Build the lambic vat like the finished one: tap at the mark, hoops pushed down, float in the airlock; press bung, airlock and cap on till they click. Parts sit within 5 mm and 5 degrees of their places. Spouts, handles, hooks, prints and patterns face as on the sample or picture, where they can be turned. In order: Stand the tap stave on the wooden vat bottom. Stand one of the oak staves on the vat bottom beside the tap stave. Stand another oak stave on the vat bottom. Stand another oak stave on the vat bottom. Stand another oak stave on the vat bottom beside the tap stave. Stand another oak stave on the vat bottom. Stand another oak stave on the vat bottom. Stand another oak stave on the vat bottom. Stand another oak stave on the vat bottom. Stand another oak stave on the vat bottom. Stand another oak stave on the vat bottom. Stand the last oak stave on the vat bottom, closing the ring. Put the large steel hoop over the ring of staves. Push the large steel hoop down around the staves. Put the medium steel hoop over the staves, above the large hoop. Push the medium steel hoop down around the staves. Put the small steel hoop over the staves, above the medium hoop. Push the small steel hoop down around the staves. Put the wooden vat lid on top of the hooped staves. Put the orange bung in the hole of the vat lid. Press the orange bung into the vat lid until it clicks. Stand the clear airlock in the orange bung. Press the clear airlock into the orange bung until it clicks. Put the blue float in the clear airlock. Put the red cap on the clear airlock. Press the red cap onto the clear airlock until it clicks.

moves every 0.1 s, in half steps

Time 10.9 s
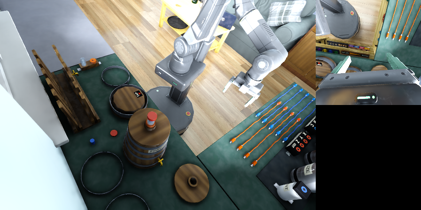C555 R624655377500600500578500437110e590557454

R499498502
R499494502
R499482502e500484500
R497466500e501466498
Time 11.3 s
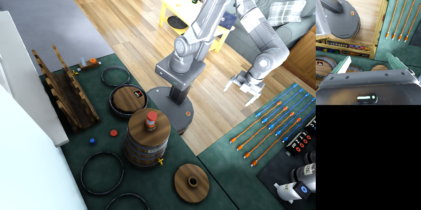C555 R624652377500600500578500437110e590556454

R497454500e500456500
R499448502e497456503
R499452502e499458502
R499458502e501460498
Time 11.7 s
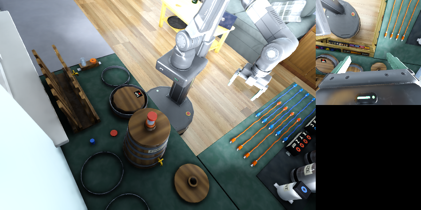C555 R624642377500600500578500437110e589546454

R499460502e501460498
R499458502e500460500
R499462502e501460498
R497474500e504462495
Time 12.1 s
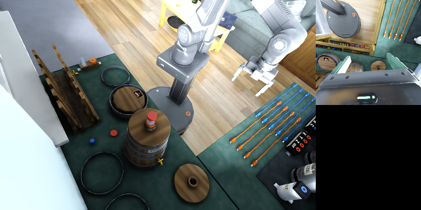C555 R624633377500600500578500437110e589537454

R497488500e504478495
hold
hold
hold
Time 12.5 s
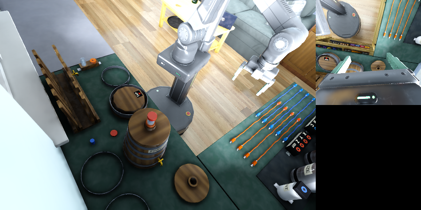C555 R624632377500600500578500437110e590534453

hold
B500499499
B502492492
B504479479
B507464466
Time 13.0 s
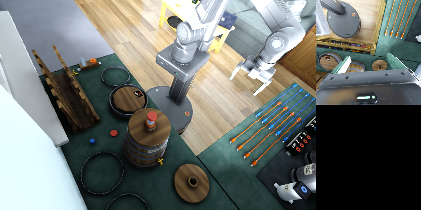C555 R618633378499600500576501435110e585534455

B509452456
R495498503 B510446450
B509445448
B508450451
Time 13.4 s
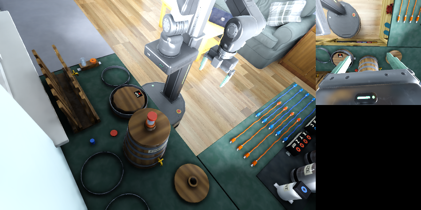C555 R580632386500600500565500424110e560534467

B507458459
B506470471
B503485485
hold
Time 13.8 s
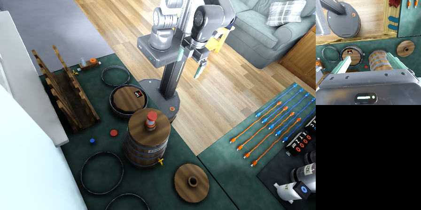C555 R558632394500600500558500419110e546534476

hold
hold
hold
hold
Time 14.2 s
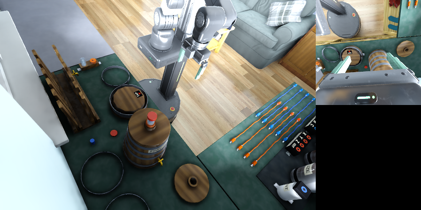C555 R559632393500600500558500419110e546534476

hold
hold
R496500502500500500460
R481502507500496500460
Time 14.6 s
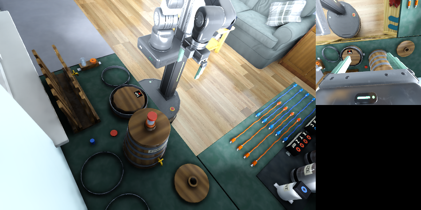C555 R558633393500600500558500419110e546534476

R461506512498488499460
R429512519498480499500
R403518525498474499500
R387522528498470499460
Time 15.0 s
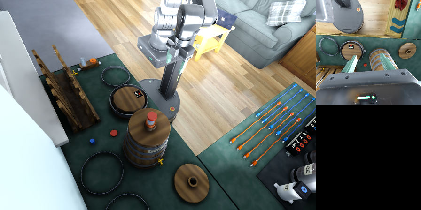C555 R541636398502600499571498430070e542533479

R381524530498468499466
R379524532500468500500
R378524533499466502500
R378524533497466500500
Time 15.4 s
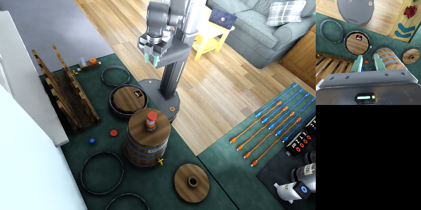C555 R514642404503600498587497450036e535533480

R378524533498466499500
R378526531500466500500
R378524531500468500500
R376524532500468500500
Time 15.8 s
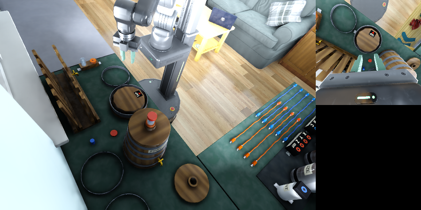C555 R488647411505600499596495474036e527534476

R376524532500466500500
R378524531500466500500
R379526532500466500500
R378526533500466500500
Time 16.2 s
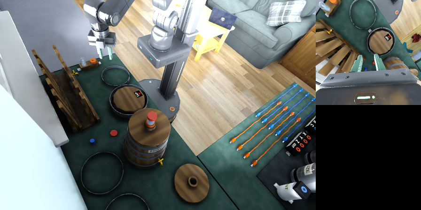C555 R461653418507600500600493500036e514538469

R378524533501466498500
R379524532501466498500
R379524532500466500500
R379524532500468500500
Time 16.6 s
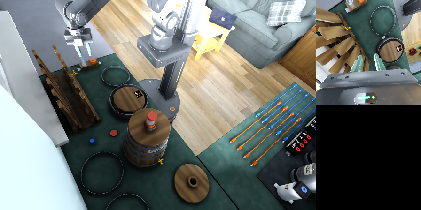C555 R433658425508600502596492525036e496546464

R379524532501468498500
R379524532501466498500
R381524533500466500500
R391528531500468500500
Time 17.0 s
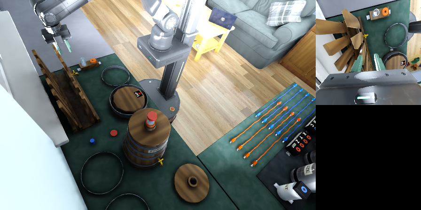C555 R406664432509599504587490549036e477558461

R404532527500474500500
R439536517502484501500
R472532508502492501500
R493518502499496502500
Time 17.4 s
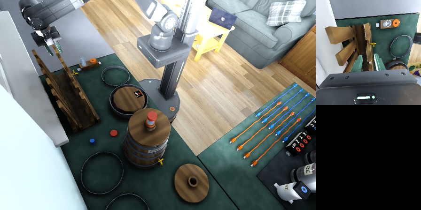C555 R394672435509599506581489558036e466569460

R500506500
hold
hold
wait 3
R504498501
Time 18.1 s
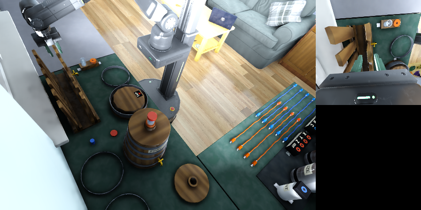C555 R394672435509599506580490558036e466569460

R504496501
hold
hold
hold
R510504501502500501500
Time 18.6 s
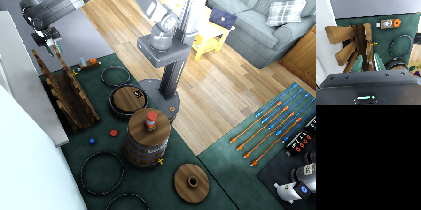C555 R395672435509599506581490558036e466569460

R517512499
R514524499
R507536504
R505538504
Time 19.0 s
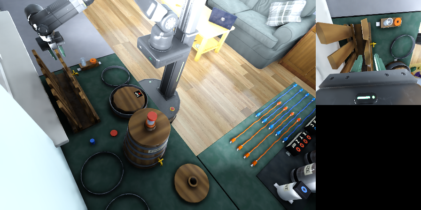C555 R397678435508599506581490558036e466569459

R505530504
R503518503
R503510503500500500471
hold
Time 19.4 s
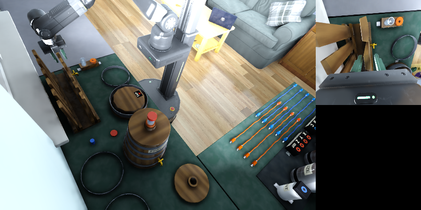C555 R398683435508599506580489558036e465571458

R502500501
hold
hold
hold
R503496500
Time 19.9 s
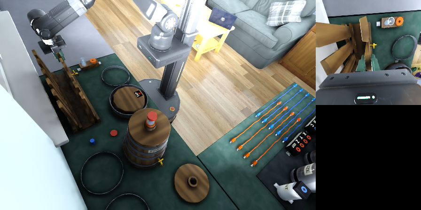C555 R397683435508599506580489558015e464572458

R503482500
R502464501
R502444501
R506432502
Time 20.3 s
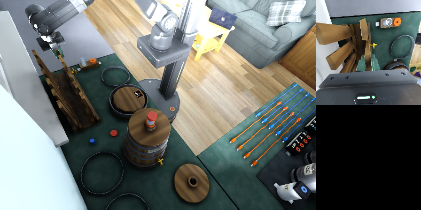C555 R397676435508599506581489558015e467568459

R529428509
R557434516
R588458519
R612486519
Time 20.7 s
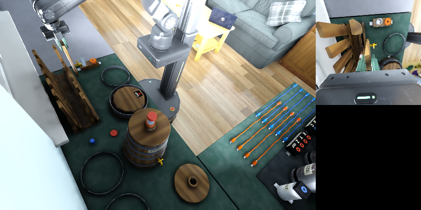C555 R409663438508600506581490558015e478556464

R623498512
R623498506
R622496498
R621496492
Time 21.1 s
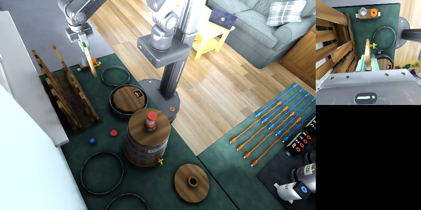C555 R436663439508600506581490558015e495545468

R621498489
R619498485
R619498480
R620498475
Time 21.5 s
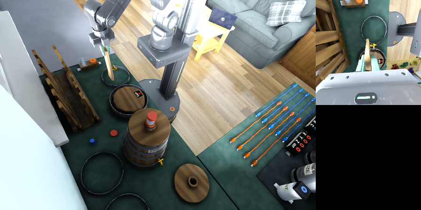C555 R463663436508599506581490558015e510538471

R620498473
R617498470
R616498467
R613502465
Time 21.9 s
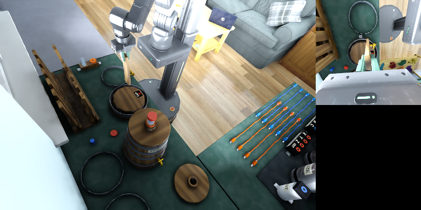C555 R489663429508599506581490558015e523535473

R606504464
R594506466
R569506474
R544502482
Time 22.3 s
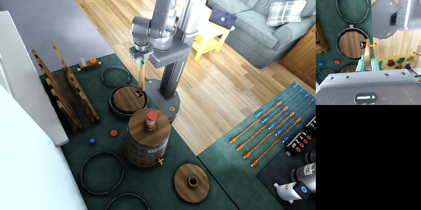C555 R509665423508599506581490558015e531535472

R521500491
R505500497
R500498500
hold
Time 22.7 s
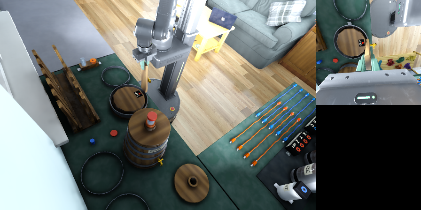C555 R512665421508599506581490558015e532535471

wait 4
R497500503
hold
hold
R499498502
hold
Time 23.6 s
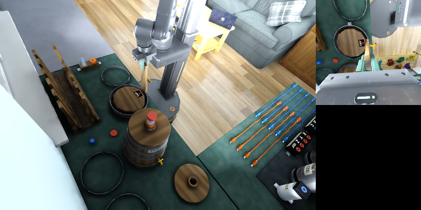C555 R512665421508599506581490558015e531535471

hold
R497504500
R496512499
R497520497
R498524499
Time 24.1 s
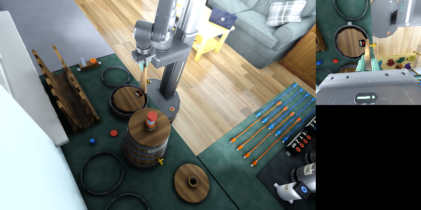C555 R511668421508599506580490558015e531536468

R499530502
R500534503
R502536501
R500536503
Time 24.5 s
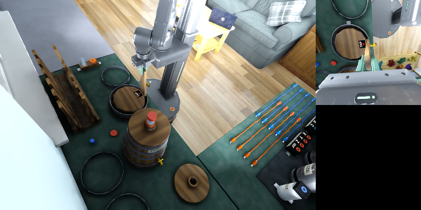C555 R511676421508599506581490558015e529539461

R500528503
R499516502
R499506502
hold
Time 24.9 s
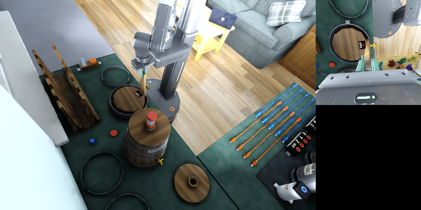C555 R511680421509599506581489558015e529541456

hold
R500500503499500502521
hold
hold
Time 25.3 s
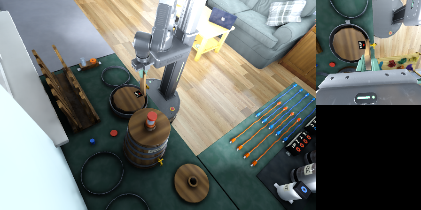C555 R511680421508599506581490558015e529541457

hold
hold
hold
R499490502
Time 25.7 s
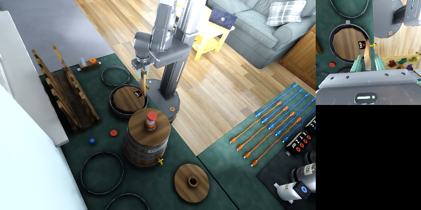C555 R511680421508599506581490558036e529541457

R497476500
R496458499
R496442499
R479440488
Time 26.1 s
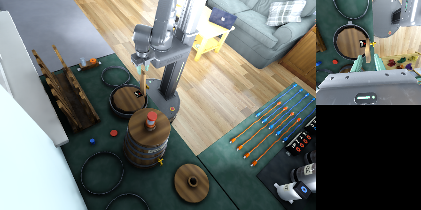C555 R510670420508600506581490558036e530537465

R450448469
R423466448
R403488435
R393500428
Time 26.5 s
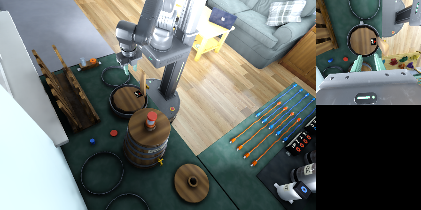C555 R492664407508599506581490558036e524539461

R390504429
R392502430
R393502428
R393502428
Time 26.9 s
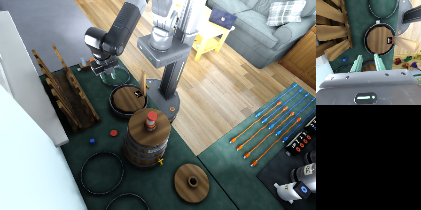C555 R467665391508599506581489558036e510549447

R392502430
R396504431
R402510436
R423518451499498502500
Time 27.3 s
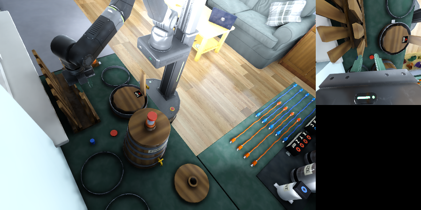C555 R445667376508599506580489559036e497564435

R458526472
R483522489
R497510497
R499502502
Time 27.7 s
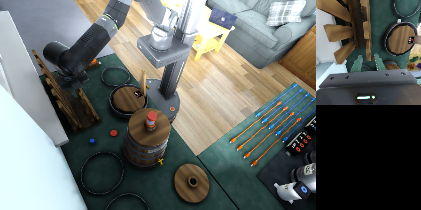C555 R441671373508599506580490559036e492571431

R500500503
hold
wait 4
R503496503
hold
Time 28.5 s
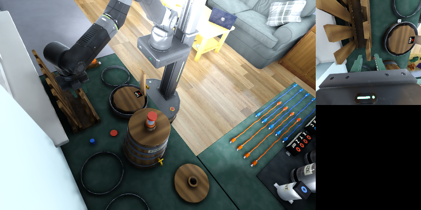C555 R441671373508600506580490559036e492571431

hold
hold
R502508504
R502518504
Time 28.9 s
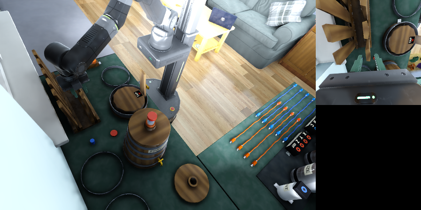C555 R441672373508600506580490559036e493571431

R503528505
R505536504
R505536504
R503530505
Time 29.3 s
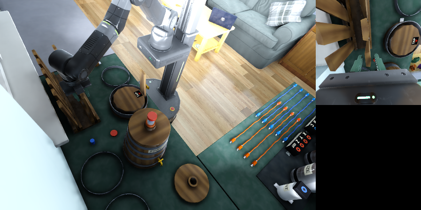C555 R442680374508599506580490559036e492574429

R502520504
R502510504500502500471
R500504503
R500500503500500500500
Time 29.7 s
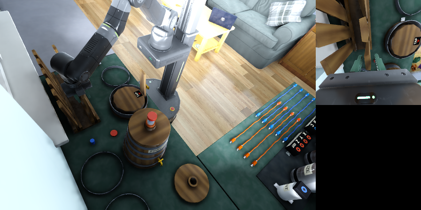C555 R442683374508599506581490558026e491575428

hold
hold
hold
R502494501
R502480501
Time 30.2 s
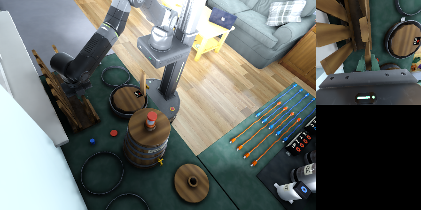C555 R442682374508599506580490559015e491575428

R500464503
R500446503
R505432504
R530428517500502500500
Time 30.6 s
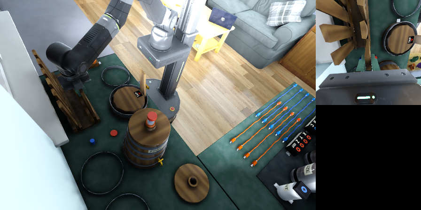C555 R443670374508599506581490558015e493570431

R560434532500508500500
R589458543500514500500
R608484554500520500500
R616498558500524500500
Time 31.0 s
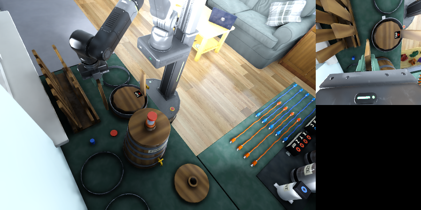C555 R464663384508600505587491548015e505555441

R617498559501528498500
R619498558501530498500
R617496557500530497500
R616498558500528497500
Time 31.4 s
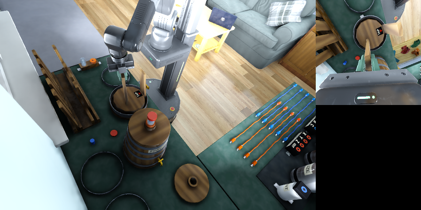C555 R490663397510600503596490527015e519544453

R616500558501526498500
R611504554500522500500
R598506548500516500500
R573506538501510498500
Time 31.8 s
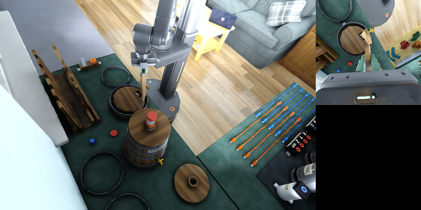C555 R513664408509600501599491512015e530538464

R546502523501506498500
R521500512
hold
R500498500
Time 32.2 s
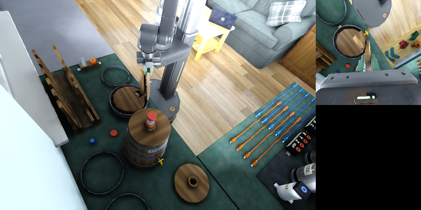C555 R517665410510599502599490511015e533537467

hold
hold
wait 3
R499500502
hold
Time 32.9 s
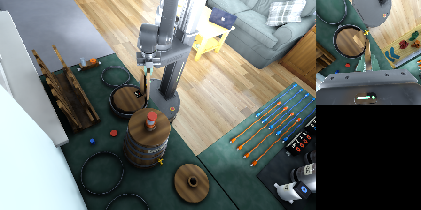C555 R517665410510599502599490511015e533537466

hold
hold
R492508504
R486516507
R489522507
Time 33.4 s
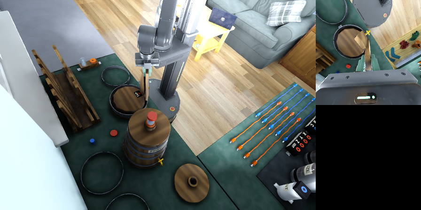C555 R515667410510599502599490511015e532537465

R493524505
R497530503
R500536503
R500538503
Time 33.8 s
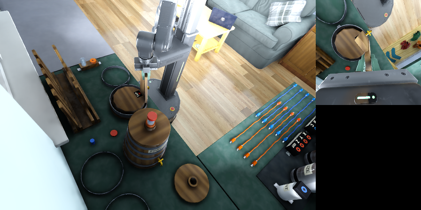C555 R515675410510599502599490511015e531540459

R499536502
R499526502
R500516503
R500506503
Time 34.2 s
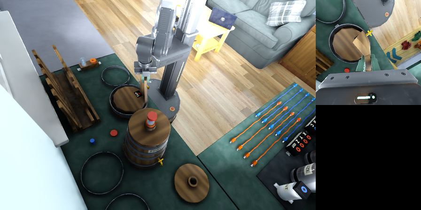C555 R515680410510599502599490511015e530543453

hold
hold
R499502502500500500521
hold
hold
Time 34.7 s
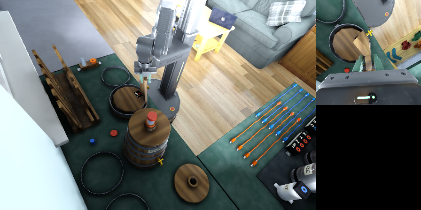C555 R515681410510599502599490511036e530543453

R500500503
hold
hold
R499490502
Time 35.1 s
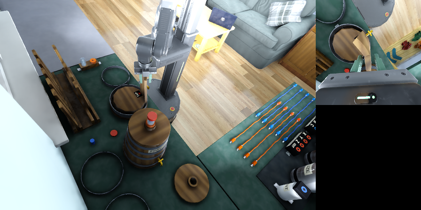C555 R515681410510599502599490511036e530543453

R497476503
R496458502
R494442500
R477440496500498500500
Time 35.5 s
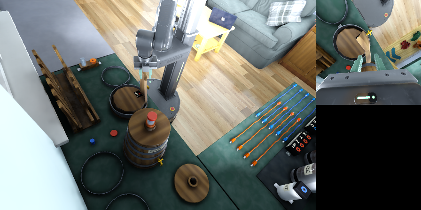C555 R514670410510600502599490511036e531539460

R449448489500492500500
R422466481500486500500
R398486475500482500500
R387498473500480500500
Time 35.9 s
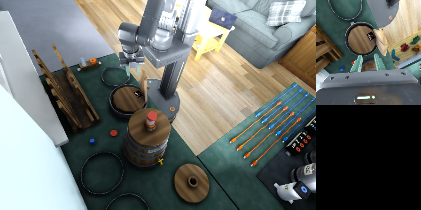C555 R495664405510599503597490522036e525540461

R384502473500480500500
R384502473499480502500
R385502472499478502500
R387500473500478500500
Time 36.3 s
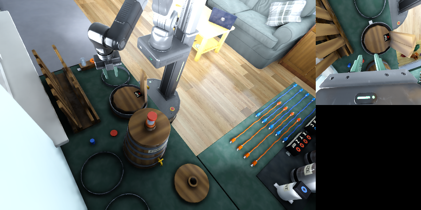C555 R469665399510599504592489538036e511546452

R387500473500480500500
R385500472499480502500
R387502473499480502500
R393504475499480502500
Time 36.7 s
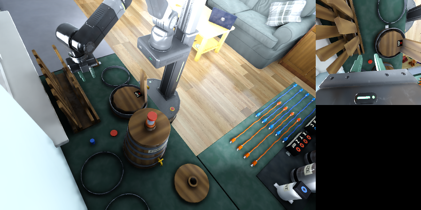C555 R444665392509599506585489552036e497557444

R401510477499482502500
R428518484499486502500
R461526491
R487522497
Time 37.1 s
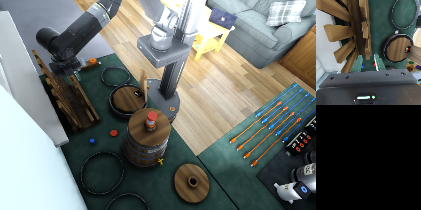C555 R430670388509599506580489559036e487567439

R496510502
hold
R502498501500498500500
hold
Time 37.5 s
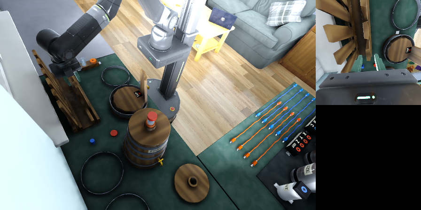C555 R430671388509599506580489559036e486568438

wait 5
R503498503
hold
hold
hold
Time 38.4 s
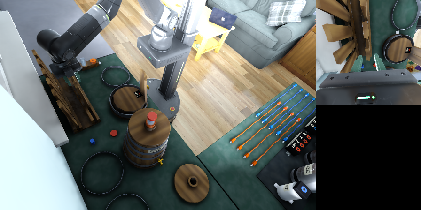C555 R430671388509599506580489559036e486568438

R500508503
R502518504500502500500
R503530505
R503538505
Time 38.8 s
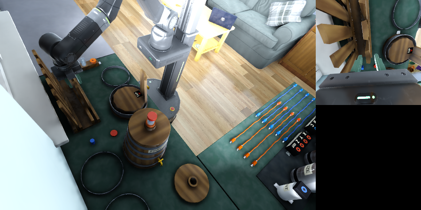C555 R430676389509599506580489558036e486569437

R505538504
R505530504
R503518503
R502510504499500502471
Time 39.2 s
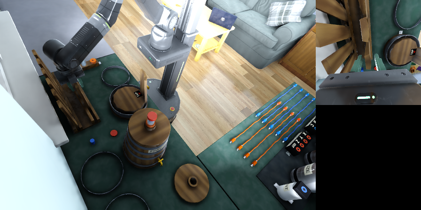C555 R431682389509599506580490558036e485572436

R502504504
hold
hold
hold
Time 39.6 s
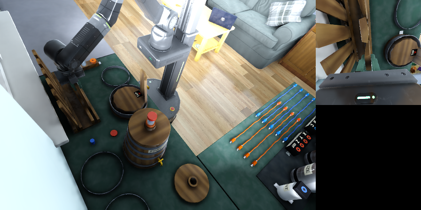C555 R431683389508600506581490558015e485571436

hold
R502496501
R502482501
R500464503
R500446503
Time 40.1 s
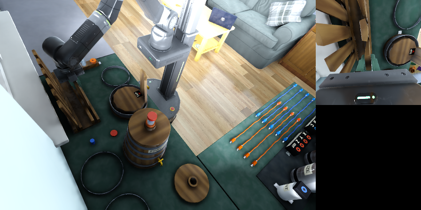C555 R431678389508600506581490558015e485570437

R506432502
R533428504500506500500
R567434507500514500500
R602458512500528500500
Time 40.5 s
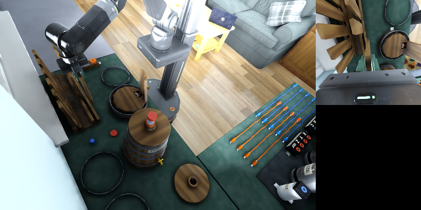C555 R441664390508600505585490552015e493560442

R622484514500540500500
R629498514501548498500
R631500516501554498500
R631498516501558498500
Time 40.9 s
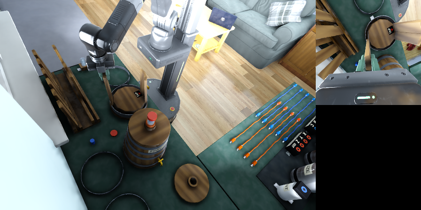C555 R470663393509600502598490516015e508549449

R632496514500560500500
R630498513500558500500
R629500514500554497500
R621504515500546497500
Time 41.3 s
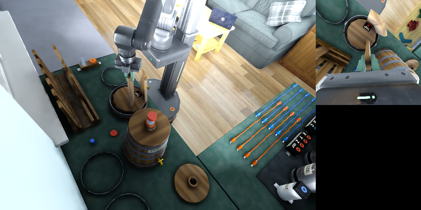C555 R499664396509600498596490474015e523542456

R611506515500534500500
R583506510500522500500
R552502507498512499500
R523500504500506497500
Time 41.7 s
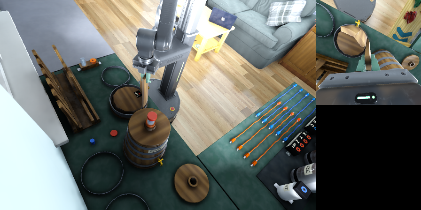C555 R515665398509600496591490460015e532539460

hold
R500498500
hold
R500498503
hold
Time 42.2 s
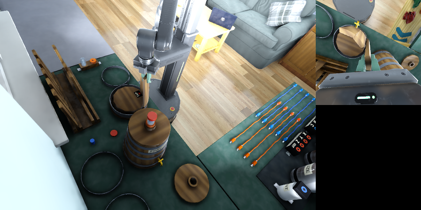C555 R515665398509599496591490459015e532539460

hold
hold
hold
R499498502
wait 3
R494508508
R490516512
R491520511
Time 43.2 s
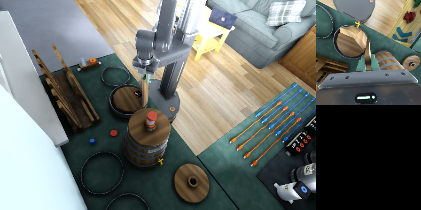C555 R514667399510599496591490459015e531540459

R495524506499498502500
R497530503
R500534503500500500500
R500538503
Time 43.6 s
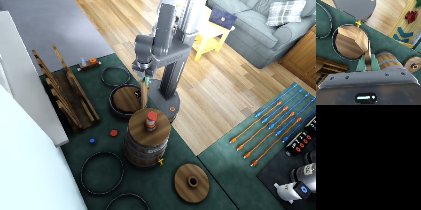C555 R513674399509599496591490460015e530542454

R499536502
R499526502
R499516504
R499506504
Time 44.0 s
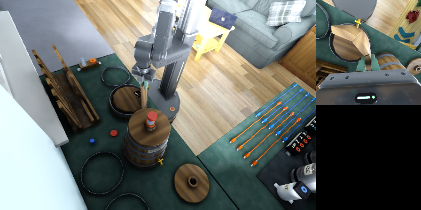C555 R513680399509599496591490460015e530545449

hold
hold
R500502503502500501521
hold
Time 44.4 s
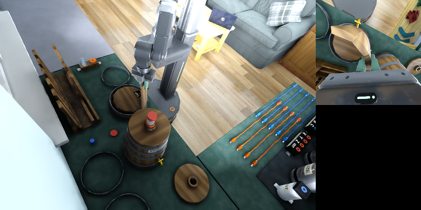C555 R513680399509600496591490460015e530545449

hold
hold
hold
hold
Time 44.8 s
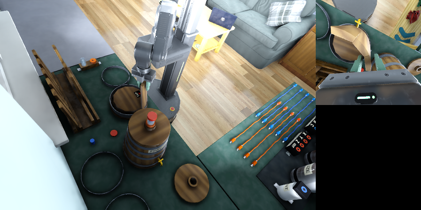C555 R513681399509600497591490460036e530545448

R499494502
R499482502
R497468503
R495450506
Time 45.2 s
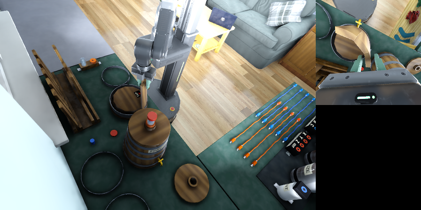C555 R513676399509600497591491460036e530544451

R488438505498498499500
R461442503498488499500
R428454505500478500500
R398476506500468500500
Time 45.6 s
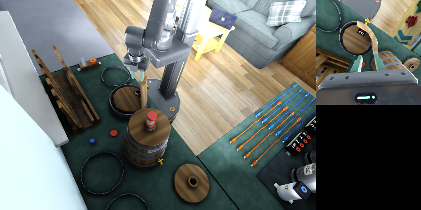C555 R501664400510599497595490471036e527540460

R381494507500462500500
R374502510502460501500
R373502508500460500500
R374502507499460502500
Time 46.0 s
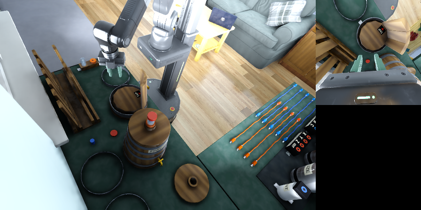C555 R473665401511599500599489501036e514544455

R374502507499460502500
R376500508500458503500
R374500510500458503500
R376502508500460500500
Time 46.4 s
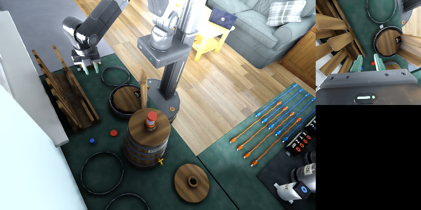C555 R445665403510599503594490532036e499551451

R377502506500460500500
R384506507499462502500
R399514509499468502500
R432522506499478502500
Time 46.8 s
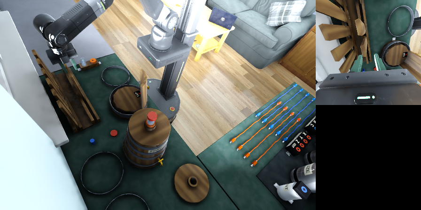C555 R421668404509599505582489556036e484562447

R469528503499488502500
R492518501
R500504500502500501500
R502500501
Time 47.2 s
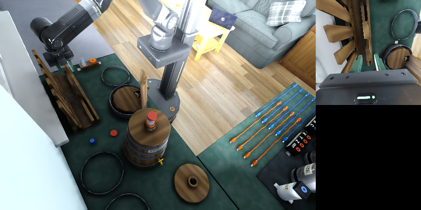C555 R418671404509599506581490558036e480566446

hold
hold
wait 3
R504498501
hold
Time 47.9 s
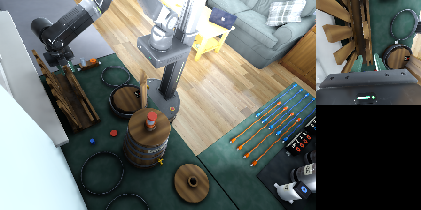C555 R419671404508599506581490558036e480566445

hold
hold
R502506501
R503516503
R505530504
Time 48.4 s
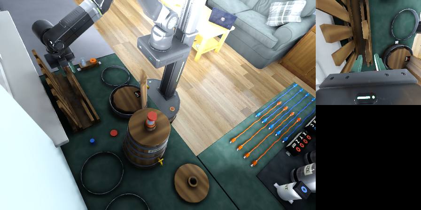C555 R419674404508599506581490558036e480567445

R505538504
R505536504
R505528504
R503520503
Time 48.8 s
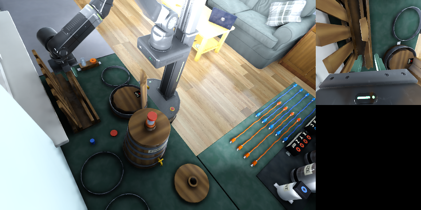C555 R420681404508599506581489558036e478569443

R502512501499500502471
hold
hold
hold
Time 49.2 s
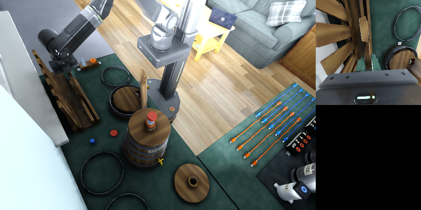C555 R420683404508600506581490558015e478570443

hold
hold
R502496501
R502482501
R500464503
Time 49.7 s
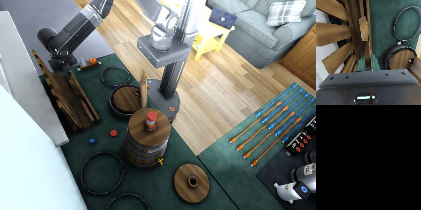C555 R420680404508600506581490558015e479569443

R500444503
R504432501
R529430496500506500500
R559438492500516500500
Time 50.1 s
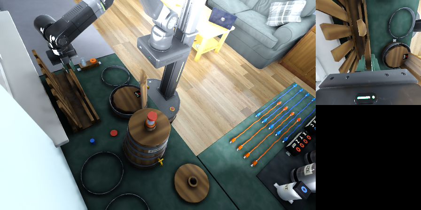C555 R424666404508600505583490555015e483563447

R588460485500532500500
R610484480501548498500
R619496480501560498500
R619498480500568500500
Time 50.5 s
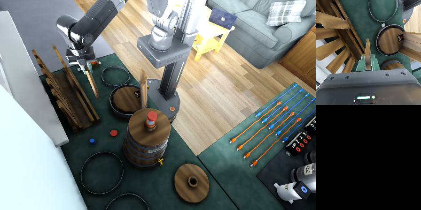C555 R448663399509600502598491519015e497553450

R619498480498574499500
R616498480498576499500
R616498480500578500500
R616498480501576498500
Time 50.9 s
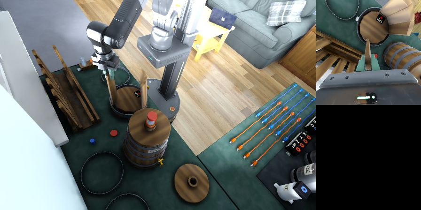C555 R474663394508600496592491462015e511546453

R616498480500572497500
R613502480498566499500
R606504482500554500500
R595506486500540500500
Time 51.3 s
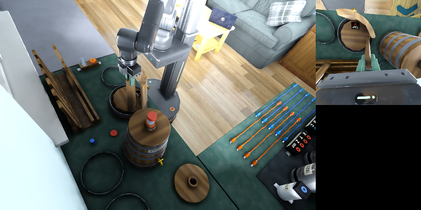C555 R499664390506600493566491426015e524542455

R570504491498526499500
R544502495498514499500
R520500498
hold
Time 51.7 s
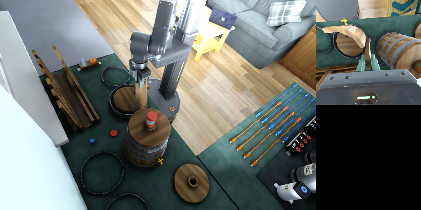C555 R507665388505600492559490420015e529542455

hold
hold
hold
R500498503
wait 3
R495506509501502498500
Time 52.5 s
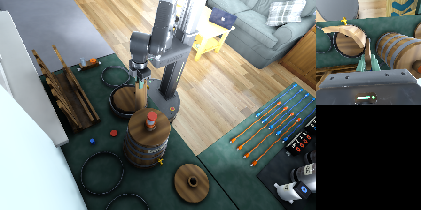C555 R507665388506600492559490420015e529542455

R493514515
R495520512
R499524507
R500530506
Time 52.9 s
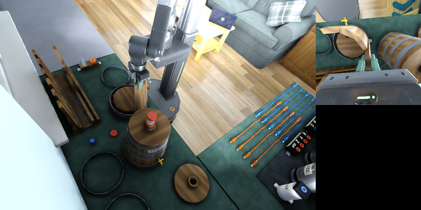C555 R506671390506600492558490419015e528543452

R499536504
R500538503
R500534503
R500526503
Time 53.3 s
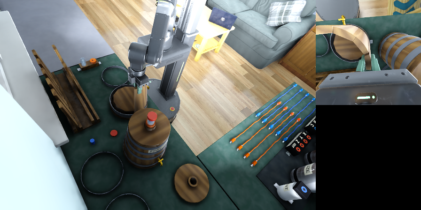C555 R506679390506600493558490419015e527547446

R500516503
R500506503
hold
hold
R500502503501500498521
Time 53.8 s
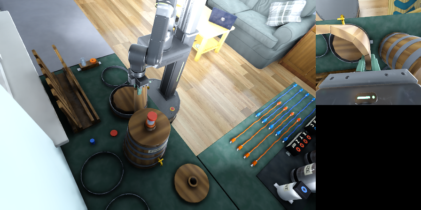C555 R506680390506600492558490419015e527548445

hold
hold
hold
hold
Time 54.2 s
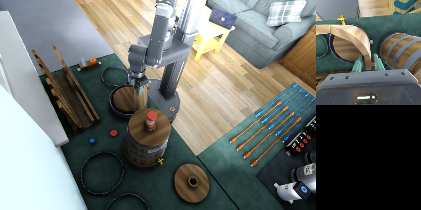C555 R506681390506600493558490419036e527548445

R500500503500500500500
R499490504
R498474506
R496456505
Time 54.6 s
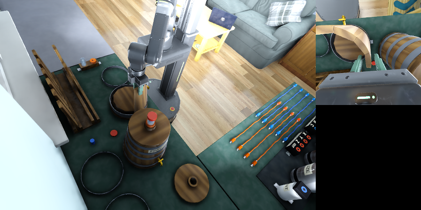C555 R506677391506600493558490419036e527547446

R496442505
R480440512500492500500
R451446519500478500500
R421464525500464500500
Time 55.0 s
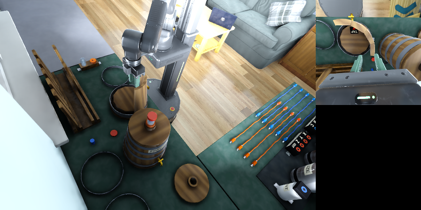C555 R498665393507600493567490427036e526542455

R399486530500454500500
R388498534500448500500
R385502534500446500500
R384502536499446502500
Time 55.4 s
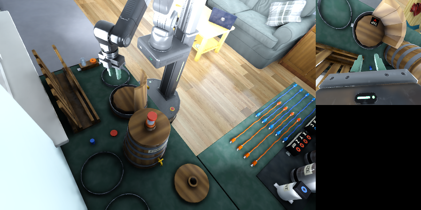C555 R473665400510599496590490458036e514544456

R385502537499446502500
R387500535500446500500
R387500535502446501500
R385500537500446503500
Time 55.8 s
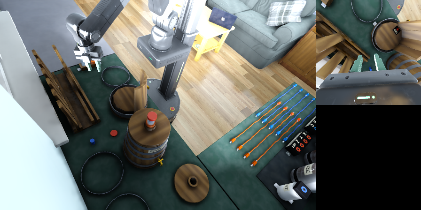C555 R447665408510599500599490498036e500549454

R387500535499446502500
R385500534499446502500
R385502534500446500500
R391504534500448500500
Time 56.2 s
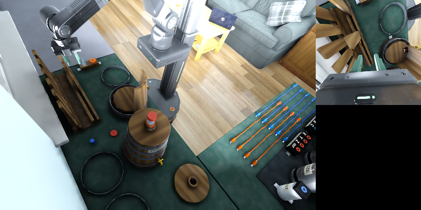C555 R422665415510599504592489538036e485557454

R401510531499452502500
R425518524499464502500
R460526513500480503500
R485522506500492503500
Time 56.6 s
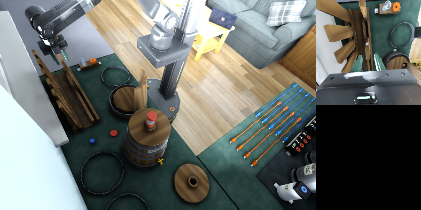C555 R408670419508599506581490558036e475565453

R499510502
R502502501
R502500501500500500500
hold
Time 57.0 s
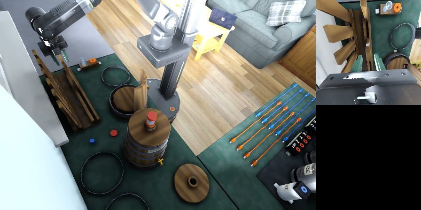C555 R407671419508599506580490559036e474566453

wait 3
R503498500
hold
R503498500
hold
hold
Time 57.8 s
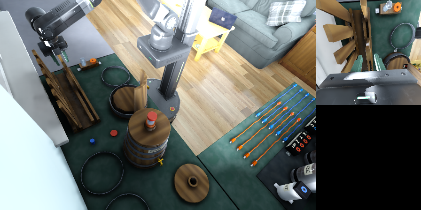C555 R407671419508599506580490558036e474566453

hold
R503506503
R503518503
R505530504
R505538504
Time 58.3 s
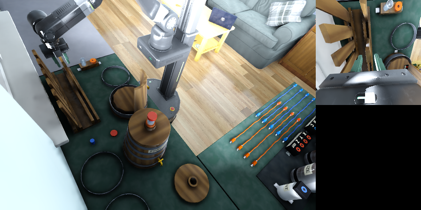C555 R408675419508599506580490558036e473567452

R505536504
R505530504
R503520503
R502510501502500501471
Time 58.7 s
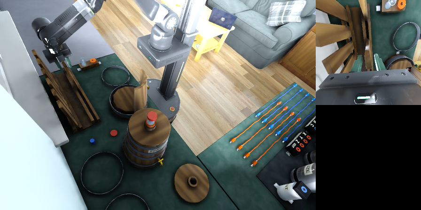C555 R408682420508599506580490558036e471570450

R502502501
hold
R502498501
hold
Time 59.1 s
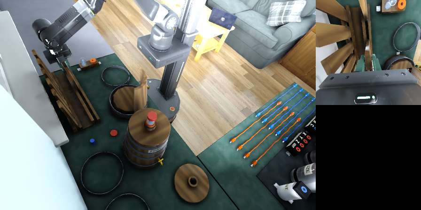C555 R408683420508599507581490558015e471570450

hold
R502496501
R502482501
R502464501
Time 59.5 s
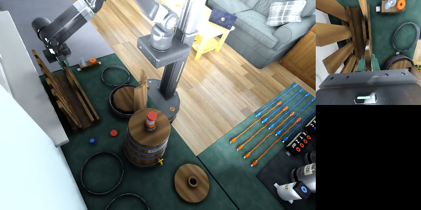C555 R408680420508599507581490558015e472569450

R502446501
R507434501
R533428504500496500500
R563434509500494500500
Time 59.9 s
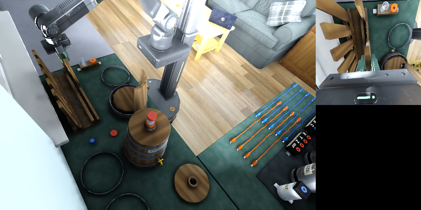C555 R413666420508599507579490560015e477562454

R595460512500490500500
R617486512498484499500
R625498513498480499500
R626498515501478498500
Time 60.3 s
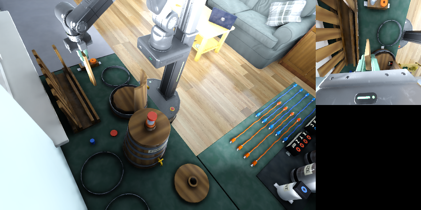C555 R439663423507600507571491570015e494549459

R626498515501476498500
R626498515501474498500
R625498516500474500500
R625498516500476500500
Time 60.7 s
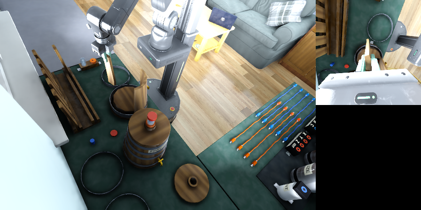C555 R466663426505600508556491582015e510541465

R626498515500478497500
R623500515500478497500
R616504514500482500500
R605506512500488500500
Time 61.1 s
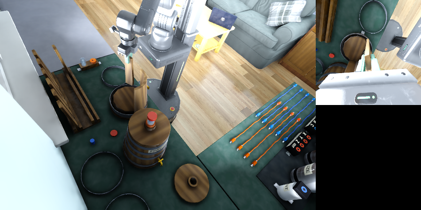C555 R493664429503600509543490590015e524535472

R579506509500492497500
R550504506500496497500
R522500502
R507500501
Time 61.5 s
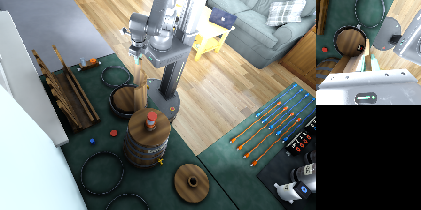C555 R503665430504600509541490591015e529534475

R500500500
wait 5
R499498502
hold
R499500502
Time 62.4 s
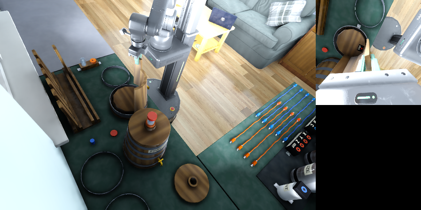C555 R502665430504599509541490591015e529534475

hold
hold
R500506494502498501500
R499514489
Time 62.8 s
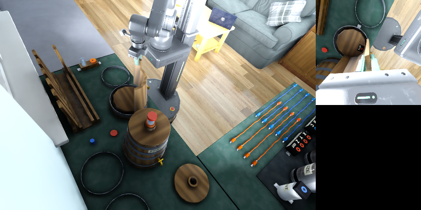C555 R502666429504599510540490591015e529535473

R501520490499498502500
R500522497
R500528500
R500536500
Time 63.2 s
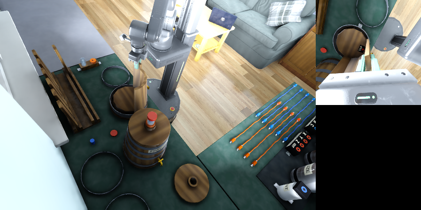C555 R502672428503600509540490591015e528537467

R500538500
R499536502
R500526503
R500516503
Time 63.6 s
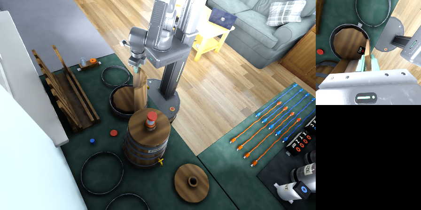C555 R502680428503600509540490591015e526540460

R500506503
R499502502
hold
hold
R499500502502500501521
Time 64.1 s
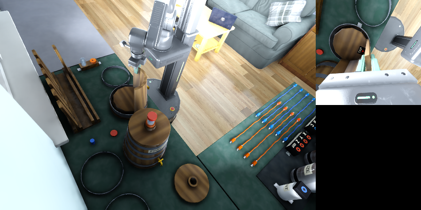C555 R502680428503599509540490591015e526540459

hold
R500500503
R500500503499500502500
hold
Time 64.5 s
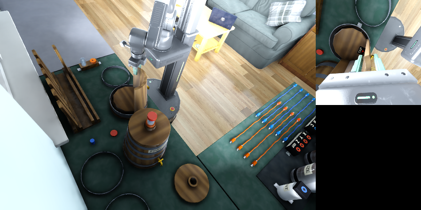C555 R502680428503600509540490591036e526540458

hold
R499496502
R500484500
R498468499
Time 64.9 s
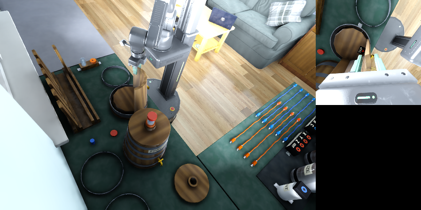C555 R502678428503600509540490591036e526540460

R498450499
R493440496
R465442504500504500500
R432454513500510500500
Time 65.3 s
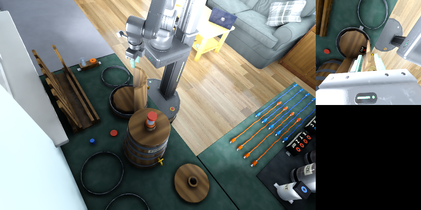C555 R497666428503600509542491590036e527536470

R402476520500514500500
R386494524500514500500
R379502526500516500500
R379502526500516500500
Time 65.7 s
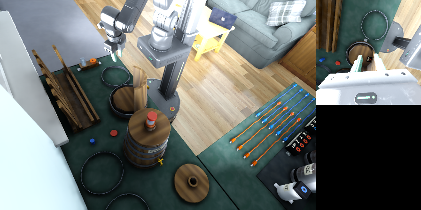C555 R472664433505600508552490585036e517537470

R379502526502516501500
R377502525502516501500
R377502525500516500500
R379502526500516500500
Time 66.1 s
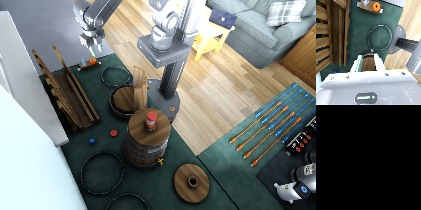C555 R444664438507599508562490578036e501542468

R379502526500516503500
R379502526500516503500
R380502525502516501500
R380502525500516500500
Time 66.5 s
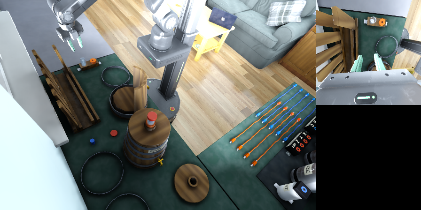C555 R417665443507599508571489569036e485551467

R380502525499516502500
R382502526500516503500
R391506524502514501500
R405514520500512500500
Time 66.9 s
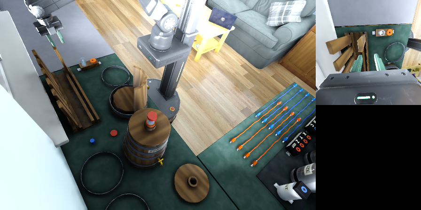C555 R391666449508599507579489561036e468563467

R437522513499508502500
R471526507
R494516500
R500506500
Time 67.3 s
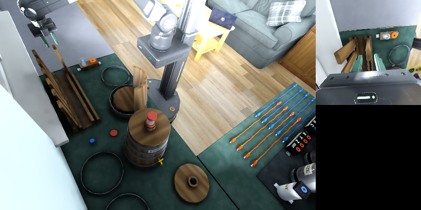C555 R385671450508599506580490559036e460570467

hold
R503498500500502500500
hold
hold
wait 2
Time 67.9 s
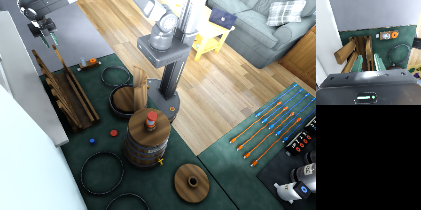C555 R385671450508599506581490558036e460570467

R503498500
R506498500
hold
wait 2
R503506503
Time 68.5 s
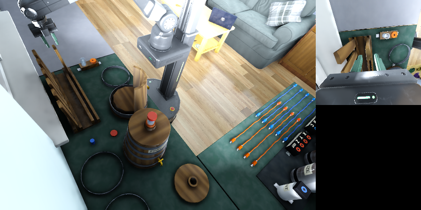C555 R385671450508599506581490558036e461570467

R505518504
R505530504500498500500
R506538502
R506538502
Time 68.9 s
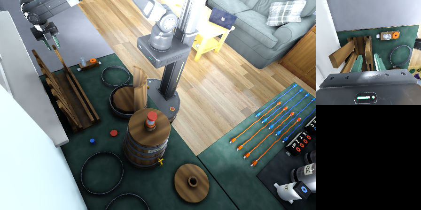C555 R386677450508599506580490559036e459572466

R506530502
R503520503
R502510501500500500471
R503504500
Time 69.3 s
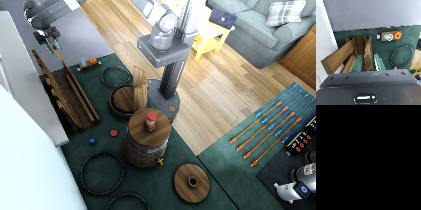C555 R386682451508599506580490559036e458574466

R503500500
hold
hold
hold
R502496501
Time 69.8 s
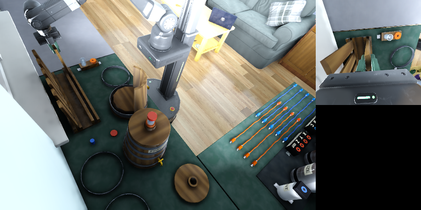C555 R386683451508599506580490559015e458574466

R502482501
R503464500
R503444500
R507432498500502500500
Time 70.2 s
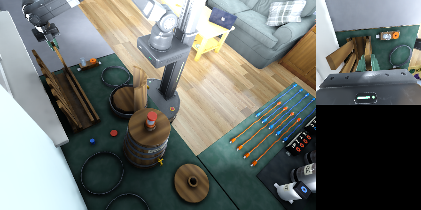C555 R386676451508599506580490559015e460571467

R530428483500508500500
R558434465502518501500
R588458448502530501500
R608486437500544500500
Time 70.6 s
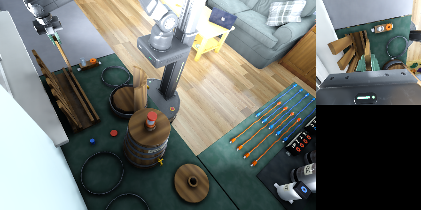C555 R398663444508600505588490547015e471561466

R615498432498554499500
R615498432500562500500
R613498433500568500500
R613498433498574499500
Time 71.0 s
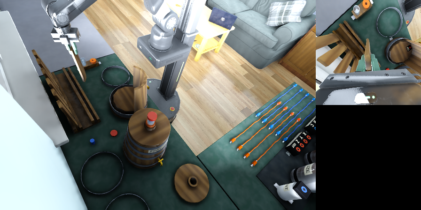C555 R423663428509600501600491503015e486552462

R612498432498578499500
R612498432500578500500
R612498432501580498500
R612498432498580499500
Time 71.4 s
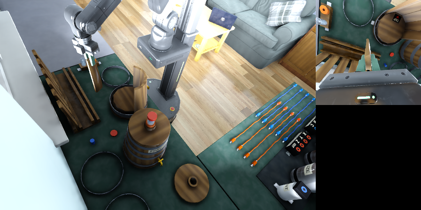C555 R448663413508600496583491446015e501546460

R611498434498576499500
R611496434498572499500
R611498434500566500500
R609500435500560500500
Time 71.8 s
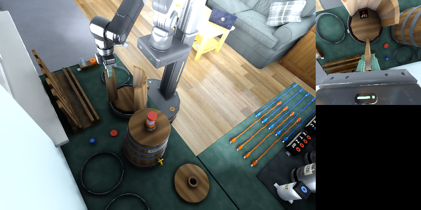C555 R473663398504600492543491410015e514543457

R604504438498550499500
R593506445498540499500
R570506460498526499500
R543504474498514499500
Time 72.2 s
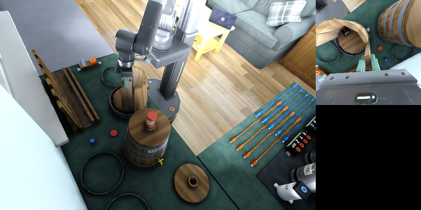C555 R493665386501600491514491401015e524544452

R519500490
R506498500500502500500
R500498503
hold
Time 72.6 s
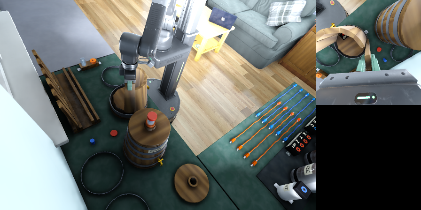C555 R496665384501600491511491401015e525544451

hold
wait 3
R498498506
hold
hold
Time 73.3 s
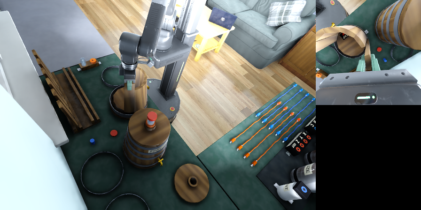C555 R495665385501600491511491401015e525544451

hold
R501504508
R501510514
R500516513
R501522508
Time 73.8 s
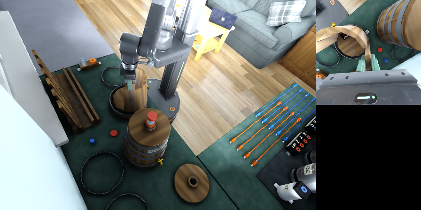C555 R495667386501600491511491401015e525544451

R500530506
R500536503
R500538503
R500534503
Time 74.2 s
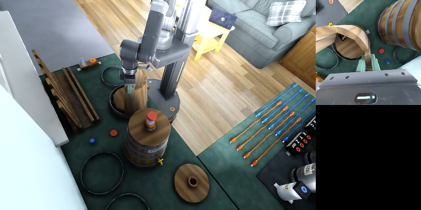C555 R495675386501600490511490401015e523547446

R502526504
R502516504
R500506503
R500500503
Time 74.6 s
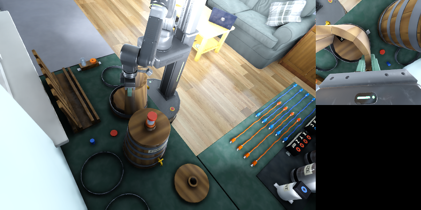C555 R496680386501600490511490401015e523549443

hold
hold
R500498503500500500521
hold
hold
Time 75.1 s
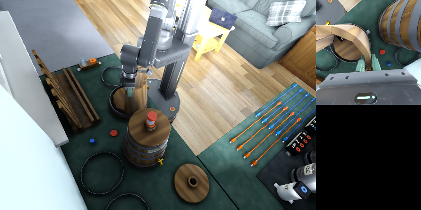C555 R495680386501600490511490401029e523549443

hold
hold
hold
R499490504
R500476506
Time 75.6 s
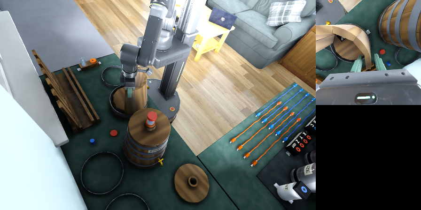C555 R495679387501600491511491401036e523549444

R499458507
R499442507
R482438500500508500500
R449448486503520500500
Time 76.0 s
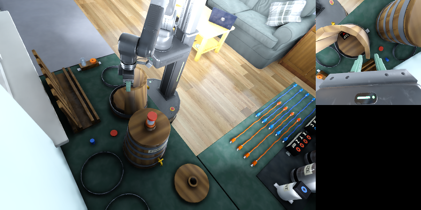C555 R492667387501600491506491401036e524544451

R417466472507534501500
R394486461508544499500
R383500456510546498500
R380504457510546498500
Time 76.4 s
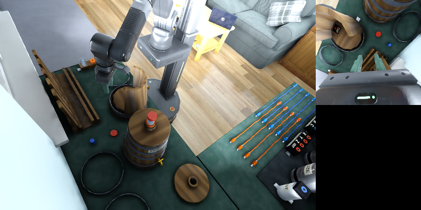C555 R469664377500600498474498404036e513551443

R381502458507548498500
R383500459507548498500
R384502458507548498500
R384502455505548497500
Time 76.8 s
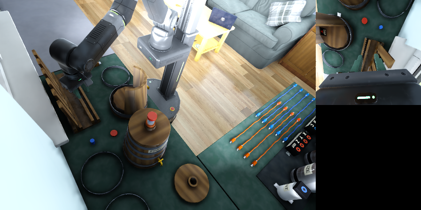C555 R442665367503600504440505420036e498567432

R388504456505546494500
R396508459504542495500
R421516470503532497500
R456524484501518498500
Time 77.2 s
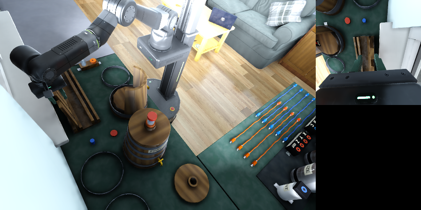C555 R422668359509599506421510440036e482592422

R482522493500508500500
R494510500
R499500502
R500498503499500502500
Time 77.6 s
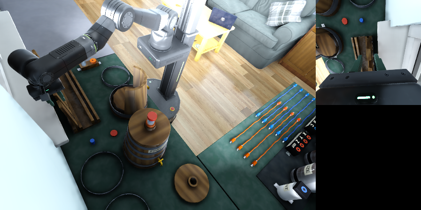C555 R421671359509599506419510442036e480597421

R502498501
hold
hold
R500498503
R500500503
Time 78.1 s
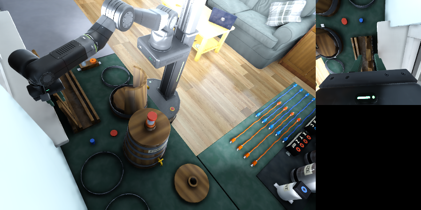C555 R421671358508599506419510442036e480597421

R502508504
R503518503500498500500
R503528503
R505538504
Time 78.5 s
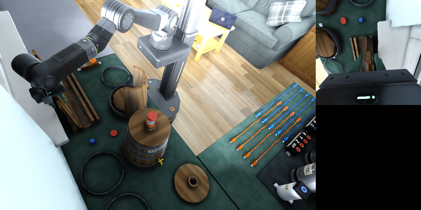C555 R421676358508599506420510441036e480598420

R505538507
R503530505
R502518504
R502510501499500502471
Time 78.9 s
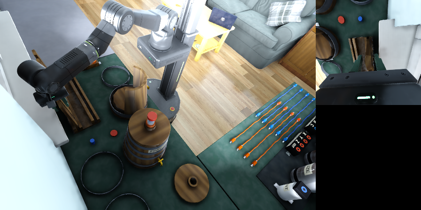C555 R422682359508599506420510441036e480599420

hold
R502498504
hold
hold
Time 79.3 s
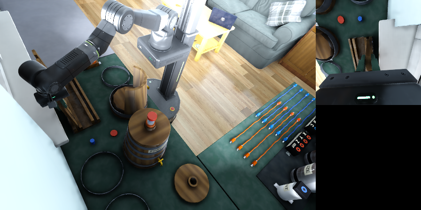C555 R422683359508600506420510441015e480599420

hold
R500496503
R500482503
R500464503
R500444503
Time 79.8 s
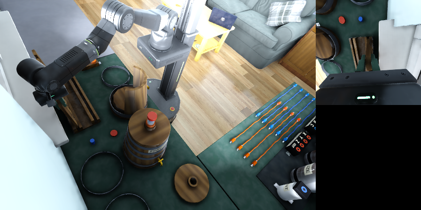C555 R422679359508600506420510441015e480597420

R505432507
R523426525500494500500
R547434550500488500500
R569458576500478500500
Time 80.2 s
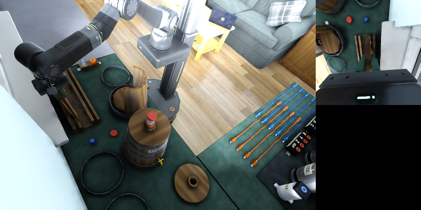C555 R427665364507600506422509438015e485583426

R586484593500468500500
R592496598501460498500
R591498600501456498500
R591500600501452498500
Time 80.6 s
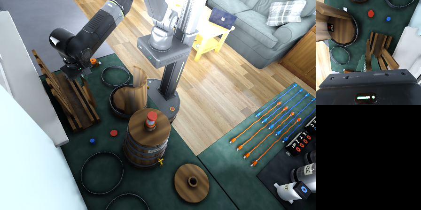C555 R446663385505600507443509418015e498559440

R591498600501450498500
R591498600501450498500
R590498599503450500500
R591500597503454500500
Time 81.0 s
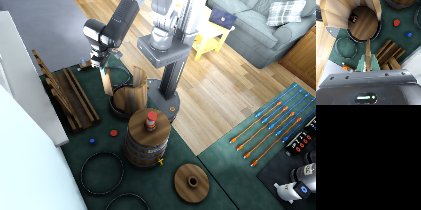C555 R466663407502600509479509403015e511545455

R591500597501458498500
R586504593501464498500
R578508584501472498500
R558506562500484500500
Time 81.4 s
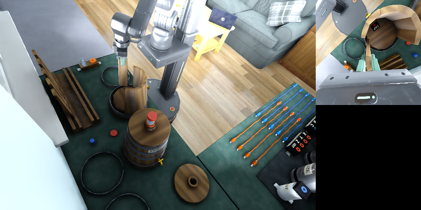C555 R485664427499600509507509401015e523537469

R536504541500492500500
R517502520
hold
R500498500
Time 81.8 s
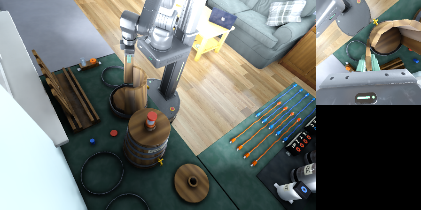C555 R490665432499600509510509401015e525535473

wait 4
R500500500
hold
hold
hold
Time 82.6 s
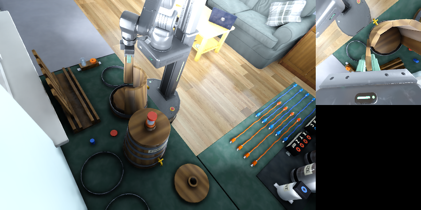C555 R490665432499600509510509401015e525535473

R507506495
R511514491
R509520492
R505524497
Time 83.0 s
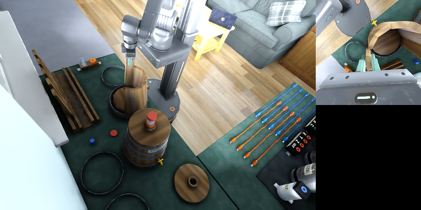C555 R492669430499600510510510401015e525536470

R503530500
R502534501
R502536501
R500536500
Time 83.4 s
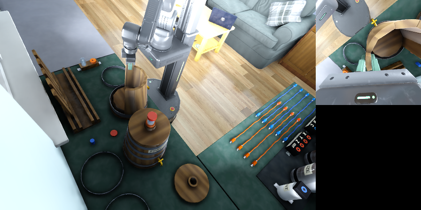C555 R492677430499600510510510401015e523539463

R500528500
R502518501
hold
hold
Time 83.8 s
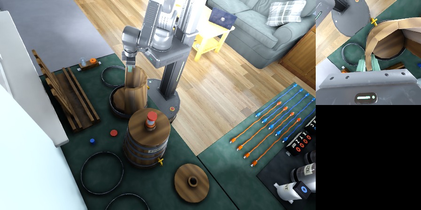C555 R492680430499600510510510401015e521541458

R499500502
hold
R502500501500500500521
R502500501
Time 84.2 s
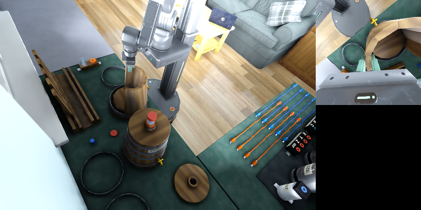C555 R492680430499599510510510401015e521541458

hold
hold
hold
hold
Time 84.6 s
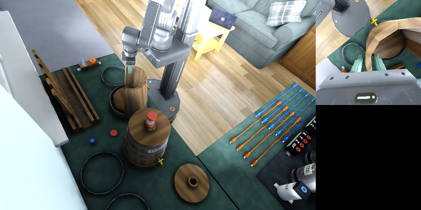C555 R492680430499599510510510401036e521541458

R499496502
R500484500
R501468498
R503450497
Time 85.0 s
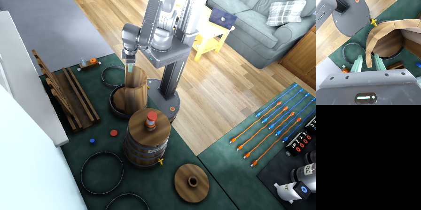C555 R492676429499600510510510401036e522540461

R497440495498496499500
R473444480498480499500
R444454464497460500500
R420476449496444499500
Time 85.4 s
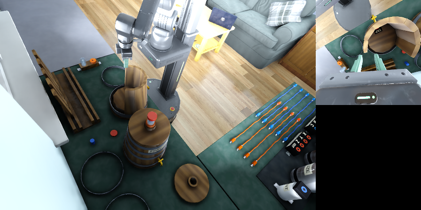C555 R484664423497600507531508405036e523537468

R407494440494434498500
R401502435495430496500
R402502433495428496500
R403502435494426495500
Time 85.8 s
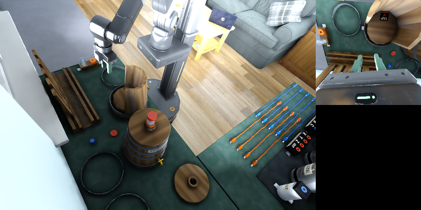C555 R462665408499600502576503435036e512543458

R404500437494426495500
R404500437495428496500
R404500437497428495500
R404500437497428495500
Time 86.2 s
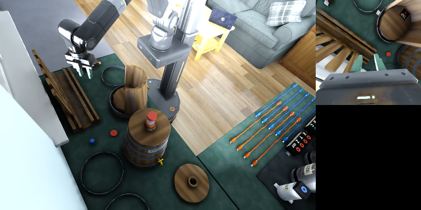C555 R440665393503600500599497485036e498554448

R405500439497428495500
R405500439500428494500
R405502439501428496500
R413508445501434496500
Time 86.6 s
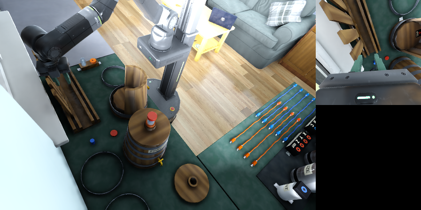C555 R419666380508600504592492538036e483573436

R425514453501444496500
R452520470500464497500
R478524486499484502500
R493512496499494502500
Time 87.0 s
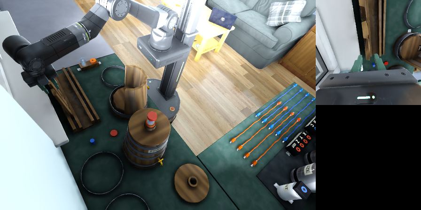C555 R410671374508599506580489559036e474590429

R500502500
hold
hold
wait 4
R502498504
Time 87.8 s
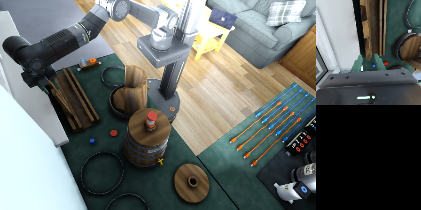C555 R410671374508599506580490559036e474591428

hold
hold
hold
R500508503
R502520504
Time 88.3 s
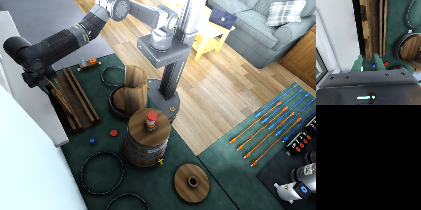C555 R410672374508599506580490559036e474591428

R503532505
R505538504
R505536504
R505530504
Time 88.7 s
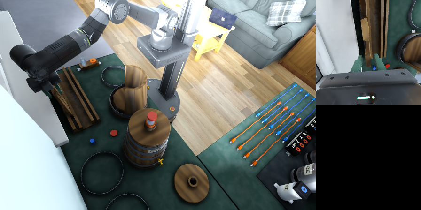C555 R410681374508599506580489559036e474593427

R502518504
R502510504499500502471
hold
hold
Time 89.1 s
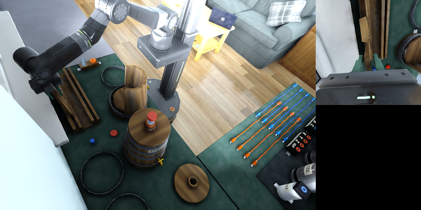C555 R411683375508600506580490559020e474593427

hold
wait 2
R502496501
R502482501
R500464503
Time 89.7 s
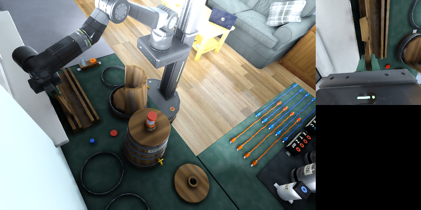C555 R411681374508600506580490559015e474593428

R500444503
R506432502500504500500
R529428506500518500500
R559434510500536500500
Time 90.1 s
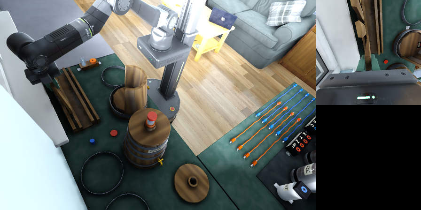C555 R415667375508600505586490550015e477585430

R582458514500560500500
R591484516500580500500
R588496516501588498500
R581498513501590498500
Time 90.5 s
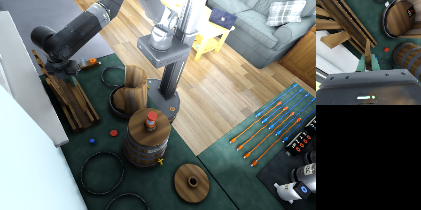C555 R434663378510600500599490493015e488568437

R572498514500590500500
R569498514500590500500
R568496513500590500500
R566498511500590500500
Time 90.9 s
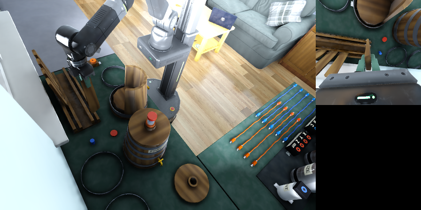C555 R449663380506600493572491431015e499558442

R568498513498592499500
R569498514498592499500
R574498515501590498500
R578500516501588498500
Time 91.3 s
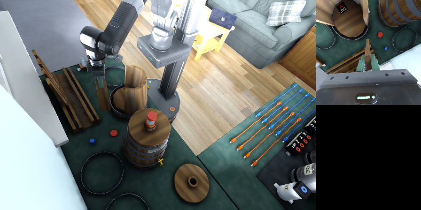C555 R465664383501600491511491401015e509550447

R582504517500584500500
R584504518500576500500
R568504515498554499500
R545502512498530499500
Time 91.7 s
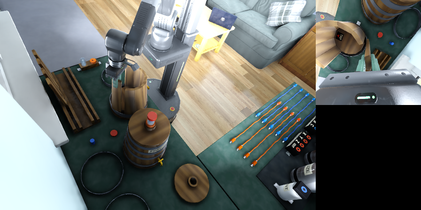C555 R481665386496600491463490408015e519545451

R522500508500514500500
hold
hold
R500498503
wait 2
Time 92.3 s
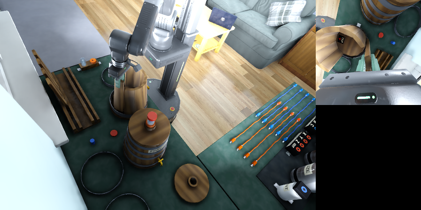C555 R483665387496600491460490409015e521545451

R508504506
R512512510
R511518509
R506524505
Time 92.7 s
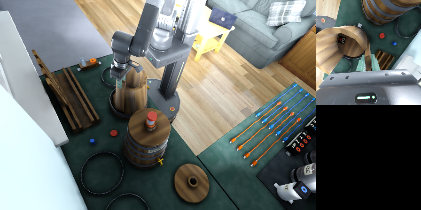C555 R485668388496600491460490409015e521545450

R502530504
R502534504
R500536503
R500536503
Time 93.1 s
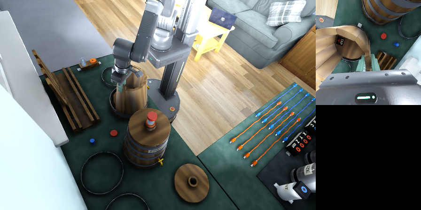C555 R485676388496600491460490409015e520548446

R500526503
R500516503
R502506504
hold
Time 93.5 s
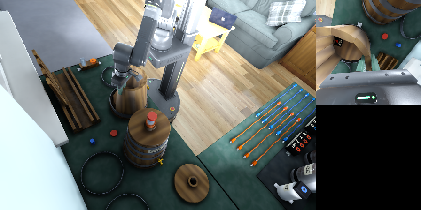C555 R485680388496600491460490409015e519550443

hold
hold
R500498503498500499521
hold
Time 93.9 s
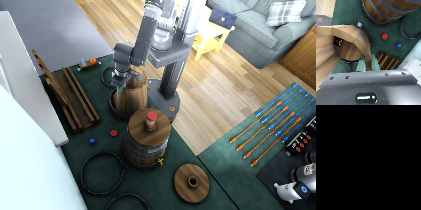C555 R485680388496599491460490409015e519550443

hold
R502498501501500498500
hold
hold
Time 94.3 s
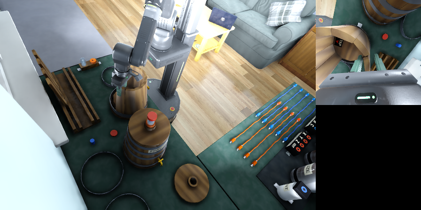C555 R485680388496600492460491409036e519550443

R500490503
R500476506
R502458507
R504442508
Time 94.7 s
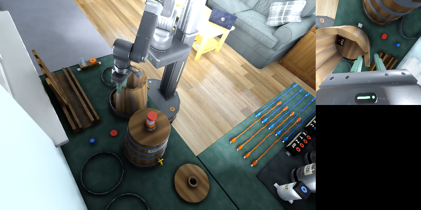C555 R485674388496600492460491409036e520548446

R485438508500502500500
R452446504503508500500
R419464503504514498500
R394486502505518497500
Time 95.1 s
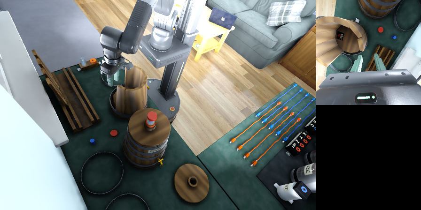C555 R473664389497600494453493412036e517545451

R382498503507520495500
R381502502507520495500
R382502503505520497500
R382502503505520497500
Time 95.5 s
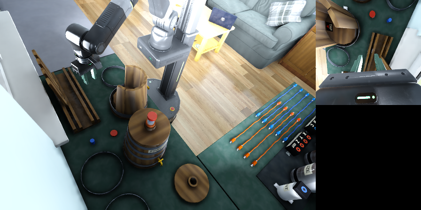C555 R446665389500600499440499420036e502553446

R382500503505520497500
R382500503507520495500
R384500502507520495500
R384500502505520497500
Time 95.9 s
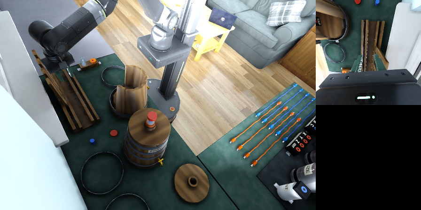C555 R419665389505600504428506431036e485567440

R391504502503520497500
R401510503503518497500
R425518502503514497500
R457526501
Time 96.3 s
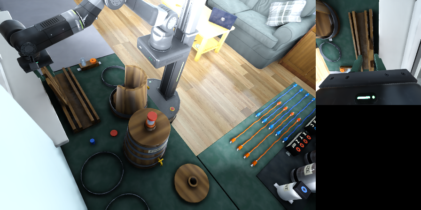C555 R400669389509599506420510440036e470584437

R483522501500502500500
R496510502
hold
hold
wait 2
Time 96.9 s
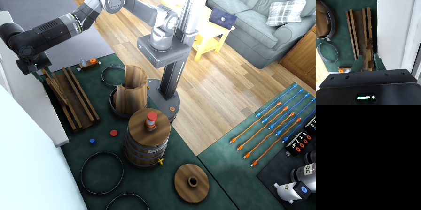C555 R399671389508599506420510441036e468588436

R502508501
R503518503500502500500
R505530504
R505538504
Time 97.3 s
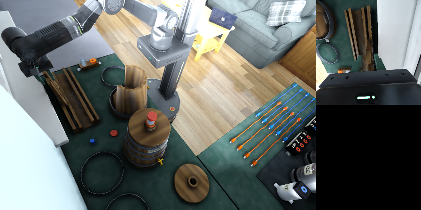C555 R399676389509599506420510441036e468589436

R505538504
R505530504
R505520504
R503510503499500502471
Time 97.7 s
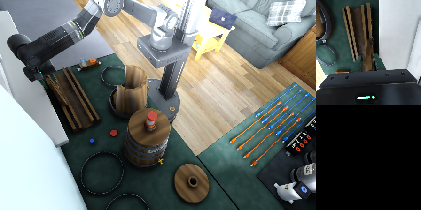C555 R400682390508599505420510441036e467591435

hold
hold
hold
hold
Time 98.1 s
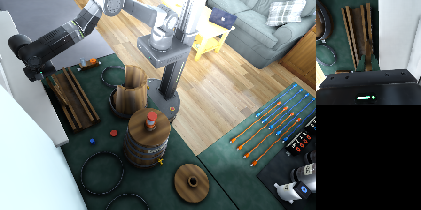C555 R400683390508600505420510441015e467591435

hold
hold
R500482503
R500464503
R502444501
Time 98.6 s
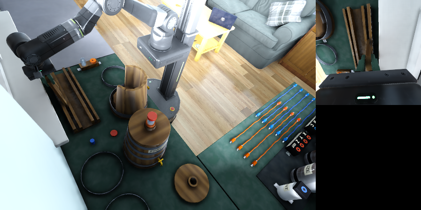C555 R400679390508600505420510441015e468589436

R506432502500498500500
R525428513502492501500
R552434525502482501500
R582458540500468500500
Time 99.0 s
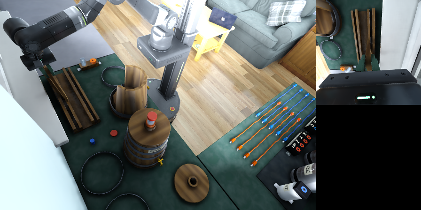C555 R405665392507600506424509436015e474577439

R601486548498454499500
R608496552501440498500
R608498552501432498500
R608498552501428498500
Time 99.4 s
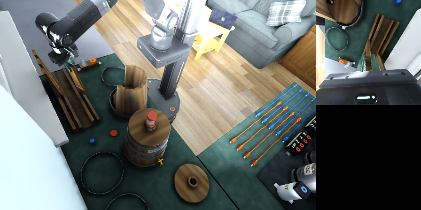C555 R428663403504600508458509410015e489558448

R607498553500424500500
R605498552500424500500
R607498550501426498500
R608500552501430498500
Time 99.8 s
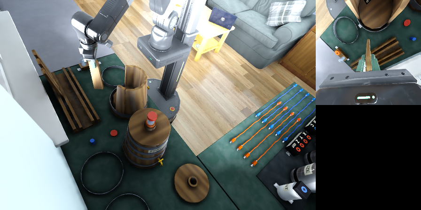C555 R452663414498600509515509402015e505546457

R607502550501436498500
R599504547501448498500
R587506542500460500500
R562504531500474500500
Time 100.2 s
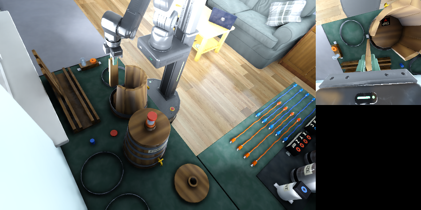C555 R473665424494600508553509416015e518538467

R540502521501488498500
R521502510501496498500
hold
hold
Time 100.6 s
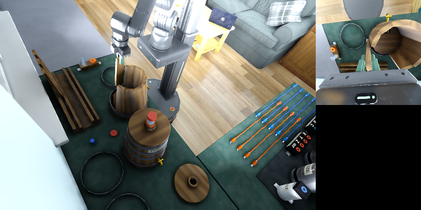C555 R479665427494600508558510419015e521537469

hold
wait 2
R507506498
R513514497
R511520496501498498500
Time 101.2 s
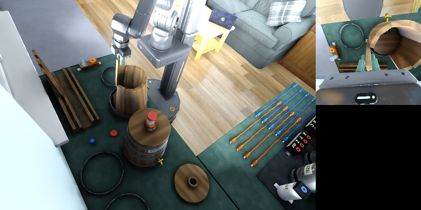C555 R480667426494600508558510419015e521537467

R506524500
R502530501
R502534501
R502538501
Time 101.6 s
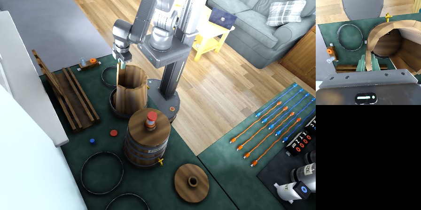C555 R481674426495600508559510420015e519540462

R502536501
R500526503
R500516503
hold
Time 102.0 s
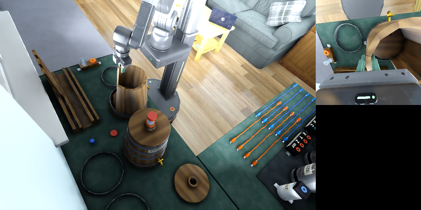C555 R481680426495600508559510420015e516543456

R502500501
hold
hold
R500500503500500500521
hold
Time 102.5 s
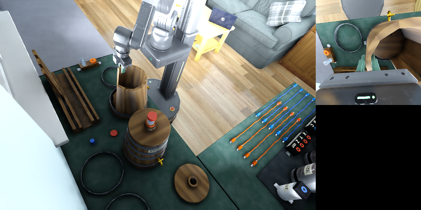C555 R481680426495599508559510420015e517543456

hold
hold
R500498500
R500484500
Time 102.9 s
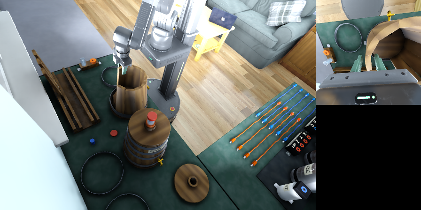C555 R481680426495599509559510420036e516543456

R501468498
R504450498
R498438496498498499500
R466442490497484497500
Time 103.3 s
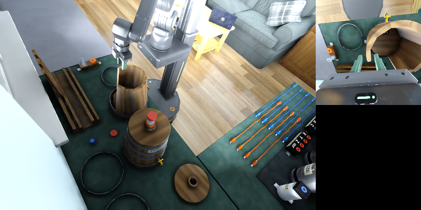C555 R480668424495600507561509421036e520539464

R428456484497466497500
R396476478495452496500
R380494475497442495500
R374502473497438495500
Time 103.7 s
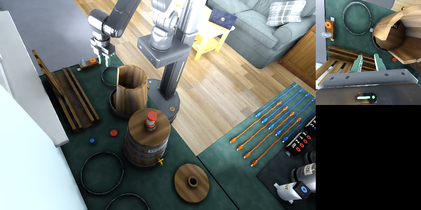C555 R457664419497600503586504450036e511541463

R374502473497440495500
R373502474497440495500
R376502474497438495500
R377500475498438493500
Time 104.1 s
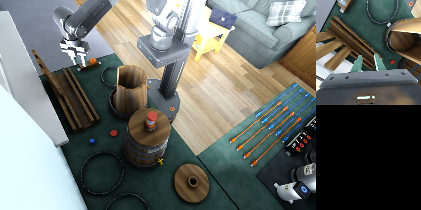C555 R428665413502600501600498494036e493551456

R377500475498438493500
R374502475500438494500
R377502475501440496500
R384506476502444494500
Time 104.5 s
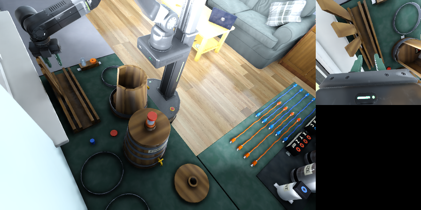C555 R401666407507600503592492539036e474569449

R396510481501450496500
R431522486500466497500
R468526494500482500500
R491516498
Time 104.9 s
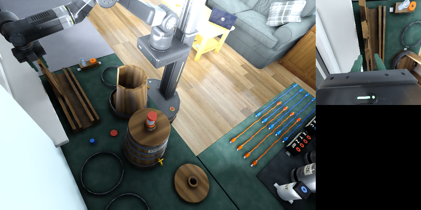C555 R388671405509599506580489559036e462587444

R498504499
hold
hold
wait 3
R500506503
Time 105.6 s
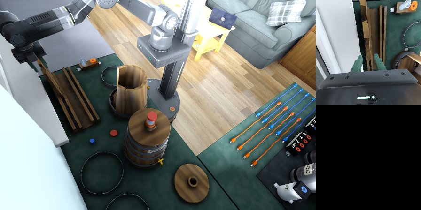C555 R387671404508599506580490558036e462588443

R500518503
R503530503
R505538504
R506538505
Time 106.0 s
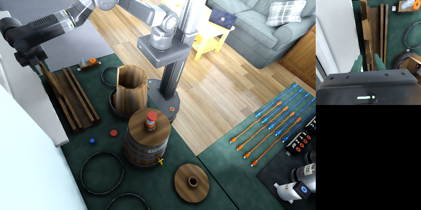C555 R388678405508599506580490558036e461590443

R505530504
R503518503
R502510501500498500471
hold
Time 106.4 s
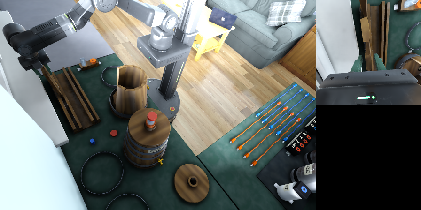C555 R388683405508599506580490559036e460592442

hold
hold
hold
hold
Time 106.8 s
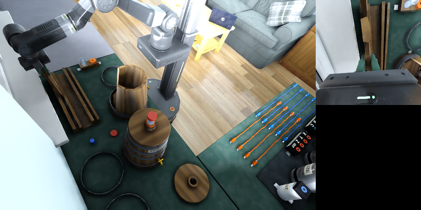C555 R388683405509599506580489559015e460592442

R502496501
R502482501
R502464501
R502446501
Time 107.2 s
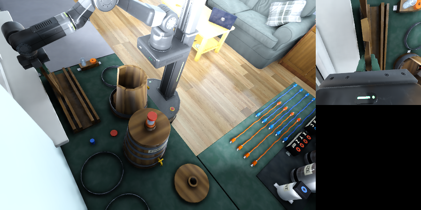C555 R388679405509599506580489559015e461590443

R507432501499504502500
R535428496499520502500
R566434490500540500500
R590458487502564501500
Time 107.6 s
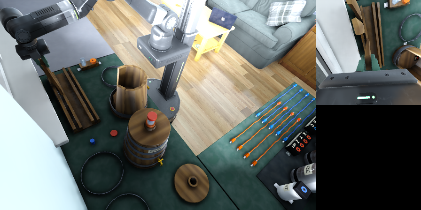C555 R395665404509600504588490546015e467578445

R598484486500584500500
R595496486500594497500
R584498490501596498500
R576498491500596500500
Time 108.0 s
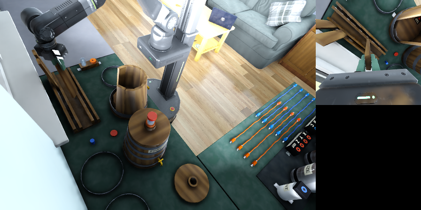C555 R416663401509600498597491479015e480564448

R573498491500594500500
R572498492498594499500
R570498491498596499500
R569496493501596498500
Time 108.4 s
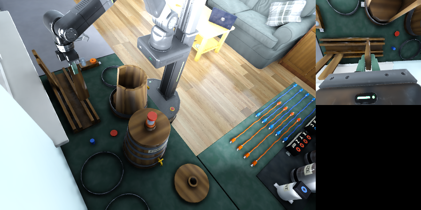C555 R431663398505600492558490419015e491555451

R569496493501596498500
R570498494500596500500
R575498495500594500500
R579498493498594499500
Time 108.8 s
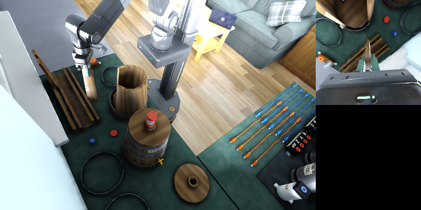C555 R447663397499600491490491401015e502549453

R583500494498594499500
R590504495500590500500
R593506495500582500500
R574504496498558499500
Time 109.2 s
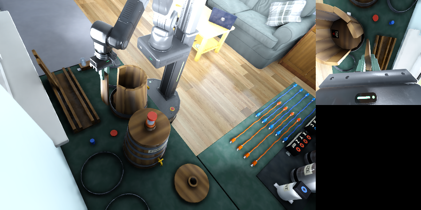C555 R467664395493600493430490429015e514545454

R550502500498532499500
R526502501500516500500
hold
R500498503
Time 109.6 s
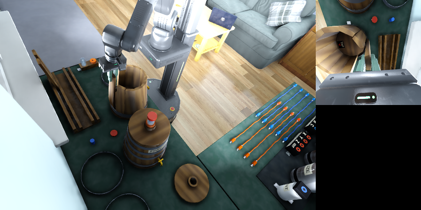C555 R474665394492600495420490441015e517544454

hold
hold
R509504505
R516512506
R513518506
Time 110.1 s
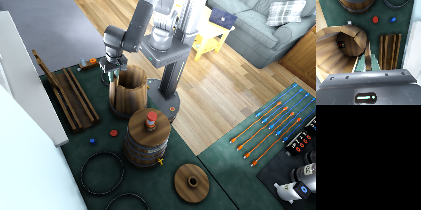C555 R475667395492600494420490441015e518544453

R507522504
R503530503
R500536503
R500538503
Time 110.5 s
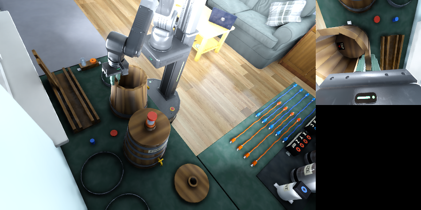C555 R476674395492600494420490441015e517547449

R502536501
R502526501
R500516503
hold
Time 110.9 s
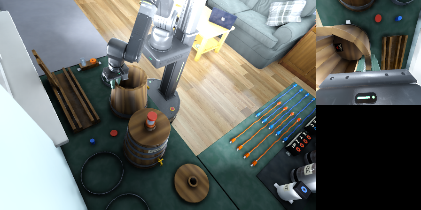C555 R476680395492600494420490441015e515550445

hold
hold
R500500503500502500521
hold
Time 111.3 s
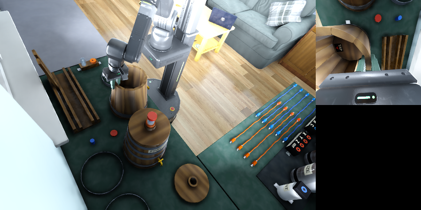C555 R476680395492600494420490441015e515550445

hold
hold
R502498501
hold
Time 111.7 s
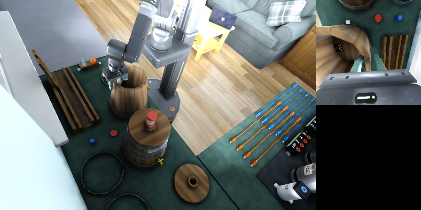C555 R476680395492600495419490442036e515550445

R502490504
R502476504
R503456505
R505442507
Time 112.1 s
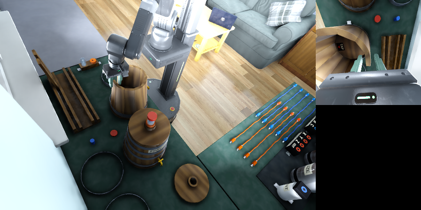C555 R477674395492600495419490442036e516547448

R487440510
R453446515500500497500
R420464521502500494500
R394486526504500495500
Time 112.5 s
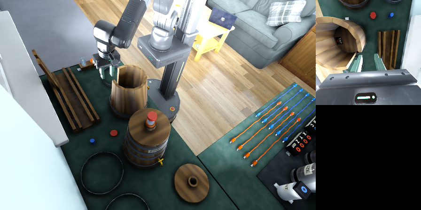C555 R464664399494600495419493441036e514544455

R383498530504500495500
R382502532504500495500
R382500532504498495500
R382500532504498495500
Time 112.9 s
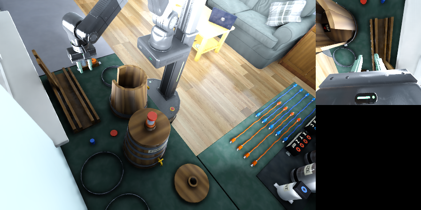C555 R437664405499600498420498441036e498550453

R383500530504500495500
R385500531504502495500
R383500530504500495500
R383500530505500497500
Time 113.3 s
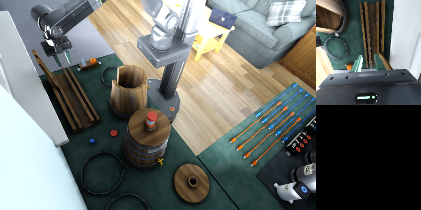C555 R411665411503600502419504441036e481560452

R383502530505500497500
R383500530504500495500
R389504530503500497500
R399510527503500497500
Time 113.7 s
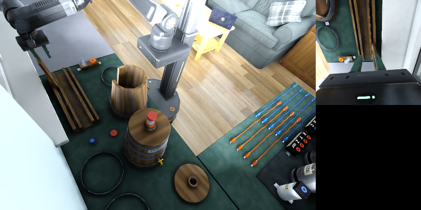C555 R385666418507600505420508441036e464577452

R424518519503500497500
R457526511
R483522504
hold
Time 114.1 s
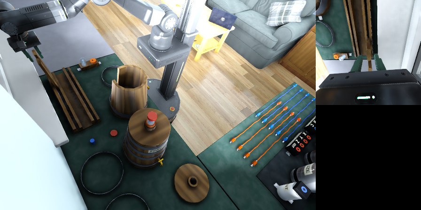C555 R376671420508599506420510441036e455590451

R502500501
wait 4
R503498500
hold
hold
hold
R503508500
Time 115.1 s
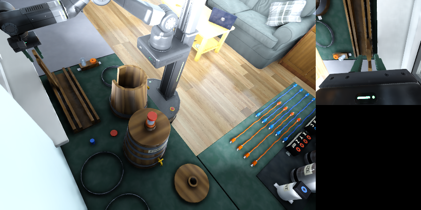C555 R376671420508600506420510441036e455590451

R504520501
R505532504
R505538504
R505536504
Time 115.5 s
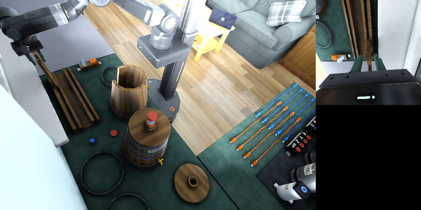C555 R377677420508600506420510441036e454591450

R506530502
R504520501
R504512501500500500471
R502504501
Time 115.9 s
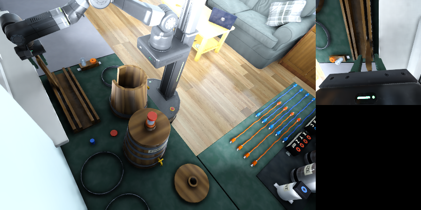C555 R377683420508600506420510441036e454593450

hold
hold
hold
hold
R502494501
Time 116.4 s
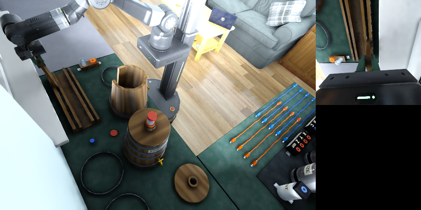C555 R377683420508599506420510441015e454593450

R502480501
R502464501
R503446500
R507432501
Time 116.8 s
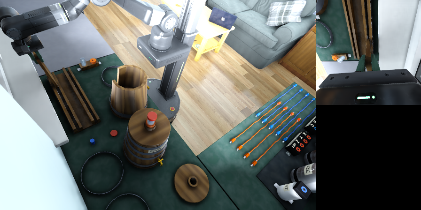C555 R377674420508599506420510441015e455590451

R534428500500490500500
R568434500500474500500
R602458497500454500500
R623484496500434500500
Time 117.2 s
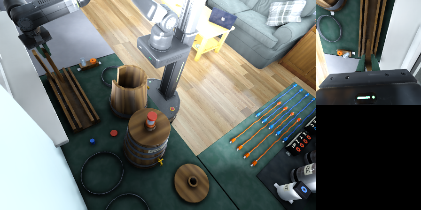C555 R394663420506600507438509422015e466573453

R629498496500418500500
R626498496501410498500
R622498498501408498500
R618498497500406500500
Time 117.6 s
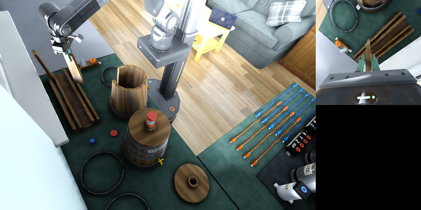C555 R422663419499600509502509400015e485556455

R616498498500406500500
R618498497501406498500
R623498496501408498500
R626500496500412500500
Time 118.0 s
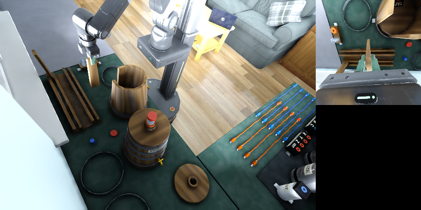C555 R448663418493600507567510427015e503545459

R620504497500426500500
R610506496501442498500
R582506499501462498500
R552504500498480499500
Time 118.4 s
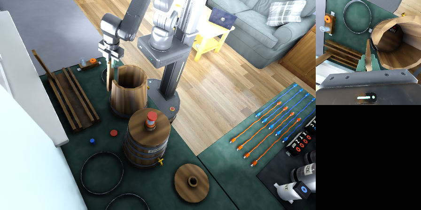C555 R470665417491599504590510458015e516540463

R524502499
R507498501
R502498501
R500498503500500500500
hold
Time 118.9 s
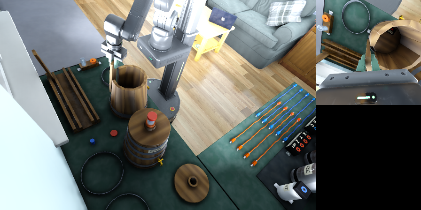C555 R472665417491600503591510460015e518539464

hold
R500498500
hold
R503502503
R510510503503500500500
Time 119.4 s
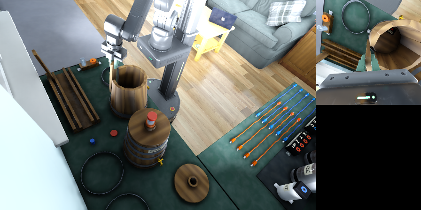C555 R472666417491600504591510460015e518540463

R515518504
R510522503
R505526504
R500532503
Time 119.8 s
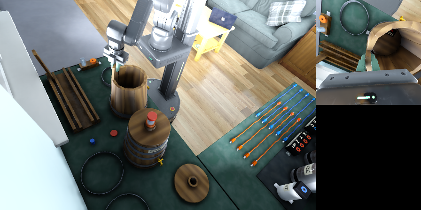C555 R474672417491599504591510460015e517541460

R502536501
R502538501
R500532503
R500522503
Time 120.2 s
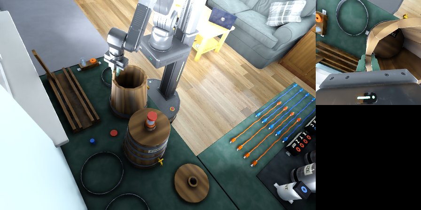C555 R474680417491600505591510460015e514545454

R500510503
R502502501
hold
hold
R500498503
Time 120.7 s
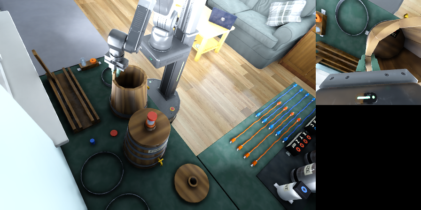C555 R474681417491599505591510460015e514545453

hold
hold
R499500504
hold
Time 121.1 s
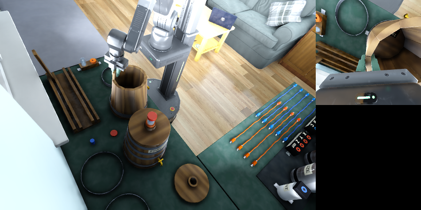C555 R474681417491600504591510460015e513545453

hold
hold
R500500503500502500521
hold
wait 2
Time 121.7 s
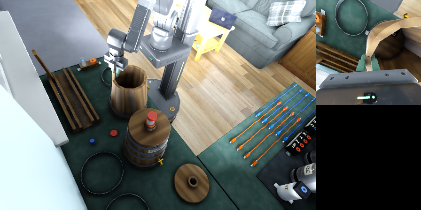C555 R474681418491600504591510459015e513545453

hold
hold
hold
hold
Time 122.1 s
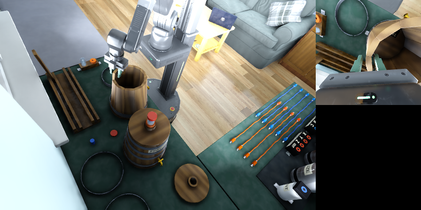C555 R474681418491600504591510459036e513545453

R502490501
R502476501
R504458501
R506442500
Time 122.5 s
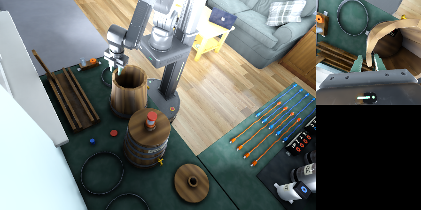C555 R474674417491600504591510459036e515543456

R485440503500510500500
R447448510500530500500
R411464516500548500500
R385486521500562500500
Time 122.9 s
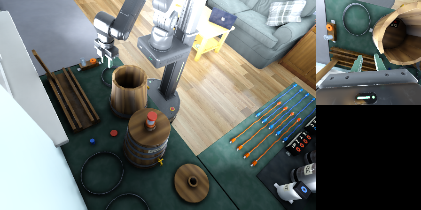C555 R460664419493600506576509436036e513541462

R374498525500568500500
R372502525502570501500
R373502524502570501500
R374502522500570500500
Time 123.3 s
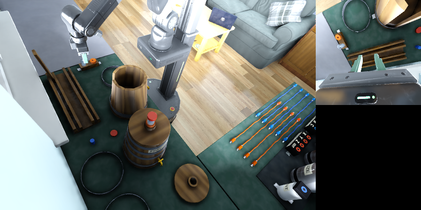C555 R431665424498600510532510406036e496548459

R373500524499570502500
R374500525500570503500
R376500524502568501500
R375502521502568501500
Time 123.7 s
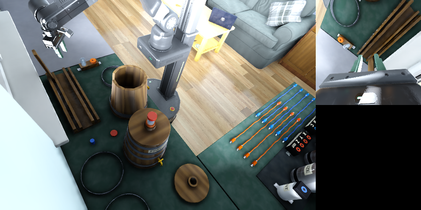C555 R403665429503599510479510403036e477560458

R374502522500570503500
R374500522500570503500
R378502521499566502500
R385508519499562502500
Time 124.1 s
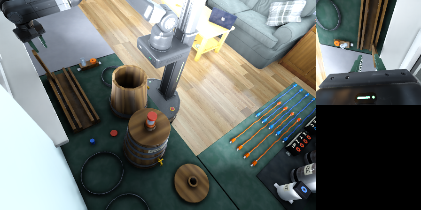C555 R375666434508599507433510426036e458579458

R412516515502550501500
R451526509502528501500
R480522502499512502500
R494508500
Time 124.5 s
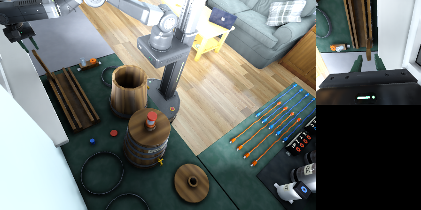C555 R365671436509599506420511441036e447596458

R500500500
hold
hold
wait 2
R504498498
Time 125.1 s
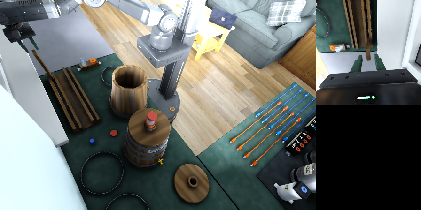C555 R365671435509599506420510441036e447597458

R507498498
hold
hold
hold
R504506501
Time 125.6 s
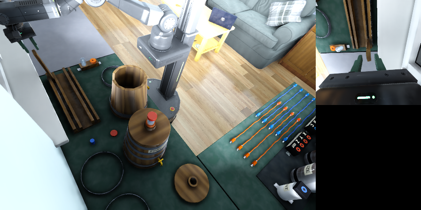C555 R365671435509599506420510441036e448596458

R506516502
R506528502500500503500
R506538502
R506536502
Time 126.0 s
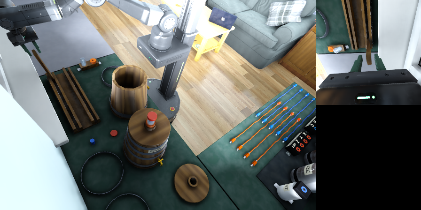C555 R366677435508600506420510441036e448596458

R506532502
R506520502
R504510501500500500471
hold
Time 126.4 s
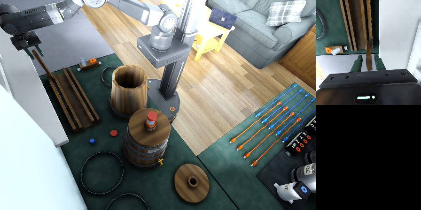C555 R367683436508600506420510441036e447597458

R502500501
hold
hold
hold
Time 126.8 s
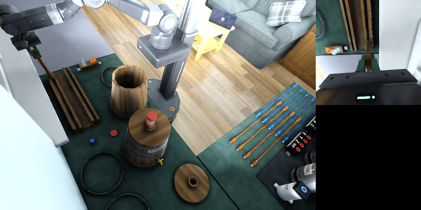C555 R367683436508600506420510441015e447597458

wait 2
R503496500
R503482500
R503464500
R502444501
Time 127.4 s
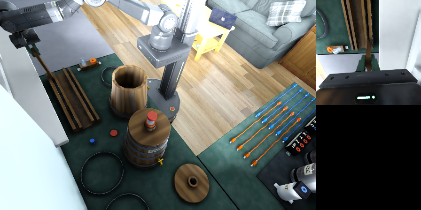C555 R367678436508600506420510441015e448596458

R506430500
R529428493500490500500
R558434484500476500500
R589458475500458500500
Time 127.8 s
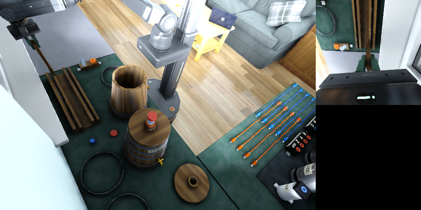C555 R375664433507600507428510431015e454584458

R609484469500440500500
R615496469500424500500
R612498469500416500500
R605498471501414498500
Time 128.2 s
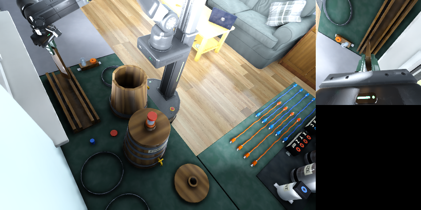C555 R400663426501600509479509403015e472565457

R600498471501412498500
R597498472500412497500
R594496472498412499500
R593496473500412500500
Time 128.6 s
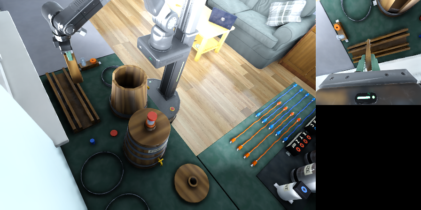C555 R421663420495600508545509411015e487554456

R596498473500412500500
R597498472500412500500
R601496470500414500500
R608498468501416498500
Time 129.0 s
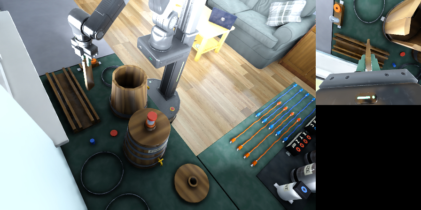C555 R443663413491599504591510459015e501547458

R611502468501420498500
R607504469500432500500
R596506473500448500500
R571506481498466499500
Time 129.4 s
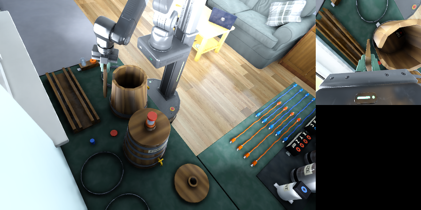C555 R465664406490599500599510505015e513543458

R546504489498482499500
R521500497
R506498500500498500500
hold
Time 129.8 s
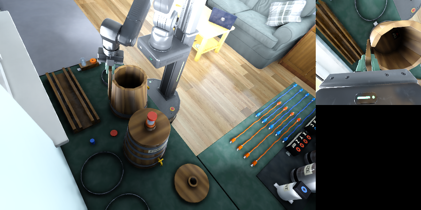C555 R469665405490599499599510511015e516542458

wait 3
R500498503
R498498506
hold
hold
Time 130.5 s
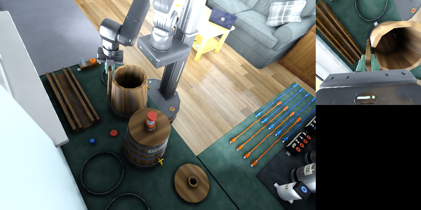C555 R469665406490600499599510511015e516542458

hold
R509506505
R516514509
R515520507
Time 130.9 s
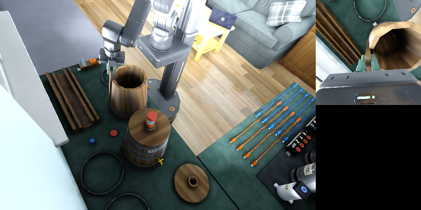C555 R471667406490599499599510511015e516542458

R509524505
R505530504
R502534504
R500536503
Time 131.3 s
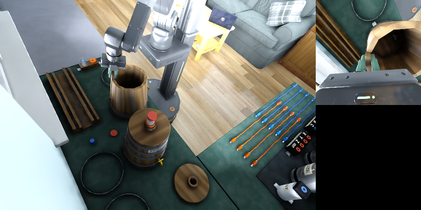C555 R472675407490599499599510511015e515545454

R500536503
R500528503
R500516503
R500506503
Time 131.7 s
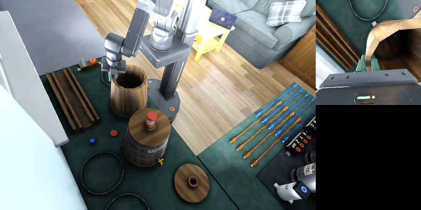C555 R472680407490599499599510511015e513548449

hold
hold
R500498503500500500521
hold
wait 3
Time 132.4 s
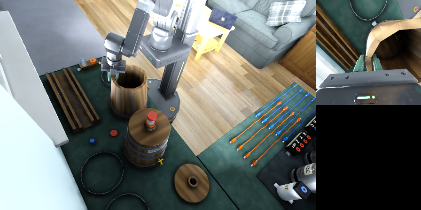C555 R472680407490600498599510511035e513548449

hold
R502490501
R503476503
R506458502
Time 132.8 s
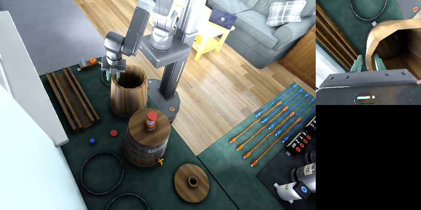C555 R472678407490600499599510511036e514546451

R507444504
R506424502
R503400503
R500386503
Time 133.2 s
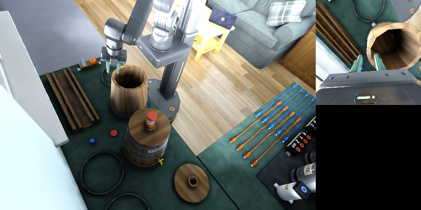C555 R473661407490599498599510510036e519540462

R500382503
R500400503
R502428501
R500460500
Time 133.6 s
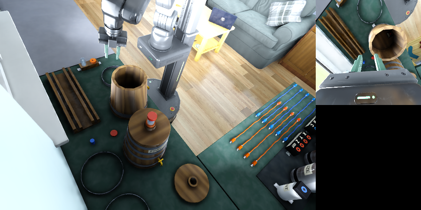C555 R473640407490599498599510510036e524535474

R499486502
hold
hold
R502498501
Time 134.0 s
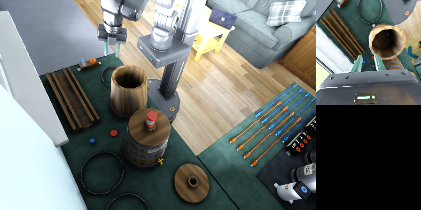C555 R473638407490600499599510511036e524535474

B500503500
B500511500
B500522500
B499533500
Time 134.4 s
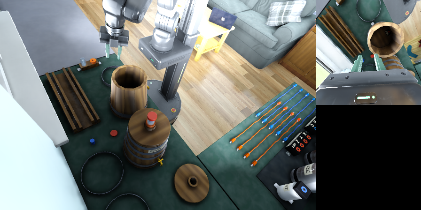C555 R476638402490600498599510510036e527535471

B499542500
B500550500
B500557501
B499562501
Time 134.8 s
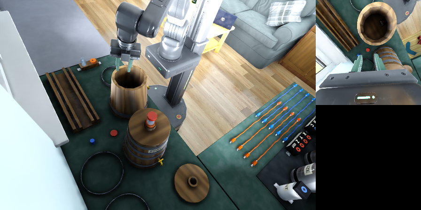C555 R490638383490600498599510511036e540535453

B499564500
B499564500
B499562500
B499558500
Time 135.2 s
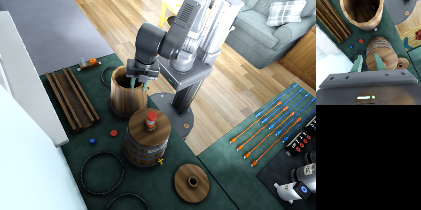C555 R507638360490599499599510511036e557535430

B500553500
B500546501
B499537501
B499526500
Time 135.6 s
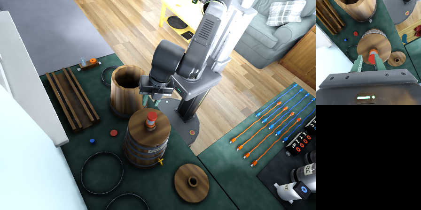C555 R519638344490599499599510511036e569535413

B500515500
hold
hold
hold
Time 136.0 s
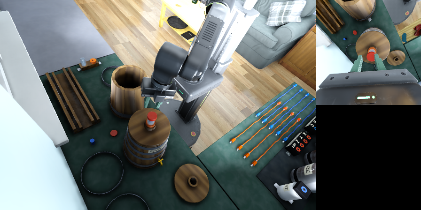C555 R520638343490600498599510511036e571535410

hold
hold
hold
R500500503
hold
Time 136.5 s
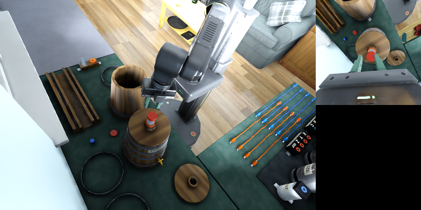C555 R520638342490600499599510511036e571535410

hold
R501484496500500500494
R503470481500498500500
R505478447500492497500
R510496414501488496500
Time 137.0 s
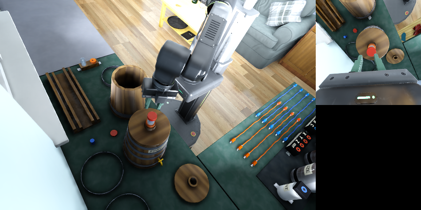C555 R521634337491600498599509514030e571536408

R511526397502486494500
R509550396501484493500
R509572406501484493500
R509588418500484494500
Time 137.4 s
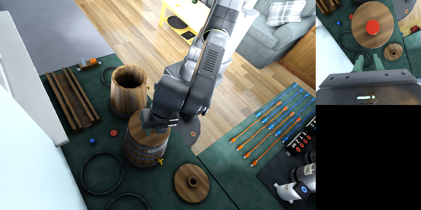C555 R523644314496600500597504525030e566545387

R508598428500484494500
R507602435500486494500
R507604438500486494500
R507604438501484496500
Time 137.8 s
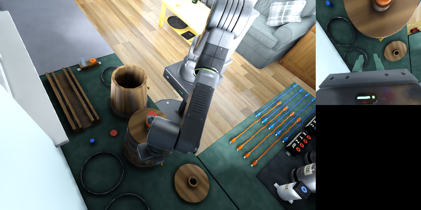C555 R525667298501600500593499536030e562560368

R507604438501484496500
R507602438501486496500
R506602437501486496500
R506602437502486494500
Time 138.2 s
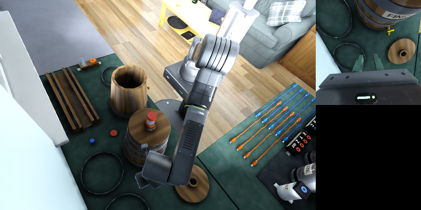C555 R526690284504600503588495547030e559580351

R507604438502486494500
R507602438501486496500
R505596447501486496500
R505588460500490497500
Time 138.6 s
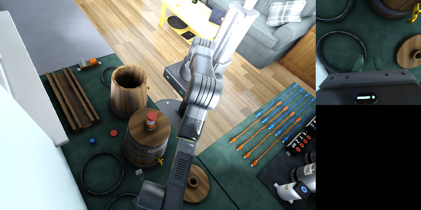C555 R528713270508600506582490556030e558607339

R504566477498494499500
R501542490
R498520499
hold
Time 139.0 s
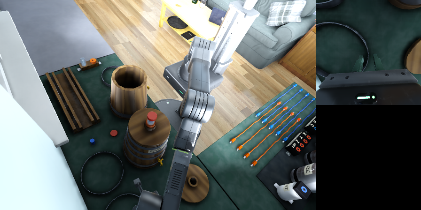C555 R528724266508599506581490558030e558620336

hold
hold
hold
R502504501
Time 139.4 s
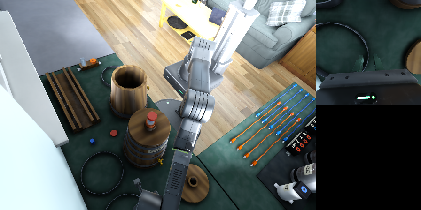C555 R528724266508599506581490558030e558619336

R502514501
R503524503
R503530503
R502528504
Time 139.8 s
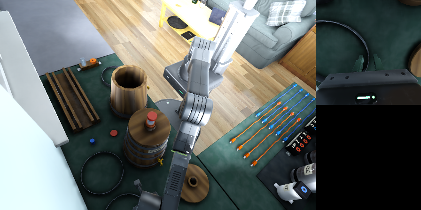C555 R528730266508599506581490558030e558623335

R502520504
R502510504
R502504504500500500470
hold
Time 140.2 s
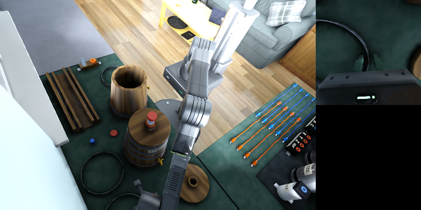C555 R529733267508599506581490558030e558626335

hold
hold
hold
hold
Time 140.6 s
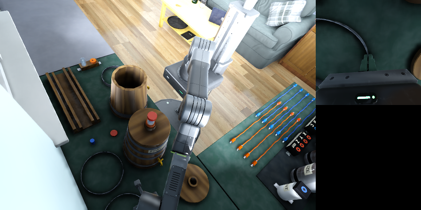C555 R529733267508599506581490558002e558626335

R499496502
R499484502
R500468503
R502452501
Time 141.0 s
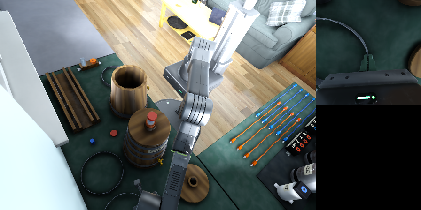C555 R529729267508599507581489558001e558623335

R500440503
R495422512499504502500
R489408525499508502500
R482394537499512502500
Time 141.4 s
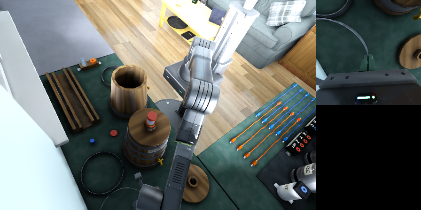C555 R527711270508599506583490555001e558609338

R477388549500516500500
R476386553500520500500
R476386553499520502500
R475386555499518502500
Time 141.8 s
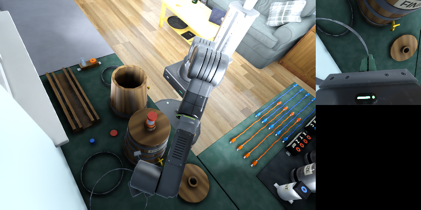C555 R522687281509600504590490542001e556585349

R475386555502518501500
R473388553502520501500
R475388552500520500500
R475388558500518500500
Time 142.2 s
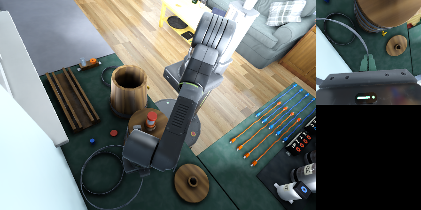C555 R516662293510599502596490527001e555568362

R475390560502518501500
R476400572502520501500
R478414586499522502500
R479434603499522502500
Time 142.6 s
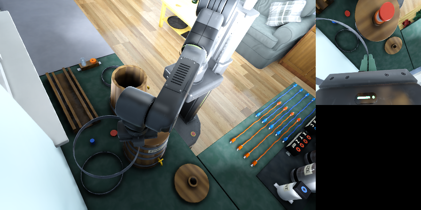C555 R511642310510600500599490512001e556553378

R482454615500522500500
R485474621502520501500
R490490624502520501500
R494502625502520501500
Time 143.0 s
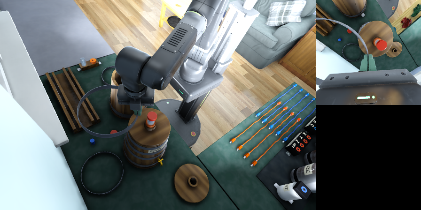C555 R508638336510599499599490495001e558542397

R497510625502520501500
R501520623502520501500
R508530621502518501500
R517540616502518501500
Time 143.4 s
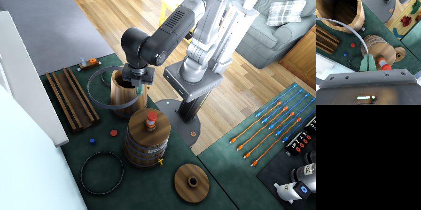C555 R508643363510599498598489480001e563535413

R523548613500520503500
R526554608500520503500
R529558603502520501500
R527558596502518501500
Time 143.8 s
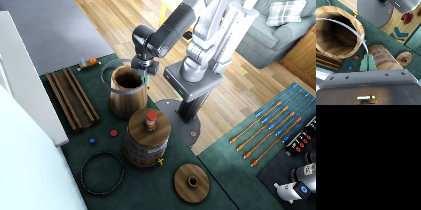C555 R514656387509599496593490465001e566533422

R524556583502514501500
R516546555502510501500
R507534526
R502520510
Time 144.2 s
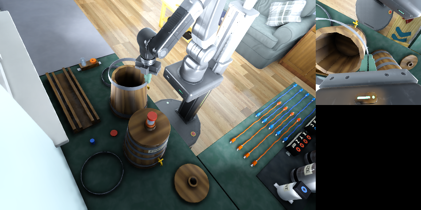C555 R517666397509599495591490460001e564533422

hold
hold
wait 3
R500498497
hold
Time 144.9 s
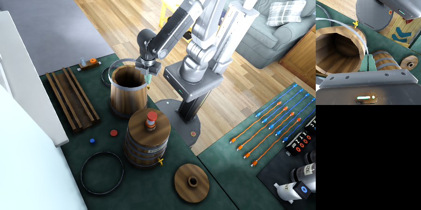C555 R517666397509599496591490460001e563533422

R500500500502500501500
hold
R502498501
hold
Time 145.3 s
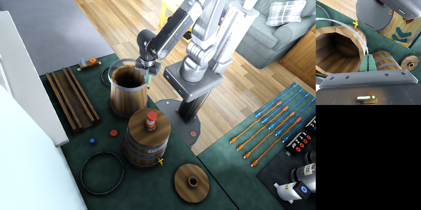C555 R517666397509600496591490460001e563534422

hold
hold
hold
R504504498
R508512496
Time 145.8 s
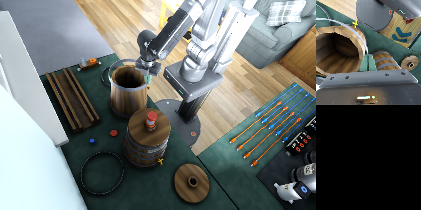C555 R518667397509600496591490460001e563534421

R505520497
R504526498
R503532500
R502534501
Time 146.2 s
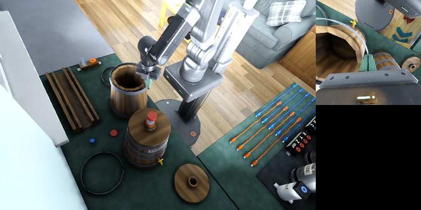C555 R518674396509600496591490460001e558535417

R500530503
R499522502
R500512500
R502506501500500500510
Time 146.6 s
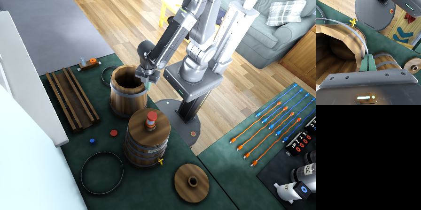C555 R518678396509600496591490460001e554538413

R502502501500500500507
hold
hold
R502500501
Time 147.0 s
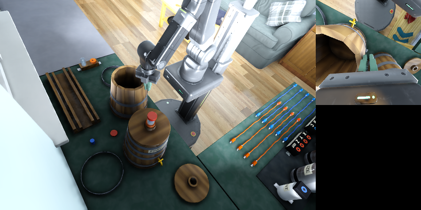C555 R518679396509600496591490460007e553538413

hold
hold
hold
R502500501505502512500
R503502503512502523500
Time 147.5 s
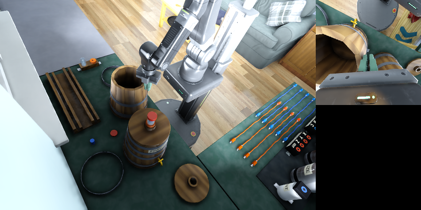C555 R518679396503600499591497459007e555538412

R506500502512500529500
R504500501514500530500
R504500501514500530500
R503500500511500530500
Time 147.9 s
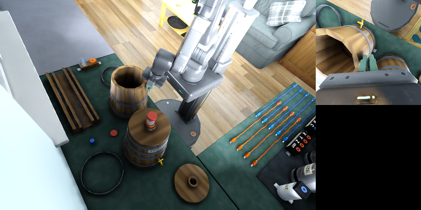C555 R519679396480598510589522460007e560537409

R500510500509500526500
R500530500507500519500
R501544498504500514500
R503546500502500510500
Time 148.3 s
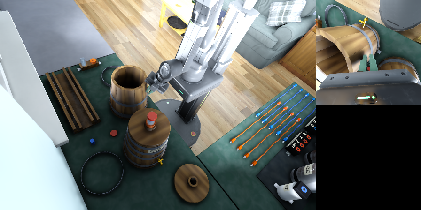C555 R520686396467593515585536462007e553542400

R499542502500500506500
R496538502
R495532503
R496526502
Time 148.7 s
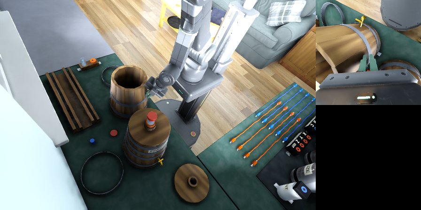C555 R519694397466593515585538462007e541549395

R499524502
R500524500
R500526500
R500526500
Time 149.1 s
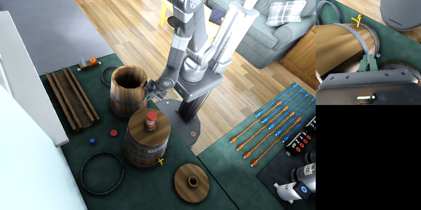C555 R519700397466593515585537462007e533555392

R500524500
R497520500
R497518500
R496518502
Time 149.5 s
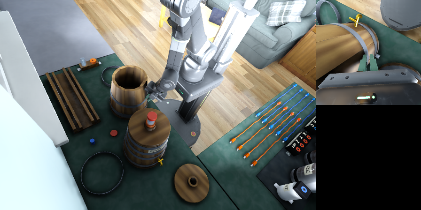C555 R520702396465592516584539462008e530558390

hold
hold
R496518502
R494520500
R494522500
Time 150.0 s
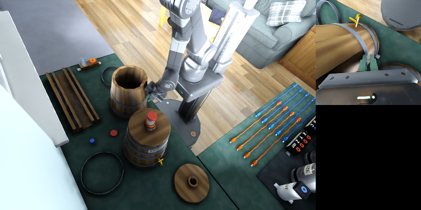C555 R520702396464592516584539463008e530558390

hold
hold
R497510500
R498498499
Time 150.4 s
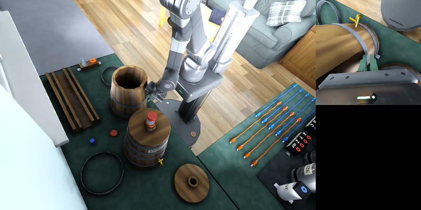C555 R520702396465592516584539463008e531558389

R498484499
R497466500
R497444500
R497430500
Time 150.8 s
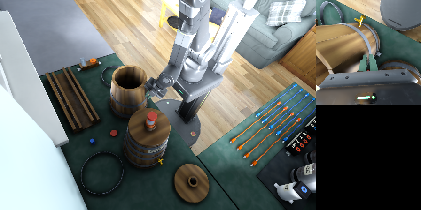C555 R519693396466593515585537462007e539550394

R499424502
R500426503
R500422500502500501500
R500416500
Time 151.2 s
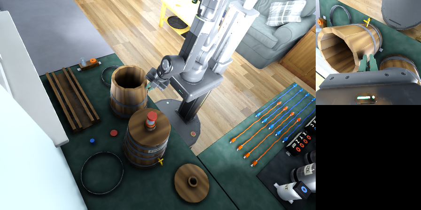C555 R519676396466593515585537462007e561538406

R484426510498500493500
R454444524493500481500
R430466533490500471500
R421484535489500467500
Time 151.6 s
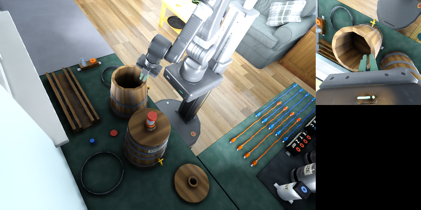C555 R508665401481598508589520460007e567533421

R414496537486500464500
R406498544482500462500
R398498547482500459500
R398496547482500459500
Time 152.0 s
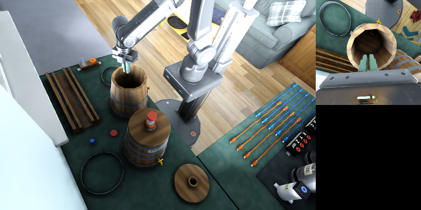C555 R486664411512599495591487460007e547538422

R402500545484500460500
R417520540486500467500
R436544530489500475500
R465564517495500488500
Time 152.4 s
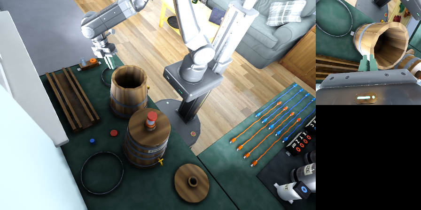C555 R469671418534593485585463462007e520552425

R488578508
R499582502
R499578502
R496562502500500500500
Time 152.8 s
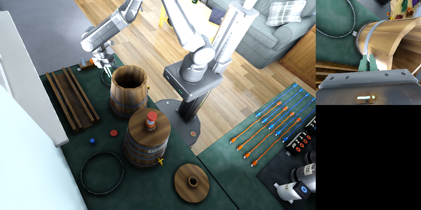C555 R468688419535593485585462462007e509562424

R499544502
R503532500
R506526500
R504524498
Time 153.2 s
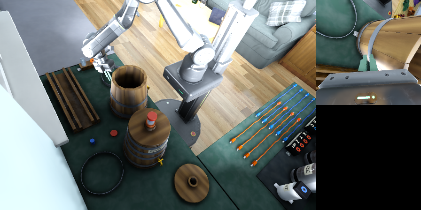C555 R468696419535592485584462462007e504567423

R503524500
R503528500
R503532500
R503526500
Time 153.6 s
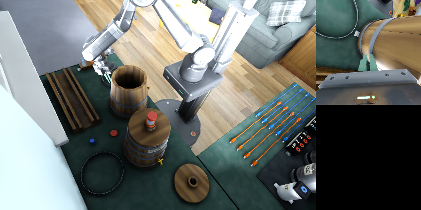C555 R467701419535592485584462462007e501570423

R506520500
R507516498
R507512498
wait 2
R506504500
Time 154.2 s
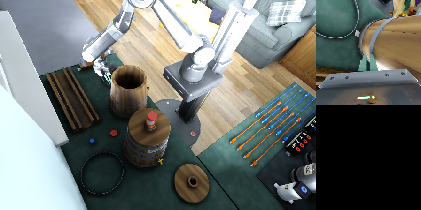C555 R467702419535592485584462462007e500572423

R502498501
R502484501
R503468500
R504446498
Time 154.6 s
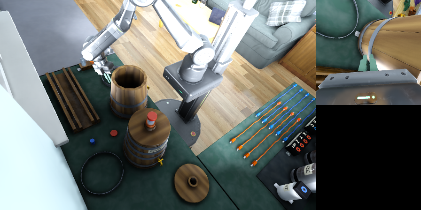C555 R467699420535592485584462462007e502569423

R504430498
R506418500
R506412500
R504410498
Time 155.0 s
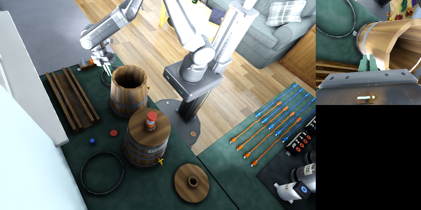C555 R467681419534593485585462462007e511559425

R501414493502502501523
R488432464506512502500
R474452431512524502500
R466480404517536504500
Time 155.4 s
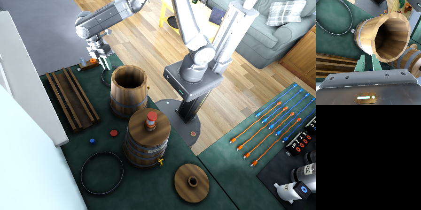C555 R464666412532594486581466453030e519553422

R468504389520542504500
R477522384522544502500
R487536388523546501500
R503550393521546500500
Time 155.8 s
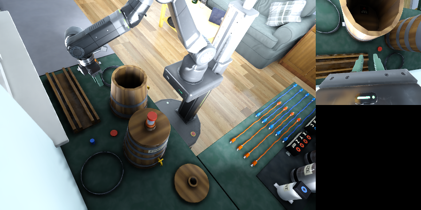C555 R459671387526596493561478424030e517559408

R517560399520544498500
R527566405519542495500
R533570408518540494500
R535572409518540491500
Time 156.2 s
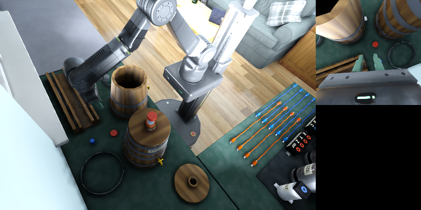C555 R464685365528596499532490406030e514570392

R536572410516540490500
R536572410515538489500
R536570407513538488500
R536570407512538486500
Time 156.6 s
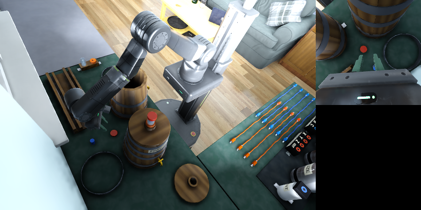C555 R471702344537593502502501400030e512586377

R535570409510536485500
R530570421509532486500
R526568435506526490500
R517556462504518493500
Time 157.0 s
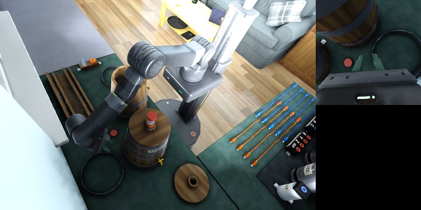C555 R478717326546589499479510403030e511605366

R507540485
R501520498498502499500
R500504500
hold
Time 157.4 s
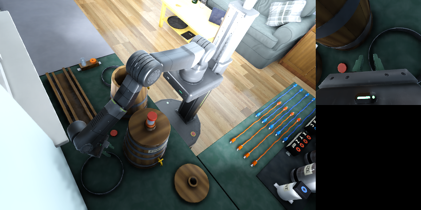C555 R479723324548588498476511404030e510611364

hold
hold
hold
R502498504
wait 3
R502508504
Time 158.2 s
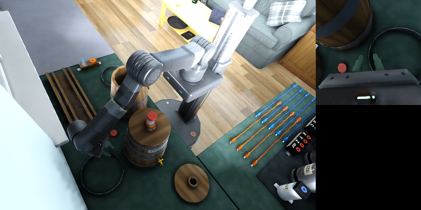C555 R479723324548588498476511404030e510610364

R502520507
R502530507
R500534506
R502528504
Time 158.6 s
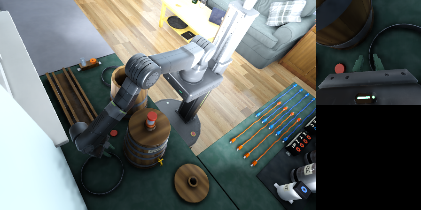C555 R479729325548588498476511404030e509615364

R502520504
R500512503
R500506503499500502470
hold
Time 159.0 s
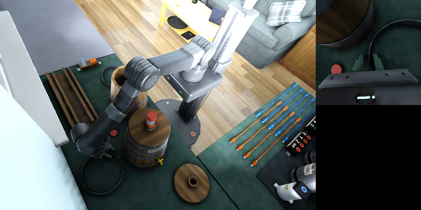C555 R479733326548588497476510404030e509617364

hold
hold
hold
hold
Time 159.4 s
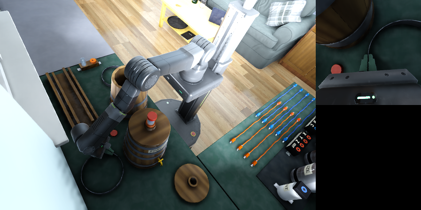C555 R479733326548588497476510404002e509617364

R500496500
R500484500
R502470501
R502454501
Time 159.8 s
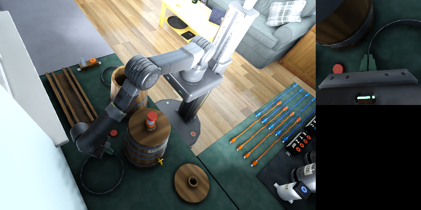C555 R479730325548588498476510404002e509614364

R500440503
R494424513498504499500
R488414529498508499500
R477406549497512500500
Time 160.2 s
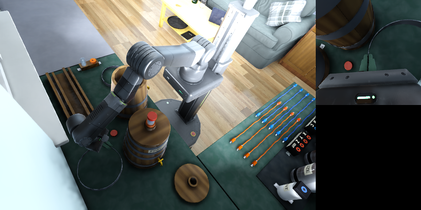C555 R478715328548588496473510404002e510602368

R473402563500514500500
R471400569500516500500
R471402569498516499500
R471402569498516499500
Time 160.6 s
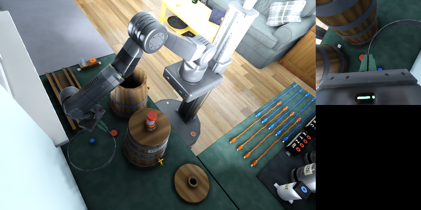C555 R471693343547588490461510408002e510583382

R472402571500516500500
R478404573500516500500
R488408579500518500500
R508422587500518500500
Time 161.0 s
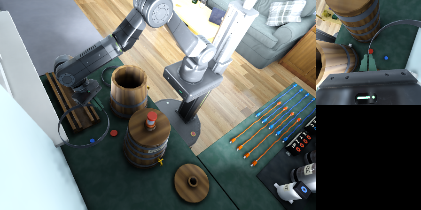C555 R466672359545588484449510414002e513568396

R530438595500518500500
R552460596500518500500
R569478595500518500500
R579490592500516500500
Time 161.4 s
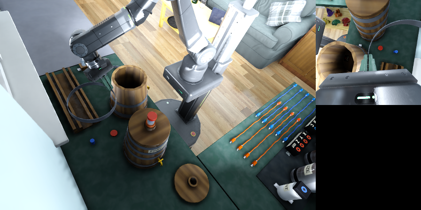C555 R476663381542588477437510423002e523553411

R582496589500516500500
R582498589500516500500
R583498591500516500500
R584498589500516500500
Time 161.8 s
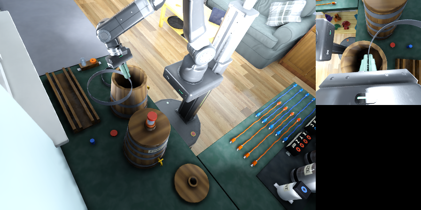C555 R494663401539588472428510431002e535543423

R583500588500514500500
R577500583502514501500
R566504574502512501500
R547514550500508500500
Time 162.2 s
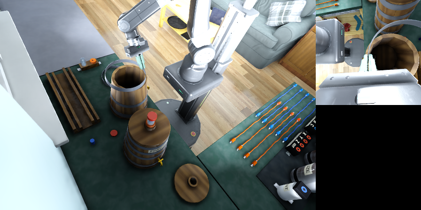C555 R511663419535588468421510440002e546537433

R523520525500504500500
R508514509
R502506501
hold
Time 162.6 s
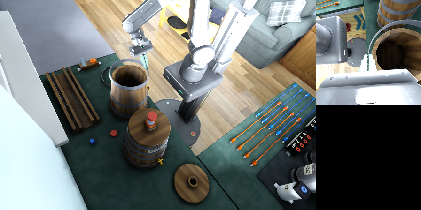C555 R514666423535588467420511442002e545537434

R500498500499500502500
hold
hold
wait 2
R503500497
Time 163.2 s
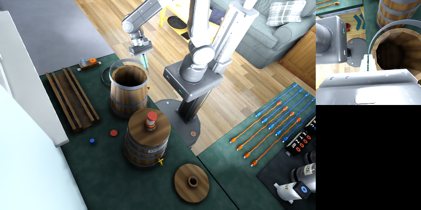C555 R514666423535588467420510442002e545537434

hold
hold
hold
R503502497
R504506495
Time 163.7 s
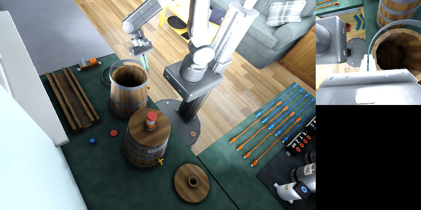C555 R514667422535588467420510442002e545537434

R505512497
R504514498
R501510498
R501506498500500500520
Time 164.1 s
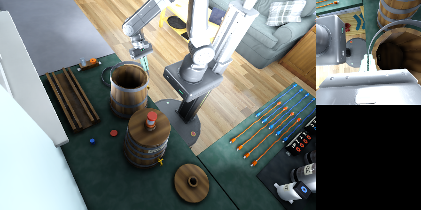C555 R515670422535588467420510441002e542538433

hold
hold
hold
hold
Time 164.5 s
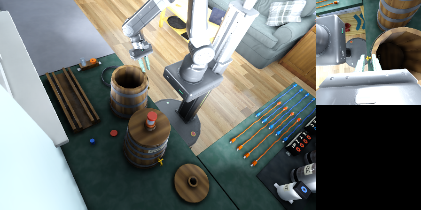C555 R515670421535588467420511441022e542539433

hold
R500500500500500503500
R498498499509500508500
R497498497518498513500
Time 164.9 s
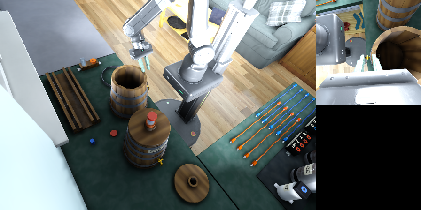C555 R514670422533589470419510442022e544538432

R494498498529496522500
R491500498538496529500
R490498497538496532500
R490496497531496529500
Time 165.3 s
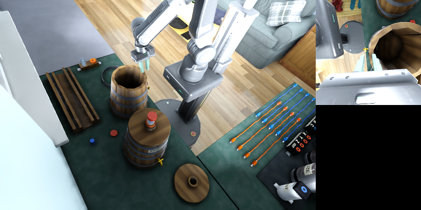C555 R512670421515599495419509442022e555535427

R493498499519498518500
R497500500509498508500
hold
hold
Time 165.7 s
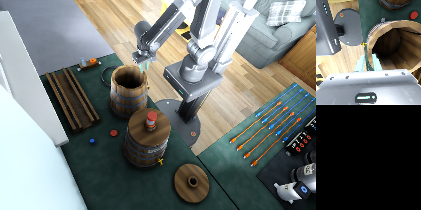C555 R511670421507600504420508441022e558534426

hold
hold
R500502500
R500504500
R498506499
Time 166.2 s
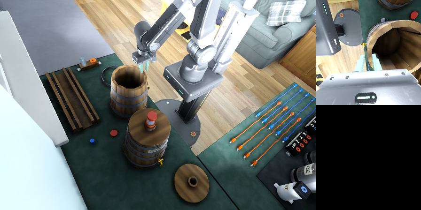C555 R511670421507600504420508441022e557534426

R500510497
R500514497
R500518500
R500520500
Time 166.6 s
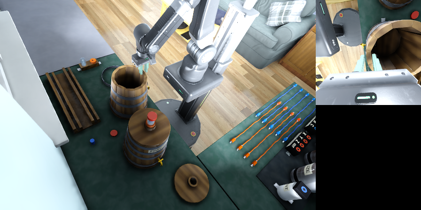C555 R511673420507600504420508441022e554535424

R500522500
R500526500
R498530499
R500530500
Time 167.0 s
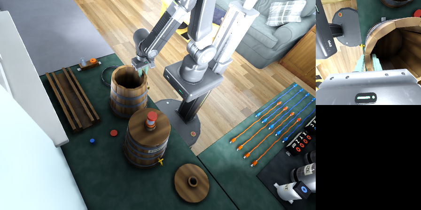C555 R510679420507600504420508441022e547538421

R503530500
R504528501
R503526503
R502522501
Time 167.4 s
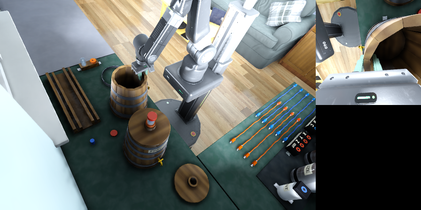C555 R511685420507600505420508441023e541541417

R501518498
R501516498
R500512500
R500510500
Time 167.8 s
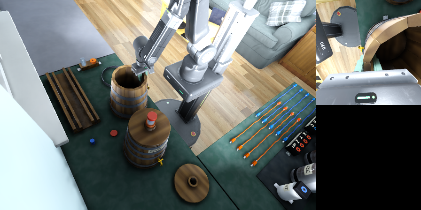C555 R511688420507600505420508441023e539543416

hold
hold
R504502501
R506494502
R504474501
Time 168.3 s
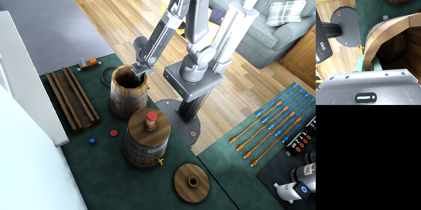C555 R511688421507600505420508441022e539542416

R500448500
R498420499
R492408494
R467428475499500504500
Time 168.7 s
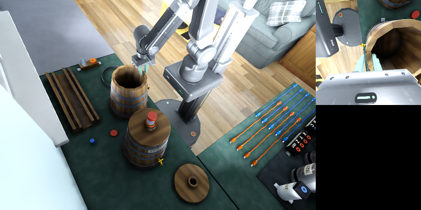C555 R510672420506600504419508441022e555535424

R435458453495500509500
R414482438492500509500
R404494430492500509500
R403498429492500509500
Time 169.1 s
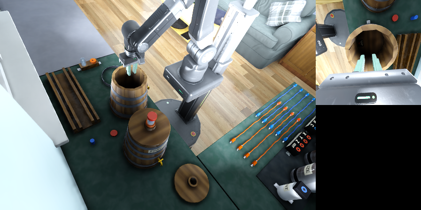C555 R493666407500600500419500441022e551537421

R409502434493500512500
R432524451495500509500
R459544468496500505500
R482546485
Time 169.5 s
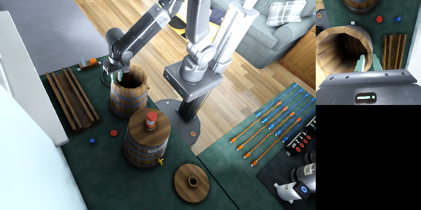C555 R477671396495600496419493441022e539543414

R498538499
R505532504
R505532504
R502532501
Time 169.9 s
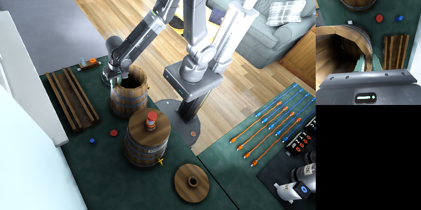C555 R477679396494600495419492441022e534546411

R500530500
R501528498
R503524500
R502518501
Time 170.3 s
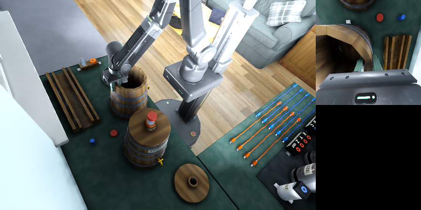C555 R476685395493600495419492441023e530549408

R503518503
hold
R506512502
R506510502
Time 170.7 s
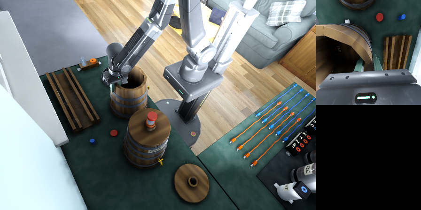C555 R476686395493600495420491441023e529550408

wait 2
R505510504
R505512504
R505514504
hold
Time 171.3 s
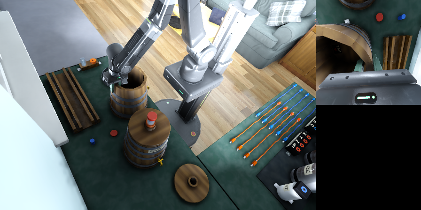C555 R476687395493600495420491441023e529550407

hold
hold
hold
R502504501
R498496499
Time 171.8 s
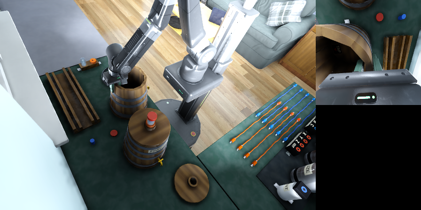C555 R476687395493600495419492441022e529550407

R500476500
R503450503500500500500
R509422505
R507408511500500500508
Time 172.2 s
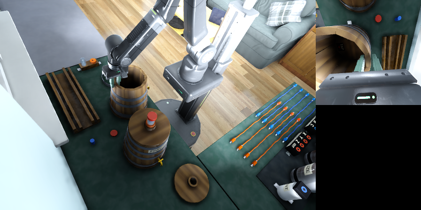C555 R476674395493600495419492441022e536545411

R488424537
R466448565
R449474588
R444498601
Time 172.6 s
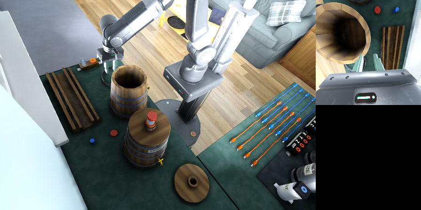C555 R468665411494600495419492441030e539541421

R446532598499500502500
R452562588
R461586574
R466600563
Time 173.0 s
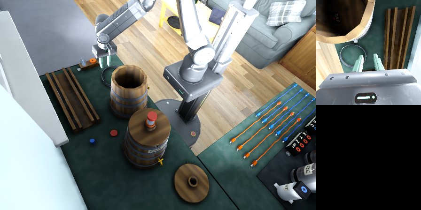C555 R457680429493600494420491441030e524549427

R471606556
R473606553500502503500
R473606553
R472606552
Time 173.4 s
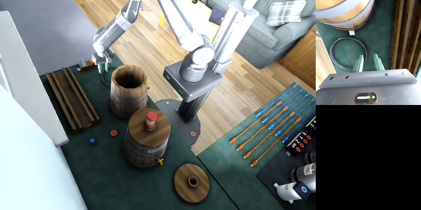C555 R450704442493600494419491442030e505564432

R477602546
R483592536
R490568521
R498544509
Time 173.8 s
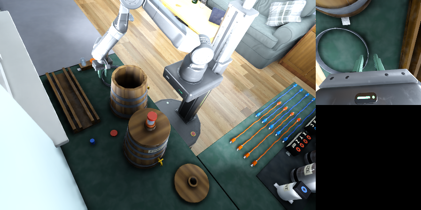C555 R447722448493600494419490442030e492580437

R502520501
R500504500
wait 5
R503498500
hold
R503498500
hold
hold
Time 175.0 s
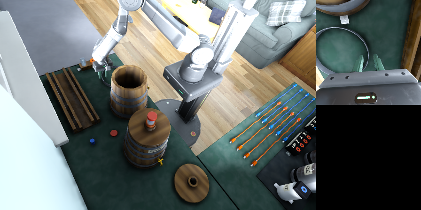C555 R447724448492600494419490442030e491583437

R503506500
R502516501
R500526500
R500532497
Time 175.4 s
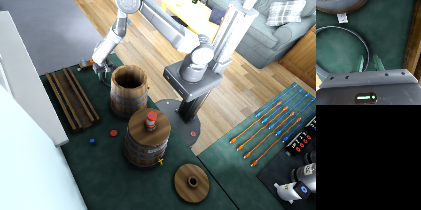C555 R446729448492600494419490442030e489586437

R500528497
R500520497
R501512498
R501504498499500502470
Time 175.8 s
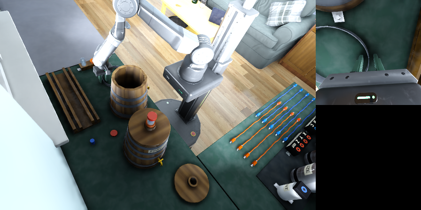C555 R446733448492600494419490442030e487590436

hold
R502498501
hold
hold
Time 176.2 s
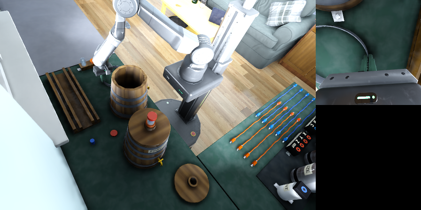C555 R446733448492599494419490442002e486590437

hold
R504496498
R504486498
R501470498
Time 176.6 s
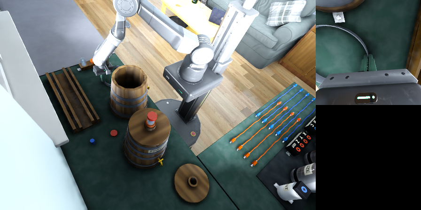C555 R446731448491599493419489442002e487589437

R502454501
R502440501
R503424500
R503410500
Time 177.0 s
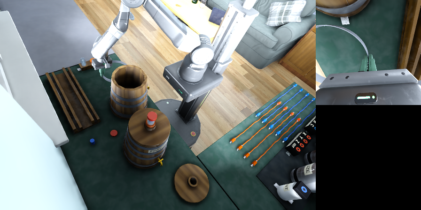C555 R446717448491599493419489442002e493579437

R503394500
R503384500
R501380498
R501380498
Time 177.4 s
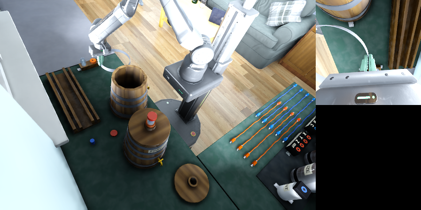C555 R446692448491599493419489442002e506563437

R503380497
R508382491
R519390471
R530408449
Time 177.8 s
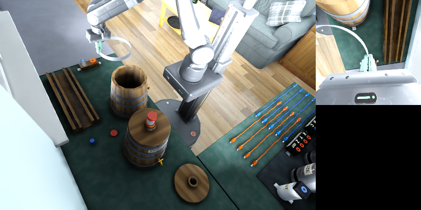C555 R449667444491599493419489442002e521550436

R542446423501498498500
R553482403
R558498394
R558498394500500500500
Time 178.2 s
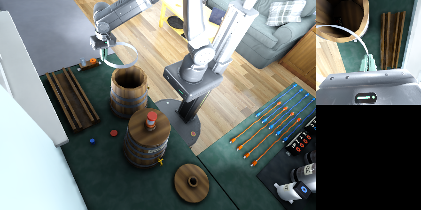C555 R460663422492599494419490442002e533543428

R559498395
R558498397
R554500404
R547504416
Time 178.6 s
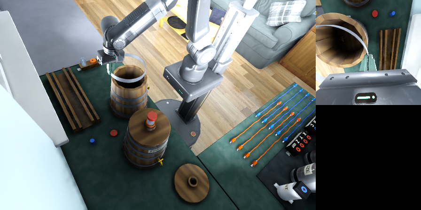C555 R472663400491599494419490442002e541541419

R532514443
R516520472
R506514492
R503504500
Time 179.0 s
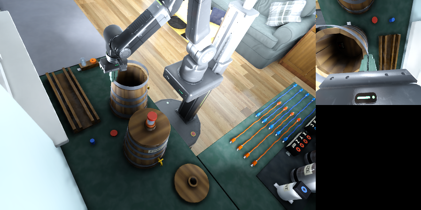C555 R475666394492599494419490442002e542541415

hold
hold
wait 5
R502498504495500506500
R502498504490500515500
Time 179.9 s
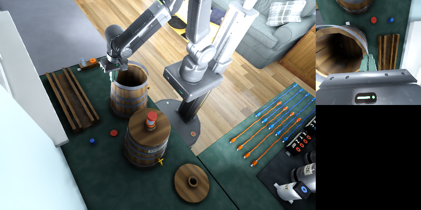C555 R474667395488599491420485442002e542541416

R505498504487500518500
R505500504489500517500
R500506500491500511500
R495510496
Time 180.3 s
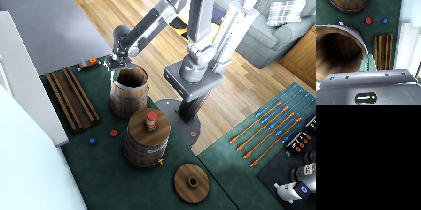C555 R475667395479596484422473443002e545539418

R495514496501500498500
R497516497504500498500
R498518499505500497500
R500518500504502495500
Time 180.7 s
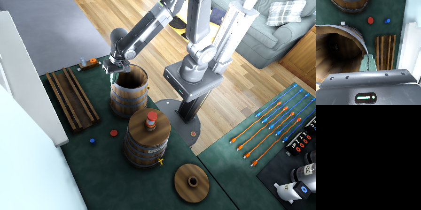C555 R474671394483598486421478442002e542541416

R502508501505502497500
R500498503505502497510
R502496501504500498508
R502496501
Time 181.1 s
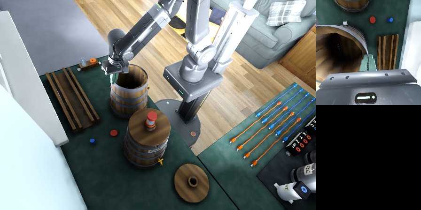C555 R474671394486598489421483442002e540542415

hold
hold
hold
hold
hold
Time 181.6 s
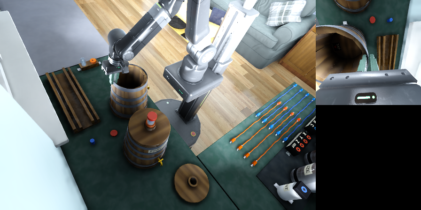C555 R474671395486598489421482442010e540542415

R502496501500500500516
R502490501
R502484501
R506480502501500498500
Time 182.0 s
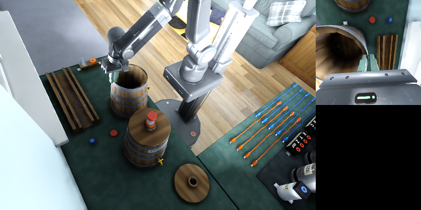C555 R474669395486599489421483442015e542541416

R509480505504500495500
R514486509509500489500
R518494510513500485500
R515498507509500486500
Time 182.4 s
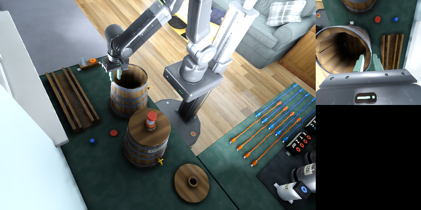C555 R477666396495600496420494441026e542541416

R509500505504500493500
R505500504503500497500
R503502503
hold
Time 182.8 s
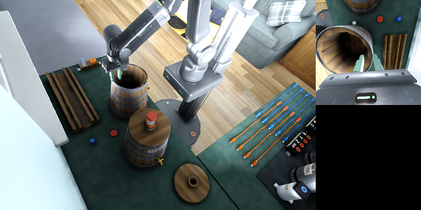C555 R478667397497600498419496441026e542541415

R503500500
hold
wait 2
R502506501
R502512501
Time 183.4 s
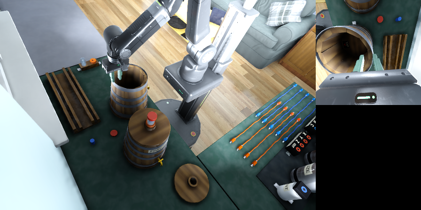C555 R478668397497600498419496441026e541542415

R500516500
R500516500
R501520498
R501522498
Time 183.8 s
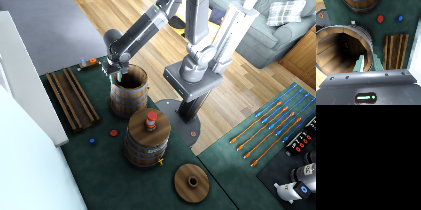C555 R477672396497600498419496441027e539543413

R500520500
R502518501
R502514501
R503510503
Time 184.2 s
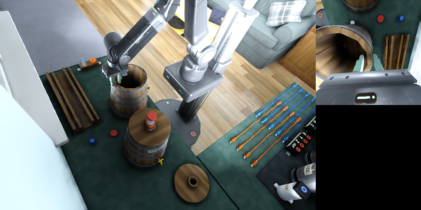C555 R477674396497600497419496441026e537544412

R503508503
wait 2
R502502501
R502496501
R502488501
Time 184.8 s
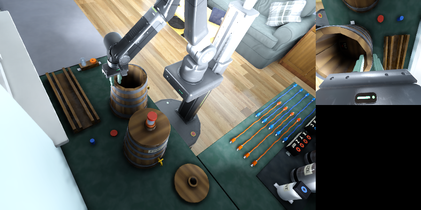C555 R477674396497600497419496441026e537545412

R500478500
R500468500
R506464502
R530474520501502498500
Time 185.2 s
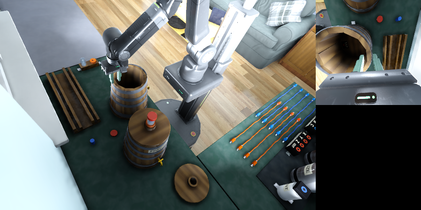C555 R477668396497600498419496441026e540542414

R559490542503502497500
R583496559503500497500
R596496570504500495500
R597496571504500495500
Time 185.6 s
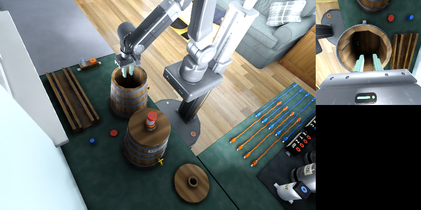C555 R494667408500600500419500441026e551536421

R589498565504500495500
R569498548
R544500532501500496500
R521504515
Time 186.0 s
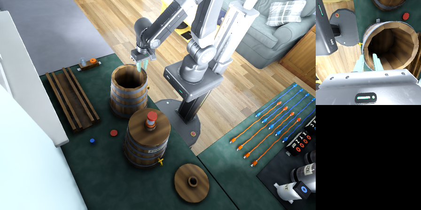C555 R509666419502600501419502441026e561533428

R505506504501500498500
R500506500
R501504498
R501502498
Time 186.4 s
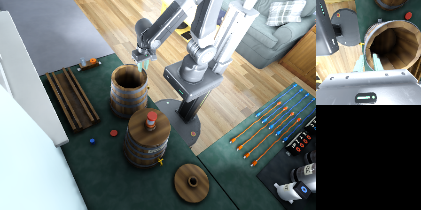C555 R510668420503600502419503441026e560533427

R500502500
hold
hold
hold
R501502498
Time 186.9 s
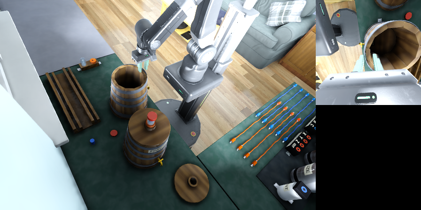C555 R510668420503600502419503441026e560533427

R500504497
R498506499
R498508499
R502510501
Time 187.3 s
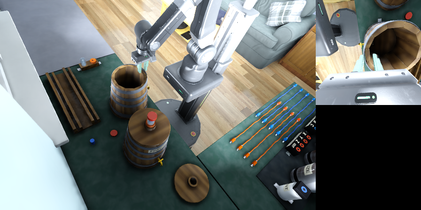C555 R509669419503600502419504441027e558534426

R503512503
R503516503
R503518503
R502516501
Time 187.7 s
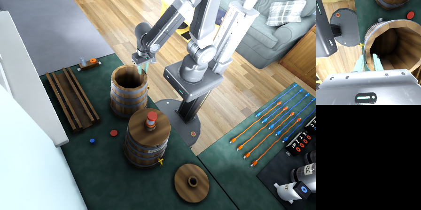C555 R510672420503600502419503441026e556535425

R503516500
R501514498
R500510500
hold
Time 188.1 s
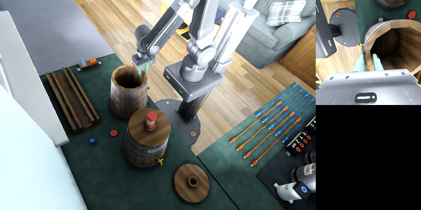C555 R510674420503600502419504441027e553535424

hold
R503500503
R505496504
R509494505
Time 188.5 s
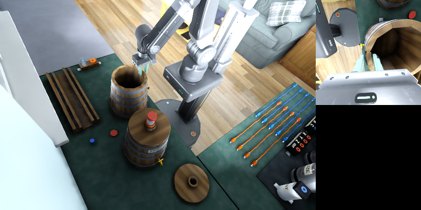C555 R510674420503600502419504441026e554535424

R510496506
R509498505
R508498506
hold
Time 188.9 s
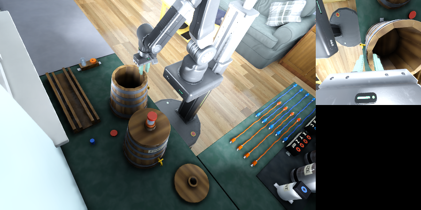C555 R512674421502600502419503441027e556535425

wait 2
R502498501
R498494499
R498488499
R498482499
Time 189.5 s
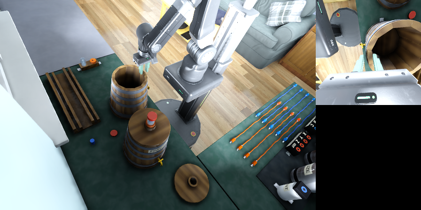C555 R511673421503600502419503441026e557534426

R497474497
R500468494500500500540
R516462484500500500540
R536460470500500500540
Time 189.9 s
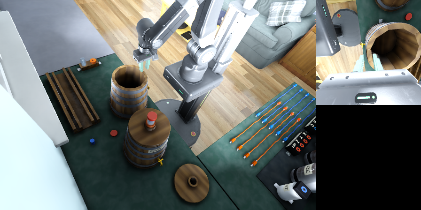C555 R512666419503600502419503441029e564532429

R565474445500500500540
R587492424500500500523
R595500415
R593504414497500500500
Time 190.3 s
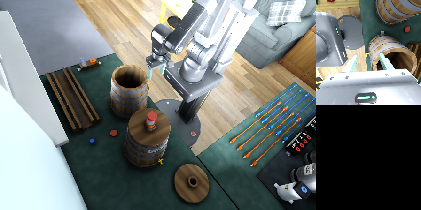C555 R529662404502600502419503441067e576531432

R589514410
R584522403
R573532397498500499500
R563540394
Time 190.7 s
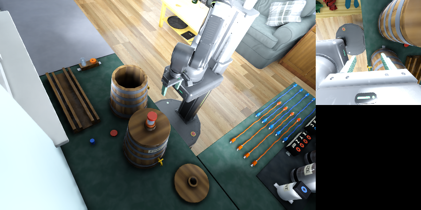C555 R547667383501600502419502441074e578531423

R554548392
R547552391
R544556391497500500500
R544558391
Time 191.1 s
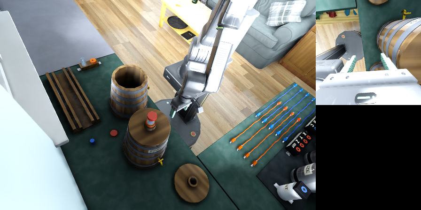C555 R558678360501600502419502441074e579538398

R544556391
R542556391
R542558391
R542558391497500500500
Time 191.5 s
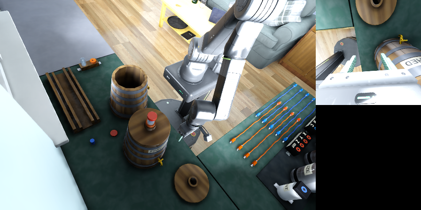C555 R568690335501600501419501441074e584550376

R543556393
R543556393
R542556391
R542556394
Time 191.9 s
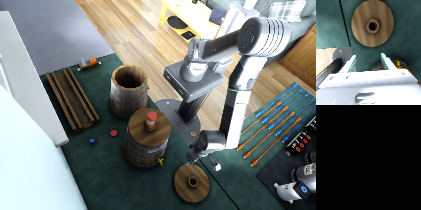C555 R578703311500600501419501441074e590566359

R539558404497500500500
R531560419
R518554450
R508542478
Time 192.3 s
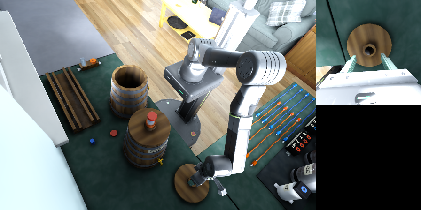C555 R585716294500600501419500441074e595582348

R502522494
hold
hold
R499498502
hold
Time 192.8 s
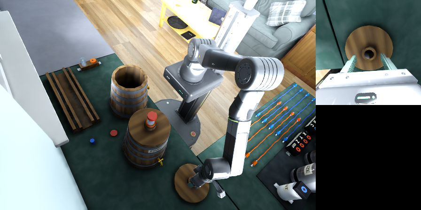C555 R586719293500600500419500441074e595584346

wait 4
R497498503
hold
hold
hold
R499510502
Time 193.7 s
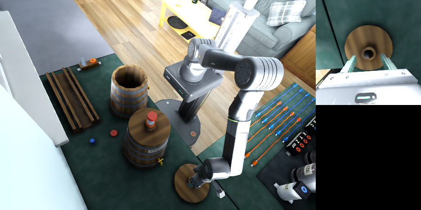C555 R585719293500600500419500441074e595584346

R497520503
R497528503
R500532503
R500530503
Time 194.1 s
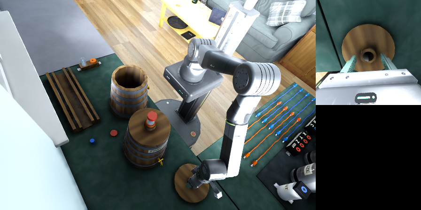C555 R585725293500600500419500441074e595589344

R500524503
R499514502
R499506502499502502465
hold
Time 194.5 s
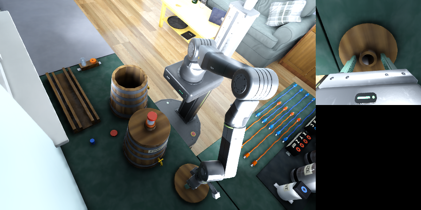C555 R585729293500600500419500442074e595592342

R502500501500500500500
hold
R500498503
hold
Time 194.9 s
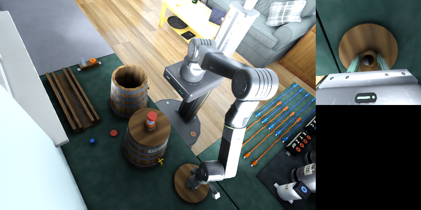C555 R585729293500600500419500442049e595592342

R500496503
R500484503
R499470502
R500454500
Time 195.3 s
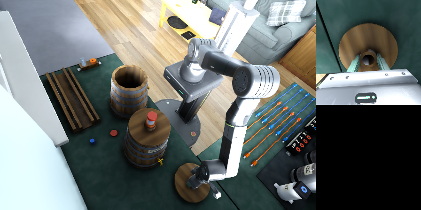C555 R585725293500600500419500442049e595590343

R500440506
R499426520
R498414537
R494410563
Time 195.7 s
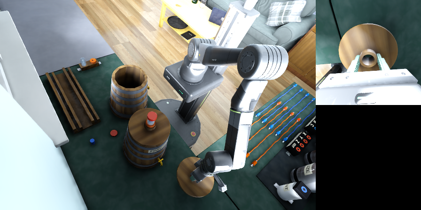C555 R584709299500600499419500442049e594577351

R493408583
R492408590
R492408590
R492408590
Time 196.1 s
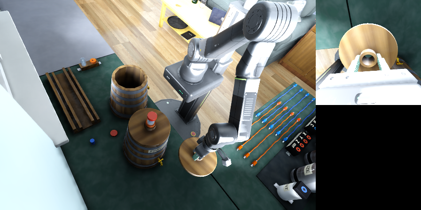C555 R583689318500600499419499442049e592557369

R492408593
R490408593
R487410593
R477420599
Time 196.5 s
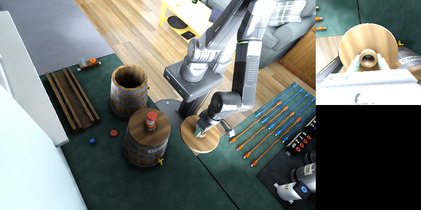C555 R580669339500600499419499442049e589540394

R466432602
R452448604
R441462605
R431478604
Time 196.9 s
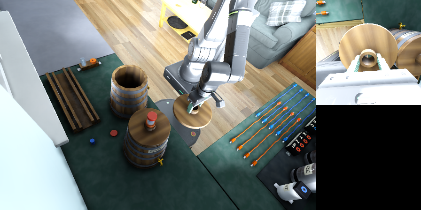C555 R569659361500600499419500442049e584532419

R424490603
R421496601
R419498599
R413500594
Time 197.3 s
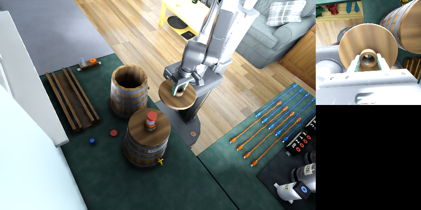C555 R551659384500600499419500442049e582530435

R405498588
R399498577
R392498569
R384498557
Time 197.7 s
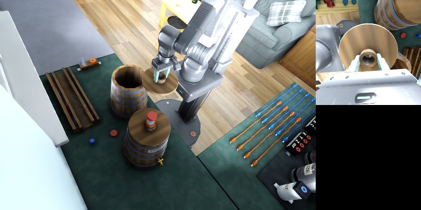C555 R529659400500600499419500442049e580530435

R378498549
R376500545
R379500542
R384500538
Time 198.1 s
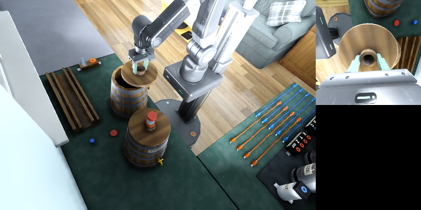C555 R503659409500600499419500442049e566532428

R395502535
R427512525
R461520512
R485514506
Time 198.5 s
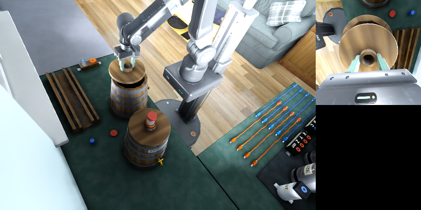C555 R489662414500600500419500442049e552536425

R496504502
hold
hold
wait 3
R504498498
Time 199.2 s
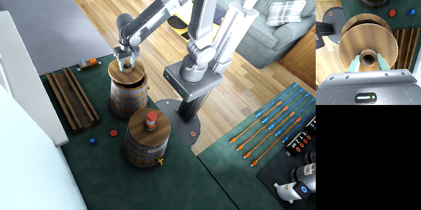C555 R489663414500600500419500442049e551536424

hold
hold
hold
R507498495
R510498488
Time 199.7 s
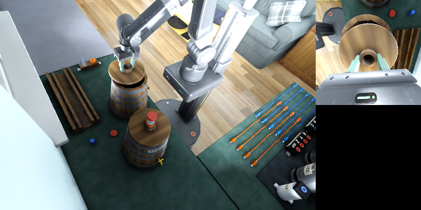C555 R490663413500600500419500442049e551536424

R514500483
R517500480
R517500480
R514500486
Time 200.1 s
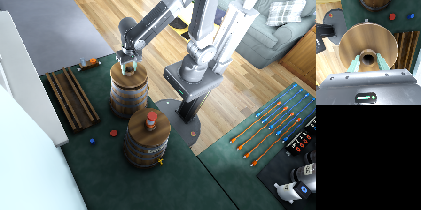C555 R493664409500600500419500442049e553536423

R509506492
R504510498
R502512501
R502512501
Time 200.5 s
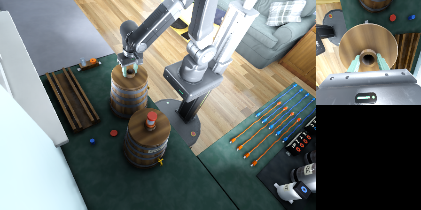C555 R494666408500600500419500442049e551536422

R502508501
R500502500
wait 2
R503500500500500500520
hold
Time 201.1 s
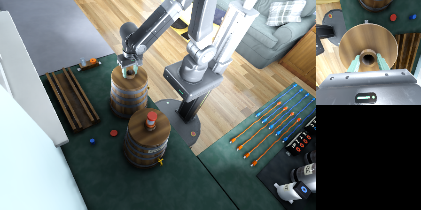C555 R493668408500600500419500442049e550537421

hold
hold
R502500501
hold
R502498501
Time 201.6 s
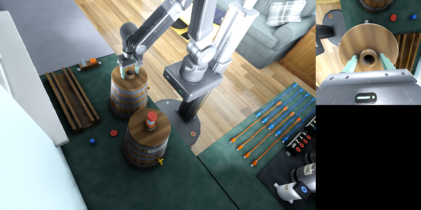C555 R494668408500600500419500442069e550537421

R502488501
R502478501
R500466500
R499458502500498500496
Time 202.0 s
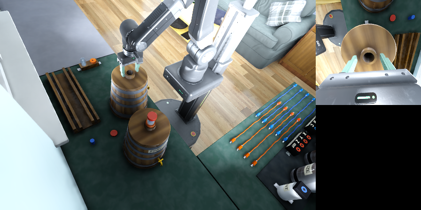C555 R493664408500600500419500442069e553536423

R487454518500496500500
R468458538500494500500
R446478562500490500500
R429500579500488500500
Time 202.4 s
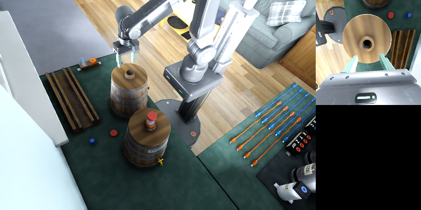C555 R486655416500600499422499438065e554535427

R420516587500486500500
R421528588502484501500
R426540584502484501500
R430552580502486501500
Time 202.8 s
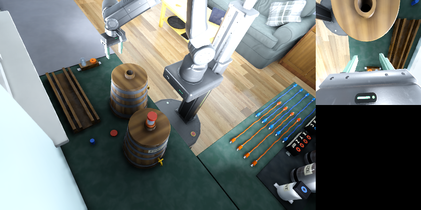C555 R469661435500600499429499429065e538541431

R431562576502486501500
R434568572502484501500
R438572571502484501500
R438574571502486501500
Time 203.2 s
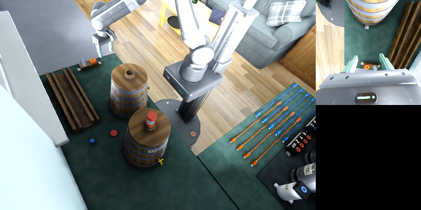C555 R454676451500600499438500421065e518552437

R438574571502486501500
R438574568502486501500
R438574568500486500500
R439574569499486502500
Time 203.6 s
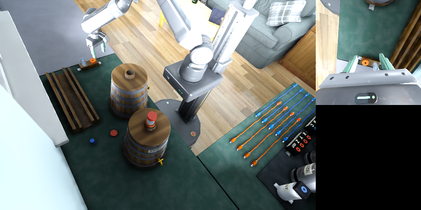C555 R439693467501600499447500415065e501569446

R439574569500486503500
R441572568502486501500
R448572558502486501500
R459570546502490501500
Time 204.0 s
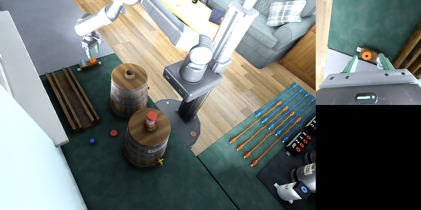C555 R426710482501600499456500410065e489588455

R475554526500494503500
R491538511
R499518502
R500504500
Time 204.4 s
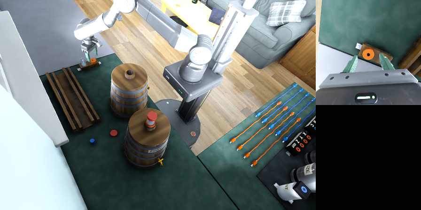C555 R422719486500600499459499409065e485597458

hold
hold
R503508500
R502516501501500498500
R502522501
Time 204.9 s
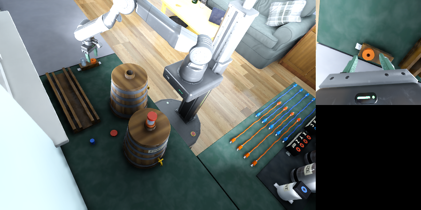C555 R422721486500600500459500409065e484599458

R501524498
R501522498
R503518500
R503510500
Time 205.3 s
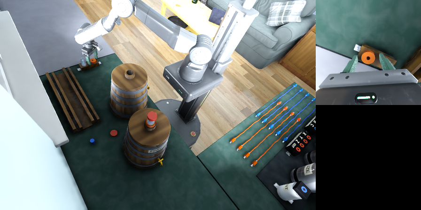C555 R422726486501600500459500409065e483603458

R503504500499500502464
hold
hold
hold
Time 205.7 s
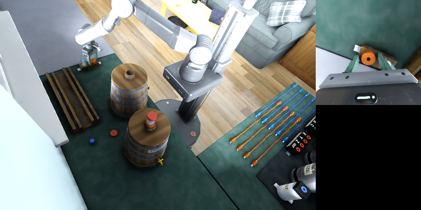C555 R422727486500600499459499409047e483604458

hold
hold
hold
R502486501
R502470501
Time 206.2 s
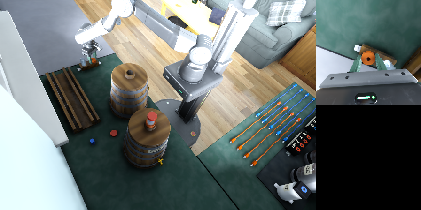C555 R422725486500600499459499409040e483603458

R503456500
R504444495
R514432486
R528424473
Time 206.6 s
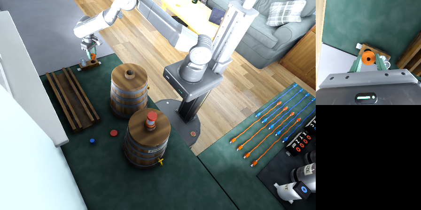C555 R424713484500600499459499409040e486594457

R544422454
R557422438
R564422431
R565422432
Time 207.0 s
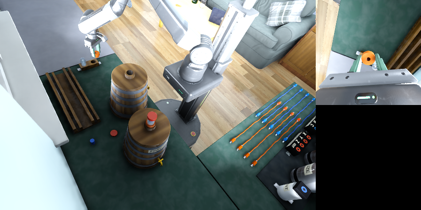C555 R436695471499600500459499409040e497574449

R565422432
R564422431
R564422431
R565422432
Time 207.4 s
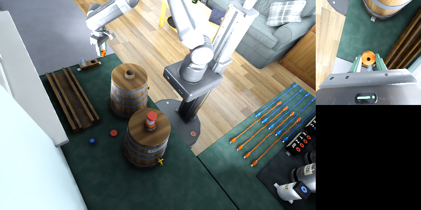C555 R450678456500600500459500409040e512557440

R565422432
R565424432
R565426429
R567430426
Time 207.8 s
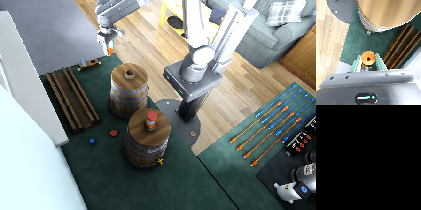C555 R464662440500600500459500409040e531544433

R573440423
R577452418
R579466415
R579476415
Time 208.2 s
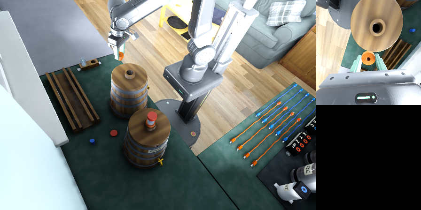C555 R481653422500600500459500409040e550536429

R574488418
R566500428
R544514451
R522522474
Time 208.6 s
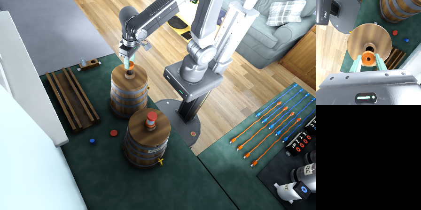C555 R493654409500600500459500409040e560533427

R508518491
R501506496
hold
hold
hold
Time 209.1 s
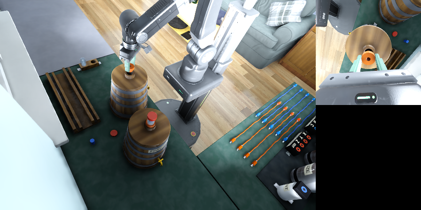C555 R494655408500600499459499409040e559534426

R501508498
R503518497
R501518498
R500514500
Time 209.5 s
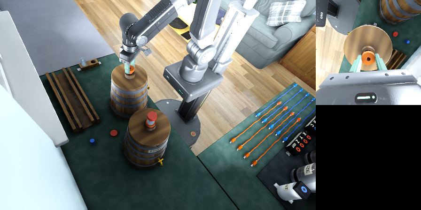C555 R494659408500600499459499409040e557534425

R502514501
R503514500
R501514498
R500514500
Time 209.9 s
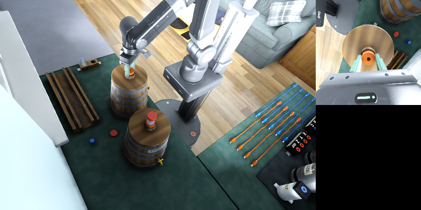C555 R494662408500600499459500409040e555535423

R502510501
R502504501
R502504501
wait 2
R503504500501500498514
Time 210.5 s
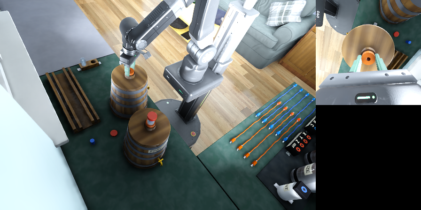C555 R494663408500600499459499409040e554535423

hold
hold
hold
hold
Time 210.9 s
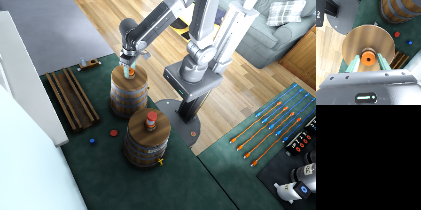C555 R494663408501600500459500409054e553536422

hold
R502492501
R500480503
R500476503
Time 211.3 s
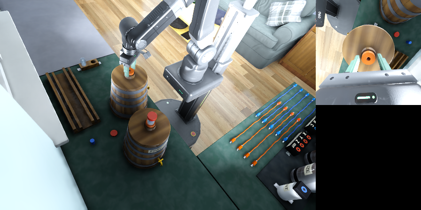C555 R494661408501600500459500409054e555535423

R502482501
R501490498
hold
R502498501
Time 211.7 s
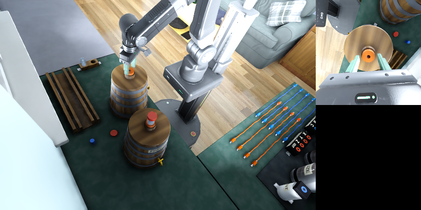C555 R494659408501600500459500409054e556535424

R502498501502500501464
hold
hold
hold
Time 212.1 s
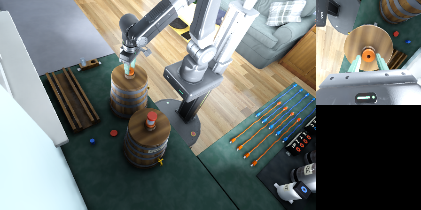C555 R494659408500600501459500409035e557535424

hold
hold
R502502501
R502508501
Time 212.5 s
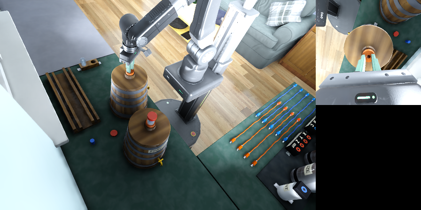C555 R494659408500600500459501409018e557535424

R500512500
R500516500
R500524500
R500530500
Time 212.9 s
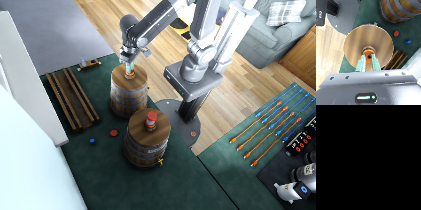C555 R494660408500600500459500409018e556535424

R500534500
hold
hold
R501520498
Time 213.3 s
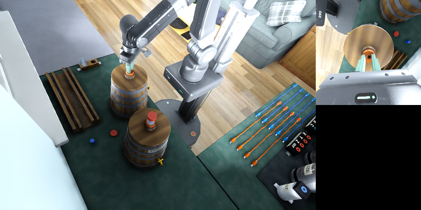C555 R494660408500600500459500409018e555535424

R501508498
R501500498500500500500
R503490500
R502476501
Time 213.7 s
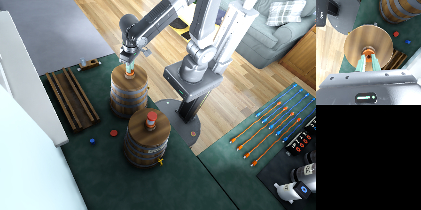C555 R494658408500600500459500409018e557535424

R497466503500500500539
R487462512
R470462527
R442476548
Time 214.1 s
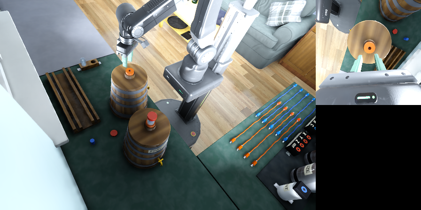C555 R488650412500600500459500409047e559534427

R418496567
R407512573
R407524576
R411536574
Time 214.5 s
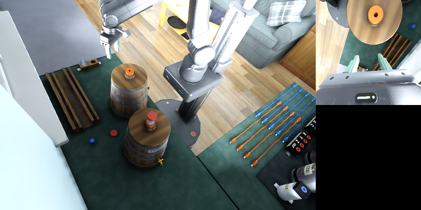C555 R468654428501600500459500409057e544538429

R414546571
R417556568
R421564567
R423568563
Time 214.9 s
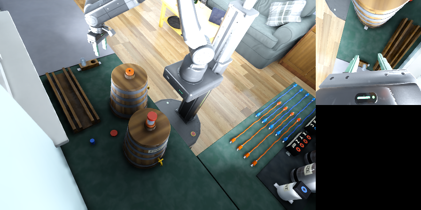C555 R449667444501600500459500409057e523549433

R424570562
R424572562
R424570562
R424570562
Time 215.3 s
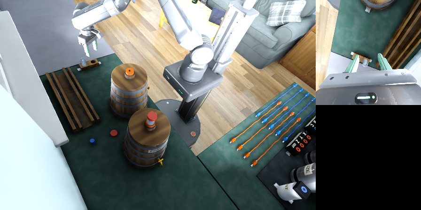C555 R432683458501600500459500409057e504564439

R426570560
R426570560
R426570560
R434570554
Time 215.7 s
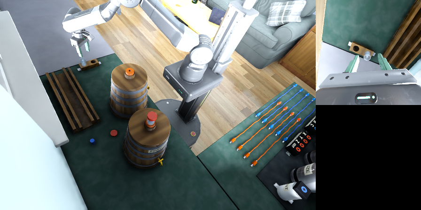C555 R415699471501600500459500409057e490585447

R447568542
R468556525
R487540510
R497520500
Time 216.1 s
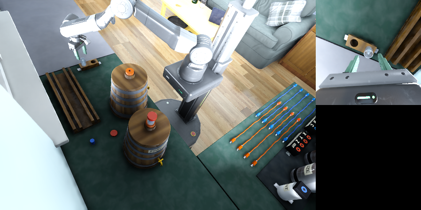C555 R409710476501600500459500409057e483600451

R501506498
hold
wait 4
R503496500
hold
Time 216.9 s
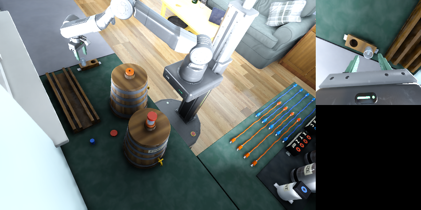C555 R409710476500600500459500409057e482601451

hold
hold
R503508500
R503518500
R503530500
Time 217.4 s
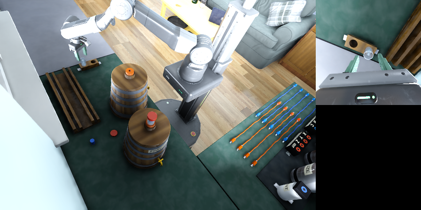C555 R409713476500600500459500409057e482602451

R502536501
R502534501
R503528500
R503518500
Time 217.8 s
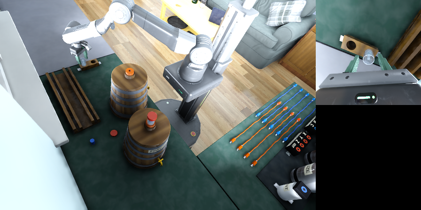C555 R409720477500600500459500409057e480608451

R503510500499500502465
hold
R503498500500500500500
hold
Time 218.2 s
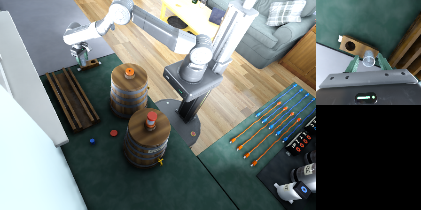C555 R409722477500600500459500409057e480609452

hold
hold
hold
hold
R501494498
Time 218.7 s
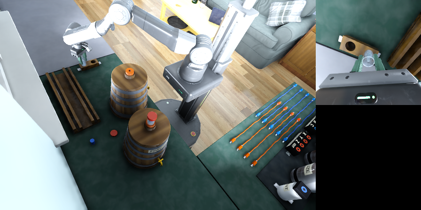C555 R409722477500600500459500409032e480609452

R501482498
R503464500
R503446500
R507432498
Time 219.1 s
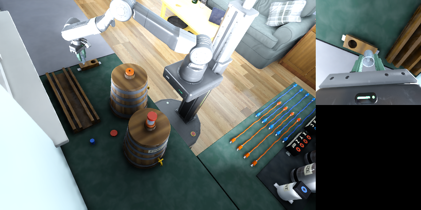C555 R409713476500600500459500409032e482604451

R520420485
R537412471
R556412455
R570418444
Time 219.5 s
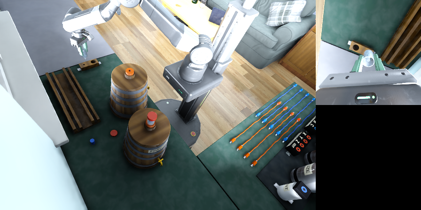C555 R418695469500600500459500409032e489585448

R574420440
R574420440
R576420441
R576420441
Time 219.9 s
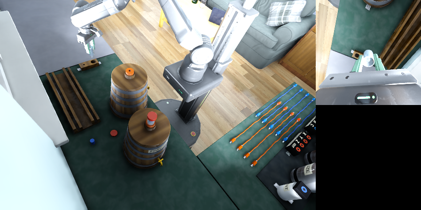C555 R434677456499600500459500409032e504564440

R576420441
R574420440
R574420440
R576420438
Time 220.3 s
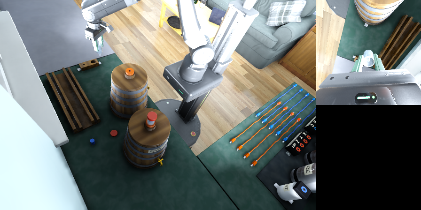C555 R451660443500600500459500409032e523548434

R578424438
R580428436
R584438435
R588450430
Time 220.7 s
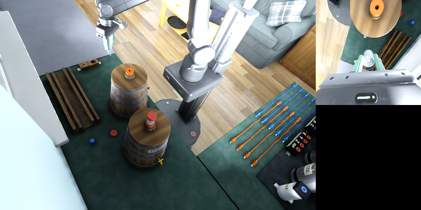C555 R469645428500600500459500409032e544538431

R591464425
R593476424
R589488428
R578500438
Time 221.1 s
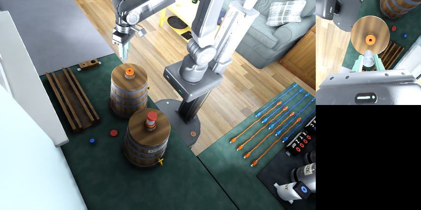C555 R488641413500600500459500409032e563532430

R553514458
R528522476
R509516489
R503506497
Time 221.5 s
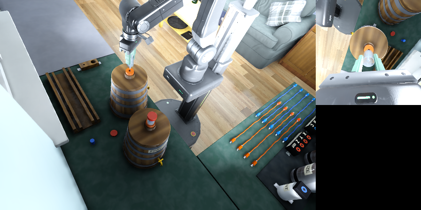C555 R494644408500600500459500409032e566532430

hold
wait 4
R499500502
hold
R500500500
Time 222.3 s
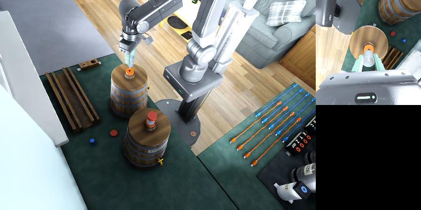C555 R494645408500600500459500409032e566532429

hold
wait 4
R501508498
R501516498
R501518498
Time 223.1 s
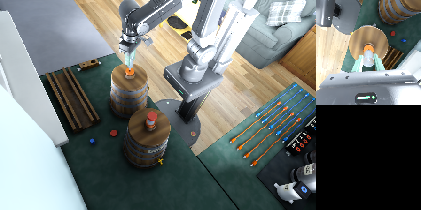C555 R494647408500600500459500409032e564532429

R501518498
R500520500
R502522501
R502522501
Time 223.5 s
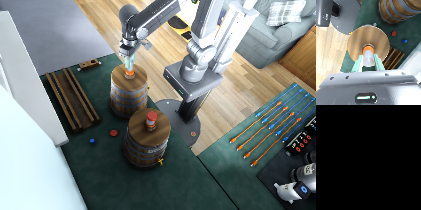C555 R493651408500600500459500409032e562533427

R502520501
R500514500
R501508498
hold
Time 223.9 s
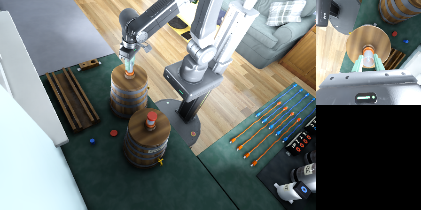C555 R493654408500600500459500409032e560533426

hold
R502506501500500500514
hold
hold
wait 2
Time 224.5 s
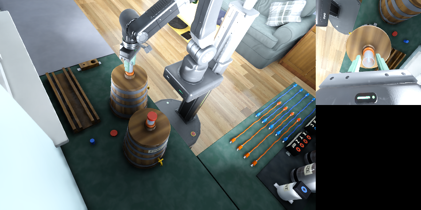C555 R494655408500600500459500409046e559534426

hold
R501486498
R501462498
R502454501
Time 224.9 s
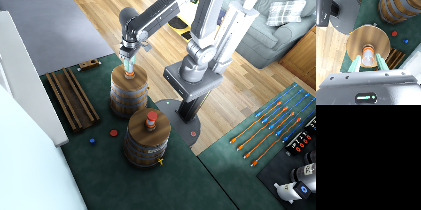C555 R493651407500600500459500409046e562533427

R503466503
R502484501
R500494500
hold
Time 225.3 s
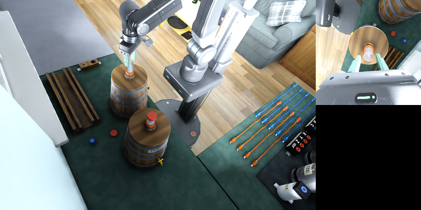C555 R494647408500600500459500409046e565532429

hold
R503500500500500500476
hold
hold
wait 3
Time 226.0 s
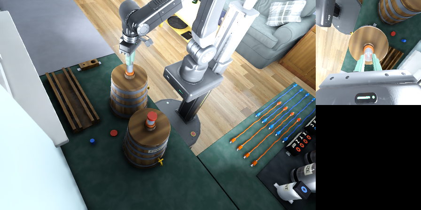C555 R494647408500600500459500409022e565532429

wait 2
R500502500
R500510500
R502516501
R502520501
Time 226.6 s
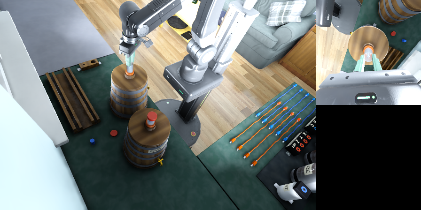C555 R494648408500600500459500409022e564532428

R502524501
R500530500
R500532500
hold
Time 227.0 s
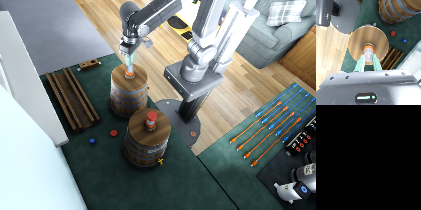C555 R494648408499600500459500409022e563532428

hold
R502520501
R502508501
R502498501
R502490501
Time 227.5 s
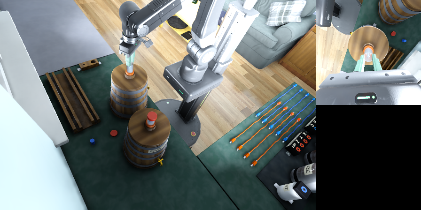C555 R494648408500600500459500409022e564533428

R500476500
R500466497500500500523
R491460482
R477462462
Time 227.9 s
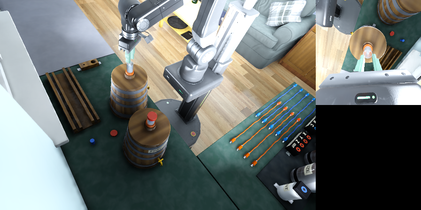C555 R493641406500600500459500409022e567532430

R460486432
R445516407
R440546400
R445566407
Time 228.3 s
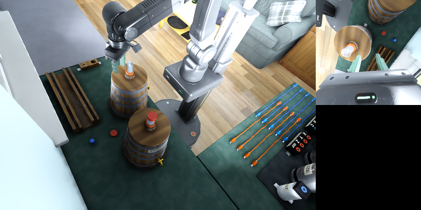C555 R482643388500600501459501409045e554536419

R453582419
R457594427
R460602432
R462606437
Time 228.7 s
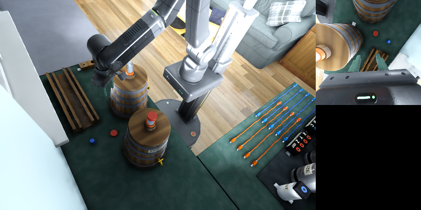C555 R471663371501600501459501409045e537548402

R463604438
R463604438
R463604438
R462604437
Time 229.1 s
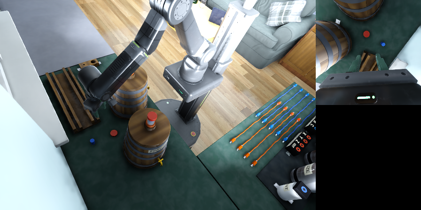C555 R463687356501600501459501409045e523565387

R462604437
R463604438
R467600446
R472592456
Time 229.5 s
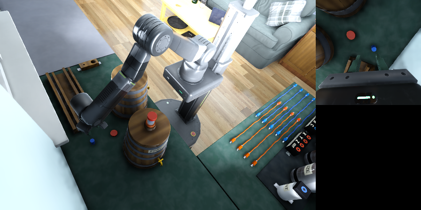C555 R455710343501600501459501409045e513587375

R483570473
R493548489
R498522499
R500506500
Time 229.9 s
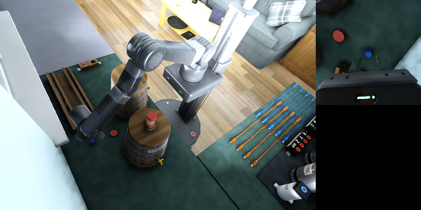C555 R452721339500600500459501409045e510598371

R500500503
hold
hold
R502498501
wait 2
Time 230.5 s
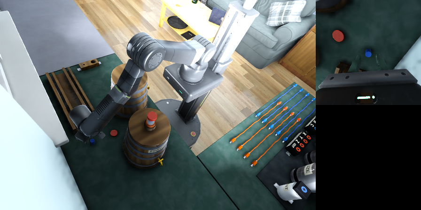C555 R452722339500600500459500409045e510598371

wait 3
R502504504
R502512504
R502520501
R500522500
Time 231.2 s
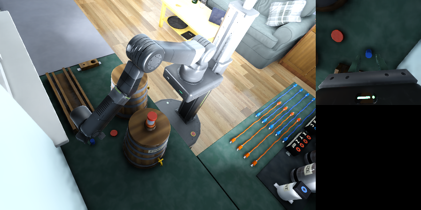C555 R452724339500600500459500409045e509600370

R502520501
R502516501
R502510501
R502504501499500502471
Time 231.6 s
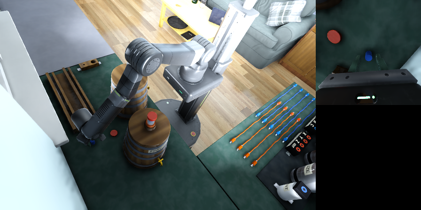C555 R452728339500600500459500409045e509602369

hold
R502498501500500500500
hold
hold
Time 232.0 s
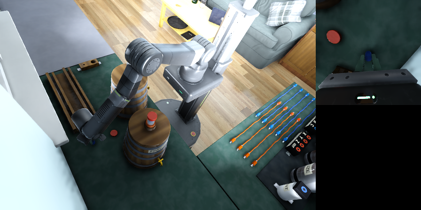C555 R452728339500600500459500409020e509602369

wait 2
R500486500
R500472500
R500456503
R503446505
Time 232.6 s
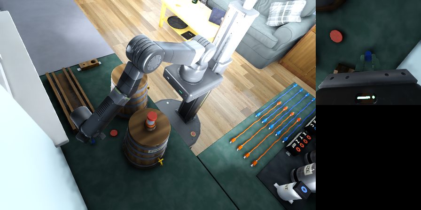C555 R452723339500600500459500409020e510598370

R508428512
R515414526
R526404543
R535398558
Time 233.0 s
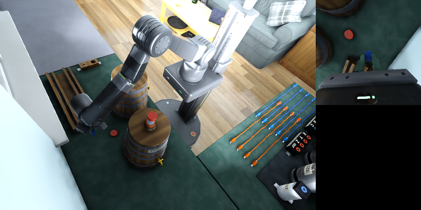C555 R456705344500600500459500409020e515582377

R538396563
R538396563
R538396563
R538396563
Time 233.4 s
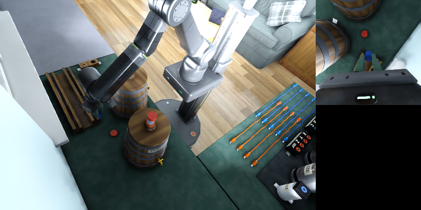C555 R464682358500600499459499409020e526561390

R538396563
R538398563
R538398563
R540398565
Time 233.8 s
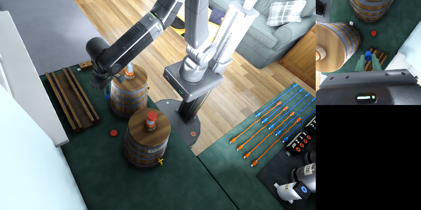C555 R472659372500600499459499409020e540546405

R541400569
R545408574
R551424585
R555440593
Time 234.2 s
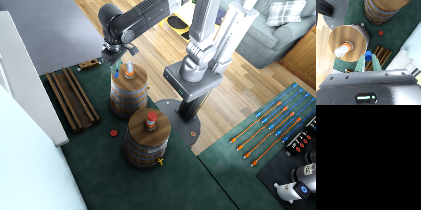C555 R482640389500600499459499409020e556535420

R556462594
R554484588
R538508561
R518522531
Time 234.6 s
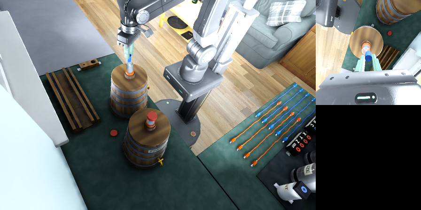C555 R493636407500600499459499409020e569531431

R505518509
R502506504
R502500501
hold
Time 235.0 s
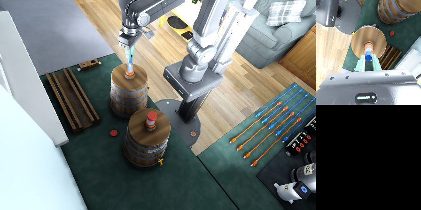C555 R494638408500600500459500409020e569531431

hold
hold
hold
R500500500
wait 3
R501506498
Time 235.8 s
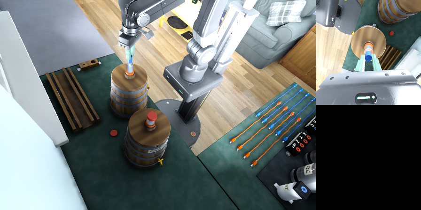C555 R493638408500600500459500409020e569531431

R501514496
R501516496
R501516498
R502520501
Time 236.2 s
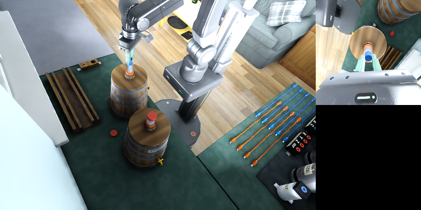C555 R493642407500600500459500409020e567532430

R502522501
R502522501
R502520501
R502514501
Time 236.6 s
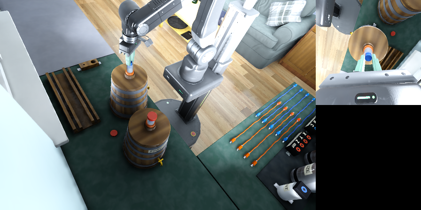C555 R493647408500600500459500409020e564532429

R501508498
hold
hold
R502500501500500500520
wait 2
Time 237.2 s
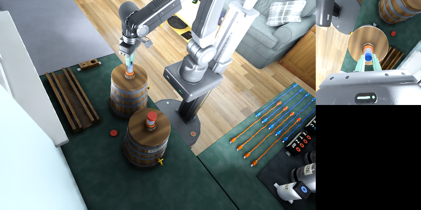C555 R493648407500600500459500409020e564532428

hold
hold
hold
hold
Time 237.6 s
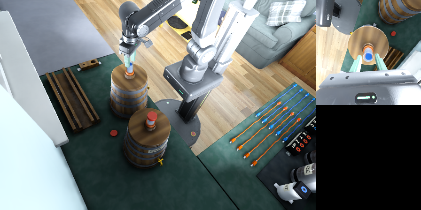C555 R493648408500600500459500409040e564532428

R500492500
R500484500
R503478500
R503472497500500500523
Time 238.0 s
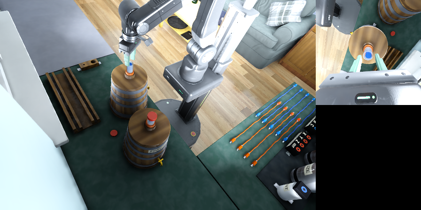C555 R493645407500600500459500409040e565532429

R495464481498502499500
R487462460498506499500
R476476425498510496500
R468494395498514496500
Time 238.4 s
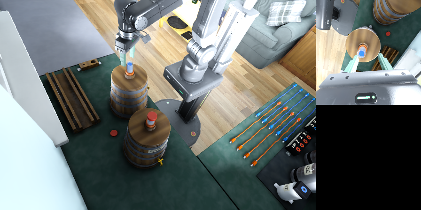C555 R491638398501600499455500411063e564533427

R464518381497516495500
R467538384495518493500
R472566403495520493500
R478592424495520496500
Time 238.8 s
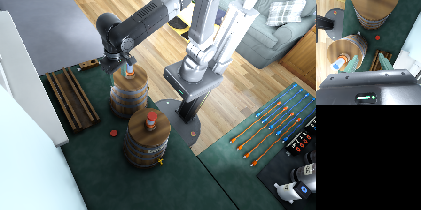C555 R483646373506600497443501418063e550539412

R485612446495518496500
R491622464494516495500
R493626474493516496500
R495626478494516498500
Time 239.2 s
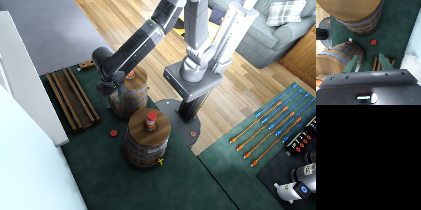C555 R480673363509599492433500426063e535550398

R495626478495516496500
R495626478495516496500
R492624478494516498500
R495622478494516498500
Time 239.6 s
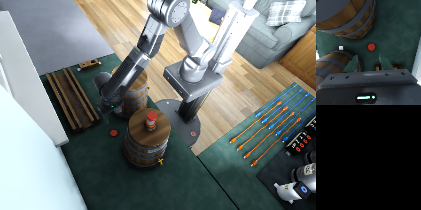C555 R479701358511599488424500435063e522567386

R495616481496514499500
R496604483496510499500
R498576490498506499500
R501548498500504500500
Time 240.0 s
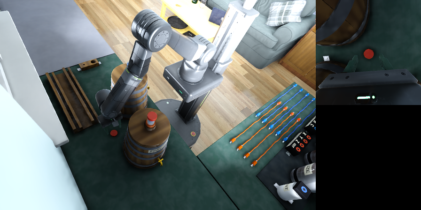C555 R478724354512598485419501441063e512584378

R503522500
R502506501
hold
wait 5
R502498501
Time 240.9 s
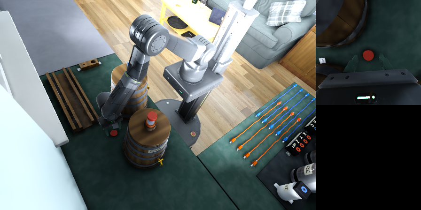C555 R478727354511598485419500442063e511586377

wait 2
R502506504
R502514504
R500520503
R502522501
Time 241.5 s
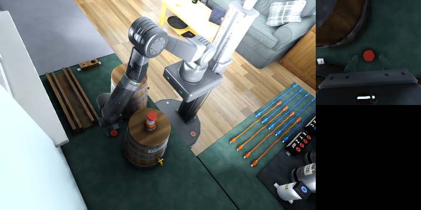C555 R478730355511598485419500442063e510588377

R502520501
R502516501
R500510500
R500506500497500500465
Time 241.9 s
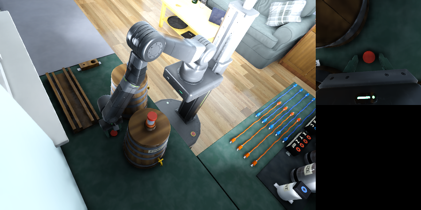C555 R478734355511598485419500442063e509592376

hold
R502500501500500500500
R502498501
hold
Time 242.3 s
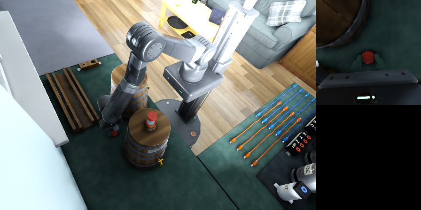C555 R478734354511598484419500442038e509592376

hold
R502496501
R502486501
R502472501
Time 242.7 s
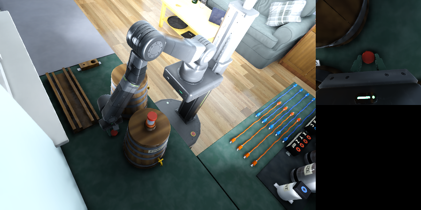C555 R478732355511598484419500442038e509591376

R502458501
R502444501
R503426505
R504408511
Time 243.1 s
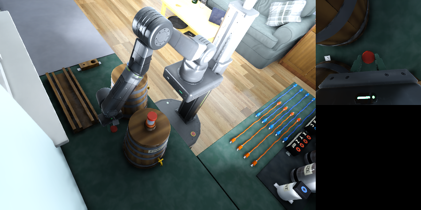C555 R478718355511598484419500442038e513581380

R506392518
R508382522
R508376525
R509376526
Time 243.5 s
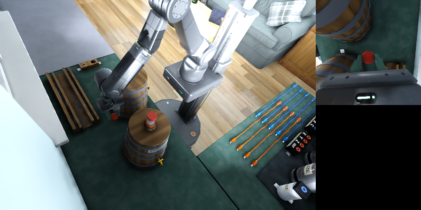C555 R479692360511598484419499442038e524562390

R509376526
R508376525
R508376525
R508378525
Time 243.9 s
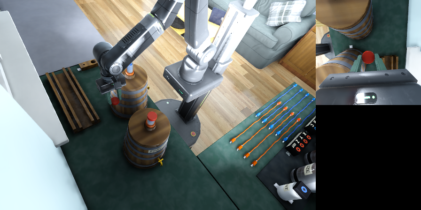C555 R481664366511598484419499442038e537547403

R510378529
R513384537
R518406559
R524434583
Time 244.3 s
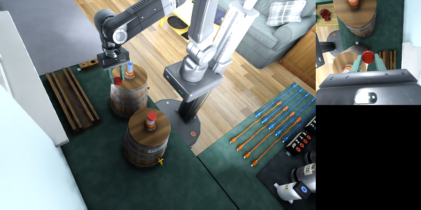C555 R484641376511598484419499442038e550538416

R532466605
R536488616
R535500613
R533506601
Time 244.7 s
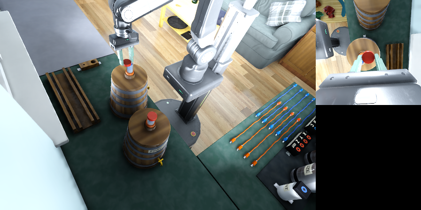C555 R491639401511598483419499442038e561533428

R522516568
R512524536
R504518514
hold
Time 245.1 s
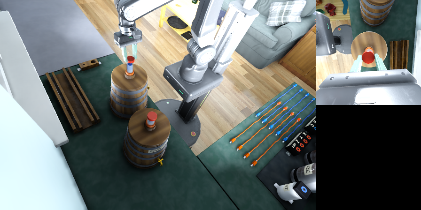C555 R494642408511598484419500442038e563532431

hold
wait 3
R501502498
hold
hold
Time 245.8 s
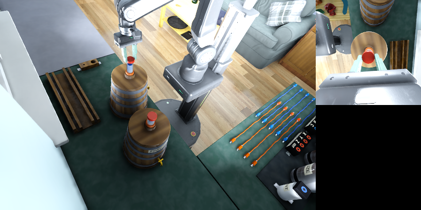C555 R494643408511598484419500442038e563532431

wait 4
R501510498
R500520497
R500520497
R500516500
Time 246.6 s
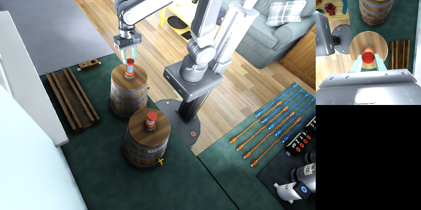C555 R493646408511598484419500442038e560533430

R502514501
R502514501
R503510500
hold
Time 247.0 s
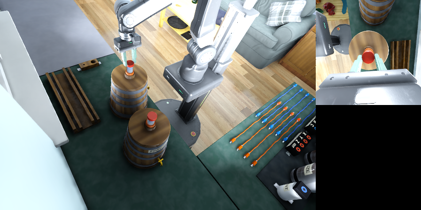C555 R493648408511598484419500442038e559533429

R503506500
hold
hold
R503506500500500500520
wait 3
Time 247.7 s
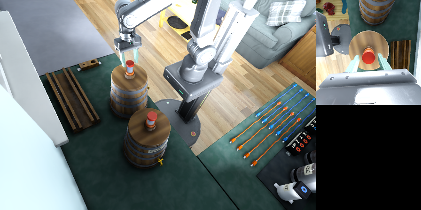C555 R494649408511598484419500442058e559534429

R500498500
hold
R500494500
R500488500
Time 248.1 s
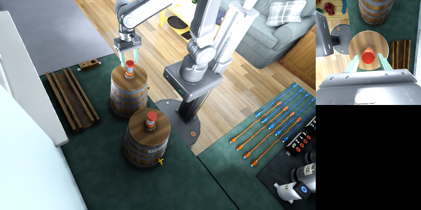C555 R493649408511598484419500442058e559533429

R503480500
R503474500
R502476501507500504500
R502486501517500511500
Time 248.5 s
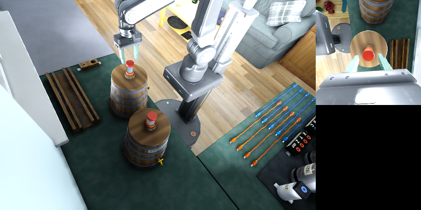C555 R493644408509599488419500442058e562533430

R504494498521500515500
R503496500520500514500
R500500500511500509500
R500512500505500504500
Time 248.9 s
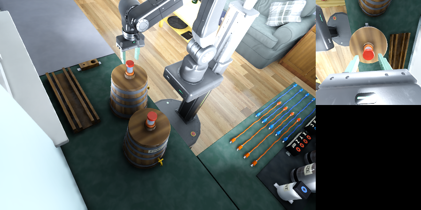C555 R493644408500600499419500442058e566532430

R502516501
hold
hold
R502498501500500500460
hold
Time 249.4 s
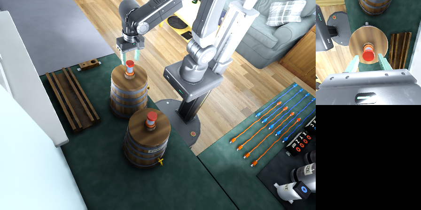C555 R493645408500600500419500442058e565532429

hold
hold
hold
hold
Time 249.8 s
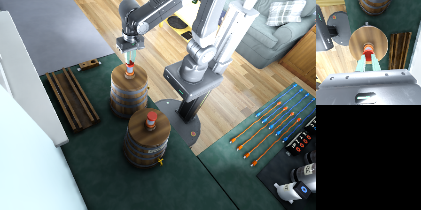C555 R493645408500600500419500442018e565532429

hold
hold
R503502500
R503508500
R500514500
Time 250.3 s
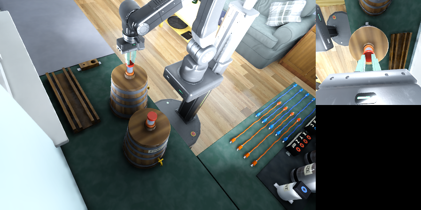C555 R494647408500600500419500442018e565532429

R500518500
R500524500
R500528500
R500532500
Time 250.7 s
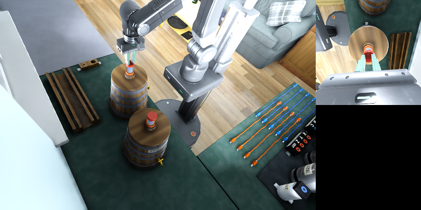C555 R494647408499600500419499442018e564532428

R500534500
hold
hold
R500520500
R500508500
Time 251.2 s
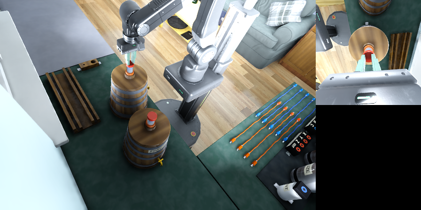C555 R494647408500600500419500442018e564532428

R500498500
R500490500
R500476500
R503464500500500500540
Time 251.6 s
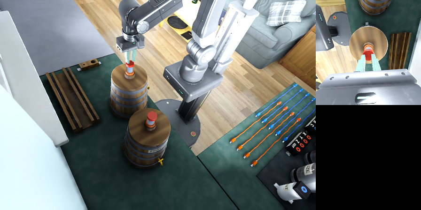C555 R494643408500600500419500442018e566532429

R513452506500500500540
R528444510500500500540
R551450520500500500540
R569462527500500500529
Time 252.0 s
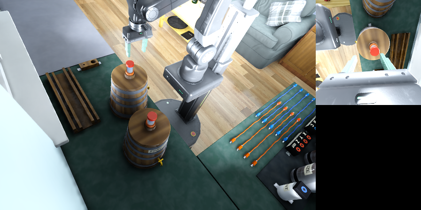C555 R502633411500600500419500442079e577530435

R563474524
R546484517
R522492508
hold
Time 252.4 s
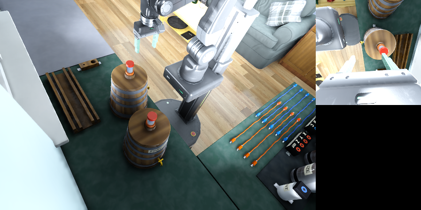C555 R510629414500600500419500442080e588530442

hold
hold
hold
hold
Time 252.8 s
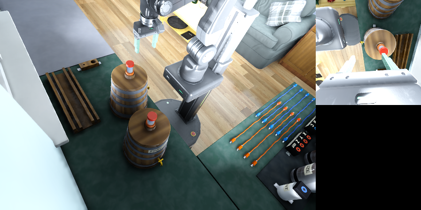C555 R510629414500600500419500442080e588530442

hold
hold
hold
hold
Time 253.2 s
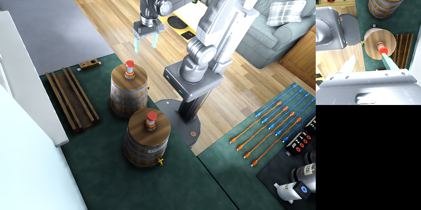C555 R510629414500600500419500442080e588530442

hold
hold
hold
hold
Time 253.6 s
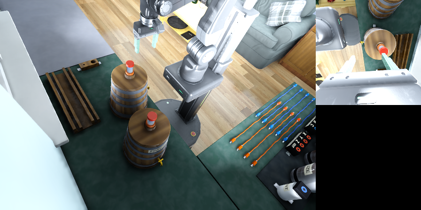C555 R510629414500600500419500442080e588530442

done
